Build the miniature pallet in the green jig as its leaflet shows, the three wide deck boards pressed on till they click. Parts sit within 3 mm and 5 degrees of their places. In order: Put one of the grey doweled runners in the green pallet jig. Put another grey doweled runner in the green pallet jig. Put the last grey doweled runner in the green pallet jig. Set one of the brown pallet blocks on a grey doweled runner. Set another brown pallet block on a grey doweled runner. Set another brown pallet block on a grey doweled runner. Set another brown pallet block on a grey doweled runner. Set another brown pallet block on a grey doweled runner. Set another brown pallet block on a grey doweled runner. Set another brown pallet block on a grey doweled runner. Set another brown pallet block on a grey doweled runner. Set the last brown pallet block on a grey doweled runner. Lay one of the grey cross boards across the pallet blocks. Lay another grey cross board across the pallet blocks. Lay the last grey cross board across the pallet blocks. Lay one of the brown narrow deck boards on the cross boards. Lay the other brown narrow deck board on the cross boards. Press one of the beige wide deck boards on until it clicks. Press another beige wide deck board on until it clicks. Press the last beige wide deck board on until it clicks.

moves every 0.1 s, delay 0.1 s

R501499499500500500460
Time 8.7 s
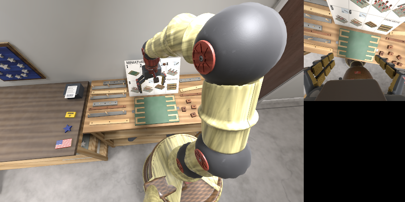C560 R500665368500600500594500533132e531534290

R496500501500501500460
R489502503500503500460
R481505505500507500500
R475506506500512501460
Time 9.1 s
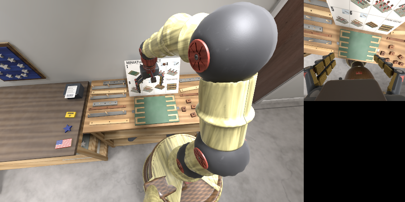C560 R495667370501600500596499528120e528535293

R473507507500515501460
R472507507501517500460
R472507507501518500460
R473507507500518501460
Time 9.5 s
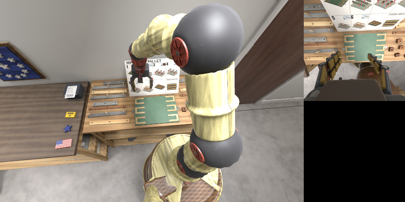C560 R484670372501600500600499506089e524537298

R473507507500518501460
R472507507500518501464
R472507507501518501500
R472507507501518501500
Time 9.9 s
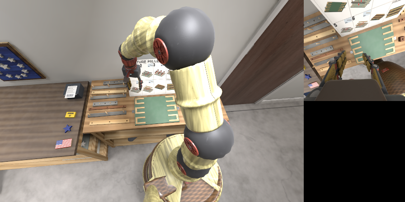C560 R470675376501600500597499475049e515543305

R472507507501518501500
R471507508500518501500
R472508508500518501500
R472508507500518501500
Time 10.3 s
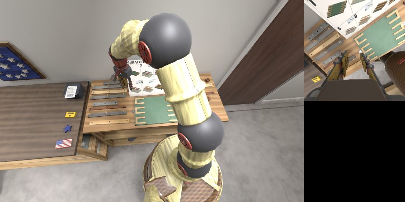C560 R458678380501600500588499452040e509546310

R472507507501518501500
R472507507501518501500
R473507507500518501500
R472507507500518501500
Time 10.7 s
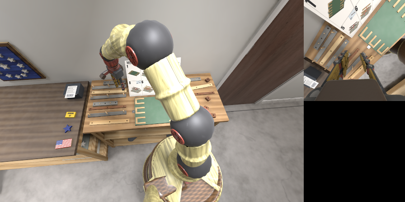C560 R444683383501600500569499428040e499554316

R472507507501518500500
R472507507501518500500
R472507507501518501500
R472507508500518501500
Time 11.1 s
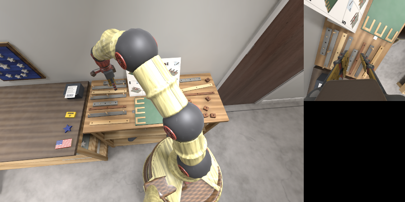C560 R433686386501600500549499413040e492559319

R472507508500518501500
R472507507501518501500
R472507507501517501500
R472507507501515501500
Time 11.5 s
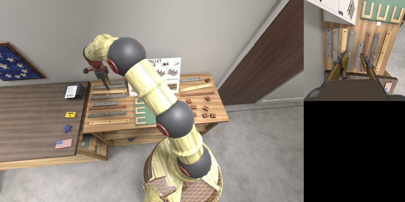C560 R420690390501600500524500403040e485568323

R476506506500511501500
R482504505500506501500
R489501503
hold
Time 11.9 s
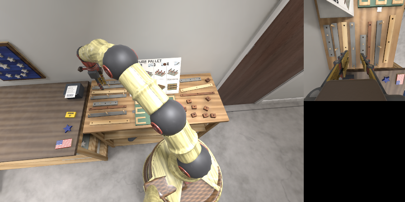C560 R410693392501600499510499400040e478576326

hold
hold
hold
hold
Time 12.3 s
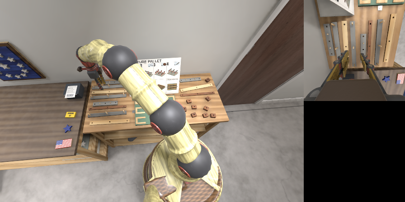C560 R409693393500600500510500400040e477577326

hold
R502497499
hold
R502497499
hold
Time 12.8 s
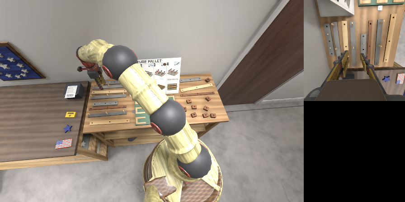C560 R409693392500600500510500401040e477577326

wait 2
R501503499e496511503
R502510499e496519503
R502518499e496526503
R501523499e495529504
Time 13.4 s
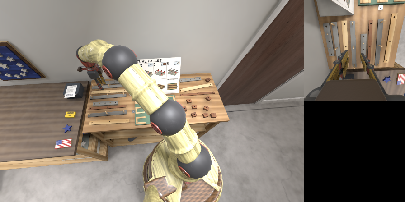C560 R409693393500600500510500401040e477577326

R501521499e495527504
R502516499e496524503
R502514499e496523503
R502514499e496524503
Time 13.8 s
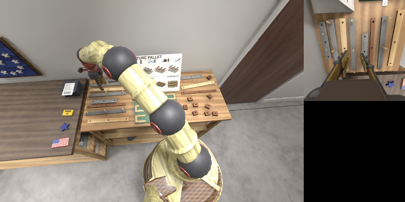C560 R409695392500600500510500401040e477578326

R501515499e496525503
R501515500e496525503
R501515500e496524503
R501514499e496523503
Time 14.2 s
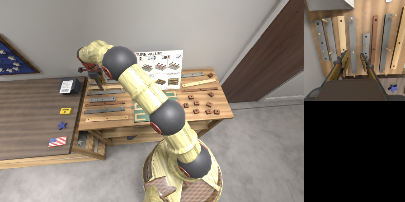C560 R409695393500600500510500401040e477579327

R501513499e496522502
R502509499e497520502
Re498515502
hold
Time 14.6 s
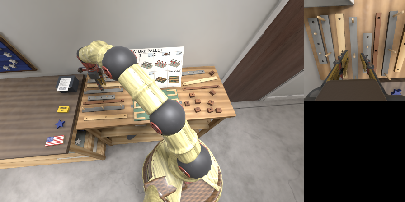C560 R409694392500600500510500401040e477578326

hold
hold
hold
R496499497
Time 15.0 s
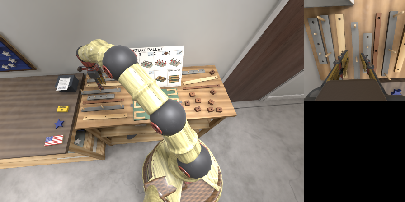C560 R409693393500600500510500401040e477577326

R490499495
R487499493
R488499493501499500500
R491498495
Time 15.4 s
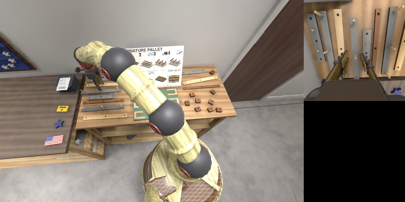C560 R405693391500600500510500401040e475579326

R495498497500500500500
R499499498
hold
hold
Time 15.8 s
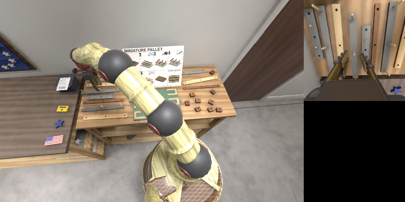C560 R402693390500600500511500401040e473580325

hold
hold
R502506500
R502514502
R502522502
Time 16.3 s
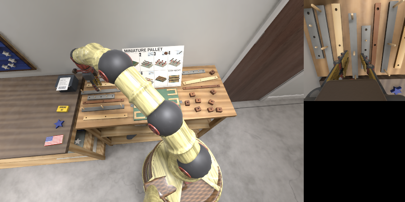C560 R402694390500600500511500401040e473580325

R501524501500499501460
R501521499
R501512499
R501504499
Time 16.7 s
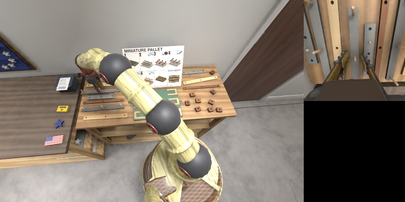C560 R403706390500600500512500401039e471586327

hold
hold
hold
hold
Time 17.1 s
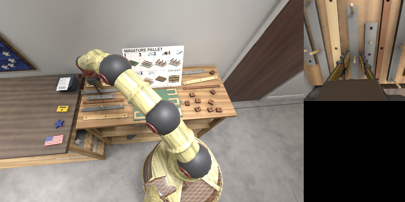C560 R402707390500600500512500401029e471587328

hold
hold
R501490500
R501480500
R501466500
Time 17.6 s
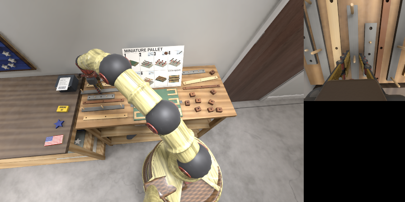C560 R403705390500600500512500401029e472586327

R503457498
R513455494
R526462489
R538475484
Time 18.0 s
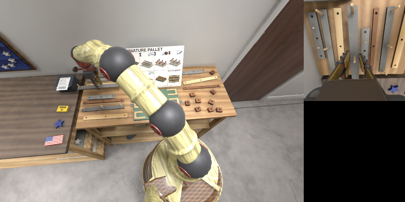C560 R408686388499600501512501401029e479572322

R546487480
R550496478
R549497479
R549498479
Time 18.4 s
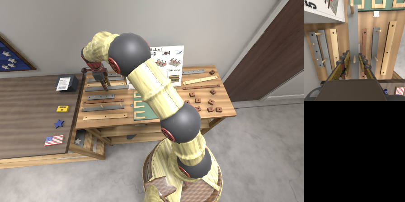C560 R425684381499600501512501401029e488561317

R550498479499501499500
R550498478
R550498478
R550498478
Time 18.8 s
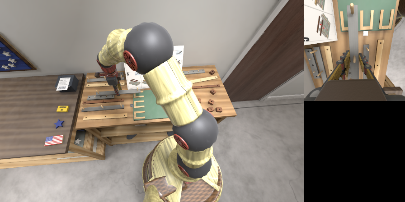C560 R446684372499600500511500401029e500551310

R550498479
R549498479
R549498479
R549498479
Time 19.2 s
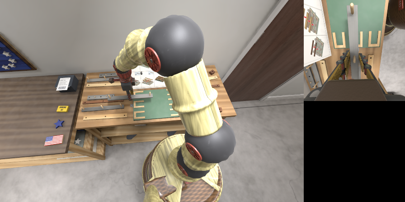C560 R470684362499600500511500401029e515542300

R550498479
R550499478
R549498479
R549500479
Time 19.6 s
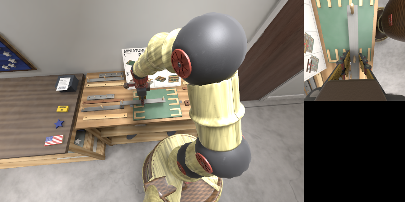C560 R491684353499600500511500401029e526537291

R548503479
R543513481
R535523485500501498500
R521529492
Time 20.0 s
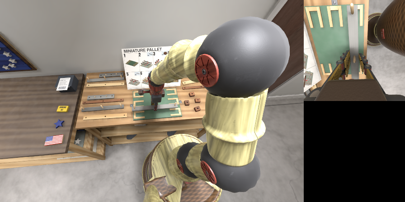C560 R509690345499600500510500401029e532537288

R507528498
R501521500
R500511499
R501503499
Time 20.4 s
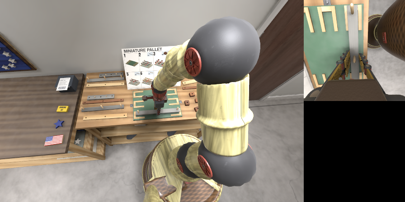C560 R511699344501600499510499400029e530540294

hold
hold
hold
hold
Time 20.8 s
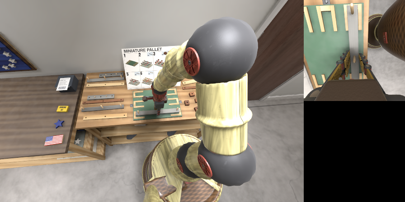C560 R511700344501600500510500400029e529541295

hold
hold
R501500498500499501500
R500503497
R500505497
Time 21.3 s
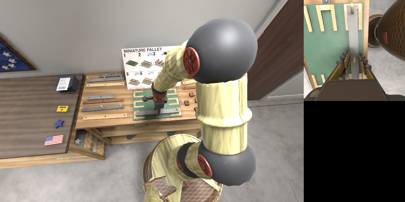C560 R510700344500600500511500401029e529541295

R500505499500501500500
R501504500
R501503499
R501503499
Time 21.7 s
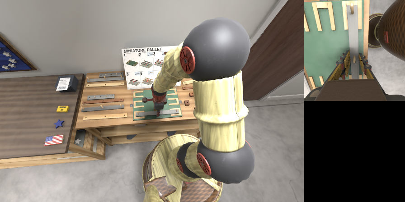C560 R510703344500600499510499400029e528542297

R501503499
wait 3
R501500500500500500510
hold
hold
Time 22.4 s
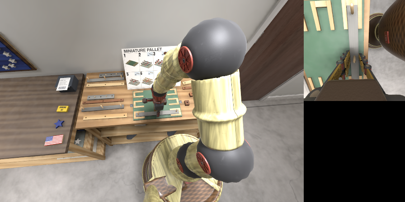C560 R510704344500600500510500400029e528543299

hold
hold
R502499499
hold
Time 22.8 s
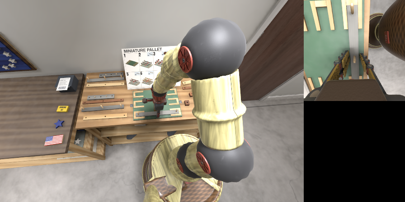C560 R510704344500600500510500400039e528543299

hold
R501495499
R501487499
R501474500500500500505
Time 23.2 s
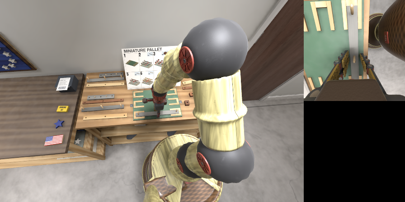C560 R510703343500600500510500400039e528542298

R500462500
R490460501
R472467503
R457479505
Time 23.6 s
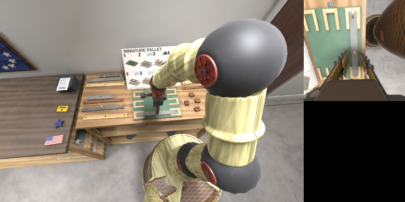C560 R507688344500600500510500400039e531537287

R449490506
R447497505
R447500505
R447500505
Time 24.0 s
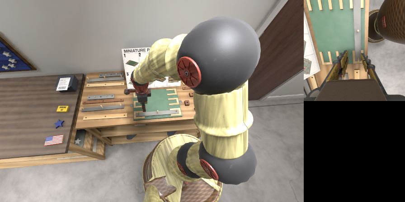C560 R485685346501600500510500400044e525537288

R447500505
R447500505
R447501505
R447501505
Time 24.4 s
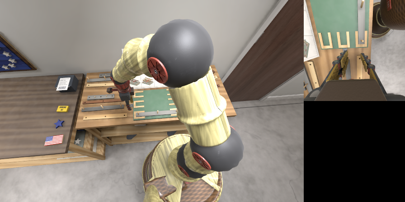C560 R459685349501600500510499400044e510542296

R446500505501499502500
R446500505
R447500505
R447502505500500501500
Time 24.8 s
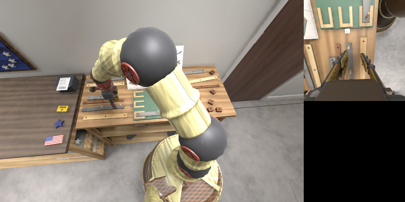C560 R439686351501600500511500401044e500547299

R448504505
R455508504
R465512503
R478513502
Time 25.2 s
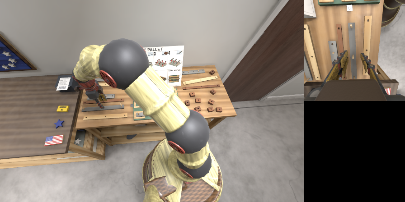C560 R416690353501600500511500401044e485557304

R491510501
R498505500
R501502499
hold
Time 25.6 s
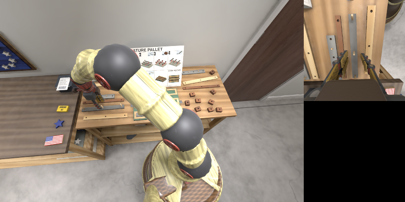C560 R413693354500600500511500401044e482560305

hold
hold
hold
R502506500
R502515500
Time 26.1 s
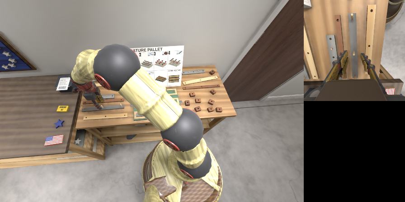C560 R413693354500600500511500401044e482560305

R501524500
R500526500500500500460
R501521500500500500460
R501512500500500501460
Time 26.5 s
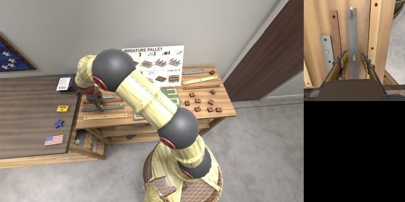C560 R413705354501600500511500401044e478565308

R502505499
hold
R502499499500499500460
R501499499
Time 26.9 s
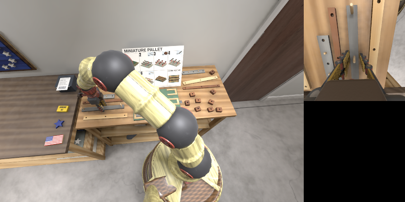C560 R413707354500600500511500401029e477567309

R501499499500500500500
hold
hold
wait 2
R501490499
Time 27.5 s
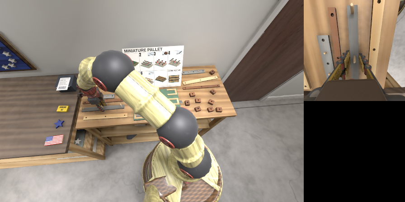C560 R413707354500600500511500401029e477567309

R501480500
R500466500
R504458499
R514456501
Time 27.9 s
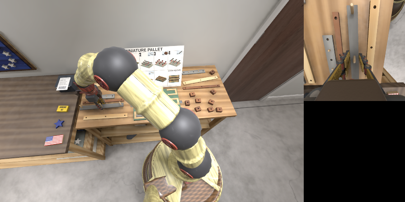C560 R414697354500600500511500401029e480563307

R528462503
R541475504
R550488505
R554496505
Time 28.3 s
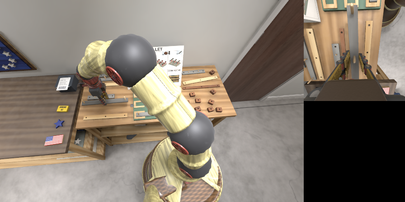C560 R430684356499600500511500401029e494551303

R553497506
R554498505
R554498505
R554498505
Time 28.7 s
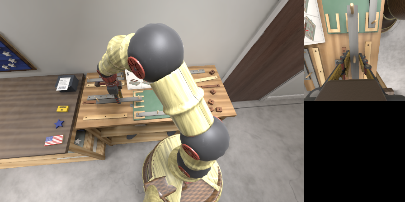C560 R452684358499600500511500401029e507545301

R554498505
R554498506
R554498506
R554499505
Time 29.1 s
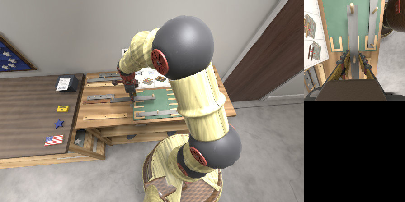C560 R472684361499600500511500401029e515542299

R554499505
R554500505500501499500
R552503506
R547513505
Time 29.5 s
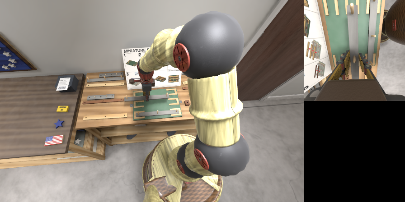C560 R498685364499600499510500401029e527540298

R539523504
R523530502
R508529500
R501521499
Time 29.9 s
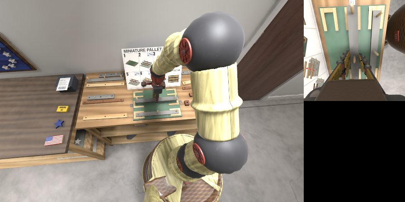C560 R508695365499600499510499401029e528543303

R500511499
R501503499
hold
hold
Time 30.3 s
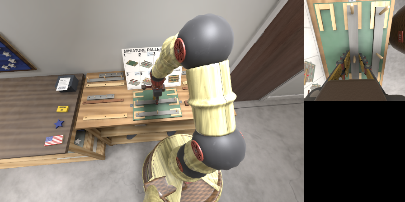C560 R508700365500600500510500401029e527546307

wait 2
R501501499
R502503499
R502505499
R501504499
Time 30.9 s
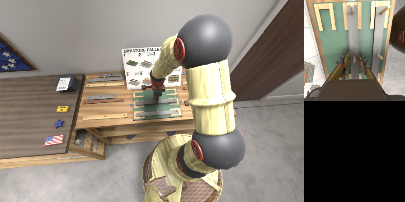C560 R508701365500600500510500401029e527546308

R501504499
R501503500
R501503500
R501503499
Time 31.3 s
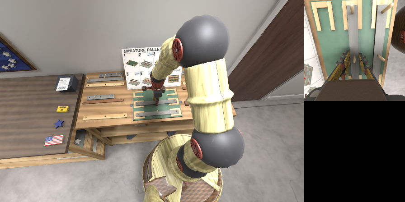C560 R508703365500600500510500401029e526547310

hold
R501500499
hold
hold
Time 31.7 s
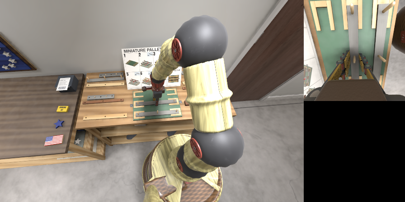C560 R508704365500600500510500401029e526548310

R501500499500500500510
hold
hold
hold
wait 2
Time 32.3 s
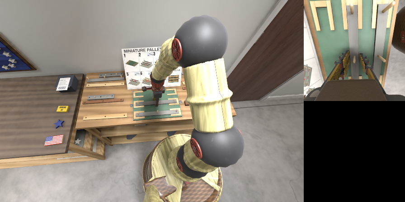C560 R508704365500600500510500401038e526548310

R501495500
R501487499
R501474500500500500505
R501461499
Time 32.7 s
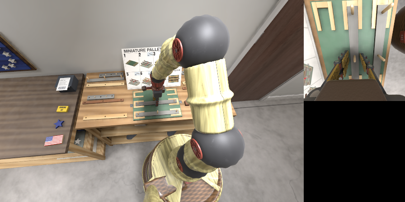C560 R508702364500600500510500401039e527547308

R491459504
R474466511
R459479518
R452491522
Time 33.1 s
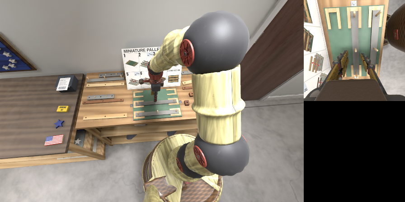C560 R503687367500600500510500401044e527541301

R450498522
R450499521
R451499520
R451500521
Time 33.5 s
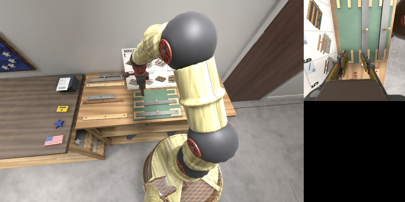C560 R482685376501600499510499401044e518545308

R450500522
R450501521
R451500522
R452500522
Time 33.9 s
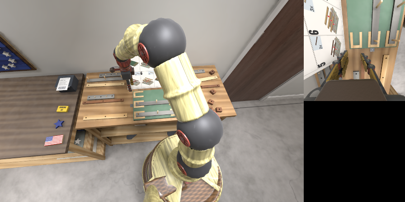C560 R460685386501600499510499401044e506553316

R452499523
R453500524
R454500527
R456500531
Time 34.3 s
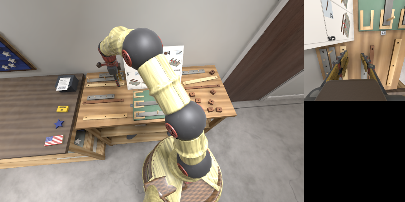C560 R439686396501600499510499401044e494563324

R460501535
R465502539
R472506536
R480513529
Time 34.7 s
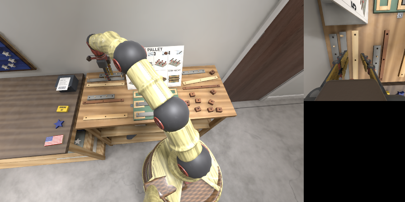C560 R419687413501600499510499401044e481586337

R489515518
R497511508
R501504501
R502501499
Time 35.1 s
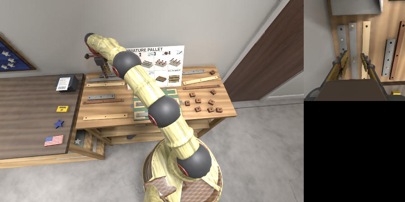C560 R414693419501600499510499401044e479594340

hold
hold
hold
hold
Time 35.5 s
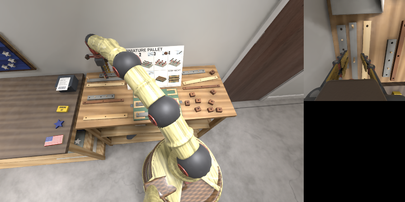C560 R414693420500600500510500401044e478595341

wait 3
R502498498
R502497498
hold
hold
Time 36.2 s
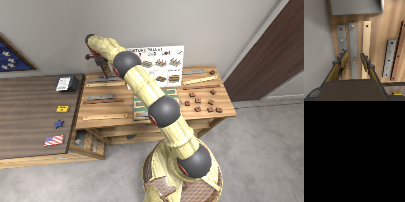C560 R414693419500600500510500401044e479594341

hold
R502503503501500500463
R502509506
R502518504
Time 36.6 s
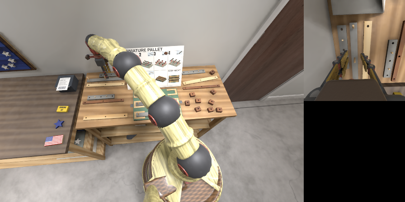C560 R414694421500600500510500401044e478595341

R501522501
R501518499
R501511498
R502506498
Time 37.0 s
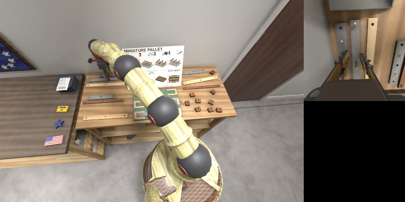C560 R414703421500600500510500401033e477600343

R502505499
R501502500
hold
hold
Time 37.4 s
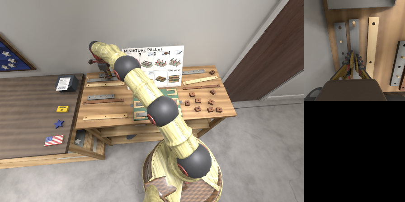C560 R414705422500600500510500401004e477601343

hold
R502500496
R502500493
R502500492
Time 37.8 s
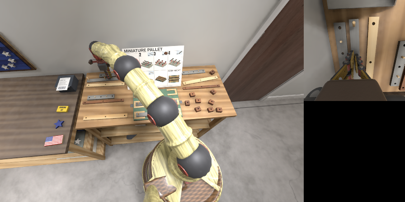C560 R414705421500600501510501401002e477601343

R502499493
R502496495
R502491498500501500535
R502482499
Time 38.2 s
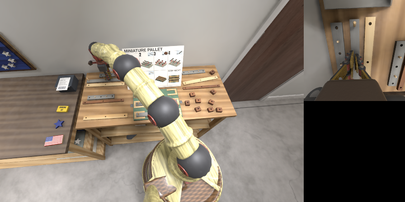C560 R415705419500600500510500400004e477599342

R502476499
R502475499
R502479499
R501485500
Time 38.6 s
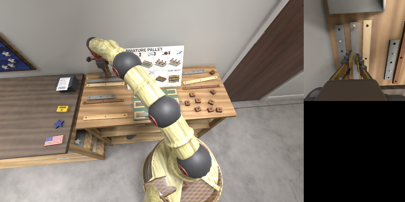C560 R415696419500600501509501400013e478594341

R501491499
R501495499
hold
hold
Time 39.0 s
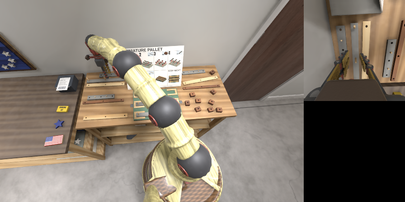C560 R415693419500600500509500400037e479593340

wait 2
R502506498
R502515497500499500500
R501520497
R501518498
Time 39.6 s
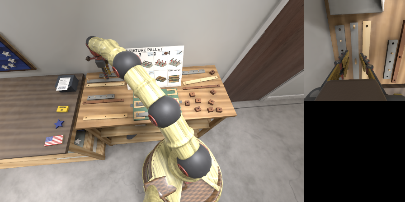C560 R415698418500600500510500401037e478596341

R502514498500500501500
R502510498
R502508499
R501507499
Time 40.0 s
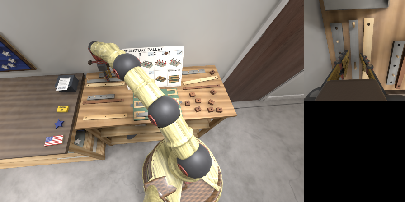C560 R415704418500600500510500401037e478597341

R501504499
hold
hold
R502497499500500500463
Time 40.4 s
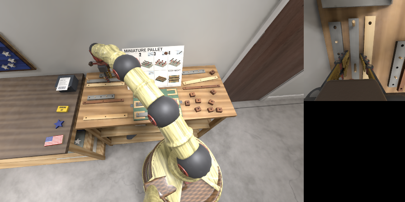C560 R415707418500600500510500401037e477599342

hold
hold
R501498499
hold
hold
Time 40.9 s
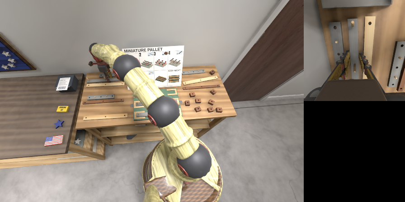C560 R415707418500600500510500401029e477599342

hold
hold
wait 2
R502489499
R502479499
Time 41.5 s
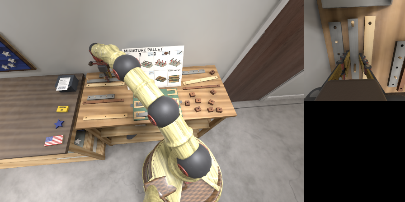C560 R415707418500600500510500401029e477599342

R501465499
R501457497
R502455486
R504463471
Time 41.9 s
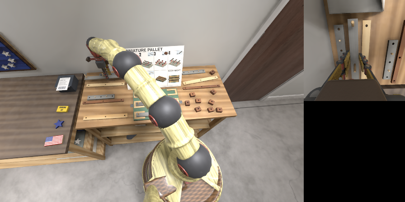C560 R415691417500600501510501401029e480588337

R507476457
R510488450
R521496453
R532498461
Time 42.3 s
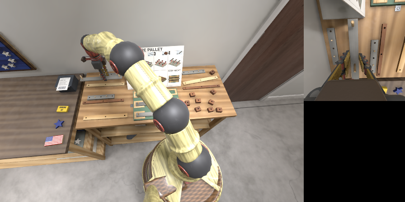C560 R418683399500600501510501401029e485570325

R544498472
R551498482
R554498490
R555499495
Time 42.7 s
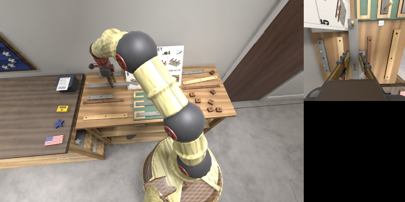C560 R437683389499600501510501401029e497558319

R555498498
R555498498
R555497498
R555498498
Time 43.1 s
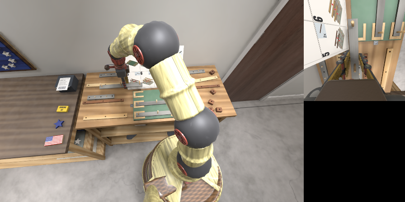C560 R460684387499600500510500401029e509552315

R555498499
R555498498
R555498498
R555498498
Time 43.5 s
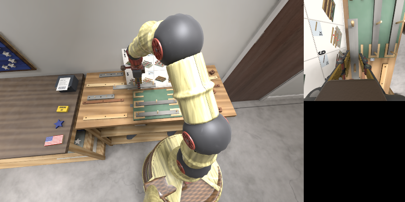C560 R481684387499600500510500401029e517548313

R554500498
R553503498
R549513498
R541522499
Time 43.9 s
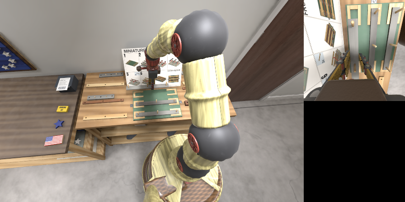C560 R504685386499600500510500401029e527546311

R524530499
R508530500
R500521500
R499511499
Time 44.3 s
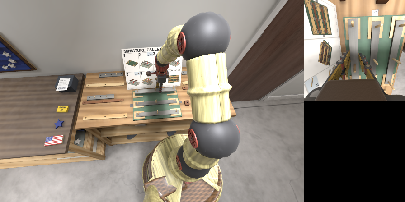C560 R515698386500600499510499401029e529551318

R500502499e497500512
R501499499
R501499500
hold
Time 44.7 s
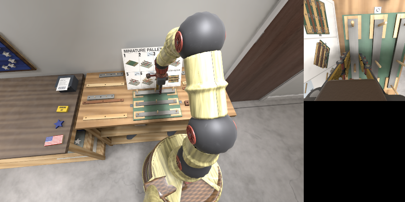C560 R515700386500600500510500401029e529551320

hold
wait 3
R500499500
hold
hold
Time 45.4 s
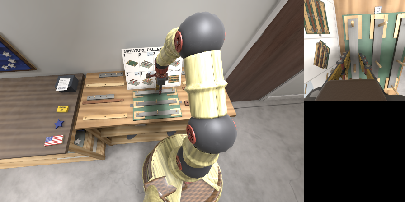C560 R514700386500600500510500401029e529551320

hold
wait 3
R500500498
R501503498500499500500
R501504498500500500500
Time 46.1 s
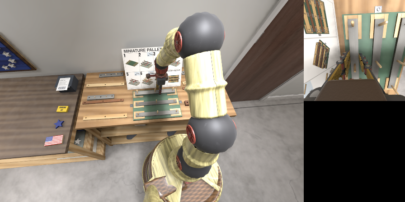C560 R514700386500600500510500401029e529551320

R501503499
R501503500500501500500
R501503500
R500503499
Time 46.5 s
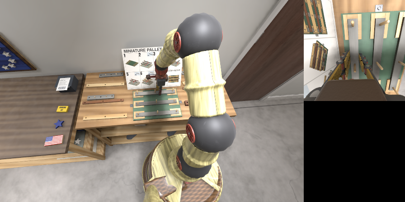C560 R514703386500600500510500400029e529552321

R500503499
R501502499
hold
hold
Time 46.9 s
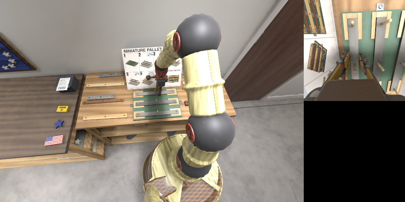C560 R514704386500600500510500400029e528553322

R501499499500500500510
hold
hold
hold
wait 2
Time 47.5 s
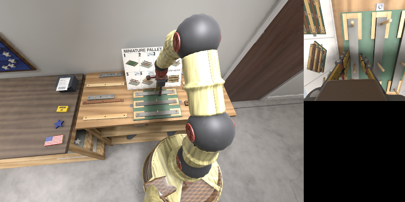C560 R514704386500600500510500400037e528553322

R500497499
R500490499
R501480500500500500505
R502467500
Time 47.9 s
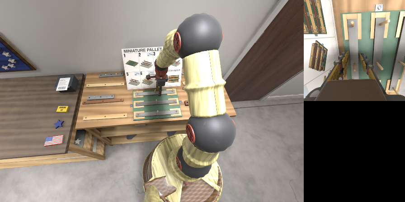C560 R514702386500600500510500400039e529552321

R505459501
R520462506500498500500
R537473513500496500500
R549486517499494500500
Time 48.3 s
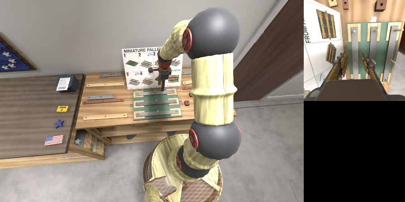C560 R520686388500600501512501401044e532545314

R553495519499493500500
R553500518500493500500
R553500517500493499500
R553499516500493499500
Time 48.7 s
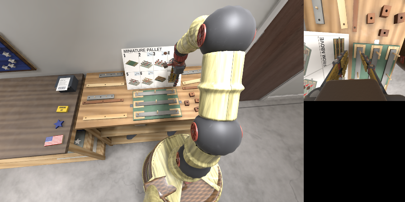C560 R542685396499600500522500402044e541546316

R552500517500493499500
R552500518501493499500
R552501518501493499500
R552500518501493499500
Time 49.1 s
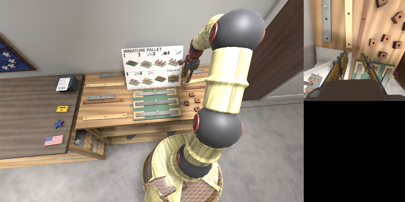C560 R565685404499600500532500405044e550550322

R551500518500493499500
R550500520500493499500
R549500522501493499500
R548500525501493499500
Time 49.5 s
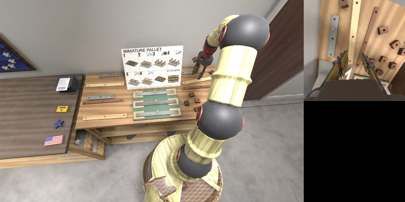C560 R587686413499600499542500409044e561557329

R547500527501493499500
R546500528501493499500
R545500530501493499500
R543501531501493499500
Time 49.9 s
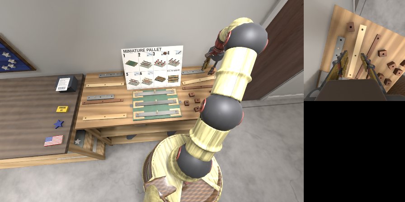C560 R607686425499600499551500414044e571567338

R540504530501493499500
R533510525501495499500
R524514518501497499500
R512512509
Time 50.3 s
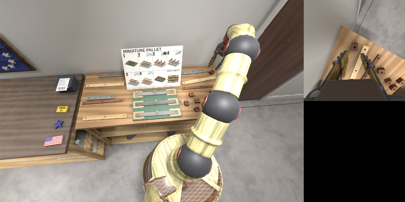C560 R623690437499600499558500419044e581583347

R504507503
R499502500
hold
R499499499
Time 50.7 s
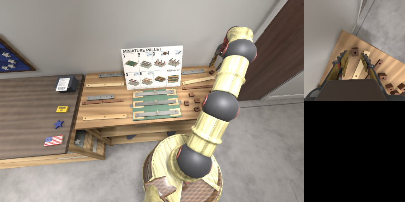C560 R626693439499600500559500419044e583588350

hold
hold
hold
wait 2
R498497498
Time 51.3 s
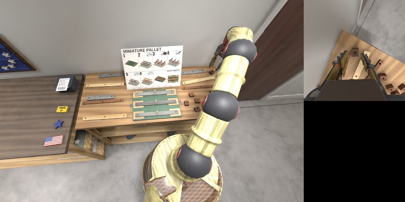C560 R626694439499600500559500419044e583588350

hold
hold
R499498498
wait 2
R500505497
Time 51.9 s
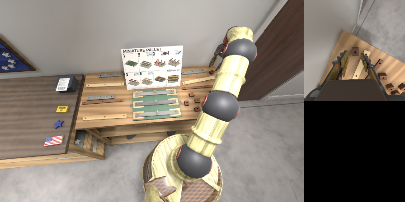C560 R625693439499600500559500419044e583588350

R500512496500499499500
R501519496
R500521498500500500460
R500518498500500500460
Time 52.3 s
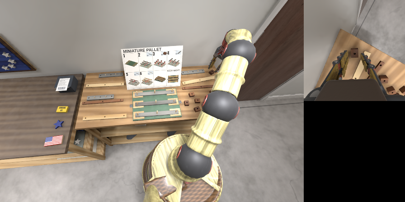C560 R626700439500600500560500420044e584591351

R499510498500500500460
R499503498
hold
R499498499501500500460
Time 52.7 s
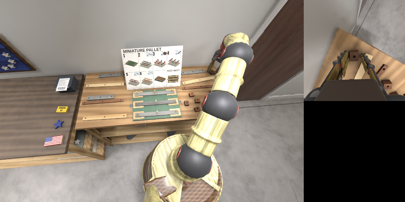C560 R626705438500600499559500420040e584593352

hold
hold
hold
hold
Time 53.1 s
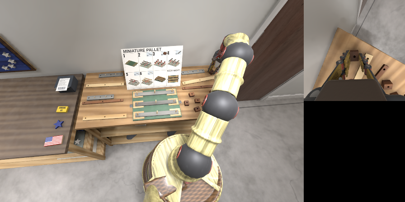C560 R626705438500600500559500420029e584593352

R500490499
R500480499
R500467498
R497459497
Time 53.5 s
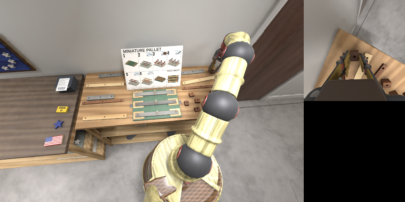C560 R626701438500600500559500420029e583591351

R489457493500501500500
R478462487499502500500
R467474480499505500500
R459486476499507500500
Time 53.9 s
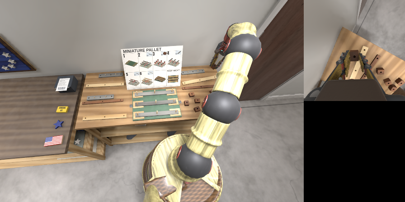C560 R621685436500600500558500419029e579579346

R454495473499508501500
R454497473499508501500
R455498473499508501500
R455498473500508501500
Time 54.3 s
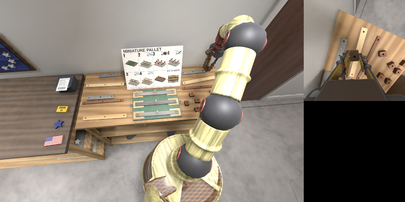C560 R600682424500600500547500412029e567563335

R455498473500509500500
R455497474499509500500
R455498474499508501500
R455498474500508501500
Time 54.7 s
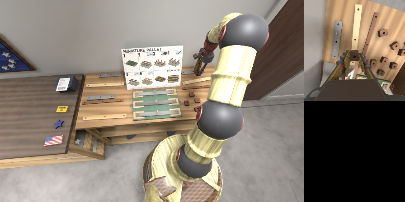C560 R583682414501600500537500407029e559556329

R455498473500508501500
R455497473499508501500
R455498473499508501500
R455499474500508501500
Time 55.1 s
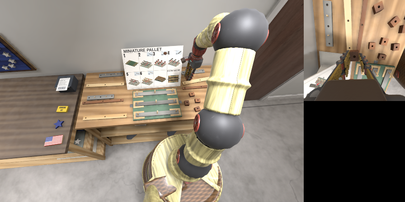C560 R564682403500600500525500403029e550549320

R455500474500508501500
R458503475499508501500
R466507480499506501500
R476511486
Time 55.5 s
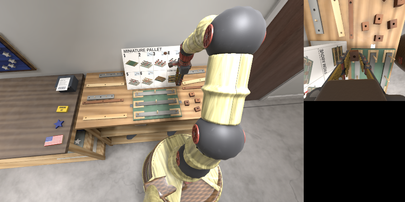C560 R545683392500600500513500401029e543545313

R487511492500501501500
R495507497
hold
R501500499
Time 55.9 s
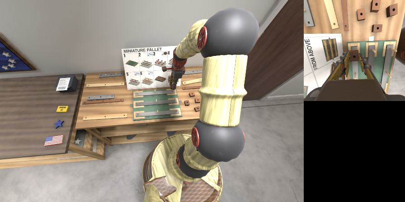C560 R538687388499600500510500400029e540546313

hold
hold
R500498499
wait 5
R501499500
hold
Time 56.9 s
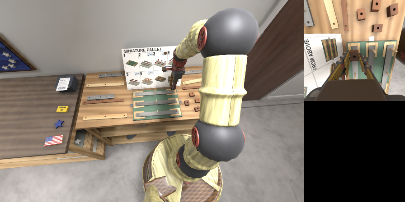C560 R538688388499600500510500401029e540546313

R501499499
hold
hold
hold
hold
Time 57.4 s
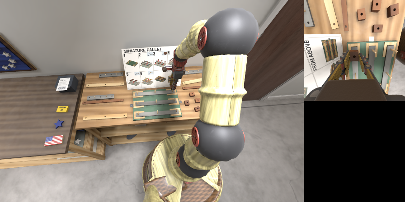C560 R539688389499600500510500401029e540546313

hold
R500502499
R500505498
R500506498
R500506499
R500509499
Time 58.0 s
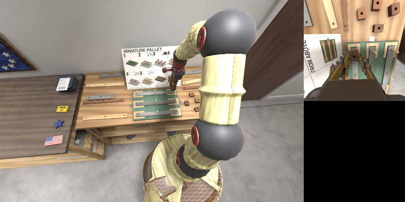C560 R539691388499600500510500401029e540547315

R500512499
R501514499
R501515499
R500512499
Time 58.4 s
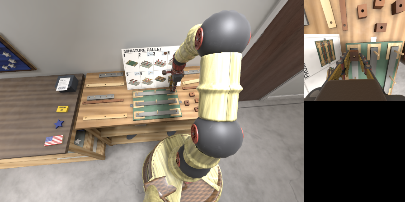C560 R539696388499600499510500401029e540549318

R500508499
hold
hold
R500500499500500500510
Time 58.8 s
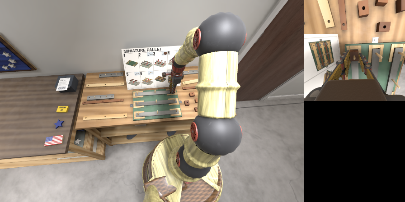C560 R539700388499600500510500401029e540551320

hold
hold
hold
hold
hold
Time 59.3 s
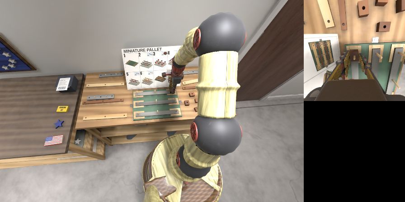C560 R539700388499600500510500401033e540551321

R500497499
R500491499
R501483499500500500504
R503471499
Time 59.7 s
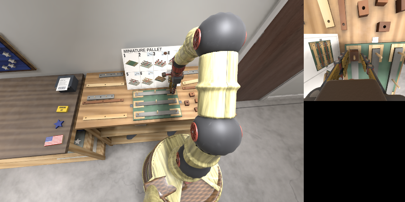C560 R539699388499600500510500401039e540551319

R508465497
R524471496500498500500
R540482494500497500500
R548493493499496500500
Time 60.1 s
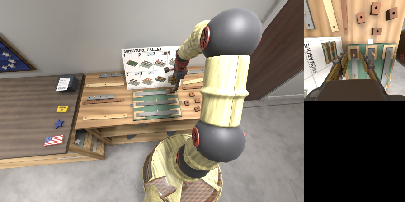C560 R544687388499600500511500401043e543545312

R550500494500495499500
R549505494500495499500
R546508493500495499500
R536512494
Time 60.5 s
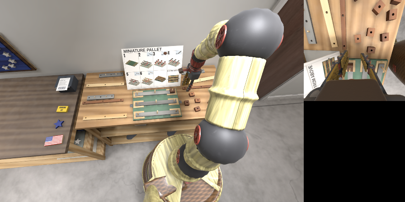C560 R567687385499600500519500402043e553546311

R524515495500498499500
R512513497
R503508498
R500503499
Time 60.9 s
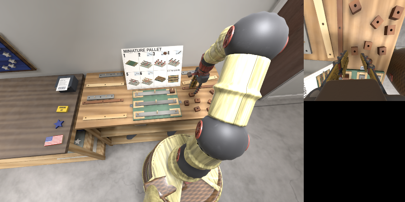C560 R576692384499600500522500402043e556548314

hold
hold
hold
hold
R500505498
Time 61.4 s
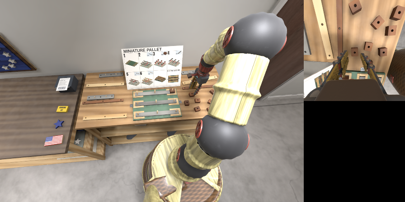C560 R576694384500600500522500402043e556549315

R500512498
R499519498
R499521499500499499460
R499517498500499499460
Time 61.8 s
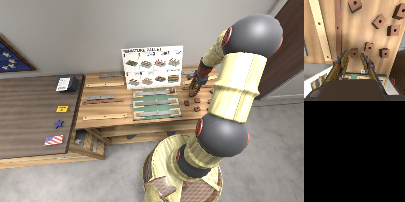C560 R576699384500600500522500402043e557551318

R500510499501500500460
R500504498
R499500498500500500460
R499498499500500500464
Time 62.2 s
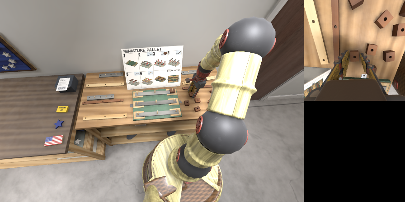C560 R576705383500600500522500402032e558554321

hold
hold
hold
hold
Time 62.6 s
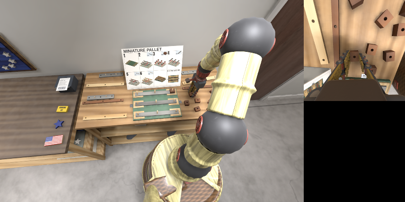C560 R576705383500600500522500402029e558554321

hold
hold
R499498498
hold
R499498499
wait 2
R500490499
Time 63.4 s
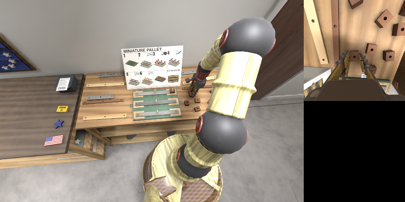C560 R576705383500600500522500402029e558554321

R500479499
R499465499
R497456497
R485456493500501500500
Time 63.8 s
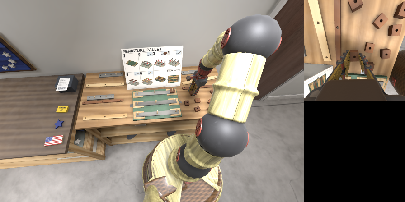C560 R576697383500600500522500402029e556550315

R471465486499503500500
R459478481499504500500
R452491479499505501500
R450499477499506501500
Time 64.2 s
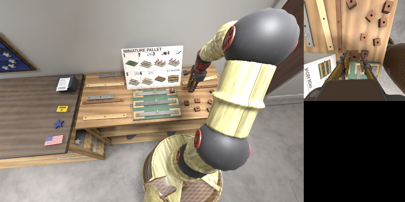C560 R565682379501600500519500402029e549541303

R451502477499506501500
R460507481500504501500
R470512485500502501500
R483512491
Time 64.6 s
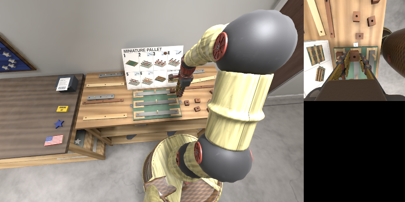C560 R544684369501600500511500401029e542539297

R494509496
R500504499
hold
hold
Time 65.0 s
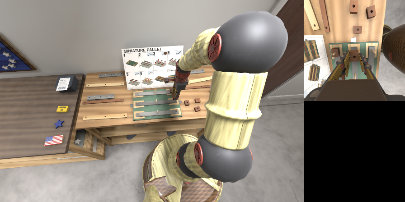C560 R541688367500600500510500401029e541540298

hold
hold
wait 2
R500499500
R501499500
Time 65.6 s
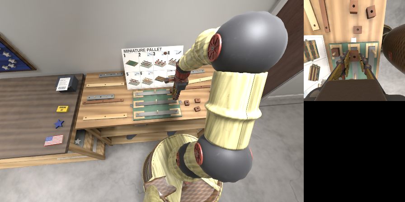C560 R541688368500600500510500401029e541540299

hold
hold
hold
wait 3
R500502499
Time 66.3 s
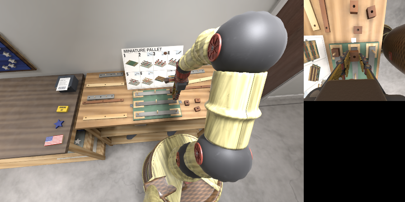C560 R541688368500600500510500401029e541540299

R499506499
R500509499
R500511499
R500516498
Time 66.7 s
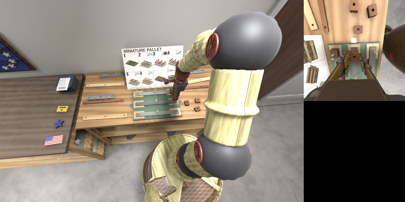C560 R541691368500600500510500401029e541541301

R500519498
R501516499
R501510499
R500504499
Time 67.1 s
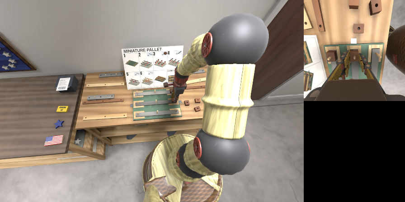C560 R541699367500600499510499401029e541545306

R500500499
hold
hold
R500499499500501500510
hold
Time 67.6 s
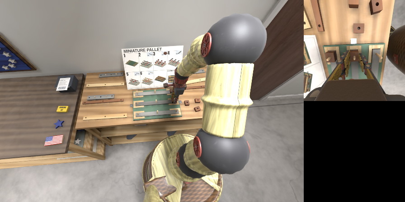C560 R541700368500600500510500401029e541545307

hold
hold
hold
hold
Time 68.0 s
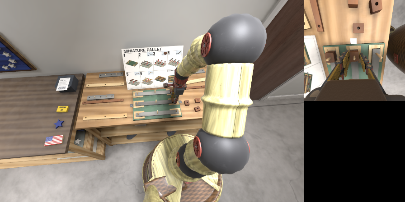C560 R541700367500600500509500400038e541545307

R500494499
R500486499
R504475499500500500504
R509466497
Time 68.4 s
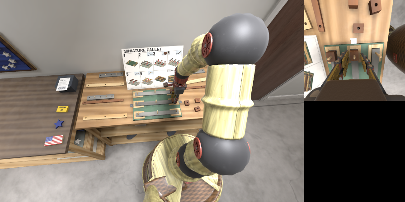C560 R541697367500600500509500400039e541544305

R521467495
R538477492500502500500
R550490490499503500500
R554497489499503500500
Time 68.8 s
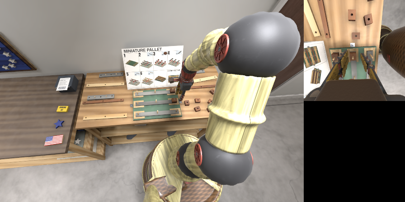C560 R550685366500600500508500400043e544539296

R554500489500503500500
R554501488500504499500
R554501487500504498500
R553501488499503498500
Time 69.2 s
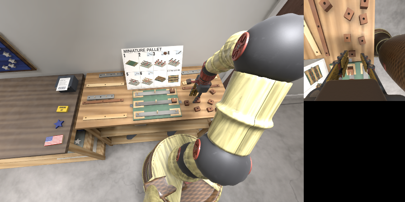C560 R573685361498600500503500400043e551539294

R553501488499503499500
R554501489500503499500
R553502488500503498500
R552504488500504498500
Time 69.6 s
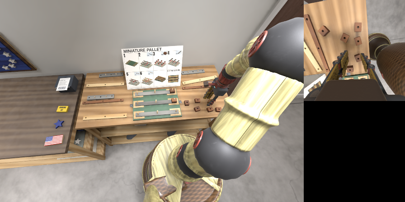C560 R596686357498600500498500400043e560541295

R546508489
R536514491499502499500
R522515494
R510512497500500498500
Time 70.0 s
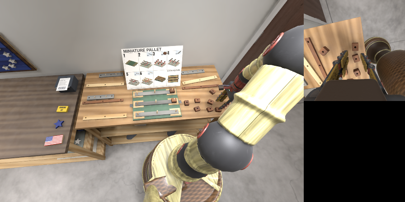C560 R616690353498600500494500400043e570544298

R502506498
hold
hold
R500499499
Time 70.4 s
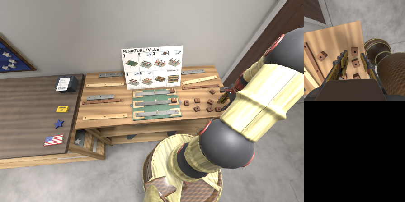C560 R618693352500600500494500400043e573546300

hold
hold
hold
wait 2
R498498498
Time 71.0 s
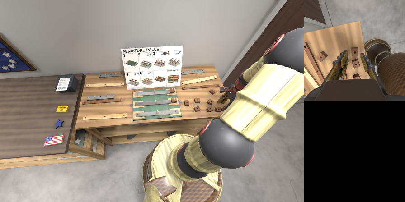C560 R618693352500600500494500400043e573546300

hold
R499498499
hold
hold
R500505498
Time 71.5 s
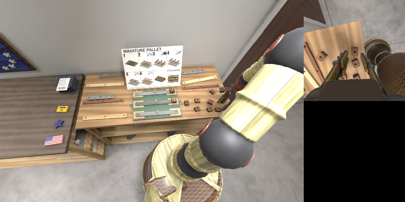C560 R618693352500600500494500400043e572546300

R500512498
R500519498
R500522498500500500460
R500518498500500500460
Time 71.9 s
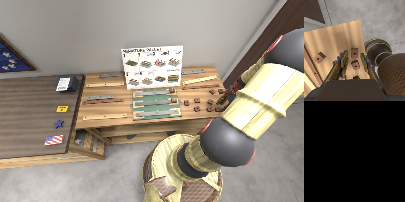C560 R618700352500600500494500400043e576550304

R500511499501500500460
hold
R499500498500500499460
hold
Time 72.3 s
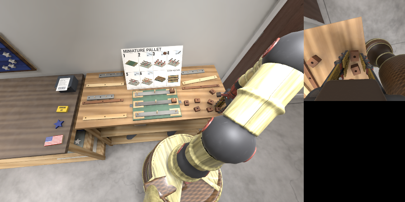C560 R618705352499600500494500400033e577552305

R499499499500500500500
hold
hold
hold
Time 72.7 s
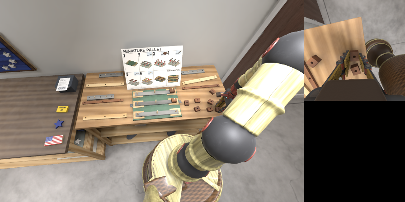C560 R618705352500600500494500400029e577552305

R499491499
R499482499
R500469499
R498461499
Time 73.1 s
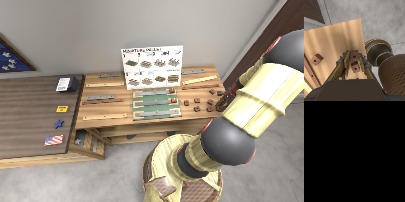C560 R618700352500600500494500400029e576550303

R490457499
R479461498500499501500
R465472497500498500500
R454486496499497500500
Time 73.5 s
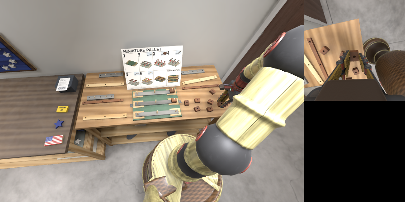C560 R612683352500600501495501400029e566542294

R449494496499497501500
R449498496500497502500
R450499495500497502500
R449499495500497501500
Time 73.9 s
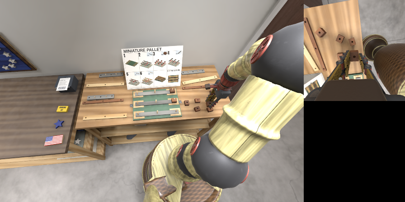C560 R591681350501600500500500400029e556538288

R448499496500497501500
R448499495500497501500
R449499495500497502500
R449499496500497502500
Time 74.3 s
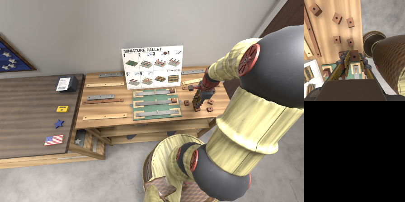C560 R566681348501600499505499400029e546535281

R450501496500496502500
R453504497
R462508497501498502500
R473511497
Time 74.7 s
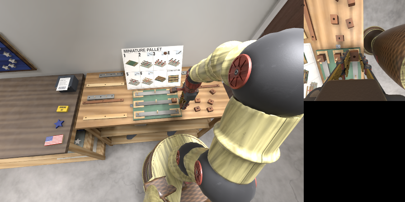C560 R548683347501600500508499400029e543535279

R486511498
R495508499500500501500
Re500497515
R501500499
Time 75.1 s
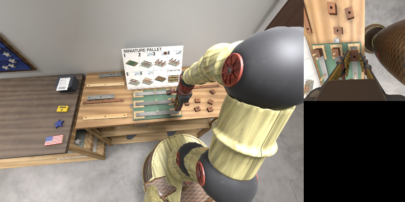C560 R543687347500600500509500400029e542536282

hold
hold
Re499499507
hold
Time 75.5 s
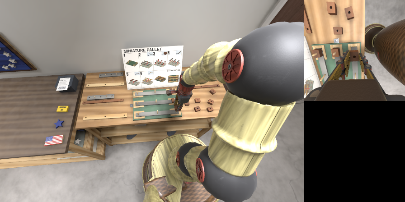C560 R543687347500600500509500400029e542535283

hold
R500499500
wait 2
R501499500
R502499500
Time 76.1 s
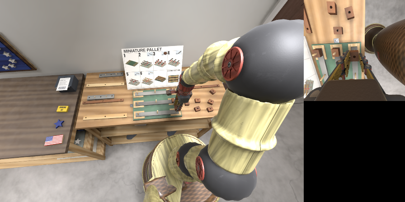C560 R543687347500600500509500400029e542535284

hold
hold
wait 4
R500502499
R500505498
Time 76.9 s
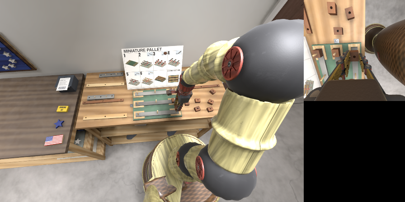C560 R543687347500600500509500400029e542535284

R500506499
R500506499
R500509499
R500513499
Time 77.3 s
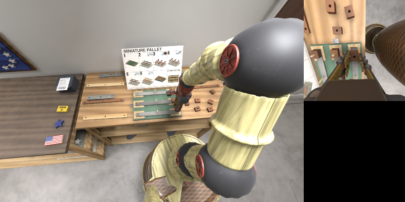C560 R543691347500600500509500400029e542537288

R501515499
R501516499
R501512499
R500507499
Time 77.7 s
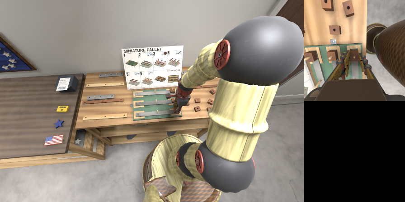C560 R543698347500600499509500400029e542540294

hold
hold
R501499499500499500510
hold
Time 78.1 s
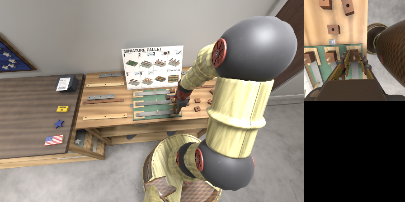C560 R543700347500600500509500400029e542540295

R500499500
hold
hold
hold
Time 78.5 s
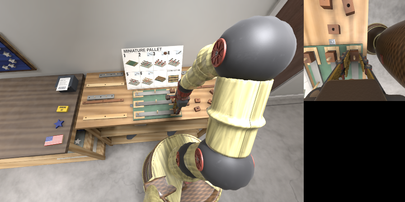C560 R543700347500600500510500401034e542540295

R501497499
R501491499
R501483499500500500504
R504473499
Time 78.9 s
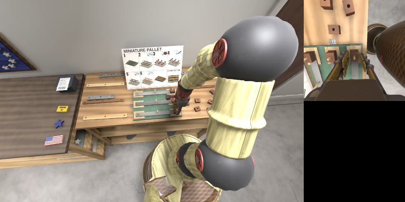C560 R543697347500600500510500401039e542539291

R510466500
R526472502500499500500
R542483504500498500500
R550493505499497500500
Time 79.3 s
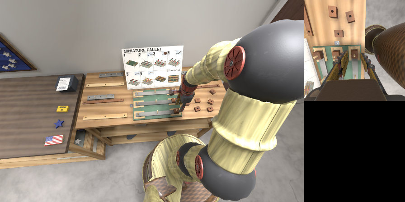C560 R548686347500600501511501401043e543535283

R552498505499496500500
R552501504500496499500
R552501503500496498500
R551502503500496498500
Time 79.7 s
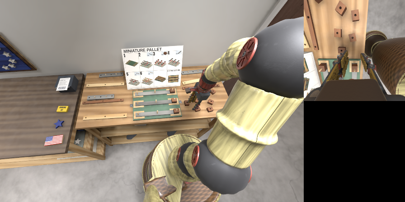C560 R570685350498600500516501401043e549536286

R551502504500496499500
R550504504500496499500
R547507503500496498500
R537512502500497498500
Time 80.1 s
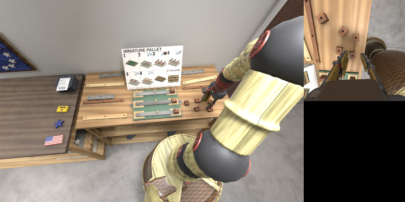C560 R594687352498600500523501403043e561540294

R525515501
R513513499
R505508499
hold
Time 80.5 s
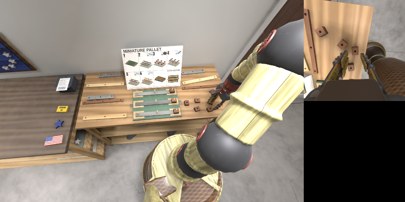C560 R603692353499600500524500403043e565543298

hold
R500499499
hold
hold
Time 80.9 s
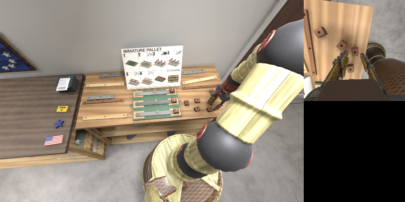C560 R604693353500600500525500403043e566543299

hold
R499498499
hold
R499498499
R498498498
hold
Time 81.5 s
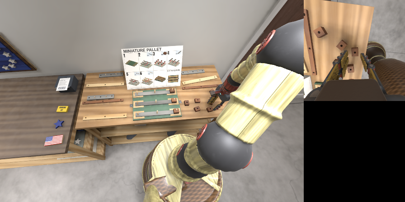C560 R603693353500600500525500403043e566543299

hold
hold
R500505498
R500512498500499500500
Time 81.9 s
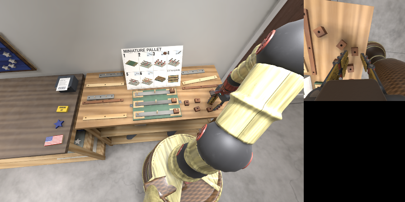C560 R603694353500600500525500403043e566543299

R499519497
R499521498500500500460
R499518498500500500460
R500511499500500500460
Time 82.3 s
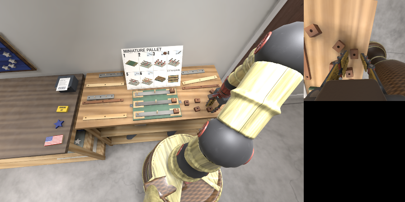C560 R603702352500600500525500403043e569547303

R499504498
R499500498501500499460
hold
R499498499500500500500
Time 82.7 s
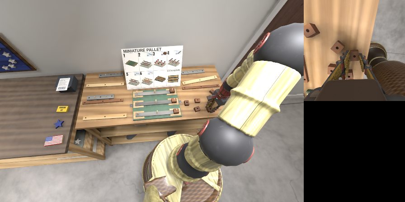C560 R603705352500600500525500403029e570548305

hold
hold
hold
hold
R500490499
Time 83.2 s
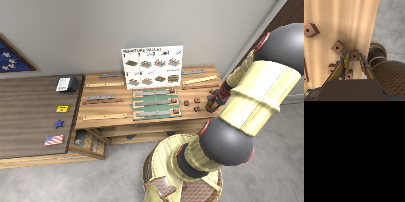C560 R603705352500600500525500403029e570548305

R500480499
R499467499
R497459498
R486457498
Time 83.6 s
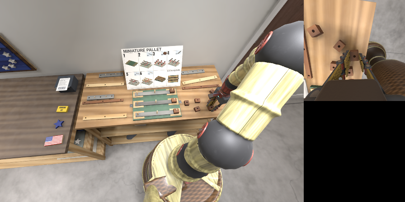C560 R603695352500600500525500403029e565542297

R473463497
R460476496499502500500
R451488495500503501500
R447496494500503501500
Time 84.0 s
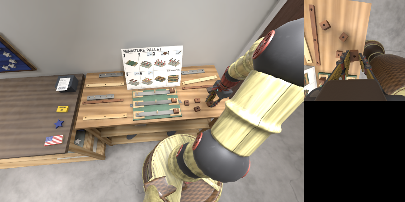C560 R590682351501600500523499403029e553536288

R446498494500503501500
R446499494
R446499494500502502500
R446499494500503502500
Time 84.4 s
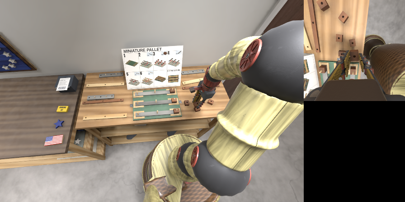C560 R567681349502600500520499402029e546535281

R446499494500503502500
R446499494500503502500
R447499494500503502500
R447499494500503502500
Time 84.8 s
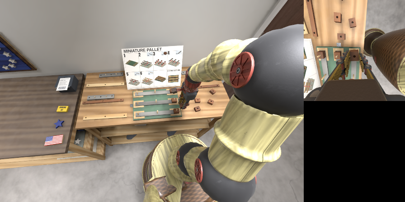C560 R547681347502600500516500401029e542534278

R447500494499503502500
R447502494499503502500
R449504495
R459508495500502502500
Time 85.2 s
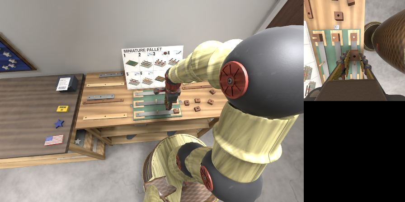C560 R524682345502600499512499401029e538534279

R470511496
R484511498
R494508499
R500504499
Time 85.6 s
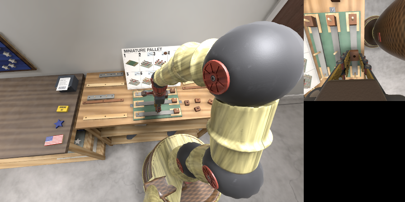C560 R510686344501600499510499400029e534536283

hold
hold
R501499499
hold
hold
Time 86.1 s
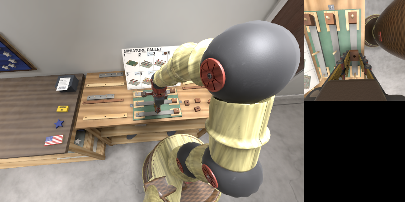C560 R509687344500600499510499400029e533536284

hold
hold
hold
R503499500
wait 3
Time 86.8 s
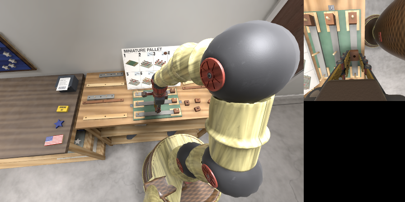C560 R510687344500600499510499400029e533536284

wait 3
R501502499
R501505499
R501507500
R501507500
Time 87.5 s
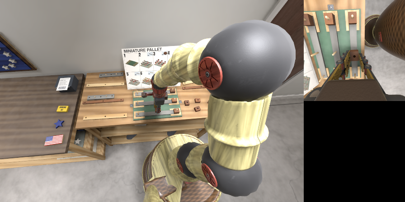C560 R510689344500600499510499400029e533537286

R501509500
R501511499
R501515499
R501516500
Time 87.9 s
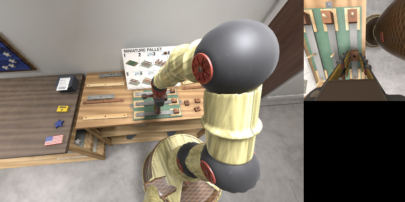C560 R510694344500600499510499400029e531538289

R501512500
R501507499
R501503499
hold
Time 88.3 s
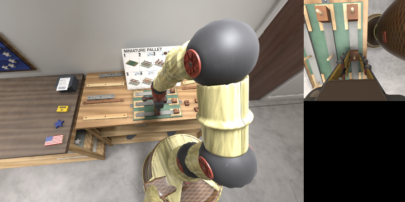C560 R510699344500600499510499400029e529541294

hold
R501500499500500500510
hold
hold
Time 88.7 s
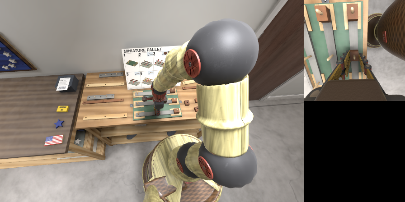C560 R510699344500600500510500400029e529541294

hold
hold
hold
R502494499
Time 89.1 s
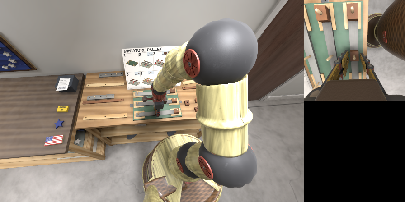C560 R510700344500600500510500400039e529541294

R502487499
R503477500500500500504
R506468501
R517468502500499500500
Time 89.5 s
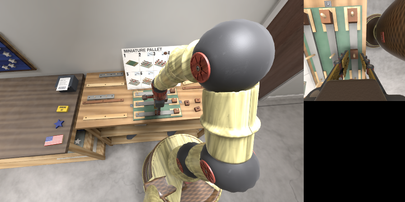C560 R511691344500600500510500400039e533537287

R534477504499497500500
R547487506499496500500
R551495507500495500500
R552500506500495499500
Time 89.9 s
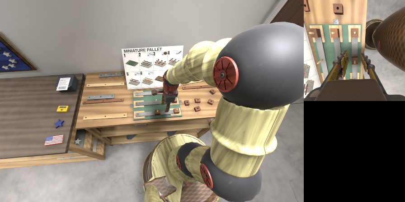C560 R526685346499600499514500401043e537535282

R552501505500495499500
R552501506500495499500
R552501506500495498500
R552501506500495498500
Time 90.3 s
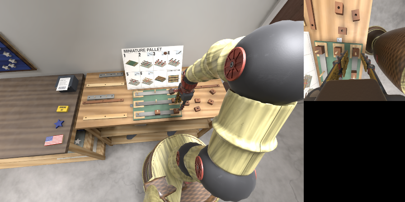C560 R547685349498600499522500402043e542535283

R551502506500495498500
R551503506501495498500
R550505505501495498500
R543509504500496499500
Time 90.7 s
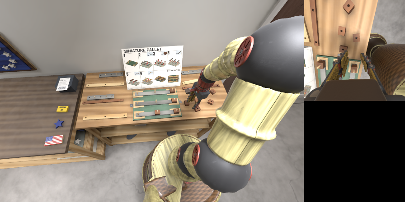C560 R569686352499600500529501404043e548537288

R531514503
R519514501500499498500
R509511500
R502506499
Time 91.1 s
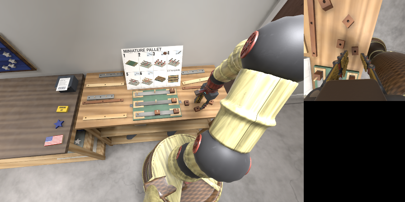C560 R581692353499600500532500405043e555540295

hold
hold
hold
hold
hold
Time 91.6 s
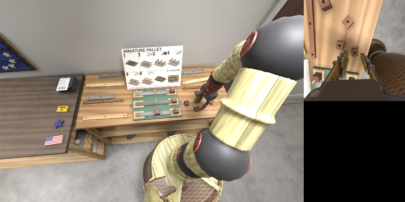C560 R581693354500600500532500405043e556541296

hold
hold
R498498498
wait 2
R499499499
hold
R500500499
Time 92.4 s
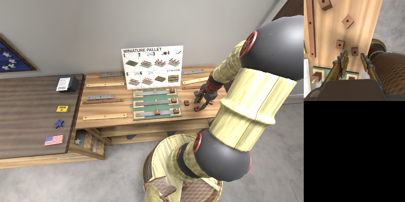C560 R581693353500600500532500405043e556541296

R500505498
R500512497
R500519497
R500521498500500500460
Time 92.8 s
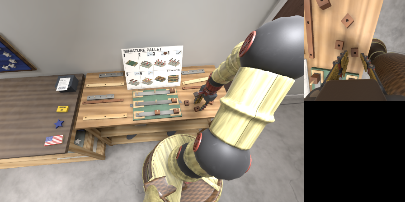C560 R581697353500600500532500405043e558543300

R499517499500500500460
R499511499500500500460
R499505498
hold
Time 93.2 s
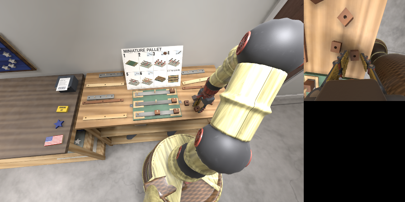C560 R581705353500600499532499405043e559546304

R500498498501500500462
R500498499
hold
hold
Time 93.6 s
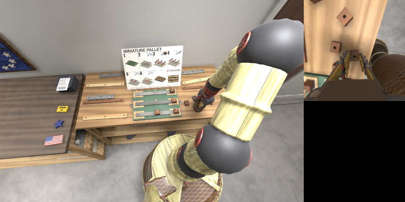C560 R581705353500600500532500405029e560546304

hold
R499490499
R499479499
R499465499
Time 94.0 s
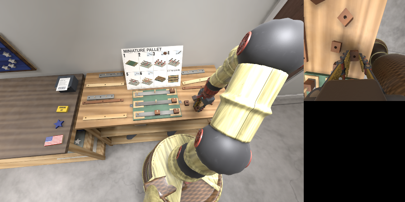C560 R581702353500600500532500405029e559545303

R497457499
R485457502
R470464504499502500500
R456478507499504500500
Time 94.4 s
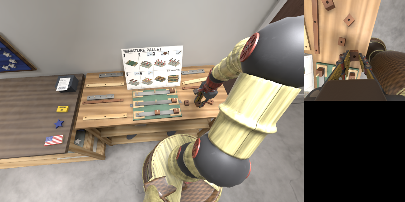C560 R574684354501600500531500405029e550537289

R448490508499504501500
R445497508500505501500
R445499508501505502500
R445499507500505502500
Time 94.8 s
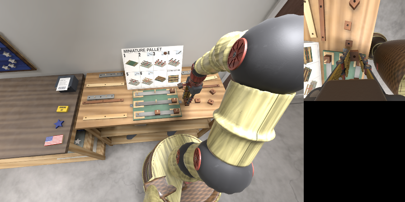C560 R555682357502600500525499403029e545536287

R445499507500505502500
R445499508500506502500
R445500508500506502500
R446501508500505502500
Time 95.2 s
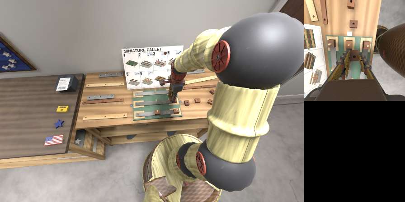C560 R528681362501600500516500401029e537537291

R448503507500505502500
R457508506
R468512504500502502500
R482512502
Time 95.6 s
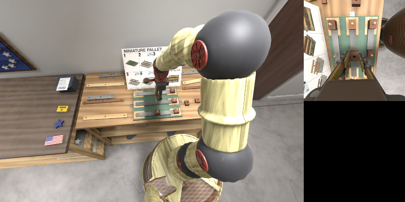C560 R510685364500600499511499401029e531539297

R493509500501501501500
hold
R501500499
R501499500
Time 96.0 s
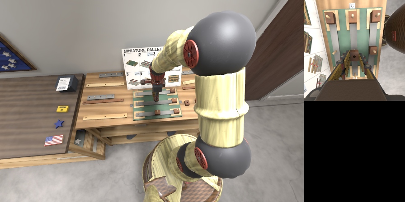C560 R507688364500600500510500401029e530540298

hold
hold
hold
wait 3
R502499500
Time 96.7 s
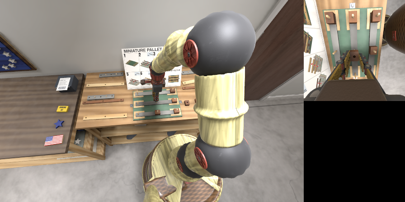C560 R507688365500600500510500401029e530540299

hold
hold
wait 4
R502501499
R502504499
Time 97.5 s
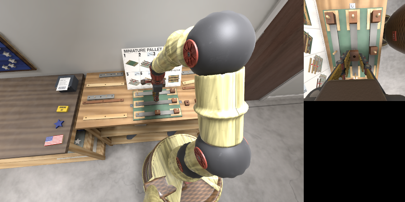C560 R508688365500600500510500401029e530540299

R502506499
R501507499
R501509499
R501512499
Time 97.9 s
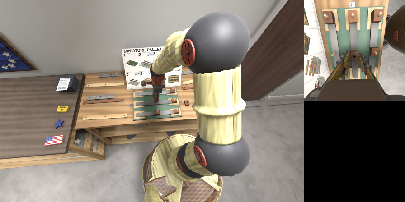C560 R508691365500600500510500401029e529541301

R501515499
R501516499
R501512499
R502507499
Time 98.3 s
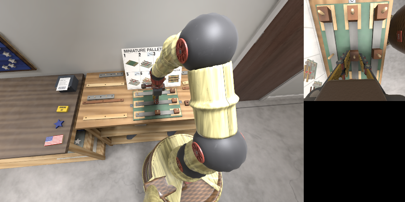C560 R508698364500600500510500401029e528544305

R502502499
hold
hold
R501499499500500500510
Re497500508
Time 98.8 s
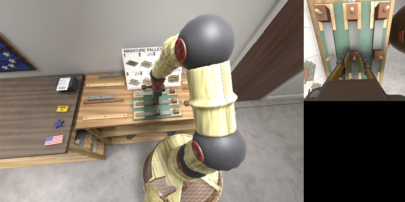C560 R508700364499600500510500401029e527545307

hold
hold
hold
hold
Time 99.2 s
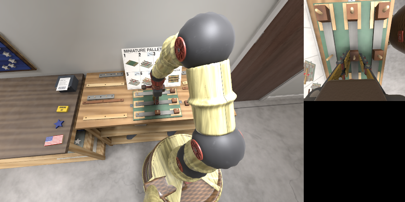C560 R508700364499600500510500401031e527545307

hold
hold
R501494500
R501486500
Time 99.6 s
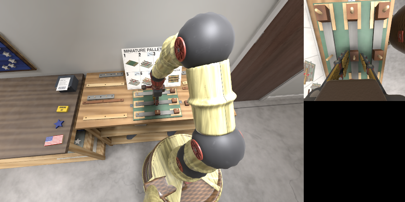C560 R508700364500600500510500401039e527545307

R503476500500500500504
R509467500
R521468501500501500500
R538477502
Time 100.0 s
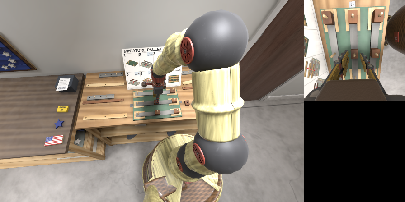C560 R510691364500600500510500401039e530541301

R550489503499501500500
R554496504499502500500
R554500504
R554501504500502499500
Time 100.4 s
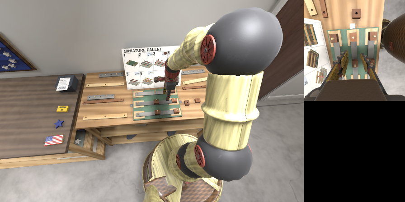C560 R528685366498600500508500400043e537538297

R554501503
R554501503500502498500
R553501503
R553501504500502499500
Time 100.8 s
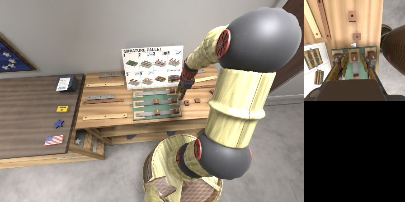C560 R554685368499600500505500400043e547539299

R553502504
R553504504500501498500
R546509502500501498500
R534513501
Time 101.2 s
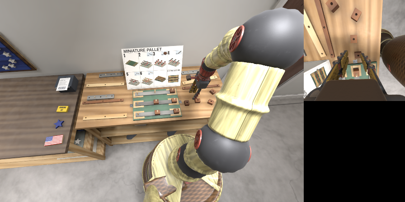C560 R574687370498600500503500400043e554541303

R521514500
R509511500
R503506499
R500502499
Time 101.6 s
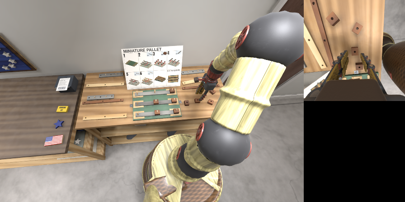C560 R584693371499600500503500400043e559545307

hold
hold
hold
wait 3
R498498498
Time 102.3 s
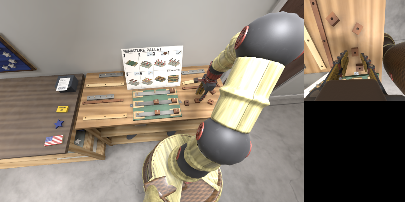C560 R585693371500600500503500400043e559545308

hold
hold
R499499499500501500500
hold
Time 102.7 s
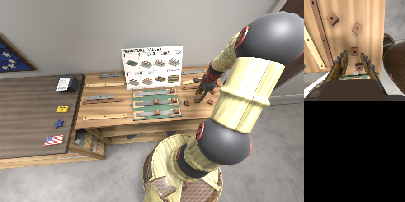C560 R584693371500600500503500400043e559545308

hold
R500505498
R500512497
R500518497
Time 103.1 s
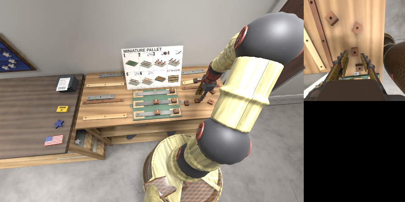C560 R584697370500600499502499400043e560546310

R500520498501499500460
R499518498501499500460
R499511499500500500460
R499504499
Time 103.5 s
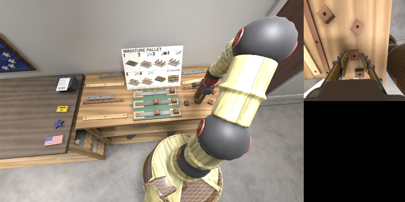C560 R584704370499600500503500400043e561550313

hold
R500498498501500499460
R500498499
R499498499500500500500
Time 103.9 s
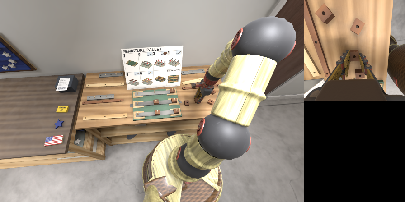C560 R584705370500600500502500400029e562550314

hold
hold
hold
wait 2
R500490499
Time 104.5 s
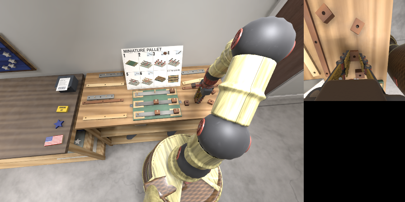C560 R584705370500600500502500400029e562550314

R500479499
R500465499
R497456498
R484457495
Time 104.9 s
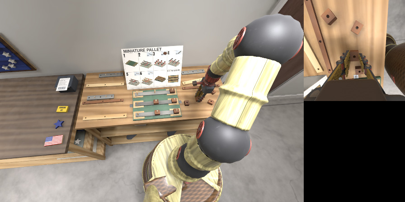C560 R584697370500600500502500400029e560546309

R469465491
R456478488499499500500
R448489485
R446497484500499501500
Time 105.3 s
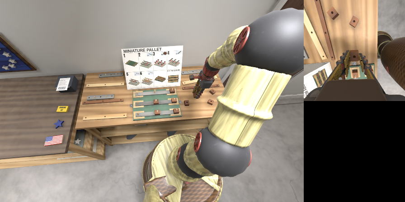C560 R573682367501600500503500400029e551539297

R446499484500499502500
R446499484
R446499484500499501500
R446499484500498501500
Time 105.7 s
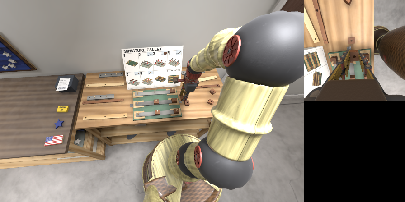C560 R547682360501600500504500400029e542536288

R446499484
R446499484499499502500
R447500484499499502500
R447500484
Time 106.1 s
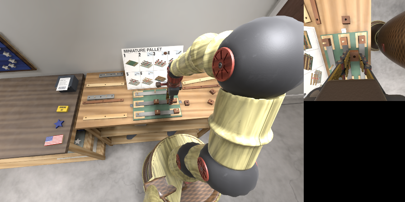C560 R526681354502600500506500400029e537535285

R447499484500499502500
R446499485
R446499485499499502500
R447501485499498502500
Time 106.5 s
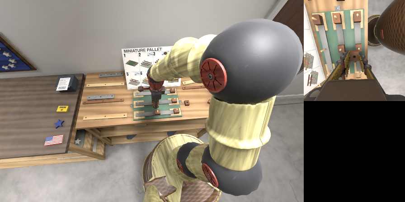C560 R500681347501600501508501400029e530535284

R450503485
R458507487
R469512490
R483512494
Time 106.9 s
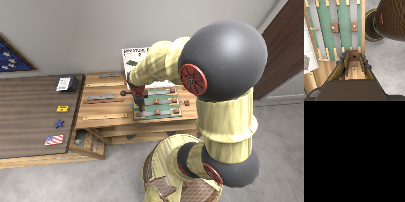C560 R480684342501600500509500400029e523538287

R494509497
R499504499
hold
hold
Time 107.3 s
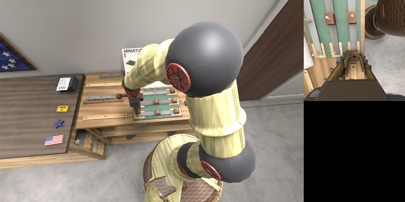C560 R477688340500600500509500400029e521539289

hold
hold
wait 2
R503498500
hold
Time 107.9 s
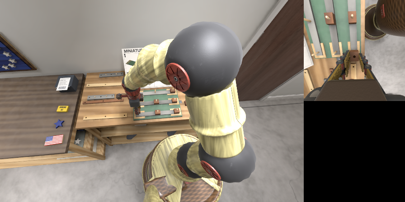C560 R477688341500600500509500400029e521539289

hold
hold
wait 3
R501502499
R500505500
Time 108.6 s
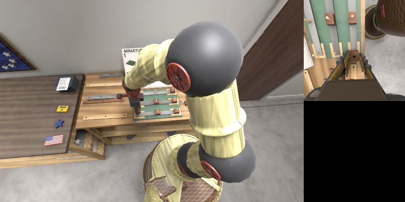C560 R477688341500600500509500400029e521539289

R500506500
R501506499
R502509499
R502512499
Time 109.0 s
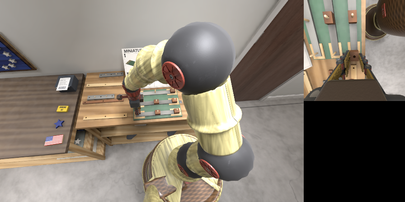C560 R477691341500600500509500400029e518540291

R501515500
R501516500
R501512499
R501507499
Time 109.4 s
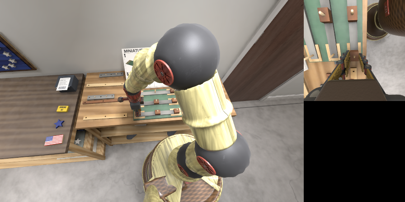C560 R477698341500600499509499400029e516543295

hold
hold
hold
R501499499500500500510
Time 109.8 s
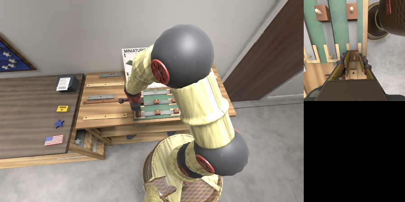C560 R477700341500600500509500400029e515544296

hold
hold
hold
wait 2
Re495500506
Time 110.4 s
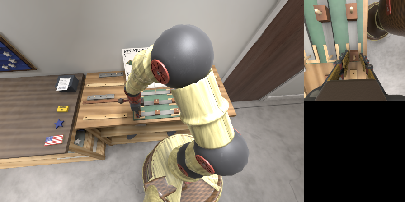C560 R477700341500600500509500400039e515544296

hold
R501497500
R501491500
R502482500500500500504
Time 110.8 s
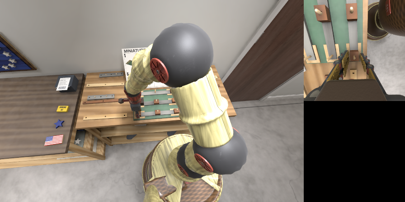C560 R477699340500600500509500400039e515543295

R506471500
R513464502
R529471505500503500500
R544482508500505500500
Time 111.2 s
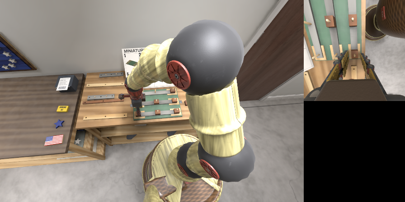C560 R483686342499600500508500400043e524537288

R552493510499507500500
R553498511499508499500
R553500510500508499500
R552500510501507499500
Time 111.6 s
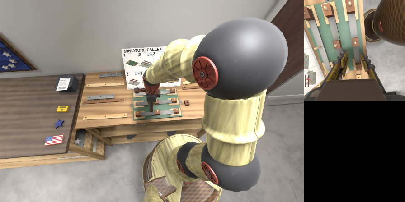C560 R502685346498600499498499400043e530536286

R553500509500507498500
R554501509500508498500
R554501510500508498500
R553500510500507498500
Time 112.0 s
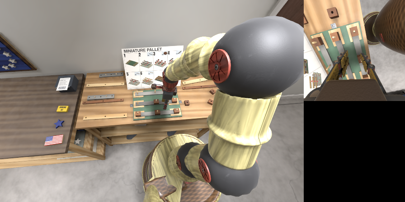C560 R528685352498600499485499401043e538536286

R553500510500507498500
R553501510501508499500
R553501510501508499500
R553500510500507498500
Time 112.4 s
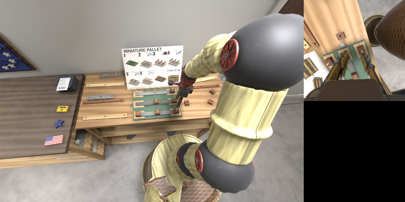C560 R547685356498600500476499403043e542536288

R553500509500507498500
R553501510500508498500
R553501510500508498500
R552501510500507498500
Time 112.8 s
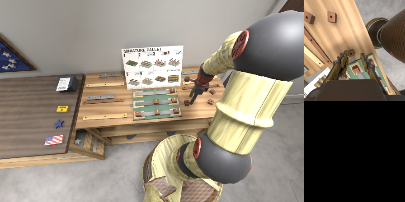C560 R570686360498600500465499406043e550538294

R552500509500507499500
R552501510500508499500
R552503510500508498500
R549506509500507498500
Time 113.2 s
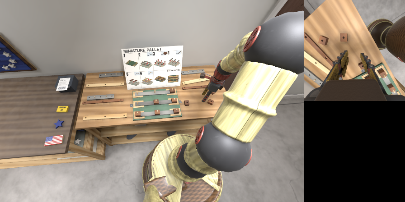C560 R592687365498600500455499411043e559541300

R539510507500505498500
R527514505
R514513502501501499500
R505508500
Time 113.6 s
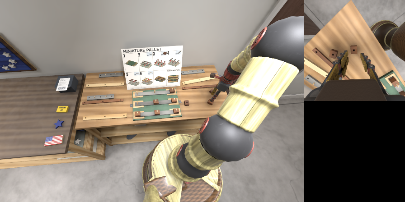C560 R607692368499600499449499414043e568546307

R501503498
R500500498500500499500
hold
hold
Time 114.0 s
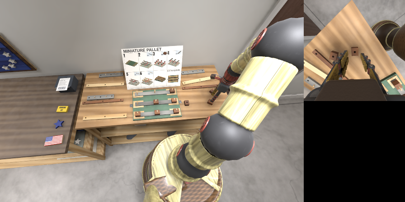C560 R608694368500600500449500414043e570548308

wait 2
R499498499
R498498499
hold
R498498498
hold
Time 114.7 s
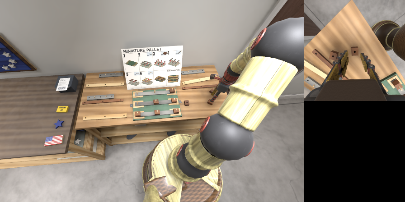C560 R608694368500600500449500414043e570548308

hold
R500505498
R501512497
R501519497
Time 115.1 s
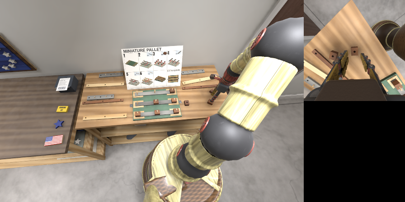C560 R608695368500600500449500414043e570548309

R500521497500500500460
R499518497500500500460
R499510499501500499460
R500503499
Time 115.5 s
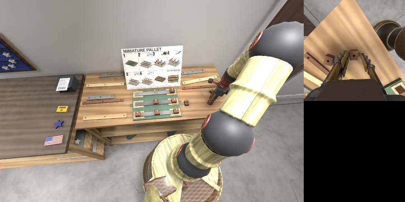C560 R608704367499600499449499414043e573552313

R499500498500500500500
R499499499500500500460
hold
R500499499
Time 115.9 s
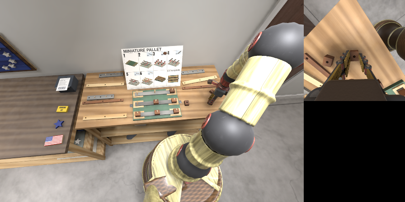C560 R608705367500600500449500414030e573553314

hold
hold
R500491499
R499481499
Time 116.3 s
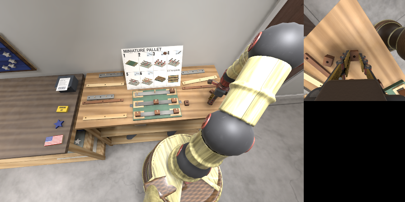C560 R608705367500600500449500414029e573553314

R499467499
R497458499
R487457501500498501500
R474463504499497501500
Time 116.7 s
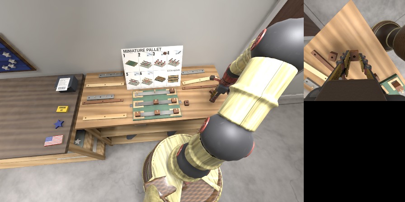C560 R607690367500600501449501414029e566545305

R461475507499494500500
R451488508500491500500
R448495509500490501500
R447498508500491501500
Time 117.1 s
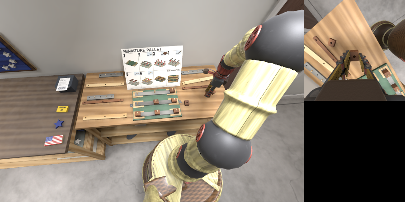C560 R592682370501600500457501410029e559541301

R448499508500491501500
R447499508500490501500
R447499509500490502500
R447499509501490502500
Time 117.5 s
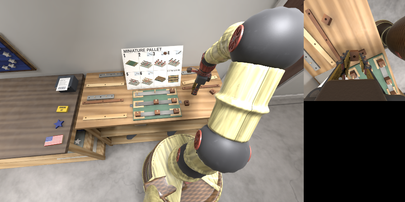C560 R570682374501600499470500405029e550540301

R447499508501490501500
R447499508500491501500
R447499509500491501500
R448499509500490501500
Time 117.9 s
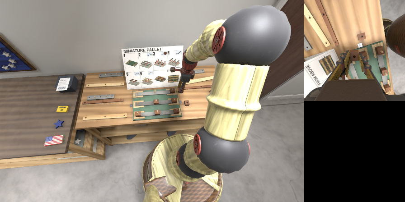C560 R544682379501600500485500401029e541540304

R448499509500490502500
R448499509500490502500
R448501508500490501500
R450504508501491501500
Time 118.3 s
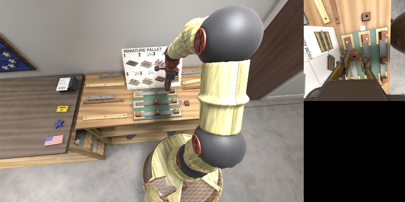C560 R522682383501600499501499400029e533542307

R459508507501494501500
R471511505500496501500
R485511503
R495508501
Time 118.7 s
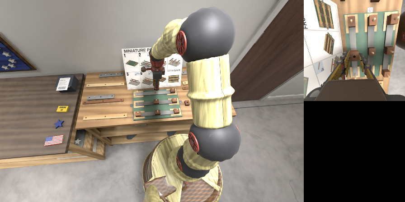C560 R507685385501600500509499400029e528545311

R500503500
R501500499
hold
hold
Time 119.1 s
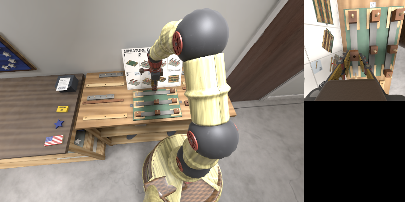C560 R505688386500600500509500400029e527546313

hold
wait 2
R502499500
hold
R502499499
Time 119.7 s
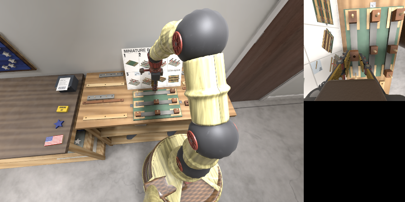C560 R506688386501600500509500400029e527546313

hold
hold
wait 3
R502501499
R503504499
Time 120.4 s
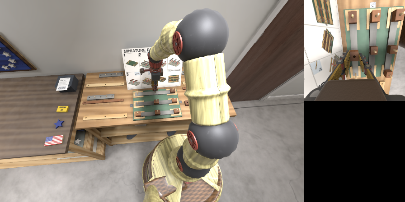C560 R506688386501600500509500400029e527546313

R502506499
R501506499
R501509499
R501512499
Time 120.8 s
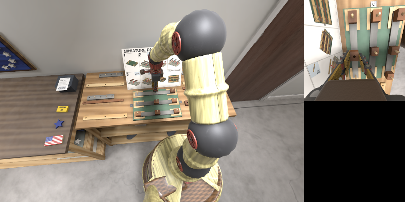C560 R506691385501600500509500400029e526548315

R501514499
R501514499
R501512499
R501507500
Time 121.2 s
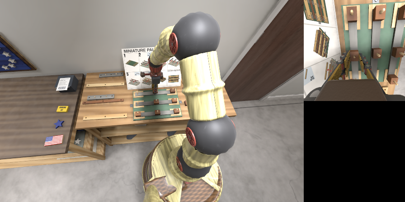C560 R506697385501600499509499400029e525550318

R501502499
hold
hold
R501499499500499500510
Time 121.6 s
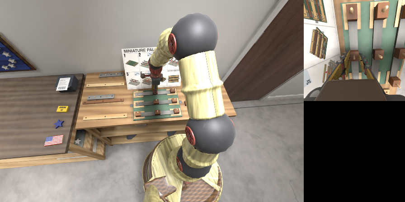C560 R506699385500600500509500400029e525551319

hold
hold
hold
hold
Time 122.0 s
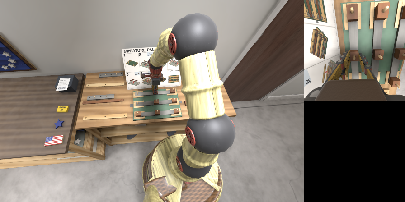C560 R506700385500600500510500400031e525551319

hold
R501494500
R501487500
R504476500500500501511
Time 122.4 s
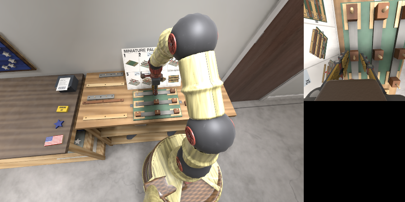C560 R506699385500600500510500400039e525551319

R509467499
R522468500500499500500
R538478501500495500500
R549489502499493500500
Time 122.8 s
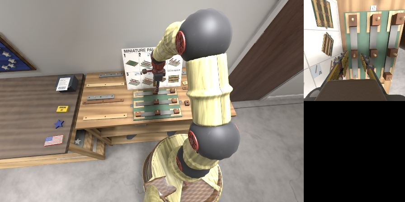C560 R513686386500600501512501401046e532544311

R553496502499493500500
R554499502500492499500
R554500501500492499500
R553500501500492499500
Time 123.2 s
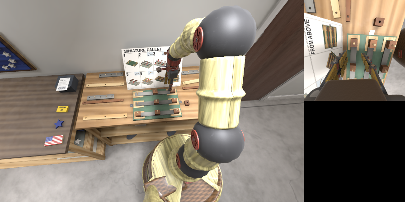C560 R535685387499600500523500403050e540544311

R553500501500492499500
R553500501500492499500
R553500501500492499500
R553501502500492499500
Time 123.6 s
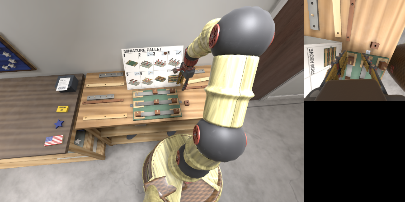C560 R558685388499600500534500406050e549545312

R553501502500492499500
R553500502501492498500
R552500501501492498500
R552499501500492499500
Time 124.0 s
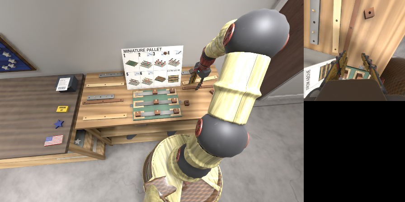C560 R578686389499600500544500410050e557547314

R552500501500492499500
R552501502500492499500
R551504502500492499500
R545508501500493499500
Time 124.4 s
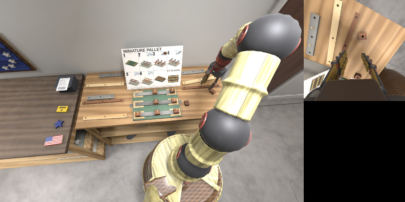C560 R601687390499600500555501416050e567551317

R534512500500496498500
R520512500501498498500
R508510500
R502505499
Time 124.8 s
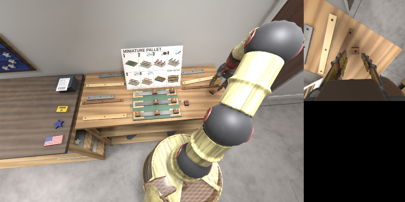C560 R616692390499600500561501421050e575557321

R500501499
hold
hold
R499498499500500500500
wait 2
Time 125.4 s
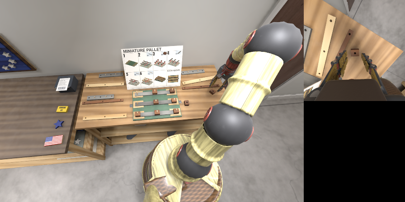C560 R617694391500600500561500421050e576557322

hold
hold
R499498498
R498498498
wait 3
R499505498
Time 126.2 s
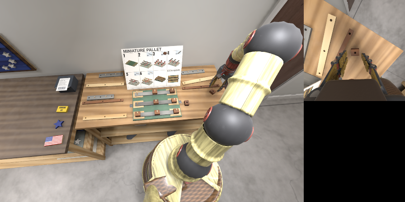C560 R617694390500600500561500421050e576557321

R499512497500501500500
R499518497
R500520497500500500460
R499518498500500500460
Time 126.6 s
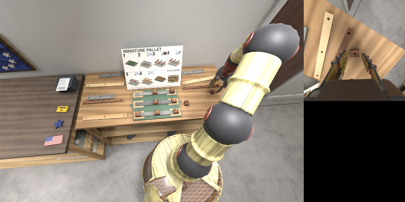C560 R617700390500600500560500420050e578561324

R499511499500500500460
R499504499
hold
R499498498501500499460
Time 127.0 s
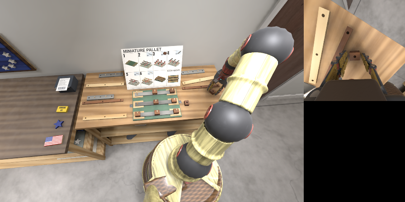C560 R616705390499600499560500420044e578562326

R500498498501500500460
R499498499500500500500
R500498499
hold
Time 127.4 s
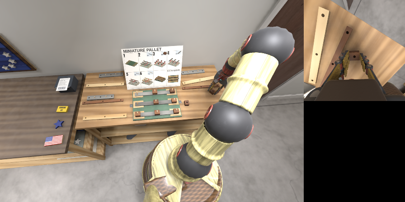C560 R616705390500600500560500420035e578562326

hold
hold
R499490499
R499479499
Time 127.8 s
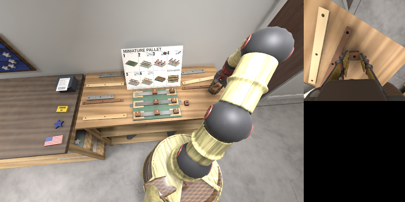C560 R616705389500600500560500420035e578562325

R500465499
R497457499
R485457496500498500500
R470464493499496500500
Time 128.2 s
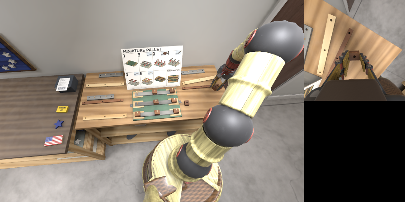C560 R614688389500600500561500421035e572553318

R457477491499493500500
R449489490500490501500
R447497489500488501500
R447498488500488501500
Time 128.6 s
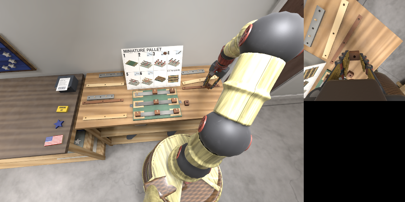C560 R597682386501600500570500428035e564547312

R446499488499488501500
R446498488500489501500
R446499488500489501500
R446499488500488501500
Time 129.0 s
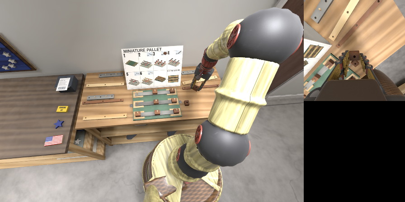C560 R571682380501600500582499443035e551542305

R446499488500488501500
R446498488500489501500
R447499488499489501500
R447499489499488502500
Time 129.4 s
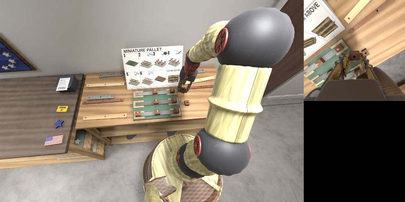C560 R551682376502600500590499456035e545540302

R446499489500488502500
R446498489500488501500
R446499488500489501500
R447500489500489502500
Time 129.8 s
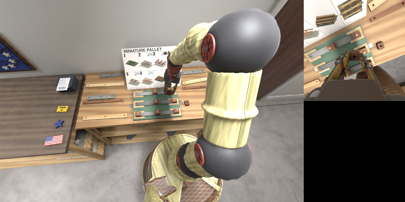C560 R524682371502600500597498475035e536539298

R447499489500488502500
R447499489499488501500
R447499489499488501500
R447499489500489502500
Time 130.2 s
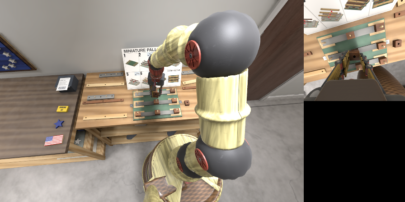C560 R504682367502600500599498490035e530539297

R447500489500489502500
R449502490500489502500
R458508491500491501500
R470512493500494501500
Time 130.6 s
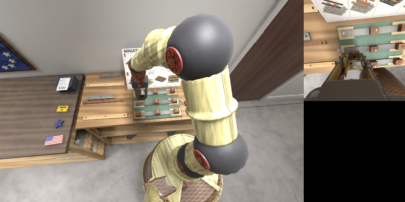C560 R480683362502600500600498508035e519542298

R484511496
R494508499
hold
R501500500500500501500
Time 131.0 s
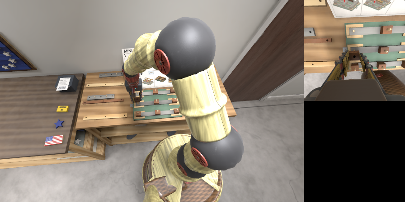C560 R476688361501600500599499510035e516543300

hold
hold
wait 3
R502498500
R503498500
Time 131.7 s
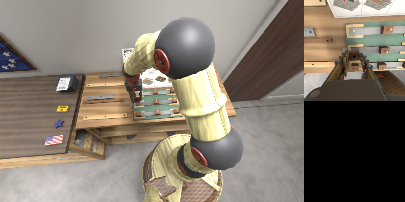C560 R475688361500600500599500510035e516544301

hold
Re495499507
hold
hold
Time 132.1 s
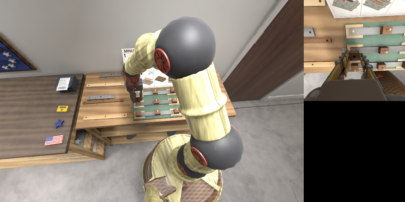C560 R476688361500600500599500510035e516543301

hold
hold
hold
R501502499
R501505499
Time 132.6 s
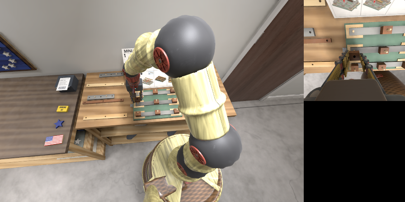C560 R476688361500600500599500510035e516543301

R501506499
R501506499
R501509499
R501513499
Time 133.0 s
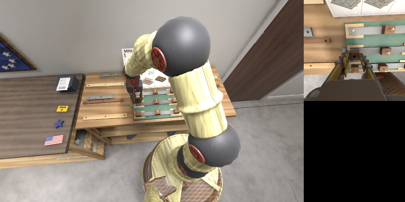C560 R476691361500600500599500510035e515544303

R501515499
R501515499
R502511499
R502507499
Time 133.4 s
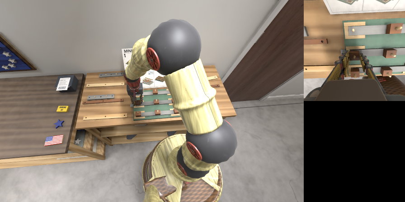C560 R476699361500600500599500510035e512548307

hold
hold
R501499499500500500510
hold
hold
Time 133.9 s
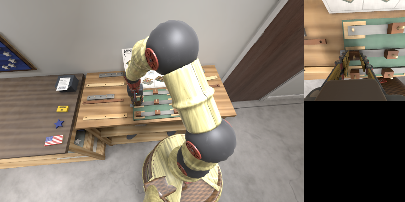C560 R476700361500600500599500510035e512548307

hold
R501499500
hold
R501497500
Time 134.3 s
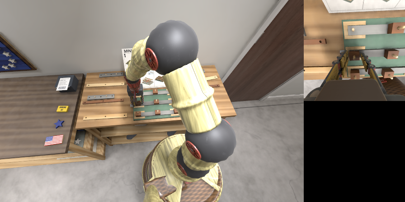C560 R476700361500600500599500510045e512548307

R501490499
R502481499
R507470500
R515465500
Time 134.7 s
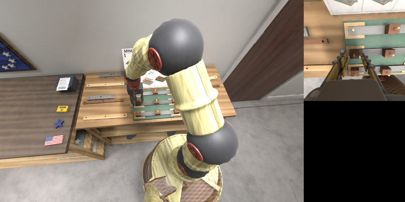C560 R477693361500600500599500510045e515545303

R530471501
R545483502500501500500
R553493502
R554498502
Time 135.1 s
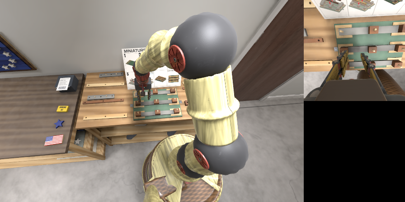C560 R494685362499600500600501509045e525540297

R554501502499501499500
R554501502
R555501502
R555500501501501499500
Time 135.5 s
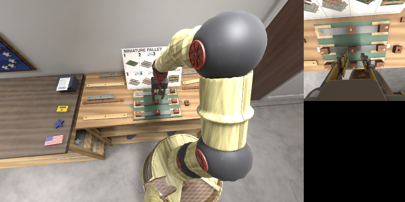C560 R513685363499600499600501508045e532539296

R555500502
R554501502
R554501502
R554501502500501498500
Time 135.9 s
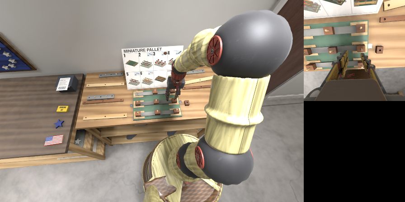C560 R539686364499600500600501507045e541538295

R554503502
R551506501500501499500
R541511501
R530514501
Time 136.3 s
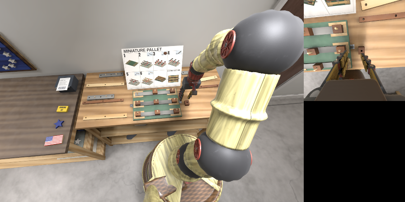C560 R558688365498600500600502506045e546539298

R516513500
R506509499
hold
hold
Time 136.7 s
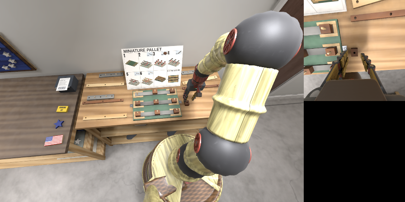C560 R564693365499600499600501506045e550542302

hold
R500499499
hold
hold
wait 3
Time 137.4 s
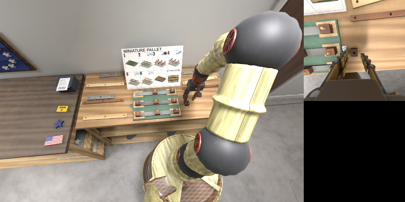C560 R565693366500600500600500506045e550542303

R498499498
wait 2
R500498499
hold
R500499499
R500505498
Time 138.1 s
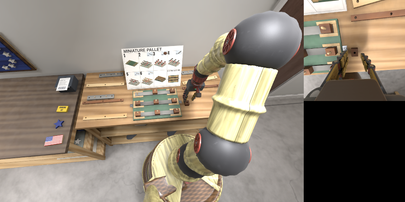C560 R564693365500600500600500506045e550542303

R500512498
R500518498
R501521499500499500460
R500518498500499500460
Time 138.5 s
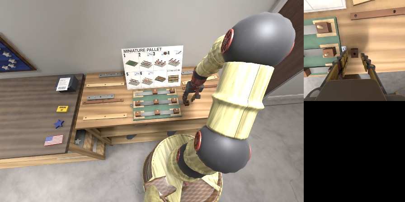C560 R564700365500600499600500506045e552546308

R500511499501500499460
R500504498
hold
R499498499500500500461
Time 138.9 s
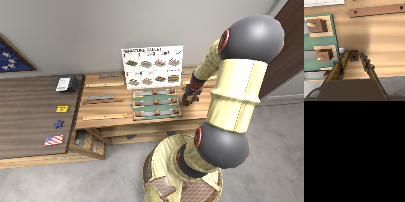C560 R564705365500600500600500506038e552547310

hold
hold
hold
hold
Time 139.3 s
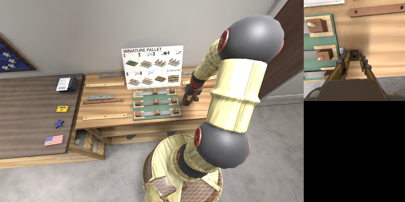C560 R564705365500600500600500506029e552547310

R500490498
R500480499
R500467499
R498458500500501500500
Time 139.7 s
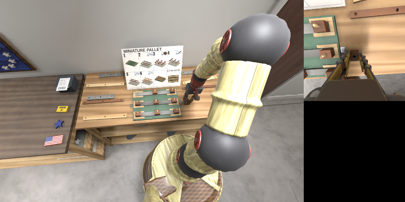C560 R564699365500600500600500506029e551545307

R487457502500504500500
R474464504499508500500
R467478506499513500500
R464489507500516501500
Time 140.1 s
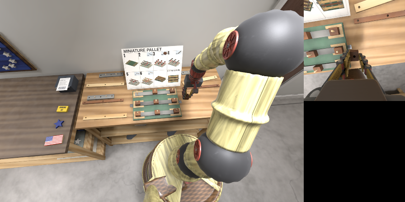C560 R555682367501600500600499494029e545538296

R463496506500518501500
R464498506500519501500
R464499506500519501500
R463499506500519501500
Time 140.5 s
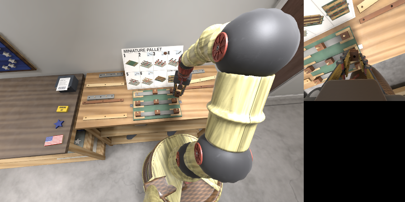C560 R542682369501600500596499471029e542538296

R463499506500518501500
R463499506500518501500
R464499506500519501500
R464499507501519501500
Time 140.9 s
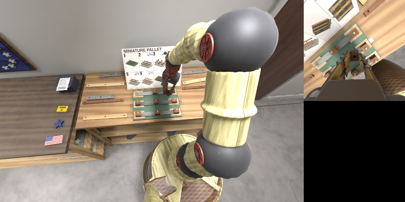C560 R524682373501600499582499442029e535539299

R464499507501519501500
R464499506500518501500
R464499506500518501500
R464499507500519501500
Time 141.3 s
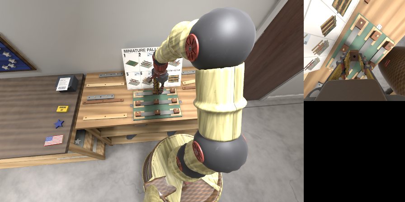C560 R508682376501600499563499422029e529541303

R465499506500519501500
R465499506501518501500
R465499506501518501500
R465498507500518501500
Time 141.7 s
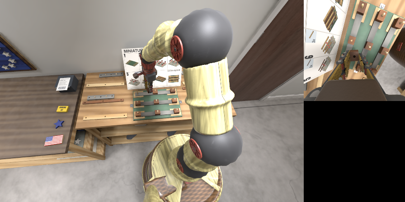C560 R494682378501600500542500409029e525543305

R466500507500518501500
R467503506500518501500
R470507505500514501500
R476510504500510501500
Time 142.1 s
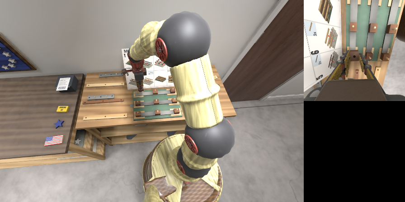C560 R479683381500600499516499401029e517546310

R486510502
R495507500
R500503500501500501500
hold
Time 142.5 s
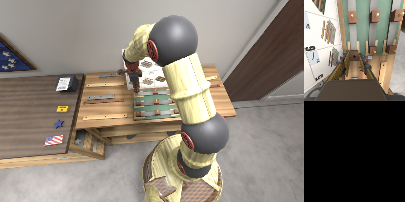C560 R473687382500600499509499400029e513549313

hold
R501498499
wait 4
R502498500
R503498500
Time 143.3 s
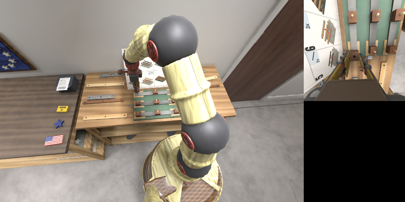C560 R473688382499600500509500400029e513549313

hold
hold
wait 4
R501501499
R500504499
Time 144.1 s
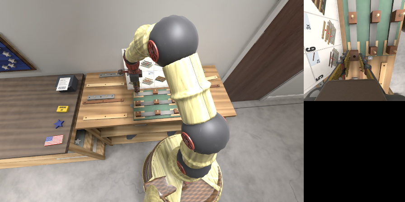C560 R474688382499600500509500400029e513550314

R500506499
R501506500
R502509500
R501512499
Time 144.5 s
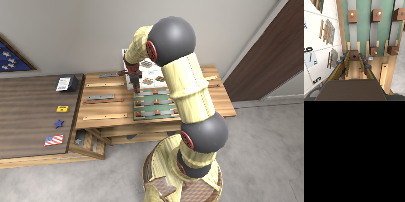C560 R474690382500600499509500400029e512551315

R501515499
R501515499
R502512499
R502507499
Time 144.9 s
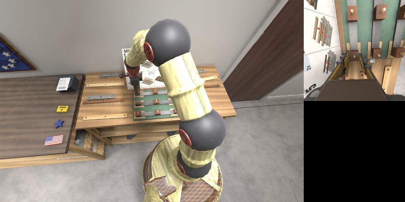C560 R474698382500600499509499400029e510554318

R501502499
hold
hold
R501499500500500500510
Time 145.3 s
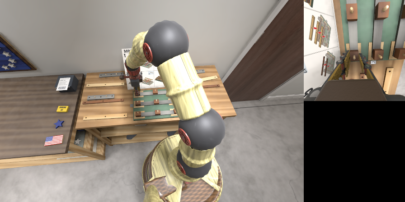C560 R474699382499600500509500400029e510555319

hold
hold
hold
R501499499
hold
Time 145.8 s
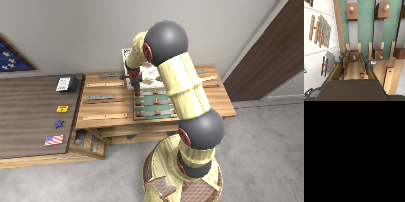C560 R474700382499600500509500400039e510555319

R501497499
R501489499
R500481500500500500509
R495470502
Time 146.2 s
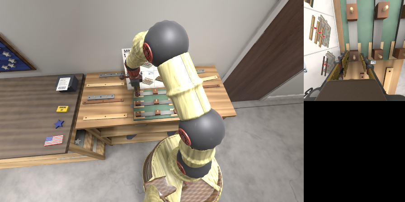C560 R474698382500600500509500400039e511554318

R487465505
R472472510501500500500
R458485515501500500500
R451495518502500500500
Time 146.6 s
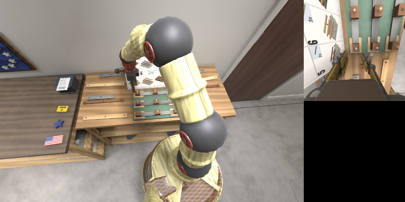C560 R466686385499600501509501400048e509551315

R451498520
R454499523502500501500
R456499527503500501500
R459500532503500501500
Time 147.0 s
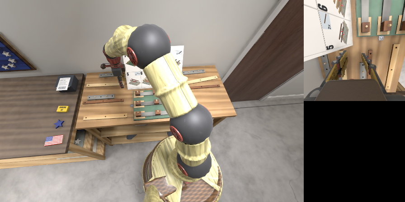C560 R446685394500600503509503400048e499559321

R462500536503500501500
R467500540503499501500
R470500543503499501500
R474502545503500502500
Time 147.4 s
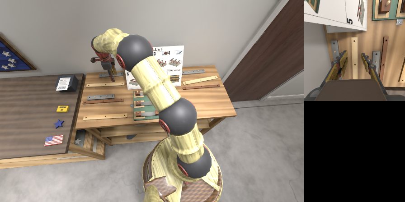C560 R428685409500600506510506401048e488572330

R477505544504500502500
R482510536503500501500
R488513525
R495512513
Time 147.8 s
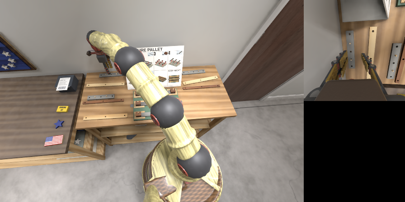C560 R417688427500600509510509401048e481590340

R499507505
R501502501
hold
R502499499
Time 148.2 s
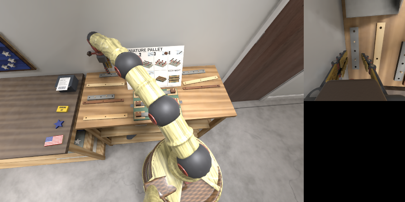C560 R416692431499600510510510401048e479597343

hold
hold
R502505500
R503514500
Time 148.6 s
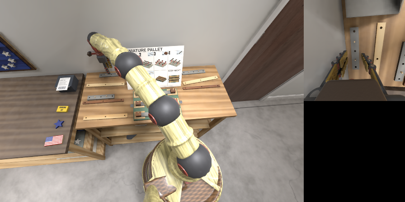C560 R416693431499599510510510401048e479597343

R503523500
R502525500501500500460
R502520499501500500460
R502513498500500501460
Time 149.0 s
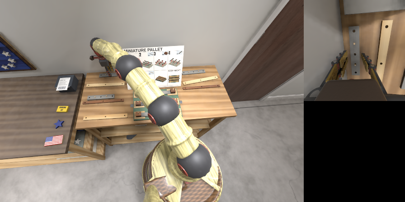C560 R416703431500599510510510401048e479602344

R502504499
R502500499500500500460
R501498499501500500461
R501498499
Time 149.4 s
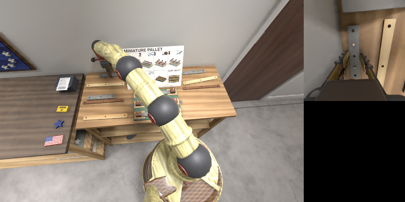C560 R416706431499599510510510401036e478603345

hold
hold
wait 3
R501489499
R501479499
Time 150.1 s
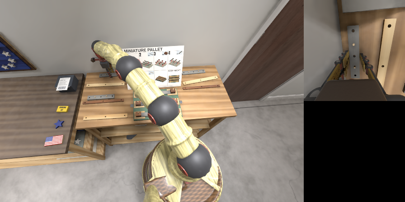C560 R416706431499599511510511401035e478603345

R501464499
R503456496499499500500
R503455483500496500500
R505465466500492500500
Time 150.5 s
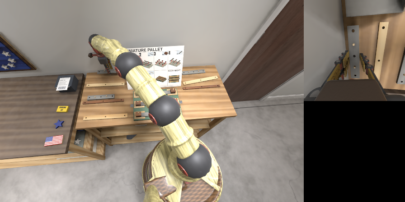C560 R416691430498599511511511401035e481591340

R505478453500487499500
R506489447499483499500
R507497445498481499500
R508498446498481500500
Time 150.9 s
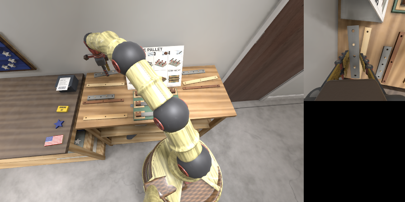C560 R418683410497599511532511406035e485572327

R514498447499481500500
R520497449499481500500
R529497454499482499500
R538498461498482499500
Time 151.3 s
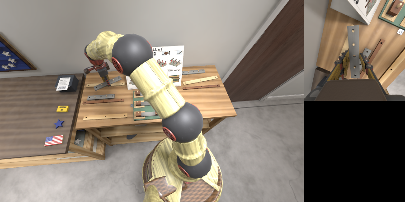C560 R423683390494599510555511417035e491561317

R545499469498481499500
R551498478499481499500
R554498485499481499500
R555498489499481499500
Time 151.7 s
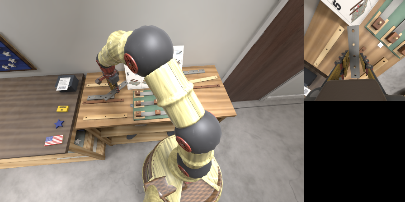C560 R444683376492599507578510438035e505549307

R555498491499482499500
R555499490499482499500
R555498490500481499500
R555498491500481499500
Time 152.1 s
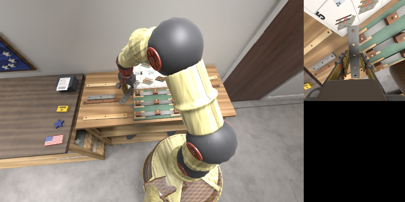C560 R467683372491599504592510463035e518544302

R555498491500481499500
R555499491500481499500
R555500491500482499500
R554502491500482498500
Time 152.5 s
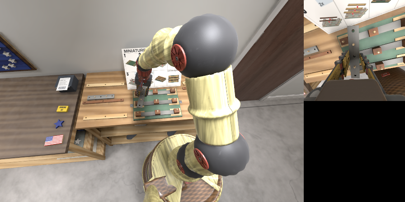C560 R488683368490599502599510488035e526541299

R545506493500486498500
R534511495500491499500
R519512497
R508508499500499499500
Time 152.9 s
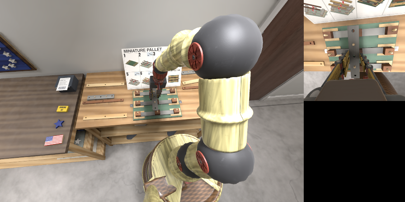C560 R507687365490600500599510509035e532541297

R503503500
hold
hold
hold
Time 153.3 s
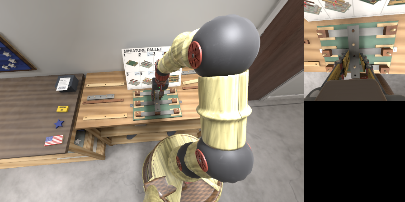C560 R509689365491600500599509510035e532542299

hold
R501501498
R501504497
R501506497
R501506498
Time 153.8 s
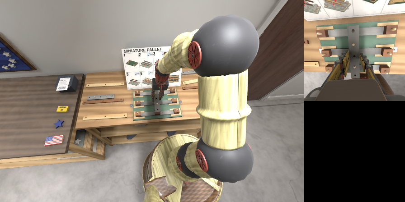C560 R509690365491600500599509510035e532542299

R501507499
R501508499
R501507499
R501505499
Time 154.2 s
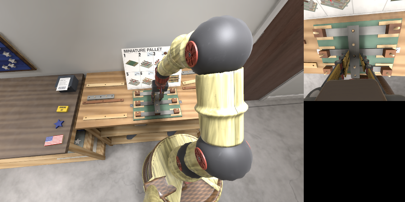C560 R509695364491600500599509510035e531544302

R501503499
hold
hold
R501500499500500500510
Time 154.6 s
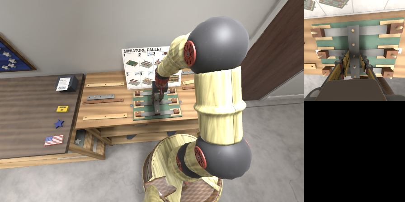C560 R509696364491600500599509510035e531544303

R501500499500500500509
hold
hold
hold
hold
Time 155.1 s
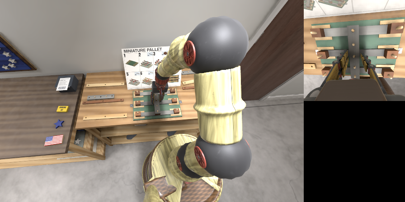C560 R509696364491600500599509510045e531544303

R501493500
R501485500
R507477503500501500505
R516471509500504500500
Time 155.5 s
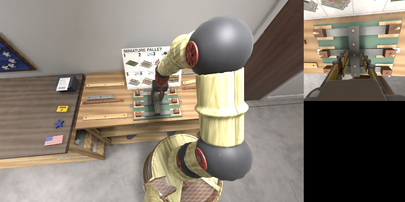C560 R509692364491600500599509509045e532543301

R526474517500509499500
R534485522499514499500
R538495525499518499500
R540500526500519498500
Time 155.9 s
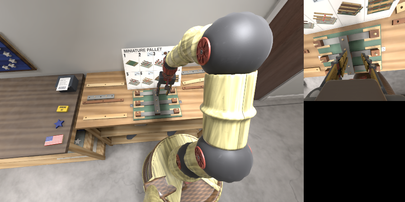C560 R521684373491600500599509493049e536540299

R540500526500519498500
R539500525500519498500
R539500525500519498500
R539500525500519498500
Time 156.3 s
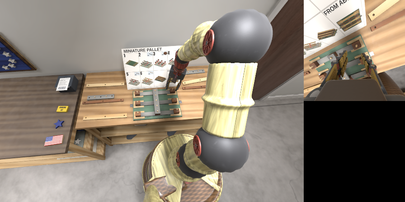C560 R538684384493600502594507465049e541543306

R539500525500519498500
R539500525500519498500
R539500525500518498500
R538500526500518498500
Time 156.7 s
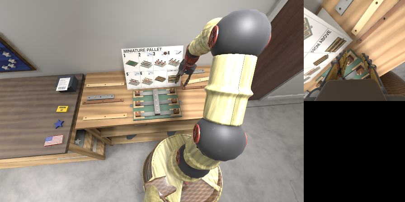C560 R555685395496600502580505440049e547547314

R537500528500519498500
R535500529500519498500
R532501531500519499500
R530500534500519499500
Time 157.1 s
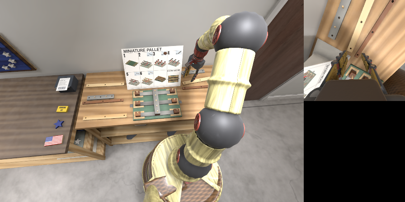C560 R572686410498600502557503418049e555554326

R527500536499519499500
R522500538499518499500
R518501540500518498500
R516502541500519498500
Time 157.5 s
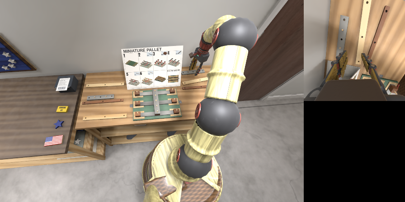C560 R582686427499600500532500405049e560565338

R512506537500516499500
R509512530501511500500
R506514520501506500500
R503511508
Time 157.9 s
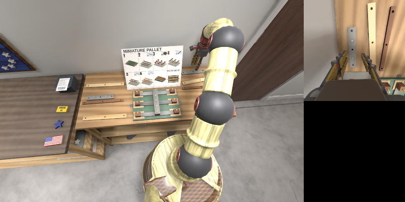C560 R587691439499600499514499401050e563574347

R500505501501500499500
hold
hold
hold
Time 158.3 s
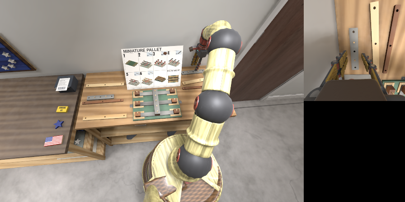C560 R587693441500600500514500401049e563578349

hold
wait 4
R499498498
R498498498
hold
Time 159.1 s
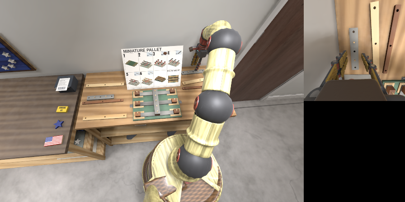C560 R587693441500600500514500401049e563578349

hold
hold
R499506498
R499514498
R499522498
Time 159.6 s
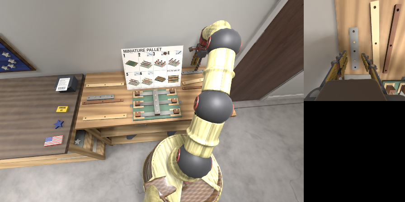C560 R587696441500600500514500401049e563579350

R500525499501500500460
R500522498501500500460
R499513498500500500460
R499504499
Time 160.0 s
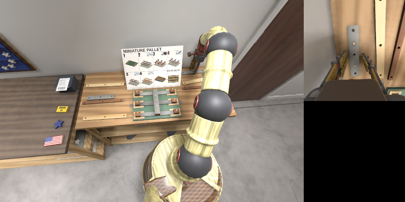C560 R587705440500600500514500401049e564583352

hold
R500498499501500500460
R500498499500500500462
R499498498500500500500
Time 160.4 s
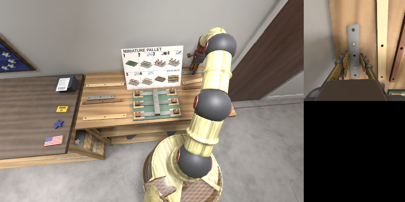C560 R587707441500600500514500401035e564584353

R499498499
hold
hold
R500490499
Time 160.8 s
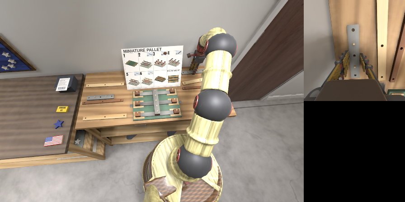C560 R587707441500600500514500401035e564584352

R500479499
R499465499
R499457496500499500500
R500456486500496500500
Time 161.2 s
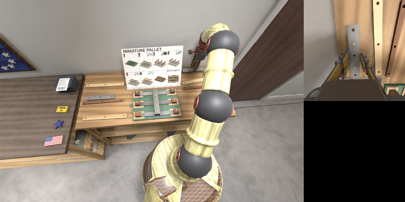C560 R587697440500600501514501401035e563580350

R502462476500492500500
R503476468499488500500
R502489464499484500500
R497497463499482500500
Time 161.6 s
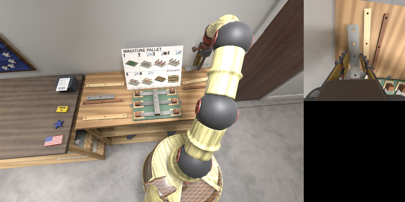C560 R588684430500600501528501404035e563567341

R491498464499481500500
R485498465499481500500
R482498467499482500500
R479498469500482500500
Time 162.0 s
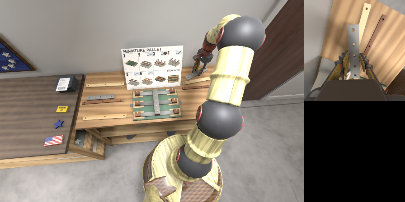C560 R583684415500600500554500416035e560559331

R477498470500482500500
R476497470499482500500
R476498471499482501500
R475498472499482501500
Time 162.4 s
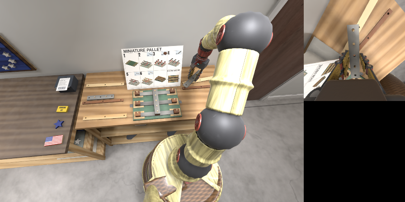C560 R573684401500600501577500436035e554550320

R475498472499482500500
R475498472500482500500
R474498472500482501500
R474498472499482501500
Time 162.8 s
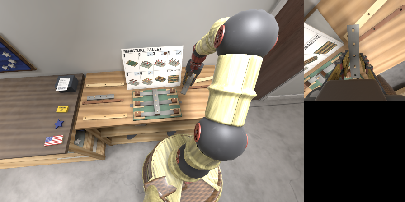C560 R562684389500600501592500460035e549546311

R475498473499482500500
R475498473500482500500
R475499472500482501500
R475501472499482501500
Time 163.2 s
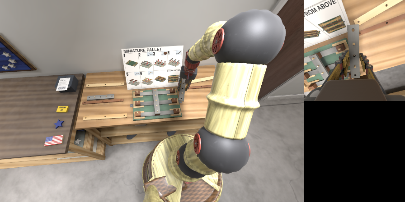C560 R552684379500600500599500483035e545543305

R476503474499482500500
R479507477500486500500
R483510480500491501500
R490510487499495501500
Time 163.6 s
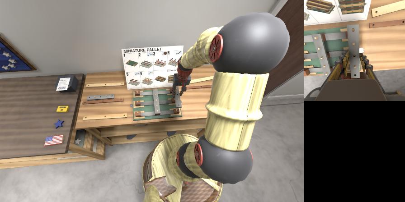C560 R543686369501600500600499507035e542541298

R496507495
hold
R500500499
hold
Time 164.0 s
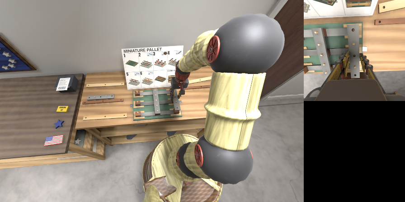C560 R540690367500600499600500510035e541541299

hold
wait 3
R501499500
R502500500
hold
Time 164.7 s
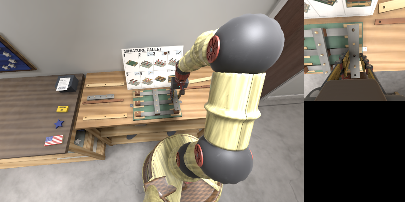C560 R541690367500600499600500510035e541541299

hold
hold
R500498499
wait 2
R500501499
R501504498
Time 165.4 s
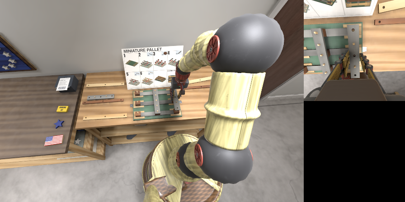C560 R541690367500600499600500510035e541542299

R501506498
R500506499
R500507499
R500507499
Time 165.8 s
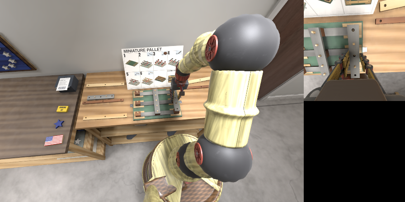C560 R541693367500600499600500510035e541543302

R501506499
R501505499
hold
R500500499
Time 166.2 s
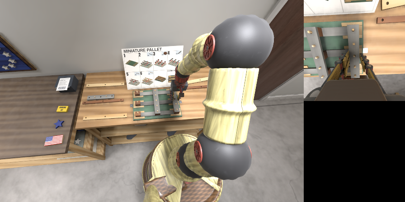C560 R541696367500600499600500510035e541544304

hold
hold
R500500499500500500510
hold
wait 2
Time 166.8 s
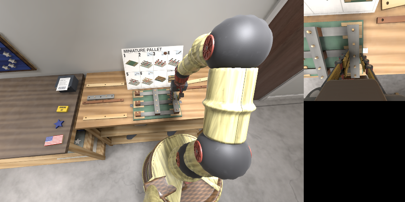C560 R541696367501600500600500510036e541544304

hold
hold
R500494499
R500486499
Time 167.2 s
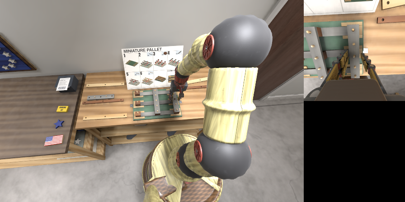C560 R541696367500600499600500510045e541544303

R494478500500501500505
R484472501500503500500
R471474501500507500500
R458484502500513500500
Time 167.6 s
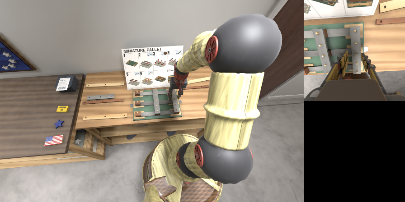C560 R537688367500600500600500508045e540541298

R450493504500517501500
R447499504500518501500
R448500504500518501500
R448500503500518501500
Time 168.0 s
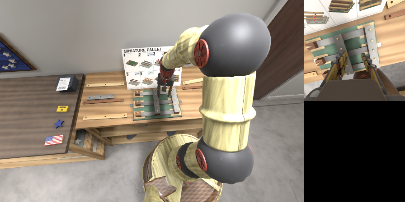C560 R515685369501600500598499481050e531541299

R448499503500518501500
R448500503500518501500
R448500504500518502500
R448500504501518502500
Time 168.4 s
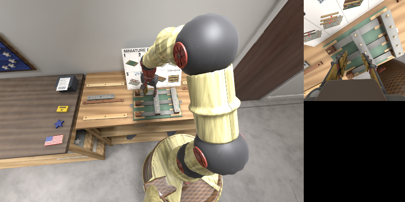C560 R495685370501600500591499459050e524543302

R448500503501518501500
R448500503500518501500
R449500504500518502500
R449500505500518502500
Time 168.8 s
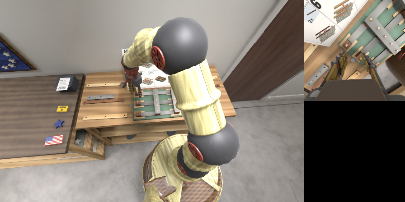C560 R472685372501600500576499436050e514547306

R448500504500518501500
R448500504500518501500
R448499504501518501500
R449499503501518501500
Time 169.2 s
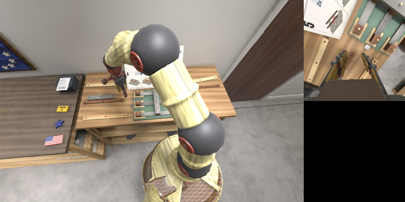C560 R446686374501600500553499415050e499554311

R449500503501517501500
R449500504500517501500
R450501504500518502500
R450503504501518502500
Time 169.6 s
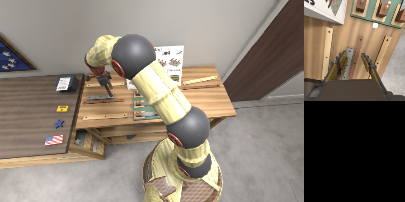C560 R423686375501600500529499404050e486563314

R457507503501514501500
R468512501500509501500
R481513501500505501500
R492509501
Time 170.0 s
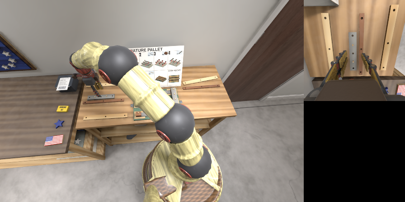C560 R407690376501600500511500401050e478570317

R499504500
hold
R502499499
hold
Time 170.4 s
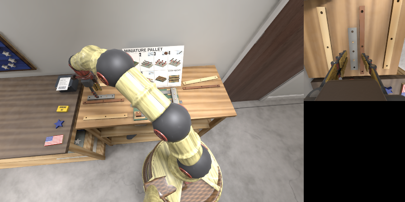C560 R405693376501600500510500400050e476573317

hold
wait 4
R502498499
hold
R502497499
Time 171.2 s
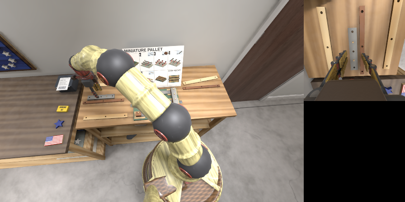C560 R405693376500600500510500400050e476573317

hold
hold
R502504498500500500460
R502511497500500500460
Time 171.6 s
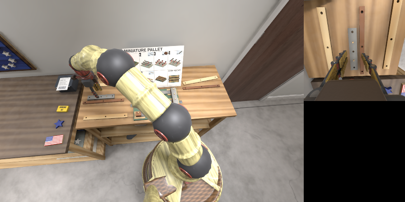C560 R405693376500600500510500400050e476573317

R502519497500500501460
R501521499
R501518499
R501510500501500500461
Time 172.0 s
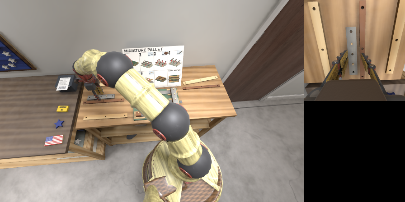C560 R405703376500600500510500400038e474577319

R502506499
R501505499
R501503499
hold
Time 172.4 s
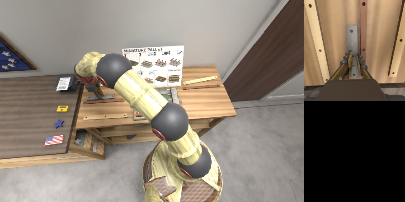C560 R405705376500600500510500400008e473578319

hold
hold
hold
hold
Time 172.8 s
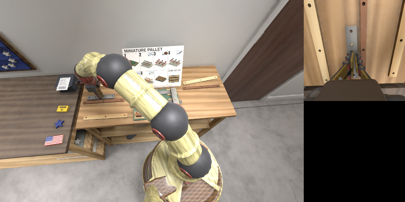C560 R405705376500600500510500400002e473579319

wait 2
R502500500
R501501500
hold
Re495501504
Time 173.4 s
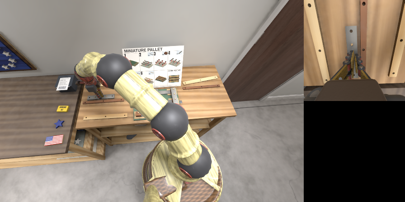C560 R405706376500600500510500400001e473579320

hold
hold
R502501499
R502502499
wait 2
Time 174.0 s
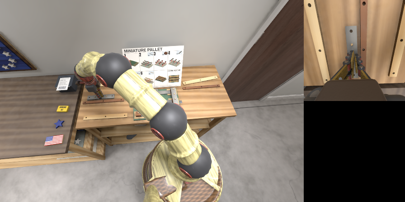C560 R405706376500600500510500400001e473578320

R501502503
R501502507
R501502508
R502501507
R502498505500500500500
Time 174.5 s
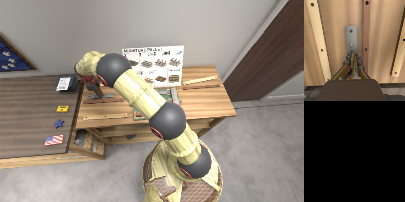C560 R404706379500600500510500400001e473580321

R502493502500500500540
R502484499500500500540
R501475498500500500540
R501473499501500500540
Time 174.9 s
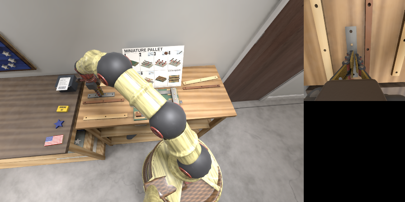C560 R405703379500600500510500400004e474578321

R501478499500500500540
R501485500500500500538
R501490501
R501495499
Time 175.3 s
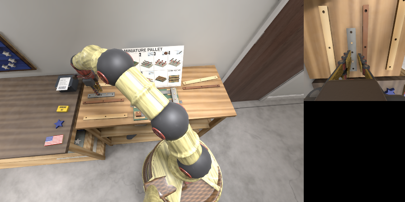C560 R405694380500600500510500400027e476574320

hold
R501498499
hold
hold
hold
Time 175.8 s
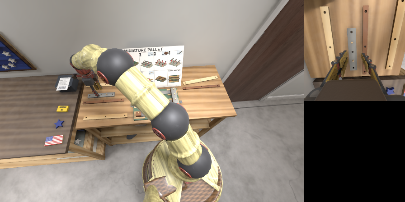C560 R405694380500600500510500400048e476574319

hold
R501497499
hold
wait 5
R501505503
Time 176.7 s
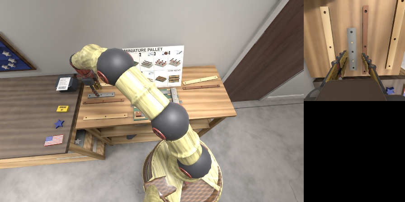C560 R405693379500600500510500400048e476574319

R501513507
R501522505
R500525502500500501460
R501521499500500501460
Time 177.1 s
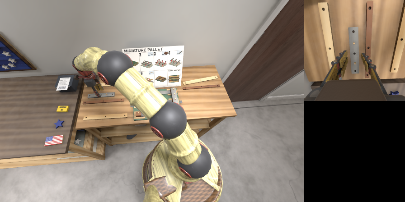C560 R405701381500600500510500400048e474578321

R502512499500500500460
R502505499
hold
R501498499500500501460
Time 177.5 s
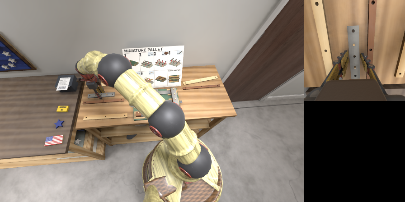C560 R405707382500600500510500400035e473582323

R501498499500500500464
hold
hold
hold
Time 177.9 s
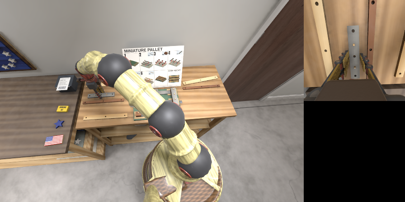C560 R405707382500600500510500400035e473582323

R501490499
R501479499
R501465500
R504457499500499500500
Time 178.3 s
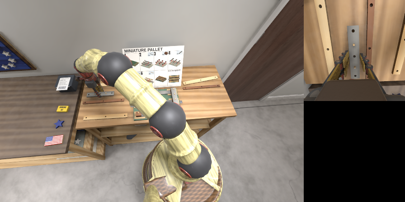C560 R405701381500600500510500400035e474580322

R513456496500495500500
R523464493500491500500
R528477492500487500500
R529488492499483500500
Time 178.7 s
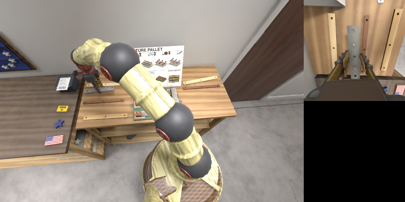C560 R411685380499600501520501402035e480568318

R529496491499482499500
R529498491500482499500
R529498491500481499500
R529497491500481500500
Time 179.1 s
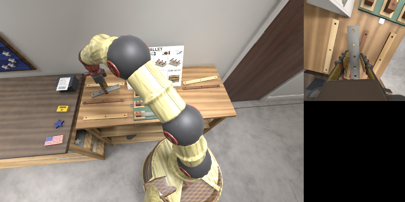C560 R423684376500600500546500411035e488561314

R529497492500482500500
R529498491499482500500
R529499491499482499500
R529498492500482499500
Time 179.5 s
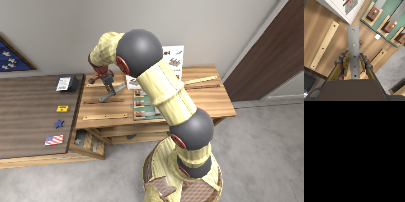C560 R435684373499600500569500427035e495555311

R529498491500481499500
R529498491500481500500
R529497492500482500500
R529498491500482499500
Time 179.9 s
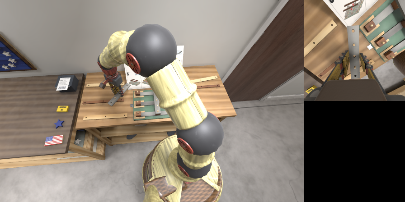C560 R447683370499600500586501450035e502550308

R529499491500482499500
R528498491500482500500
R528498491500482500500
R529499491500482499500
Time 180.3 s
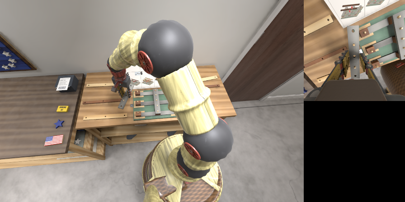C560 R459683366499600501597501476035e509546304

R529501491500482499500
R528502492500482500500
R526506492499485500500
R523510493500490499500
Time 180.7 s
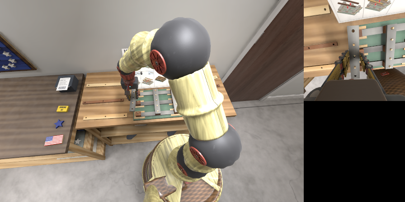C560 R471685363499600500600500503035e515544301

R515510496500495499500
R507507498
R502503499
hold
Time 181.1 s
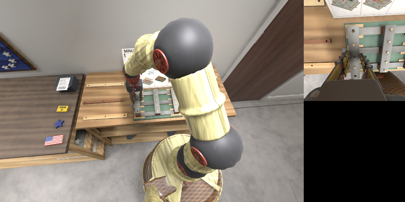C560 R476689361500600500600500509035e516544301

hold
R502498499
hold
hold
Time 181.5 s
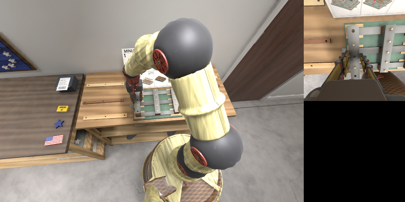C560 R476689361501600500600499509035e516544301

hold
R501502500
R501505500
R501506500
R501505500
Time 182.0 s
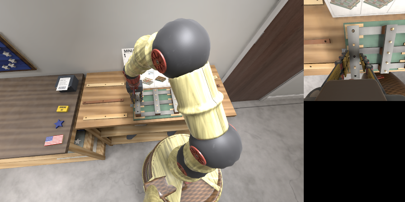C560 R476691361501600500600499509035e515545302

R501506500
R501508499
R501507499
R501505499
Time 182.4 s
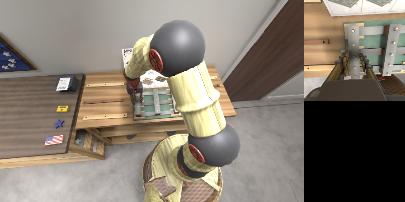C560 R476695361501600500600499509035e514547304

R501502499
hold
hold
R502500499500499500510
hold
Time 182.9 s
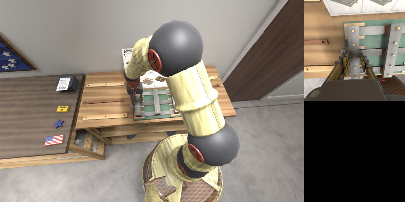C560 R476696362501600500600499510035e513547305

hold
hold
hold
hold
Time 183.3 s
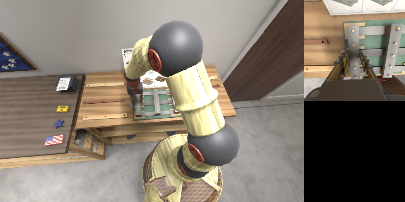C560 R476697361501600500600499510043e513547305

hold
hold
R501494500
R501486500
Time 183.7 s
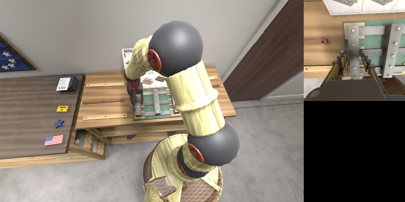C560 R476696361501600500599499510045e513547305

R495477500500502501489
R485472501500506500500
R478476502500511500500
R476486502500515500500
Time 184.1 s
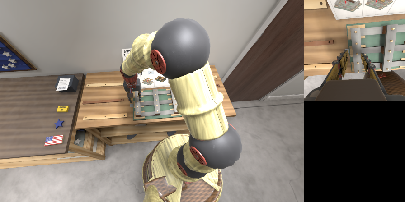C560 R470686362500600500600500501045e514544301

R476494503500518500500
R476497502500519501500
R477498502500519501500
R477498502500518501500
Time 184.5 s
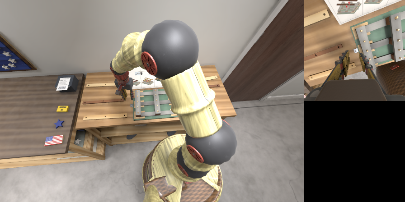C560 R461685363501600500597499477034e510545302

R476499502500518501500
R476499501500519500500
R476500502500519500500
R476500502500518501500
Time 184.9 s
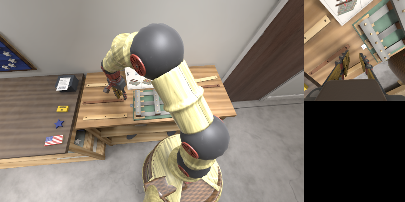C560 R450685364501600500587499450034e504548304

R477499502501518501500
R477498502501519501500
R476499502500519501500
R477500502500518501500
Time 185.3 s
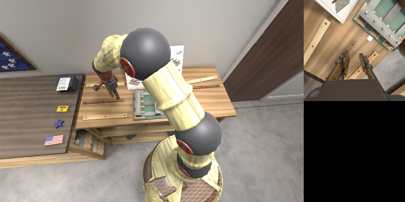C560 R437685365500600500566500425034e497552307

R477500502500518500500
R476499502500519500500
R476499502500519501500
R477500501501518501500
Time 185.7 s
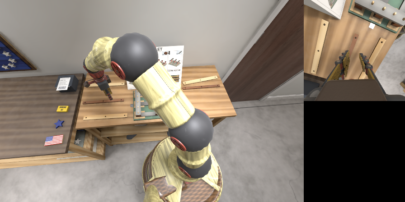C560 R427686366501600499543499410034e491557309

R477501501501518501500
R477503502500519501500
R477506502500517501500
R479511502501512500500
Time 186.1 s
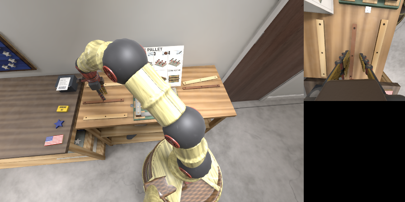C560 R417688367500600500519500402034e486560310

R485512501501507500500
R492510500500503501500
R498505499
hold
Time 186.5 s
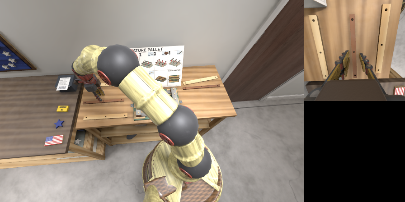C560 R412693368501600500510500400034e481566312

hold
hold
hold
hold
R501506501
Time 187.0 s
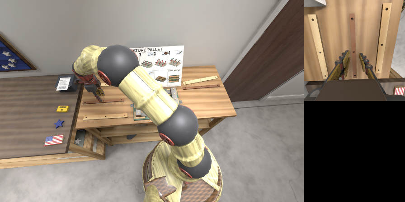C560 R411693368500600500510500400034e480566313

R501515501
R501523501
R501526500500500500465
R501521500
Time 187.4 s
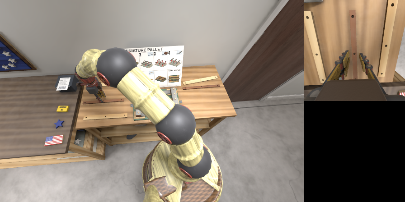C560 R411701368500600500510500400034e478570314

R501513499
R501504499
hold
hold
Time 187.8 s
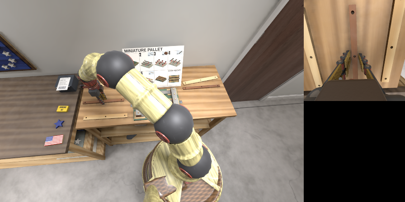C560 R411707368500600500510500400020e476573316

R501498500
hold
hold
hold
R501490499
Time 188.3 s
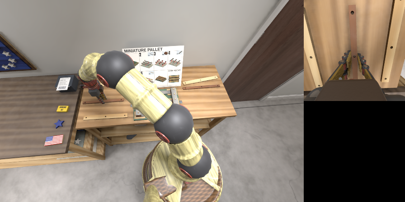C560 R411707368500600500510500400019e476573316

R501481499
R501468499
R503460499
R512457498
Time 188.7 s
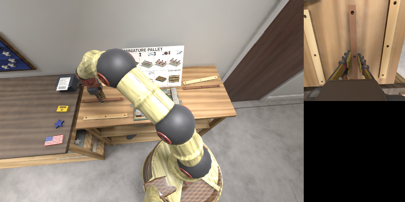C560 R411700368500600500510500400019e479569314

R523461497
R537473495
R547486493
R552495492
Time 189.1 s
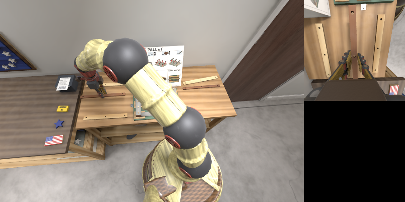C560 R420684367499600500510500401019e488558309

R552497492
R552499491
R551498492
R551498492
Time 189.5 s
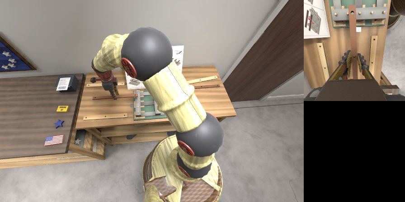C560 R445684363499600500510500400019e504548304

R552498492
R552498492
R551498492
R552499492
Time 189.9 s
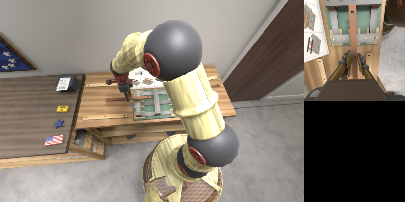C560 R464684361499600500510500400019e513544300

R552498492
R551498492
R551499492
R551501493
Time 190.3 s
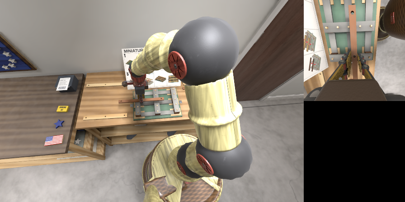C560 R486684358499600500510500400019e524540294

R549503493
R539508494
R528511496
R516511498
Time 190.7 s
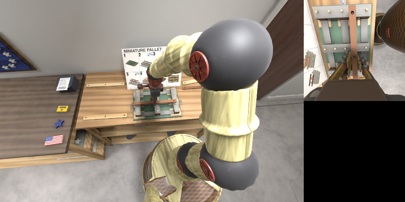C560 R507687355499600500510500400019e531539291

R506507500
R502503499
hold
hold
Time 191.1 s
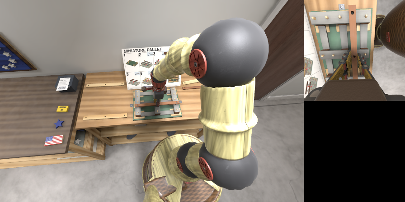C560 R510690354500600500510500401019e531540292

hold
hold
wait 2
R500499500
hold
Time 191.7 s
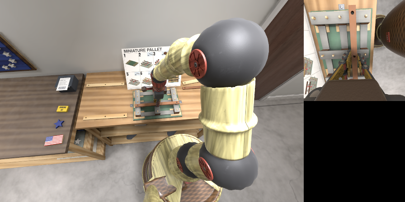C560 R510690354500600500510500400019e531540292

hold
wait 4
R501502499
R501505498
R501506498
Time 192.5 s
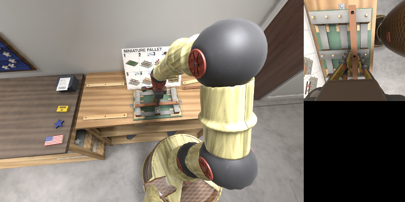C560 R509691354500600500510500400019e531540293

R501505499
R501505499
R501504500
R501502500
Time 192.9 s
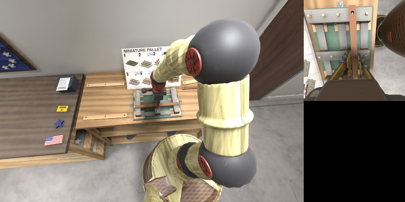C560 R509694354500600500510500400019e530541295

hold
hold
R501500499500500500510
hold
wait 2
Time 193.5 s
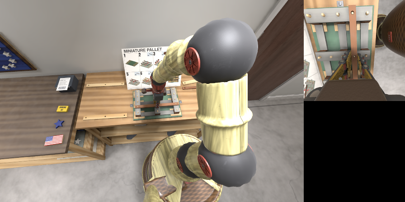C560 R509694354500600500510500401019e530541296

hold
hold
hold
hold
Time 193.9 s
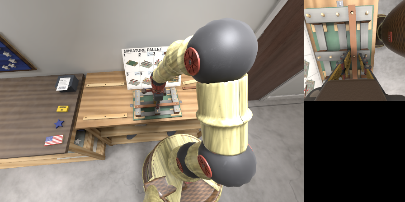C560 R509694354500600500510500400029e530541296

R501495500
R501488500
R507481503500500501504
R518476508
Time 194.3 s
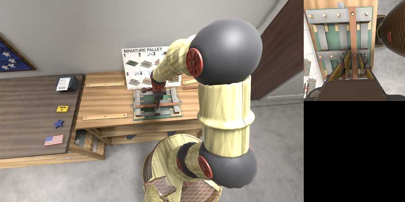C560 R509691354500600500510500401029e531540294

R529479514500500500500
R539487521
R544495524
R546500525
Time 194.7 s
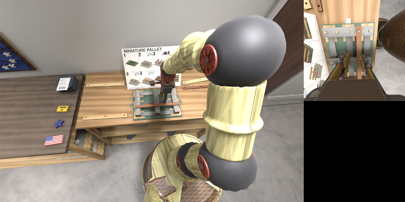C560 R523684362499600500510500400033e535538292

R547501525
R547500524
R546500524
R546500524
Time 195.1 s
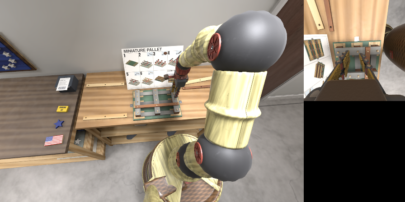C560 R542685373499600500510500400033e541540299

R546500524
R546501524
R545501524
R545500525
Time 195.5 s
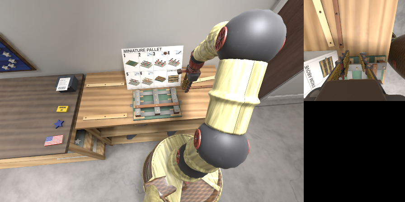C560 R562686383499600500510500400033e548544308

R546500525501499499500
R546501524
R544502523
R543504523
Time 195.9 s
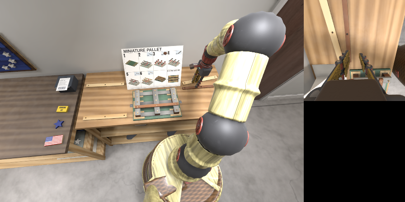C560 R582686394499600500511500401033e557549317

R537508520
R528513515
R517513509
R507510503
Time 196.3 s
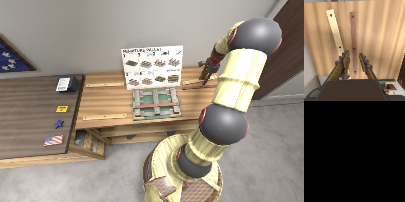C560 R596691402499600500511500401033e565556325

R501505499
hold
hold
hold
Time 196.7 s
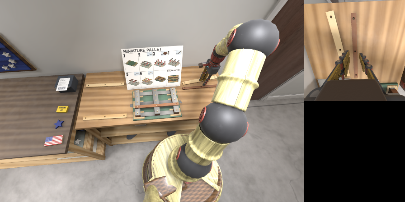C560 R597693403500600500511500401033e567558327

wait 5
R498498498
hold
hold
hold
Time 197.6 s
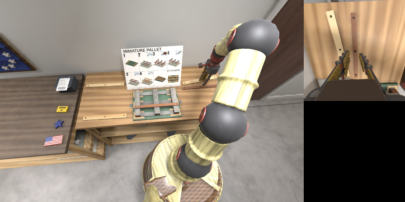C560 R597694403500600500511500401033e566558327

R500505498
R500514497
R499522497
R499525498500500500466
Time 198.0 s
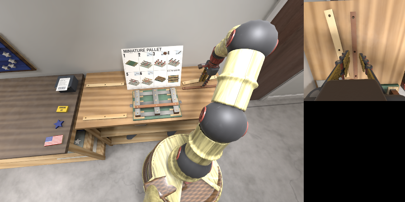C560 R597697402500600500511500401033e567560328

R499521497
R500513498
R500505498
R499500499
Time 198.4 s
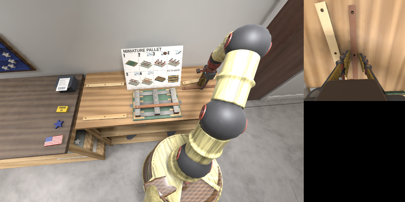C560 R597706402500600500511500401028e569564331

hold
hold
hold
hold
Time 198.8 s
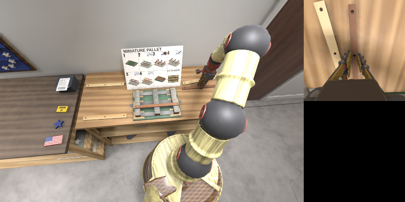C560 R597707402500600500511500401019e569565332

hold
R500490499
R500480499
R500466499
R497458497
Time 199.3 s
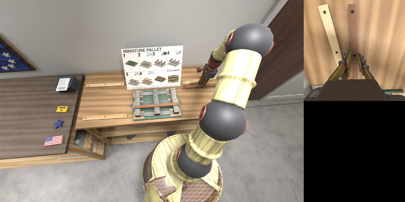C560 R597699402500600500511500401019e567561328

R486456495
R472463491
R460476488
R452488486
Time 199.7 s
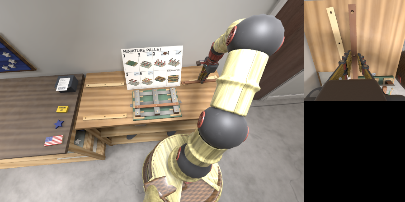C560 R589685400500600501511501401019e562553322

R449496484
R448498484
R448499484
R449498484
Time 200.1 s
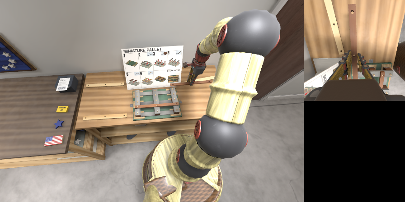C560 R567684393501600500511500401019e552547315

R449498484
R448499483500501501500
R448499483
R448498484
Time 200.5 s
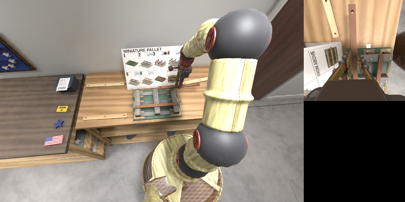C560 R542684385501600501510500400019e541544308

R448498484
R449499484
R449501485
R451503485
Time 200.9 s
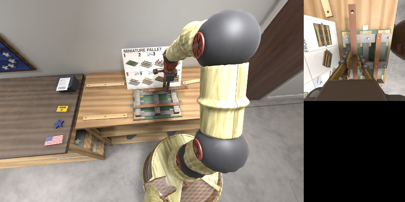C560 R523683380501600501510501400019e536542305

R460508487
R472512491
R485511495
R495508498
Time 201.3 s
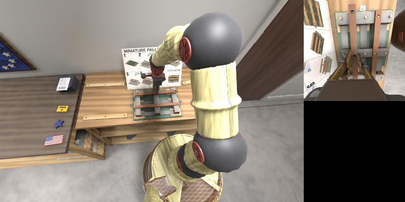C560 R507688375500600500510500401019e529544305

R500504499
hold
hold
hold
hold
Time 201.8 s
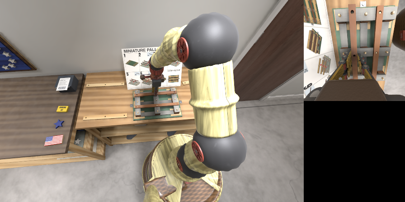C560 R507690375500600500510500400019e528544306

hold
hold
R502499500
hold
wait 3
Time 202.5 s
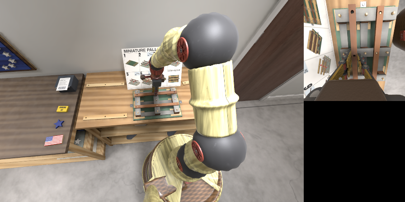C560 R507690375500600500510500400019e528545306

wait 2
R502501499
R502504499
R502506499
R501506499
R501505499
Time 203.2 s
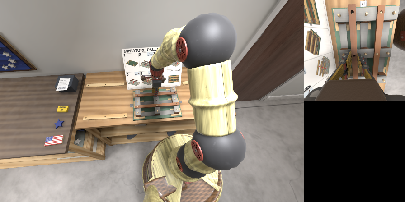C560 R507692375500600500510500400019e528545307

R501504499
R501502499
hold
hold
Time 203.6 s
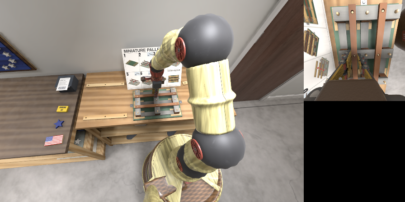C560 R507694375500600500510500400019e528546309

R501500499500500500510
hold
hold
hold
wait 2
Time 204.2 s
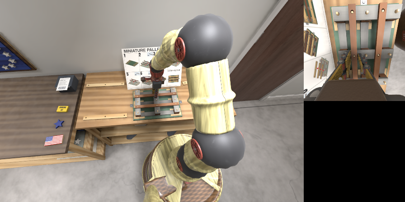C560 R507694375500600500510500400029e528546309

R501494500
R501486500
R494480501500500500514
R481477504
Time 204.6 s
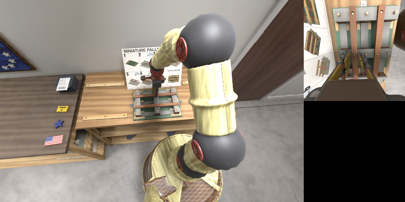C560 R507691375500600500510500400029e528545307

R467481509
R456489513
R451496514
R450499513500501501500
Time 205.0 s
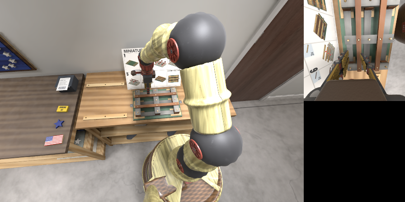C560 R488685380501600500510500400043e521546309

R450499513500501501500
R451500513
R451500513
R451500513
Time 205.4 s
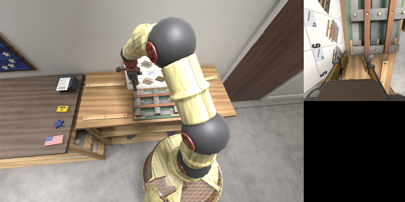C560 R469685385501600500509500400043e512550314

R451499514
R451499515
R451500515501501501500
R451500515
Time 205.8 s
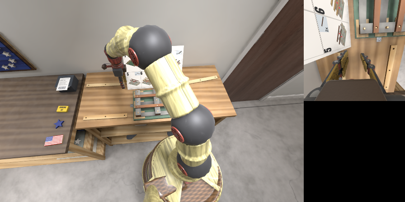C560 R447685392501600500509500400043e501558320

R452500515
R452500517
R453501518
R454503518500501501500
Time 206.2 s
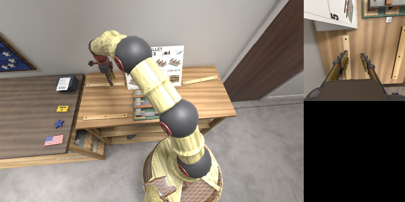C560 R425686399501600500508500400043e488569326

R460507516
R470512512
R483513507
R494509503
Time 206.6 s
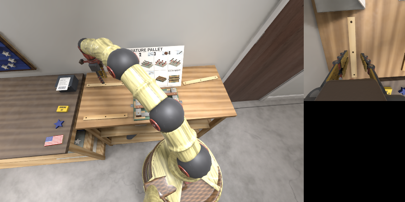C560 R410691405501600499507499400043e478584332

R500504500
R502501499
hold
hold
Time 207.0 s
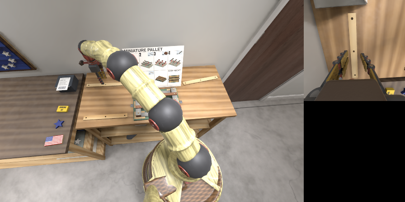C560 R408693405500600500507500400043e476587333

hold
hold
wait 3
R502497499
hold
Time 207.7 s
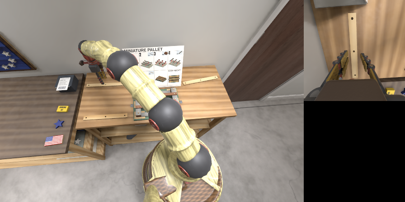C560 R408693405500600500507500400043e476587333

hold
hold
R501506500
R502514500
R502523500
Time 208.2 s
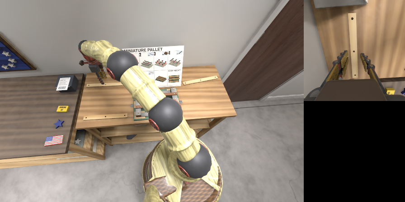C560 R408695406500600500507500400043e476589334

R501524500500499500460
R502520500500499500460
R502513499501500501460
R502504499
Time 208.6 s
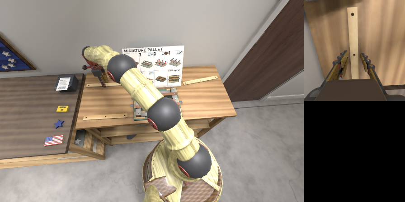C560 R409705406501600499508499400043e475593335

R502499498500500500460
R501497499500500500500
hold
hold
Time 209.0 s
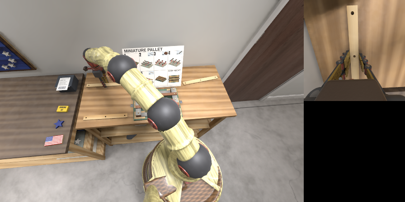C560 R409706406500600500508500400029e475594335

hold
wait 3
R501489499
R501479500
R501464500
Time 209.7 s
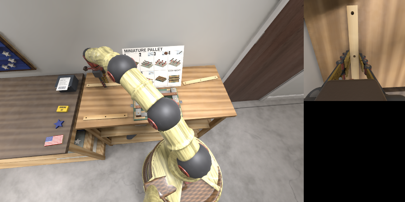C560 R409704406500600500508500400029e475591334

R502456497
R502454486
R506461473
R518477466
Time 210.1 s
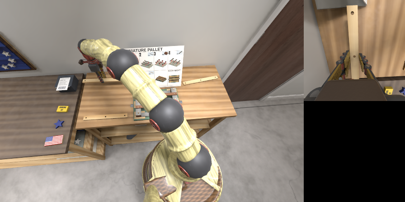C560 R409687402499600500508500400029e479579328

R532490467
R545498477
R552498488
R556498493499499499500
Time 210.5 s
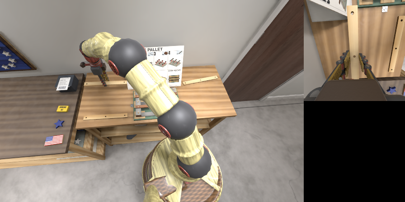C560 R424683391499600501508501400029e490564321

R556498495
R555498496
R556498496
R556498496
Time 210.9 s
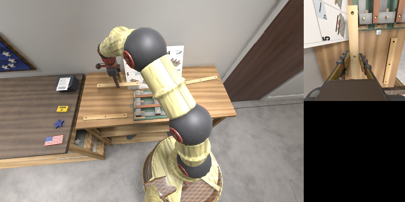C560 R447683389499600500509500400029e502556317

R556498496
R556498496
R555498496
R555498496500499500500
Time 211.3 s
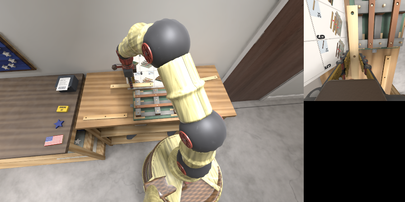C560 R471683388499600500509500400029e514550314

R556499496
R556499496
R553502496
R544507497
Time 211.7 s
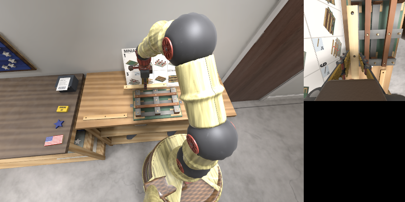C560 R492683386499600500510500400029e523547311

R533512498
R519512499
R507508499
R502503499
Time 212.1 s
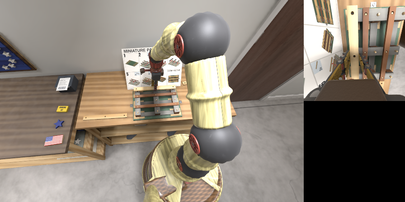C560 R506689386499600500510500400029e527548312

Re496498510
R500498499500500500500
hold
hold
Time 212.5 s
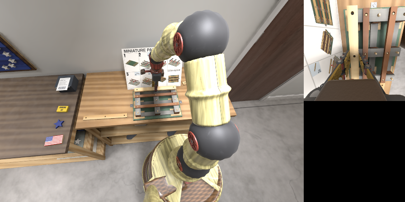C560 R507689385500600500510500400029e527547313

hold
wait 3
R501499500
hold
hold
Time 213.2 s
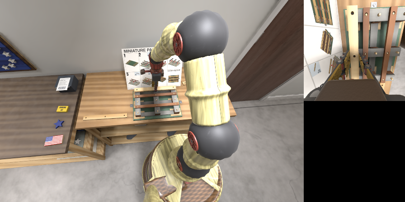C560 R506690386500600500510500400029e527547313

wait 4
R501501499
R501504498
R501506498
R501506499
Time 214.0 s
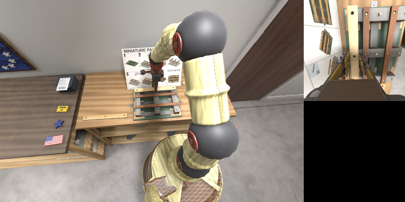C560 R506691385500600500510500400029e527548314

R501506500
R501506499
R501505499
R501508499
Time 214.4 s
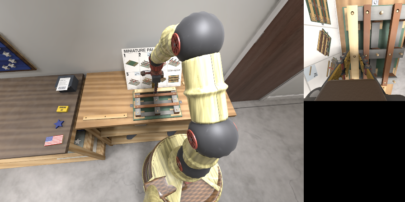C560 R506693386500600500510500400029e526549316

hold
hold
hold
R501504499
R501501499
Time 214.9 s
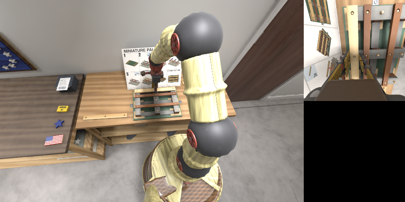C560 R506694386500600500510500400029e526549317

R501498499
R501496499
R501495499
hold
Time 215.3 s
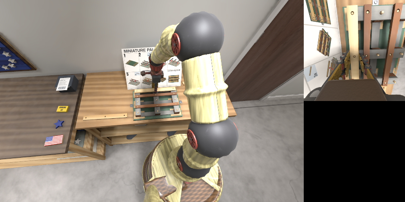C560 R506693385500600500510500400029e527549316

hold
hold
R501498499
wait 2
R501498499
R501499499
R501500499
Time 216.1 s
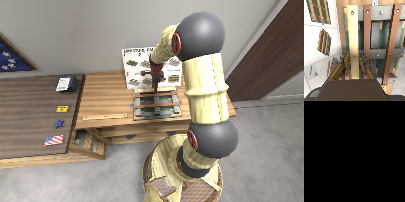C560 R507693385500600500510500400029e527548315

R501501499500500500510
R501500499500500500506
hold
hold
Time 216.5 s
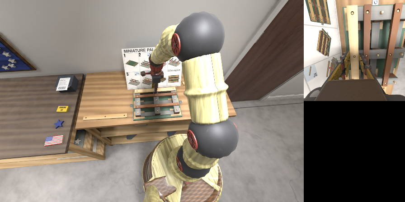C560 R507694385500600500510500400029e527549315

hold
hold
R501497499
R501490499
R504482500500500500508
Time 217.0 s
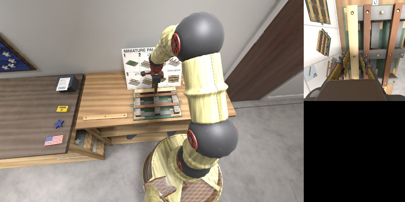C560 R507693385500600500510500400035e527548314

R517478505500499500500
R532479509
R544486513500498500500
R550494516500498500500
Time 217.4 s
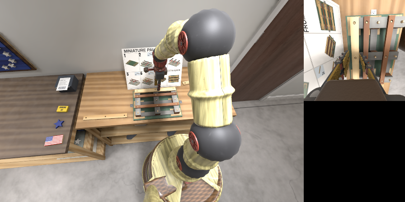C560 R516685388500600501511501401036e533545312

R553499517499497500500
R553501516
R553501516500498499500
R553500515501497499500
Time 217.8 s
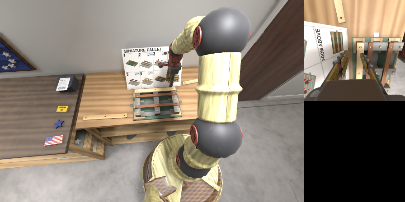C560 R538685396499600499514499401043e542548317

R553500516501497499500
R553501515500498499500
R553500516500498499500
R553500517501497499500
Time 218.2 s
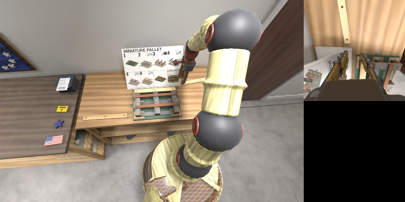C560 R561685403499600499518500402043e551551323

R552501517501497498500
R551501518500497498500
R549501521500498499500
R546503522501498499500
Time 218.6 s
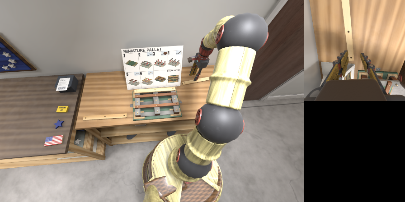C560 R581686410499600499522500402043e559556328

R536509519501498499500
R524514514
R511514507
R503509502
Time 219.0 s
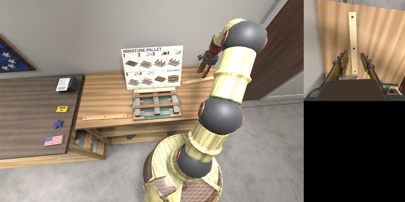C560 R597691418499600499524500403043e567564336

R500503499
R499500499
hold
hold
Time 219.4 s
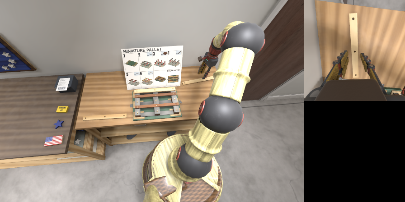C560 R598693419500600500524500403043e568566337

hold
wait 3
R499498498
R498497498
hold
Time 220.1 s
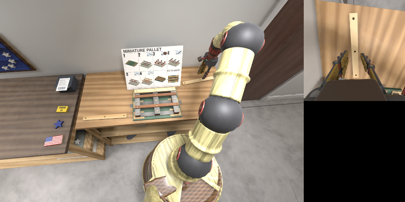C560 R598694419500600500524500403043e568566337

hold
hold
R500506498
R500514497
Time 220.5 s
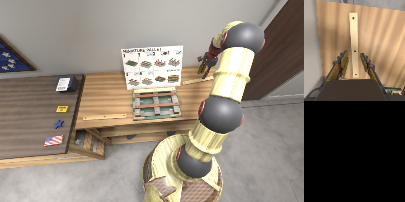C560 R598694419500600500524500403043e568566337

R499522497
R499524498500500500460
R499521498500500500460
R500512499501500500460
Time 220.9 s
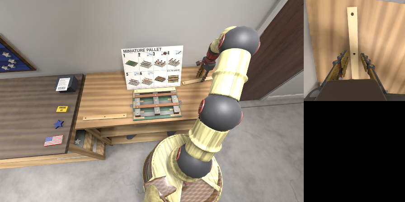C560 R598704418499600499524499403043e569570340

R500505499
hold
R499498498500500499463
hold
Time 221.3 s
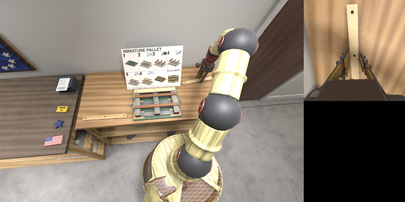C560 R598707419500600500524500403030e570572341

R499498499
hold
hold
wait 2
R500490499
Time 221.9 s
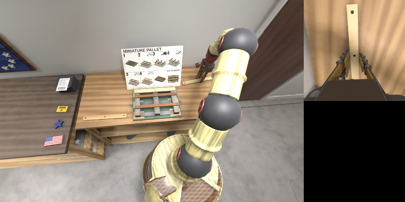C560 R598707419500600500524500403029e569572341

R500480499
R499466499
R497458497
R488456492
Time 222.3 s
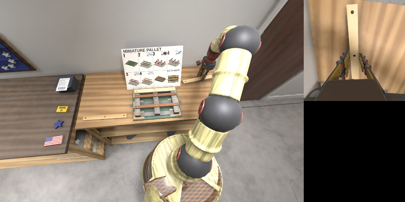C560 R598699418500600500524500403029e568568338

R476463485
R464476478499501500500
R456489474499502501500
R454496472499503501500
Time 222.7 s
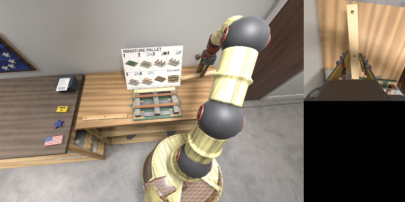C560 R588684413501600500524500403029e561557329

R454498472
R454498471500502501500
R454498471500502501500
R454498471500502501500
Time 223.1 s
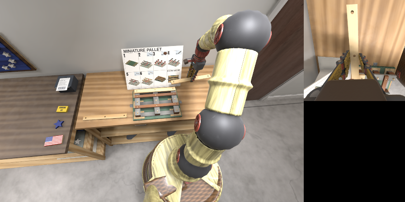C560 R569684401500600500520500402029e552550320

R454498472499503501500
R454498472
R454498472499502501500
R454499472500503501500
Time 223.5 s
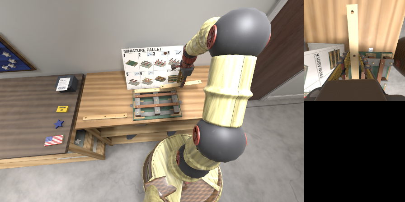C560 R549684389500600500517500401029e544545311

R454499472
R454498471499502501500
R455498472499502501500
R456501473500502501500
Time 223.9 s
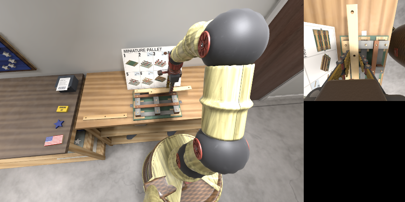C560 R527683376501600500513500401029e535541301

R457504474500502501500
R465508478499502501500
R475511484
R487511492
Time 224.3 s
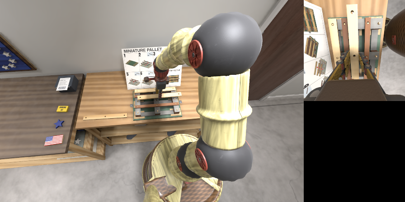C560 R512686367501600500510500401029e531540298

R496508497
R500504499
hold
hold
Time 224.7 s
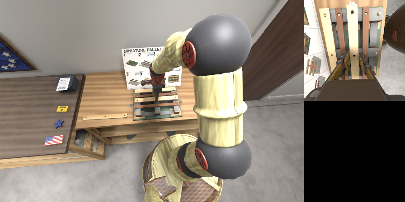C560 R508690364500600499510499401029e529542300

hold
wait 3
R503499500
hold
hold
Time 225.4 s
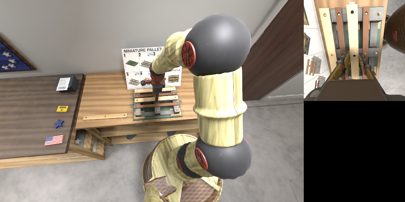C560 R508690365500600499510499401029e529542300

hold
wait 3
R501501500
R500504499
R500506499
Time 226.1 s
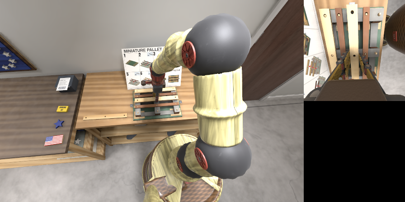C560 R508690365500600499510499401029e529542300

R501505499
R501505500
R501505499
R501506499
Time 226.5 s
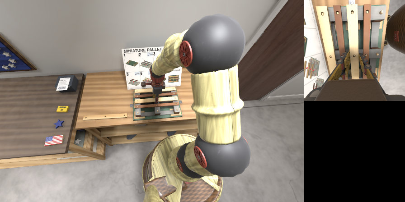C560 R508693365500600499510499401029e529543302

R501508499
R501508499500500500500
hold
hold
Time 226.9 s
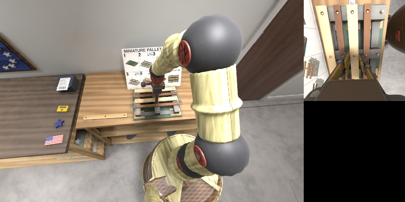C560 R507694366500600500510500401029e528544304

R502504499
R502501499
R502498499
R501496499
R501495499
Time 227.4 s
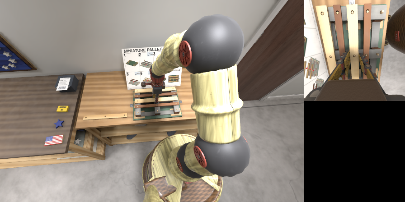C560 R508694365500600500510500401029e529543303

hold
hold
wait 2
R501498499
R501499499
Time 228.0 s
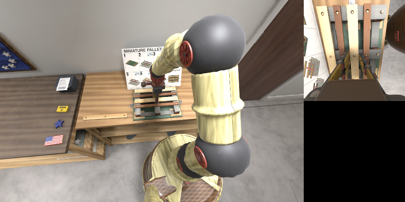C560 R508693364500600500510500401029e529543302

R501500499
R501500499500500500510
R501499499500500500506
hold
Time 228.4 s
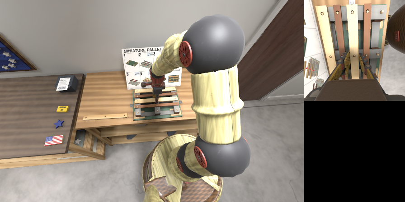C560 R508694364500600500510500401029e529543302

hold
R501499500
hold
R501497500
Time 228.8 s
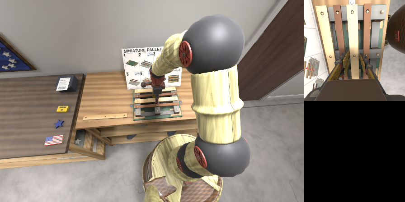C560 R508694365500600500510500401035e529543302

R501491499
R499483498500500500508
R488478495
R474479491
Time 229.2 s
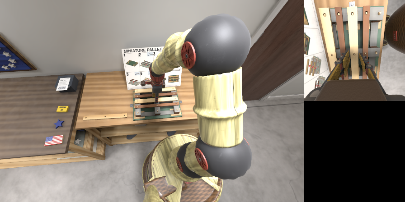C560 R507689364500600500510500400035e529542299

R462486487
R454494486
R451499485500501501500
R451500485
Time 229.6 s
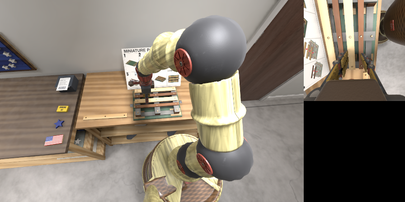C560 R489685359501600500510500400043e525540295

R451500484
R451500484
R451501484
R452501484
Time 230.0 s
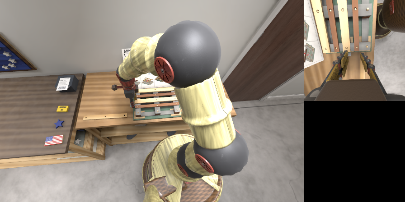C560 R468685352501600501509501400043e516542295

R452500484499501501500
R451500484
R451501484
R451501484500500501500
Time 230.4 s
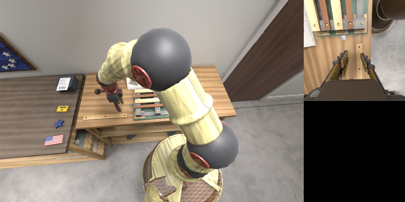C560 R446686346501600500508500400043e506545295

R452503485
R455506485
R464510488
R475513492
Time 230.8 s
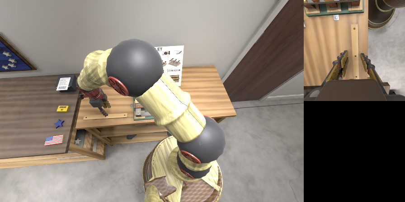C560 R425689339501600500508500400043e492551295

R488512496
R496509498
hold
hold
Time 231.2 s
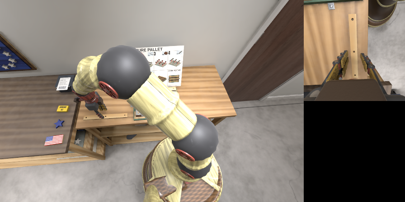C560 R421693337500600500508500400043e488554296

hold
hold
hold
R501507500
R501516501
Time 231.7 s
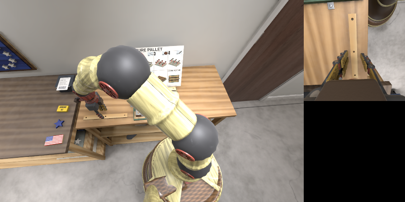C560 R421693338500600500508500400043e488554296

R501524501
R501526500500500500460
R501521499500500500460
R501513499500500501460
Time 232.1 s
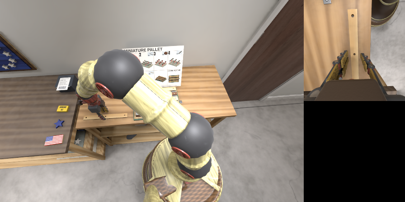C560 R421703338501600500508500400043e483559299

R501505500
R502500499501501500461
hold
R501498499500500500500
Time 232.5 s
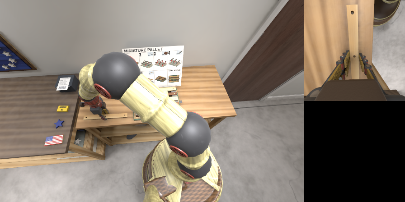C560 R421707338500600500507500400029e482561300

hold
hold
hold
R501491500
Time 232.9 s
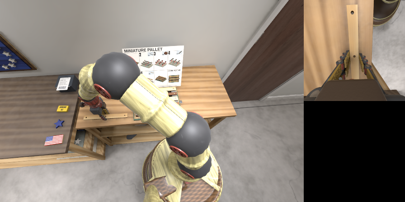C560 R421707338500600500508500400029e482561300

R501481500
R501467499
R503459499
R512456500
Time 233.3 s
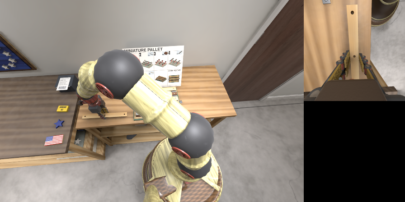C560 R421700338500600500508500400029e486557298

R525462501
R538474502
R548487503
R552494503
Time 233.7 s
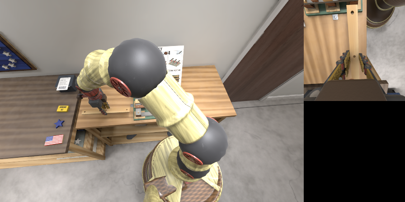C560 R430685339499600500508500400029e497548294

R553497503500499499500
R553499502
R553499502
R553498503
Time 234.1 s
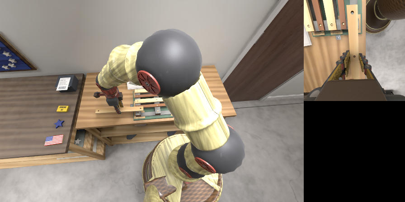C560 R452684340499600500508500400029e510542290

R553499502
R553499503
R553499503500499499500
R553498503
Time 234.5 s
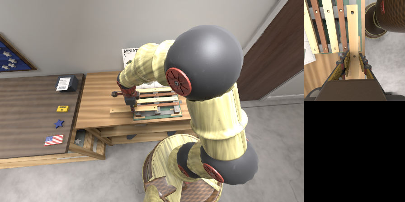C560 R475684342499600500508500400029e522539287

R553499503
R552501502
R550504502
R541508502
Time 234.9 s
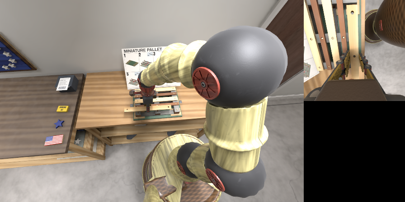C560 R499684343499600499509500400029e532537282

R529511502
R516511501
R507508500
R502504499
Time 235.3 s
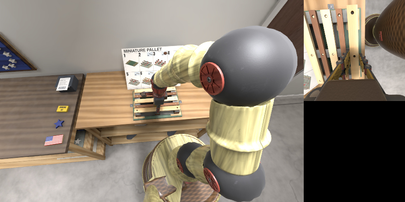C560 R510689344500600500509500400029e533538285

R501500499
hold
hold
hold
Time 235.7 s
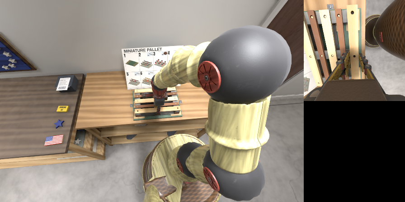C560 R510690344500600500509500400029e533538285

R501502500
R501505499500499500500
R501506499
R501506500
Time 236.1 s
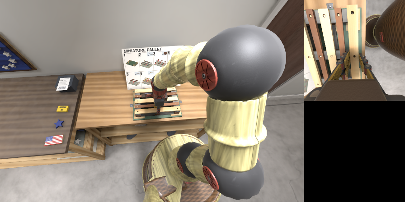C560 R510692344500600500510500401029e532538286

R502506499
R501506499
R501506499
R501507499
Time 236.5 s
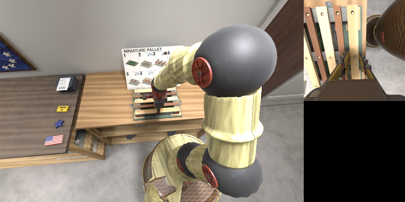C560 R510694344500600500510500401029e532539288

R501508499
hold
hold
R502503499
R502501499
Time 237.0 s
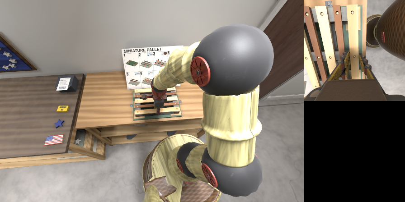C560 R510694345500600500510500401029e531540290

R502498499
R501496499
R501495499
hold
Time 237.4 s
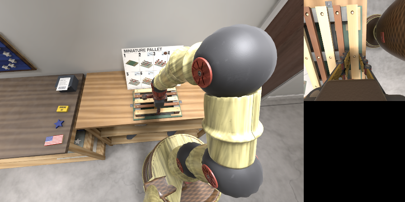C560 R510694344500600500510500401029e532539288

hold
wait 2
R501499500
R501500500
R501500499
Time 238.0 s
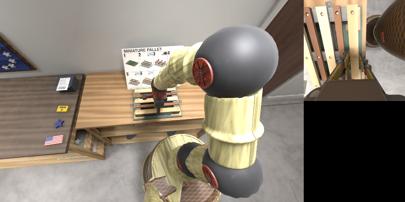C560 R510694344500600500510500401029e532539288

R501500499500500500510
R502499499500500500507
hold
R501499500
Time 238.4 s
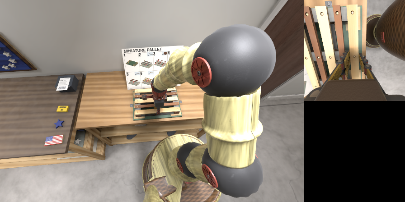C560 R510694344500600500510500401030e532540288

hold
hold
R501498499
R501492499
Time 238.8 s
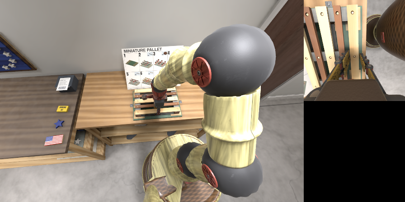C560 R510694344500600500510500401036e531540289

R501484499500500500540
R501474500500500501540
R501465501500500501540
R501458505500500500540
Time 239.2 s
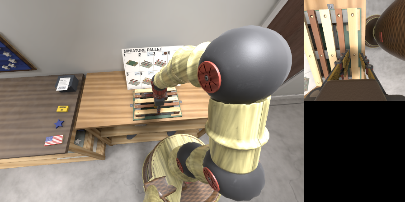C560 R510688344500600500510500401036e534537283

R500455509500500499540
R500458512499500500540
R500463512499500500540
R500473509499500500540
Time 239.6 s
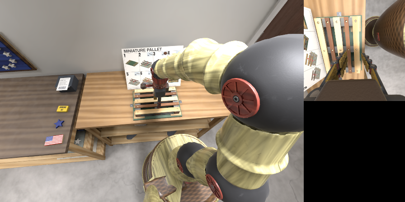C560 R510668348500600500510500401059e538533272

R500483506500500500540
R501492503500500500540
R501496501500500500540
R501499499500500500540
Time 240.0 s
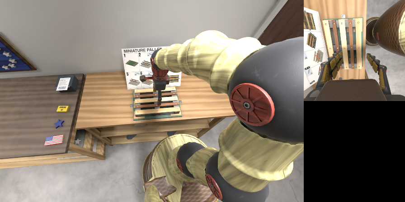C560 R509662351500600500510500401095e539532271

R501499499500500500533
hold
hold
hold
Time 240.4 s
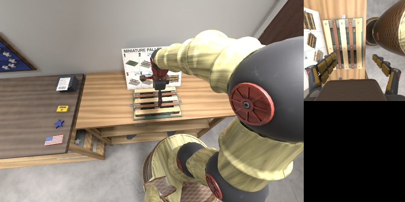C560 R509662350500600500510500401125e539532271

hold
hold
hold
hold
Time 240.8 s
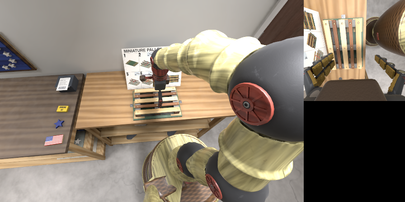C560 R509662350500600500510500401132e539532271

hold
hold
hold
hold
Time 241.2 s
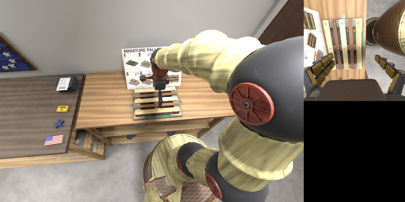C560 R509662350500600500510500401132e539532271

hold
hold
hold
hold
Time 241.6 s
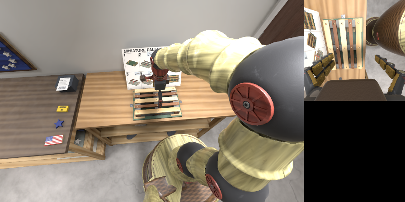C560 R509662350500600500510500401132e539532271

done
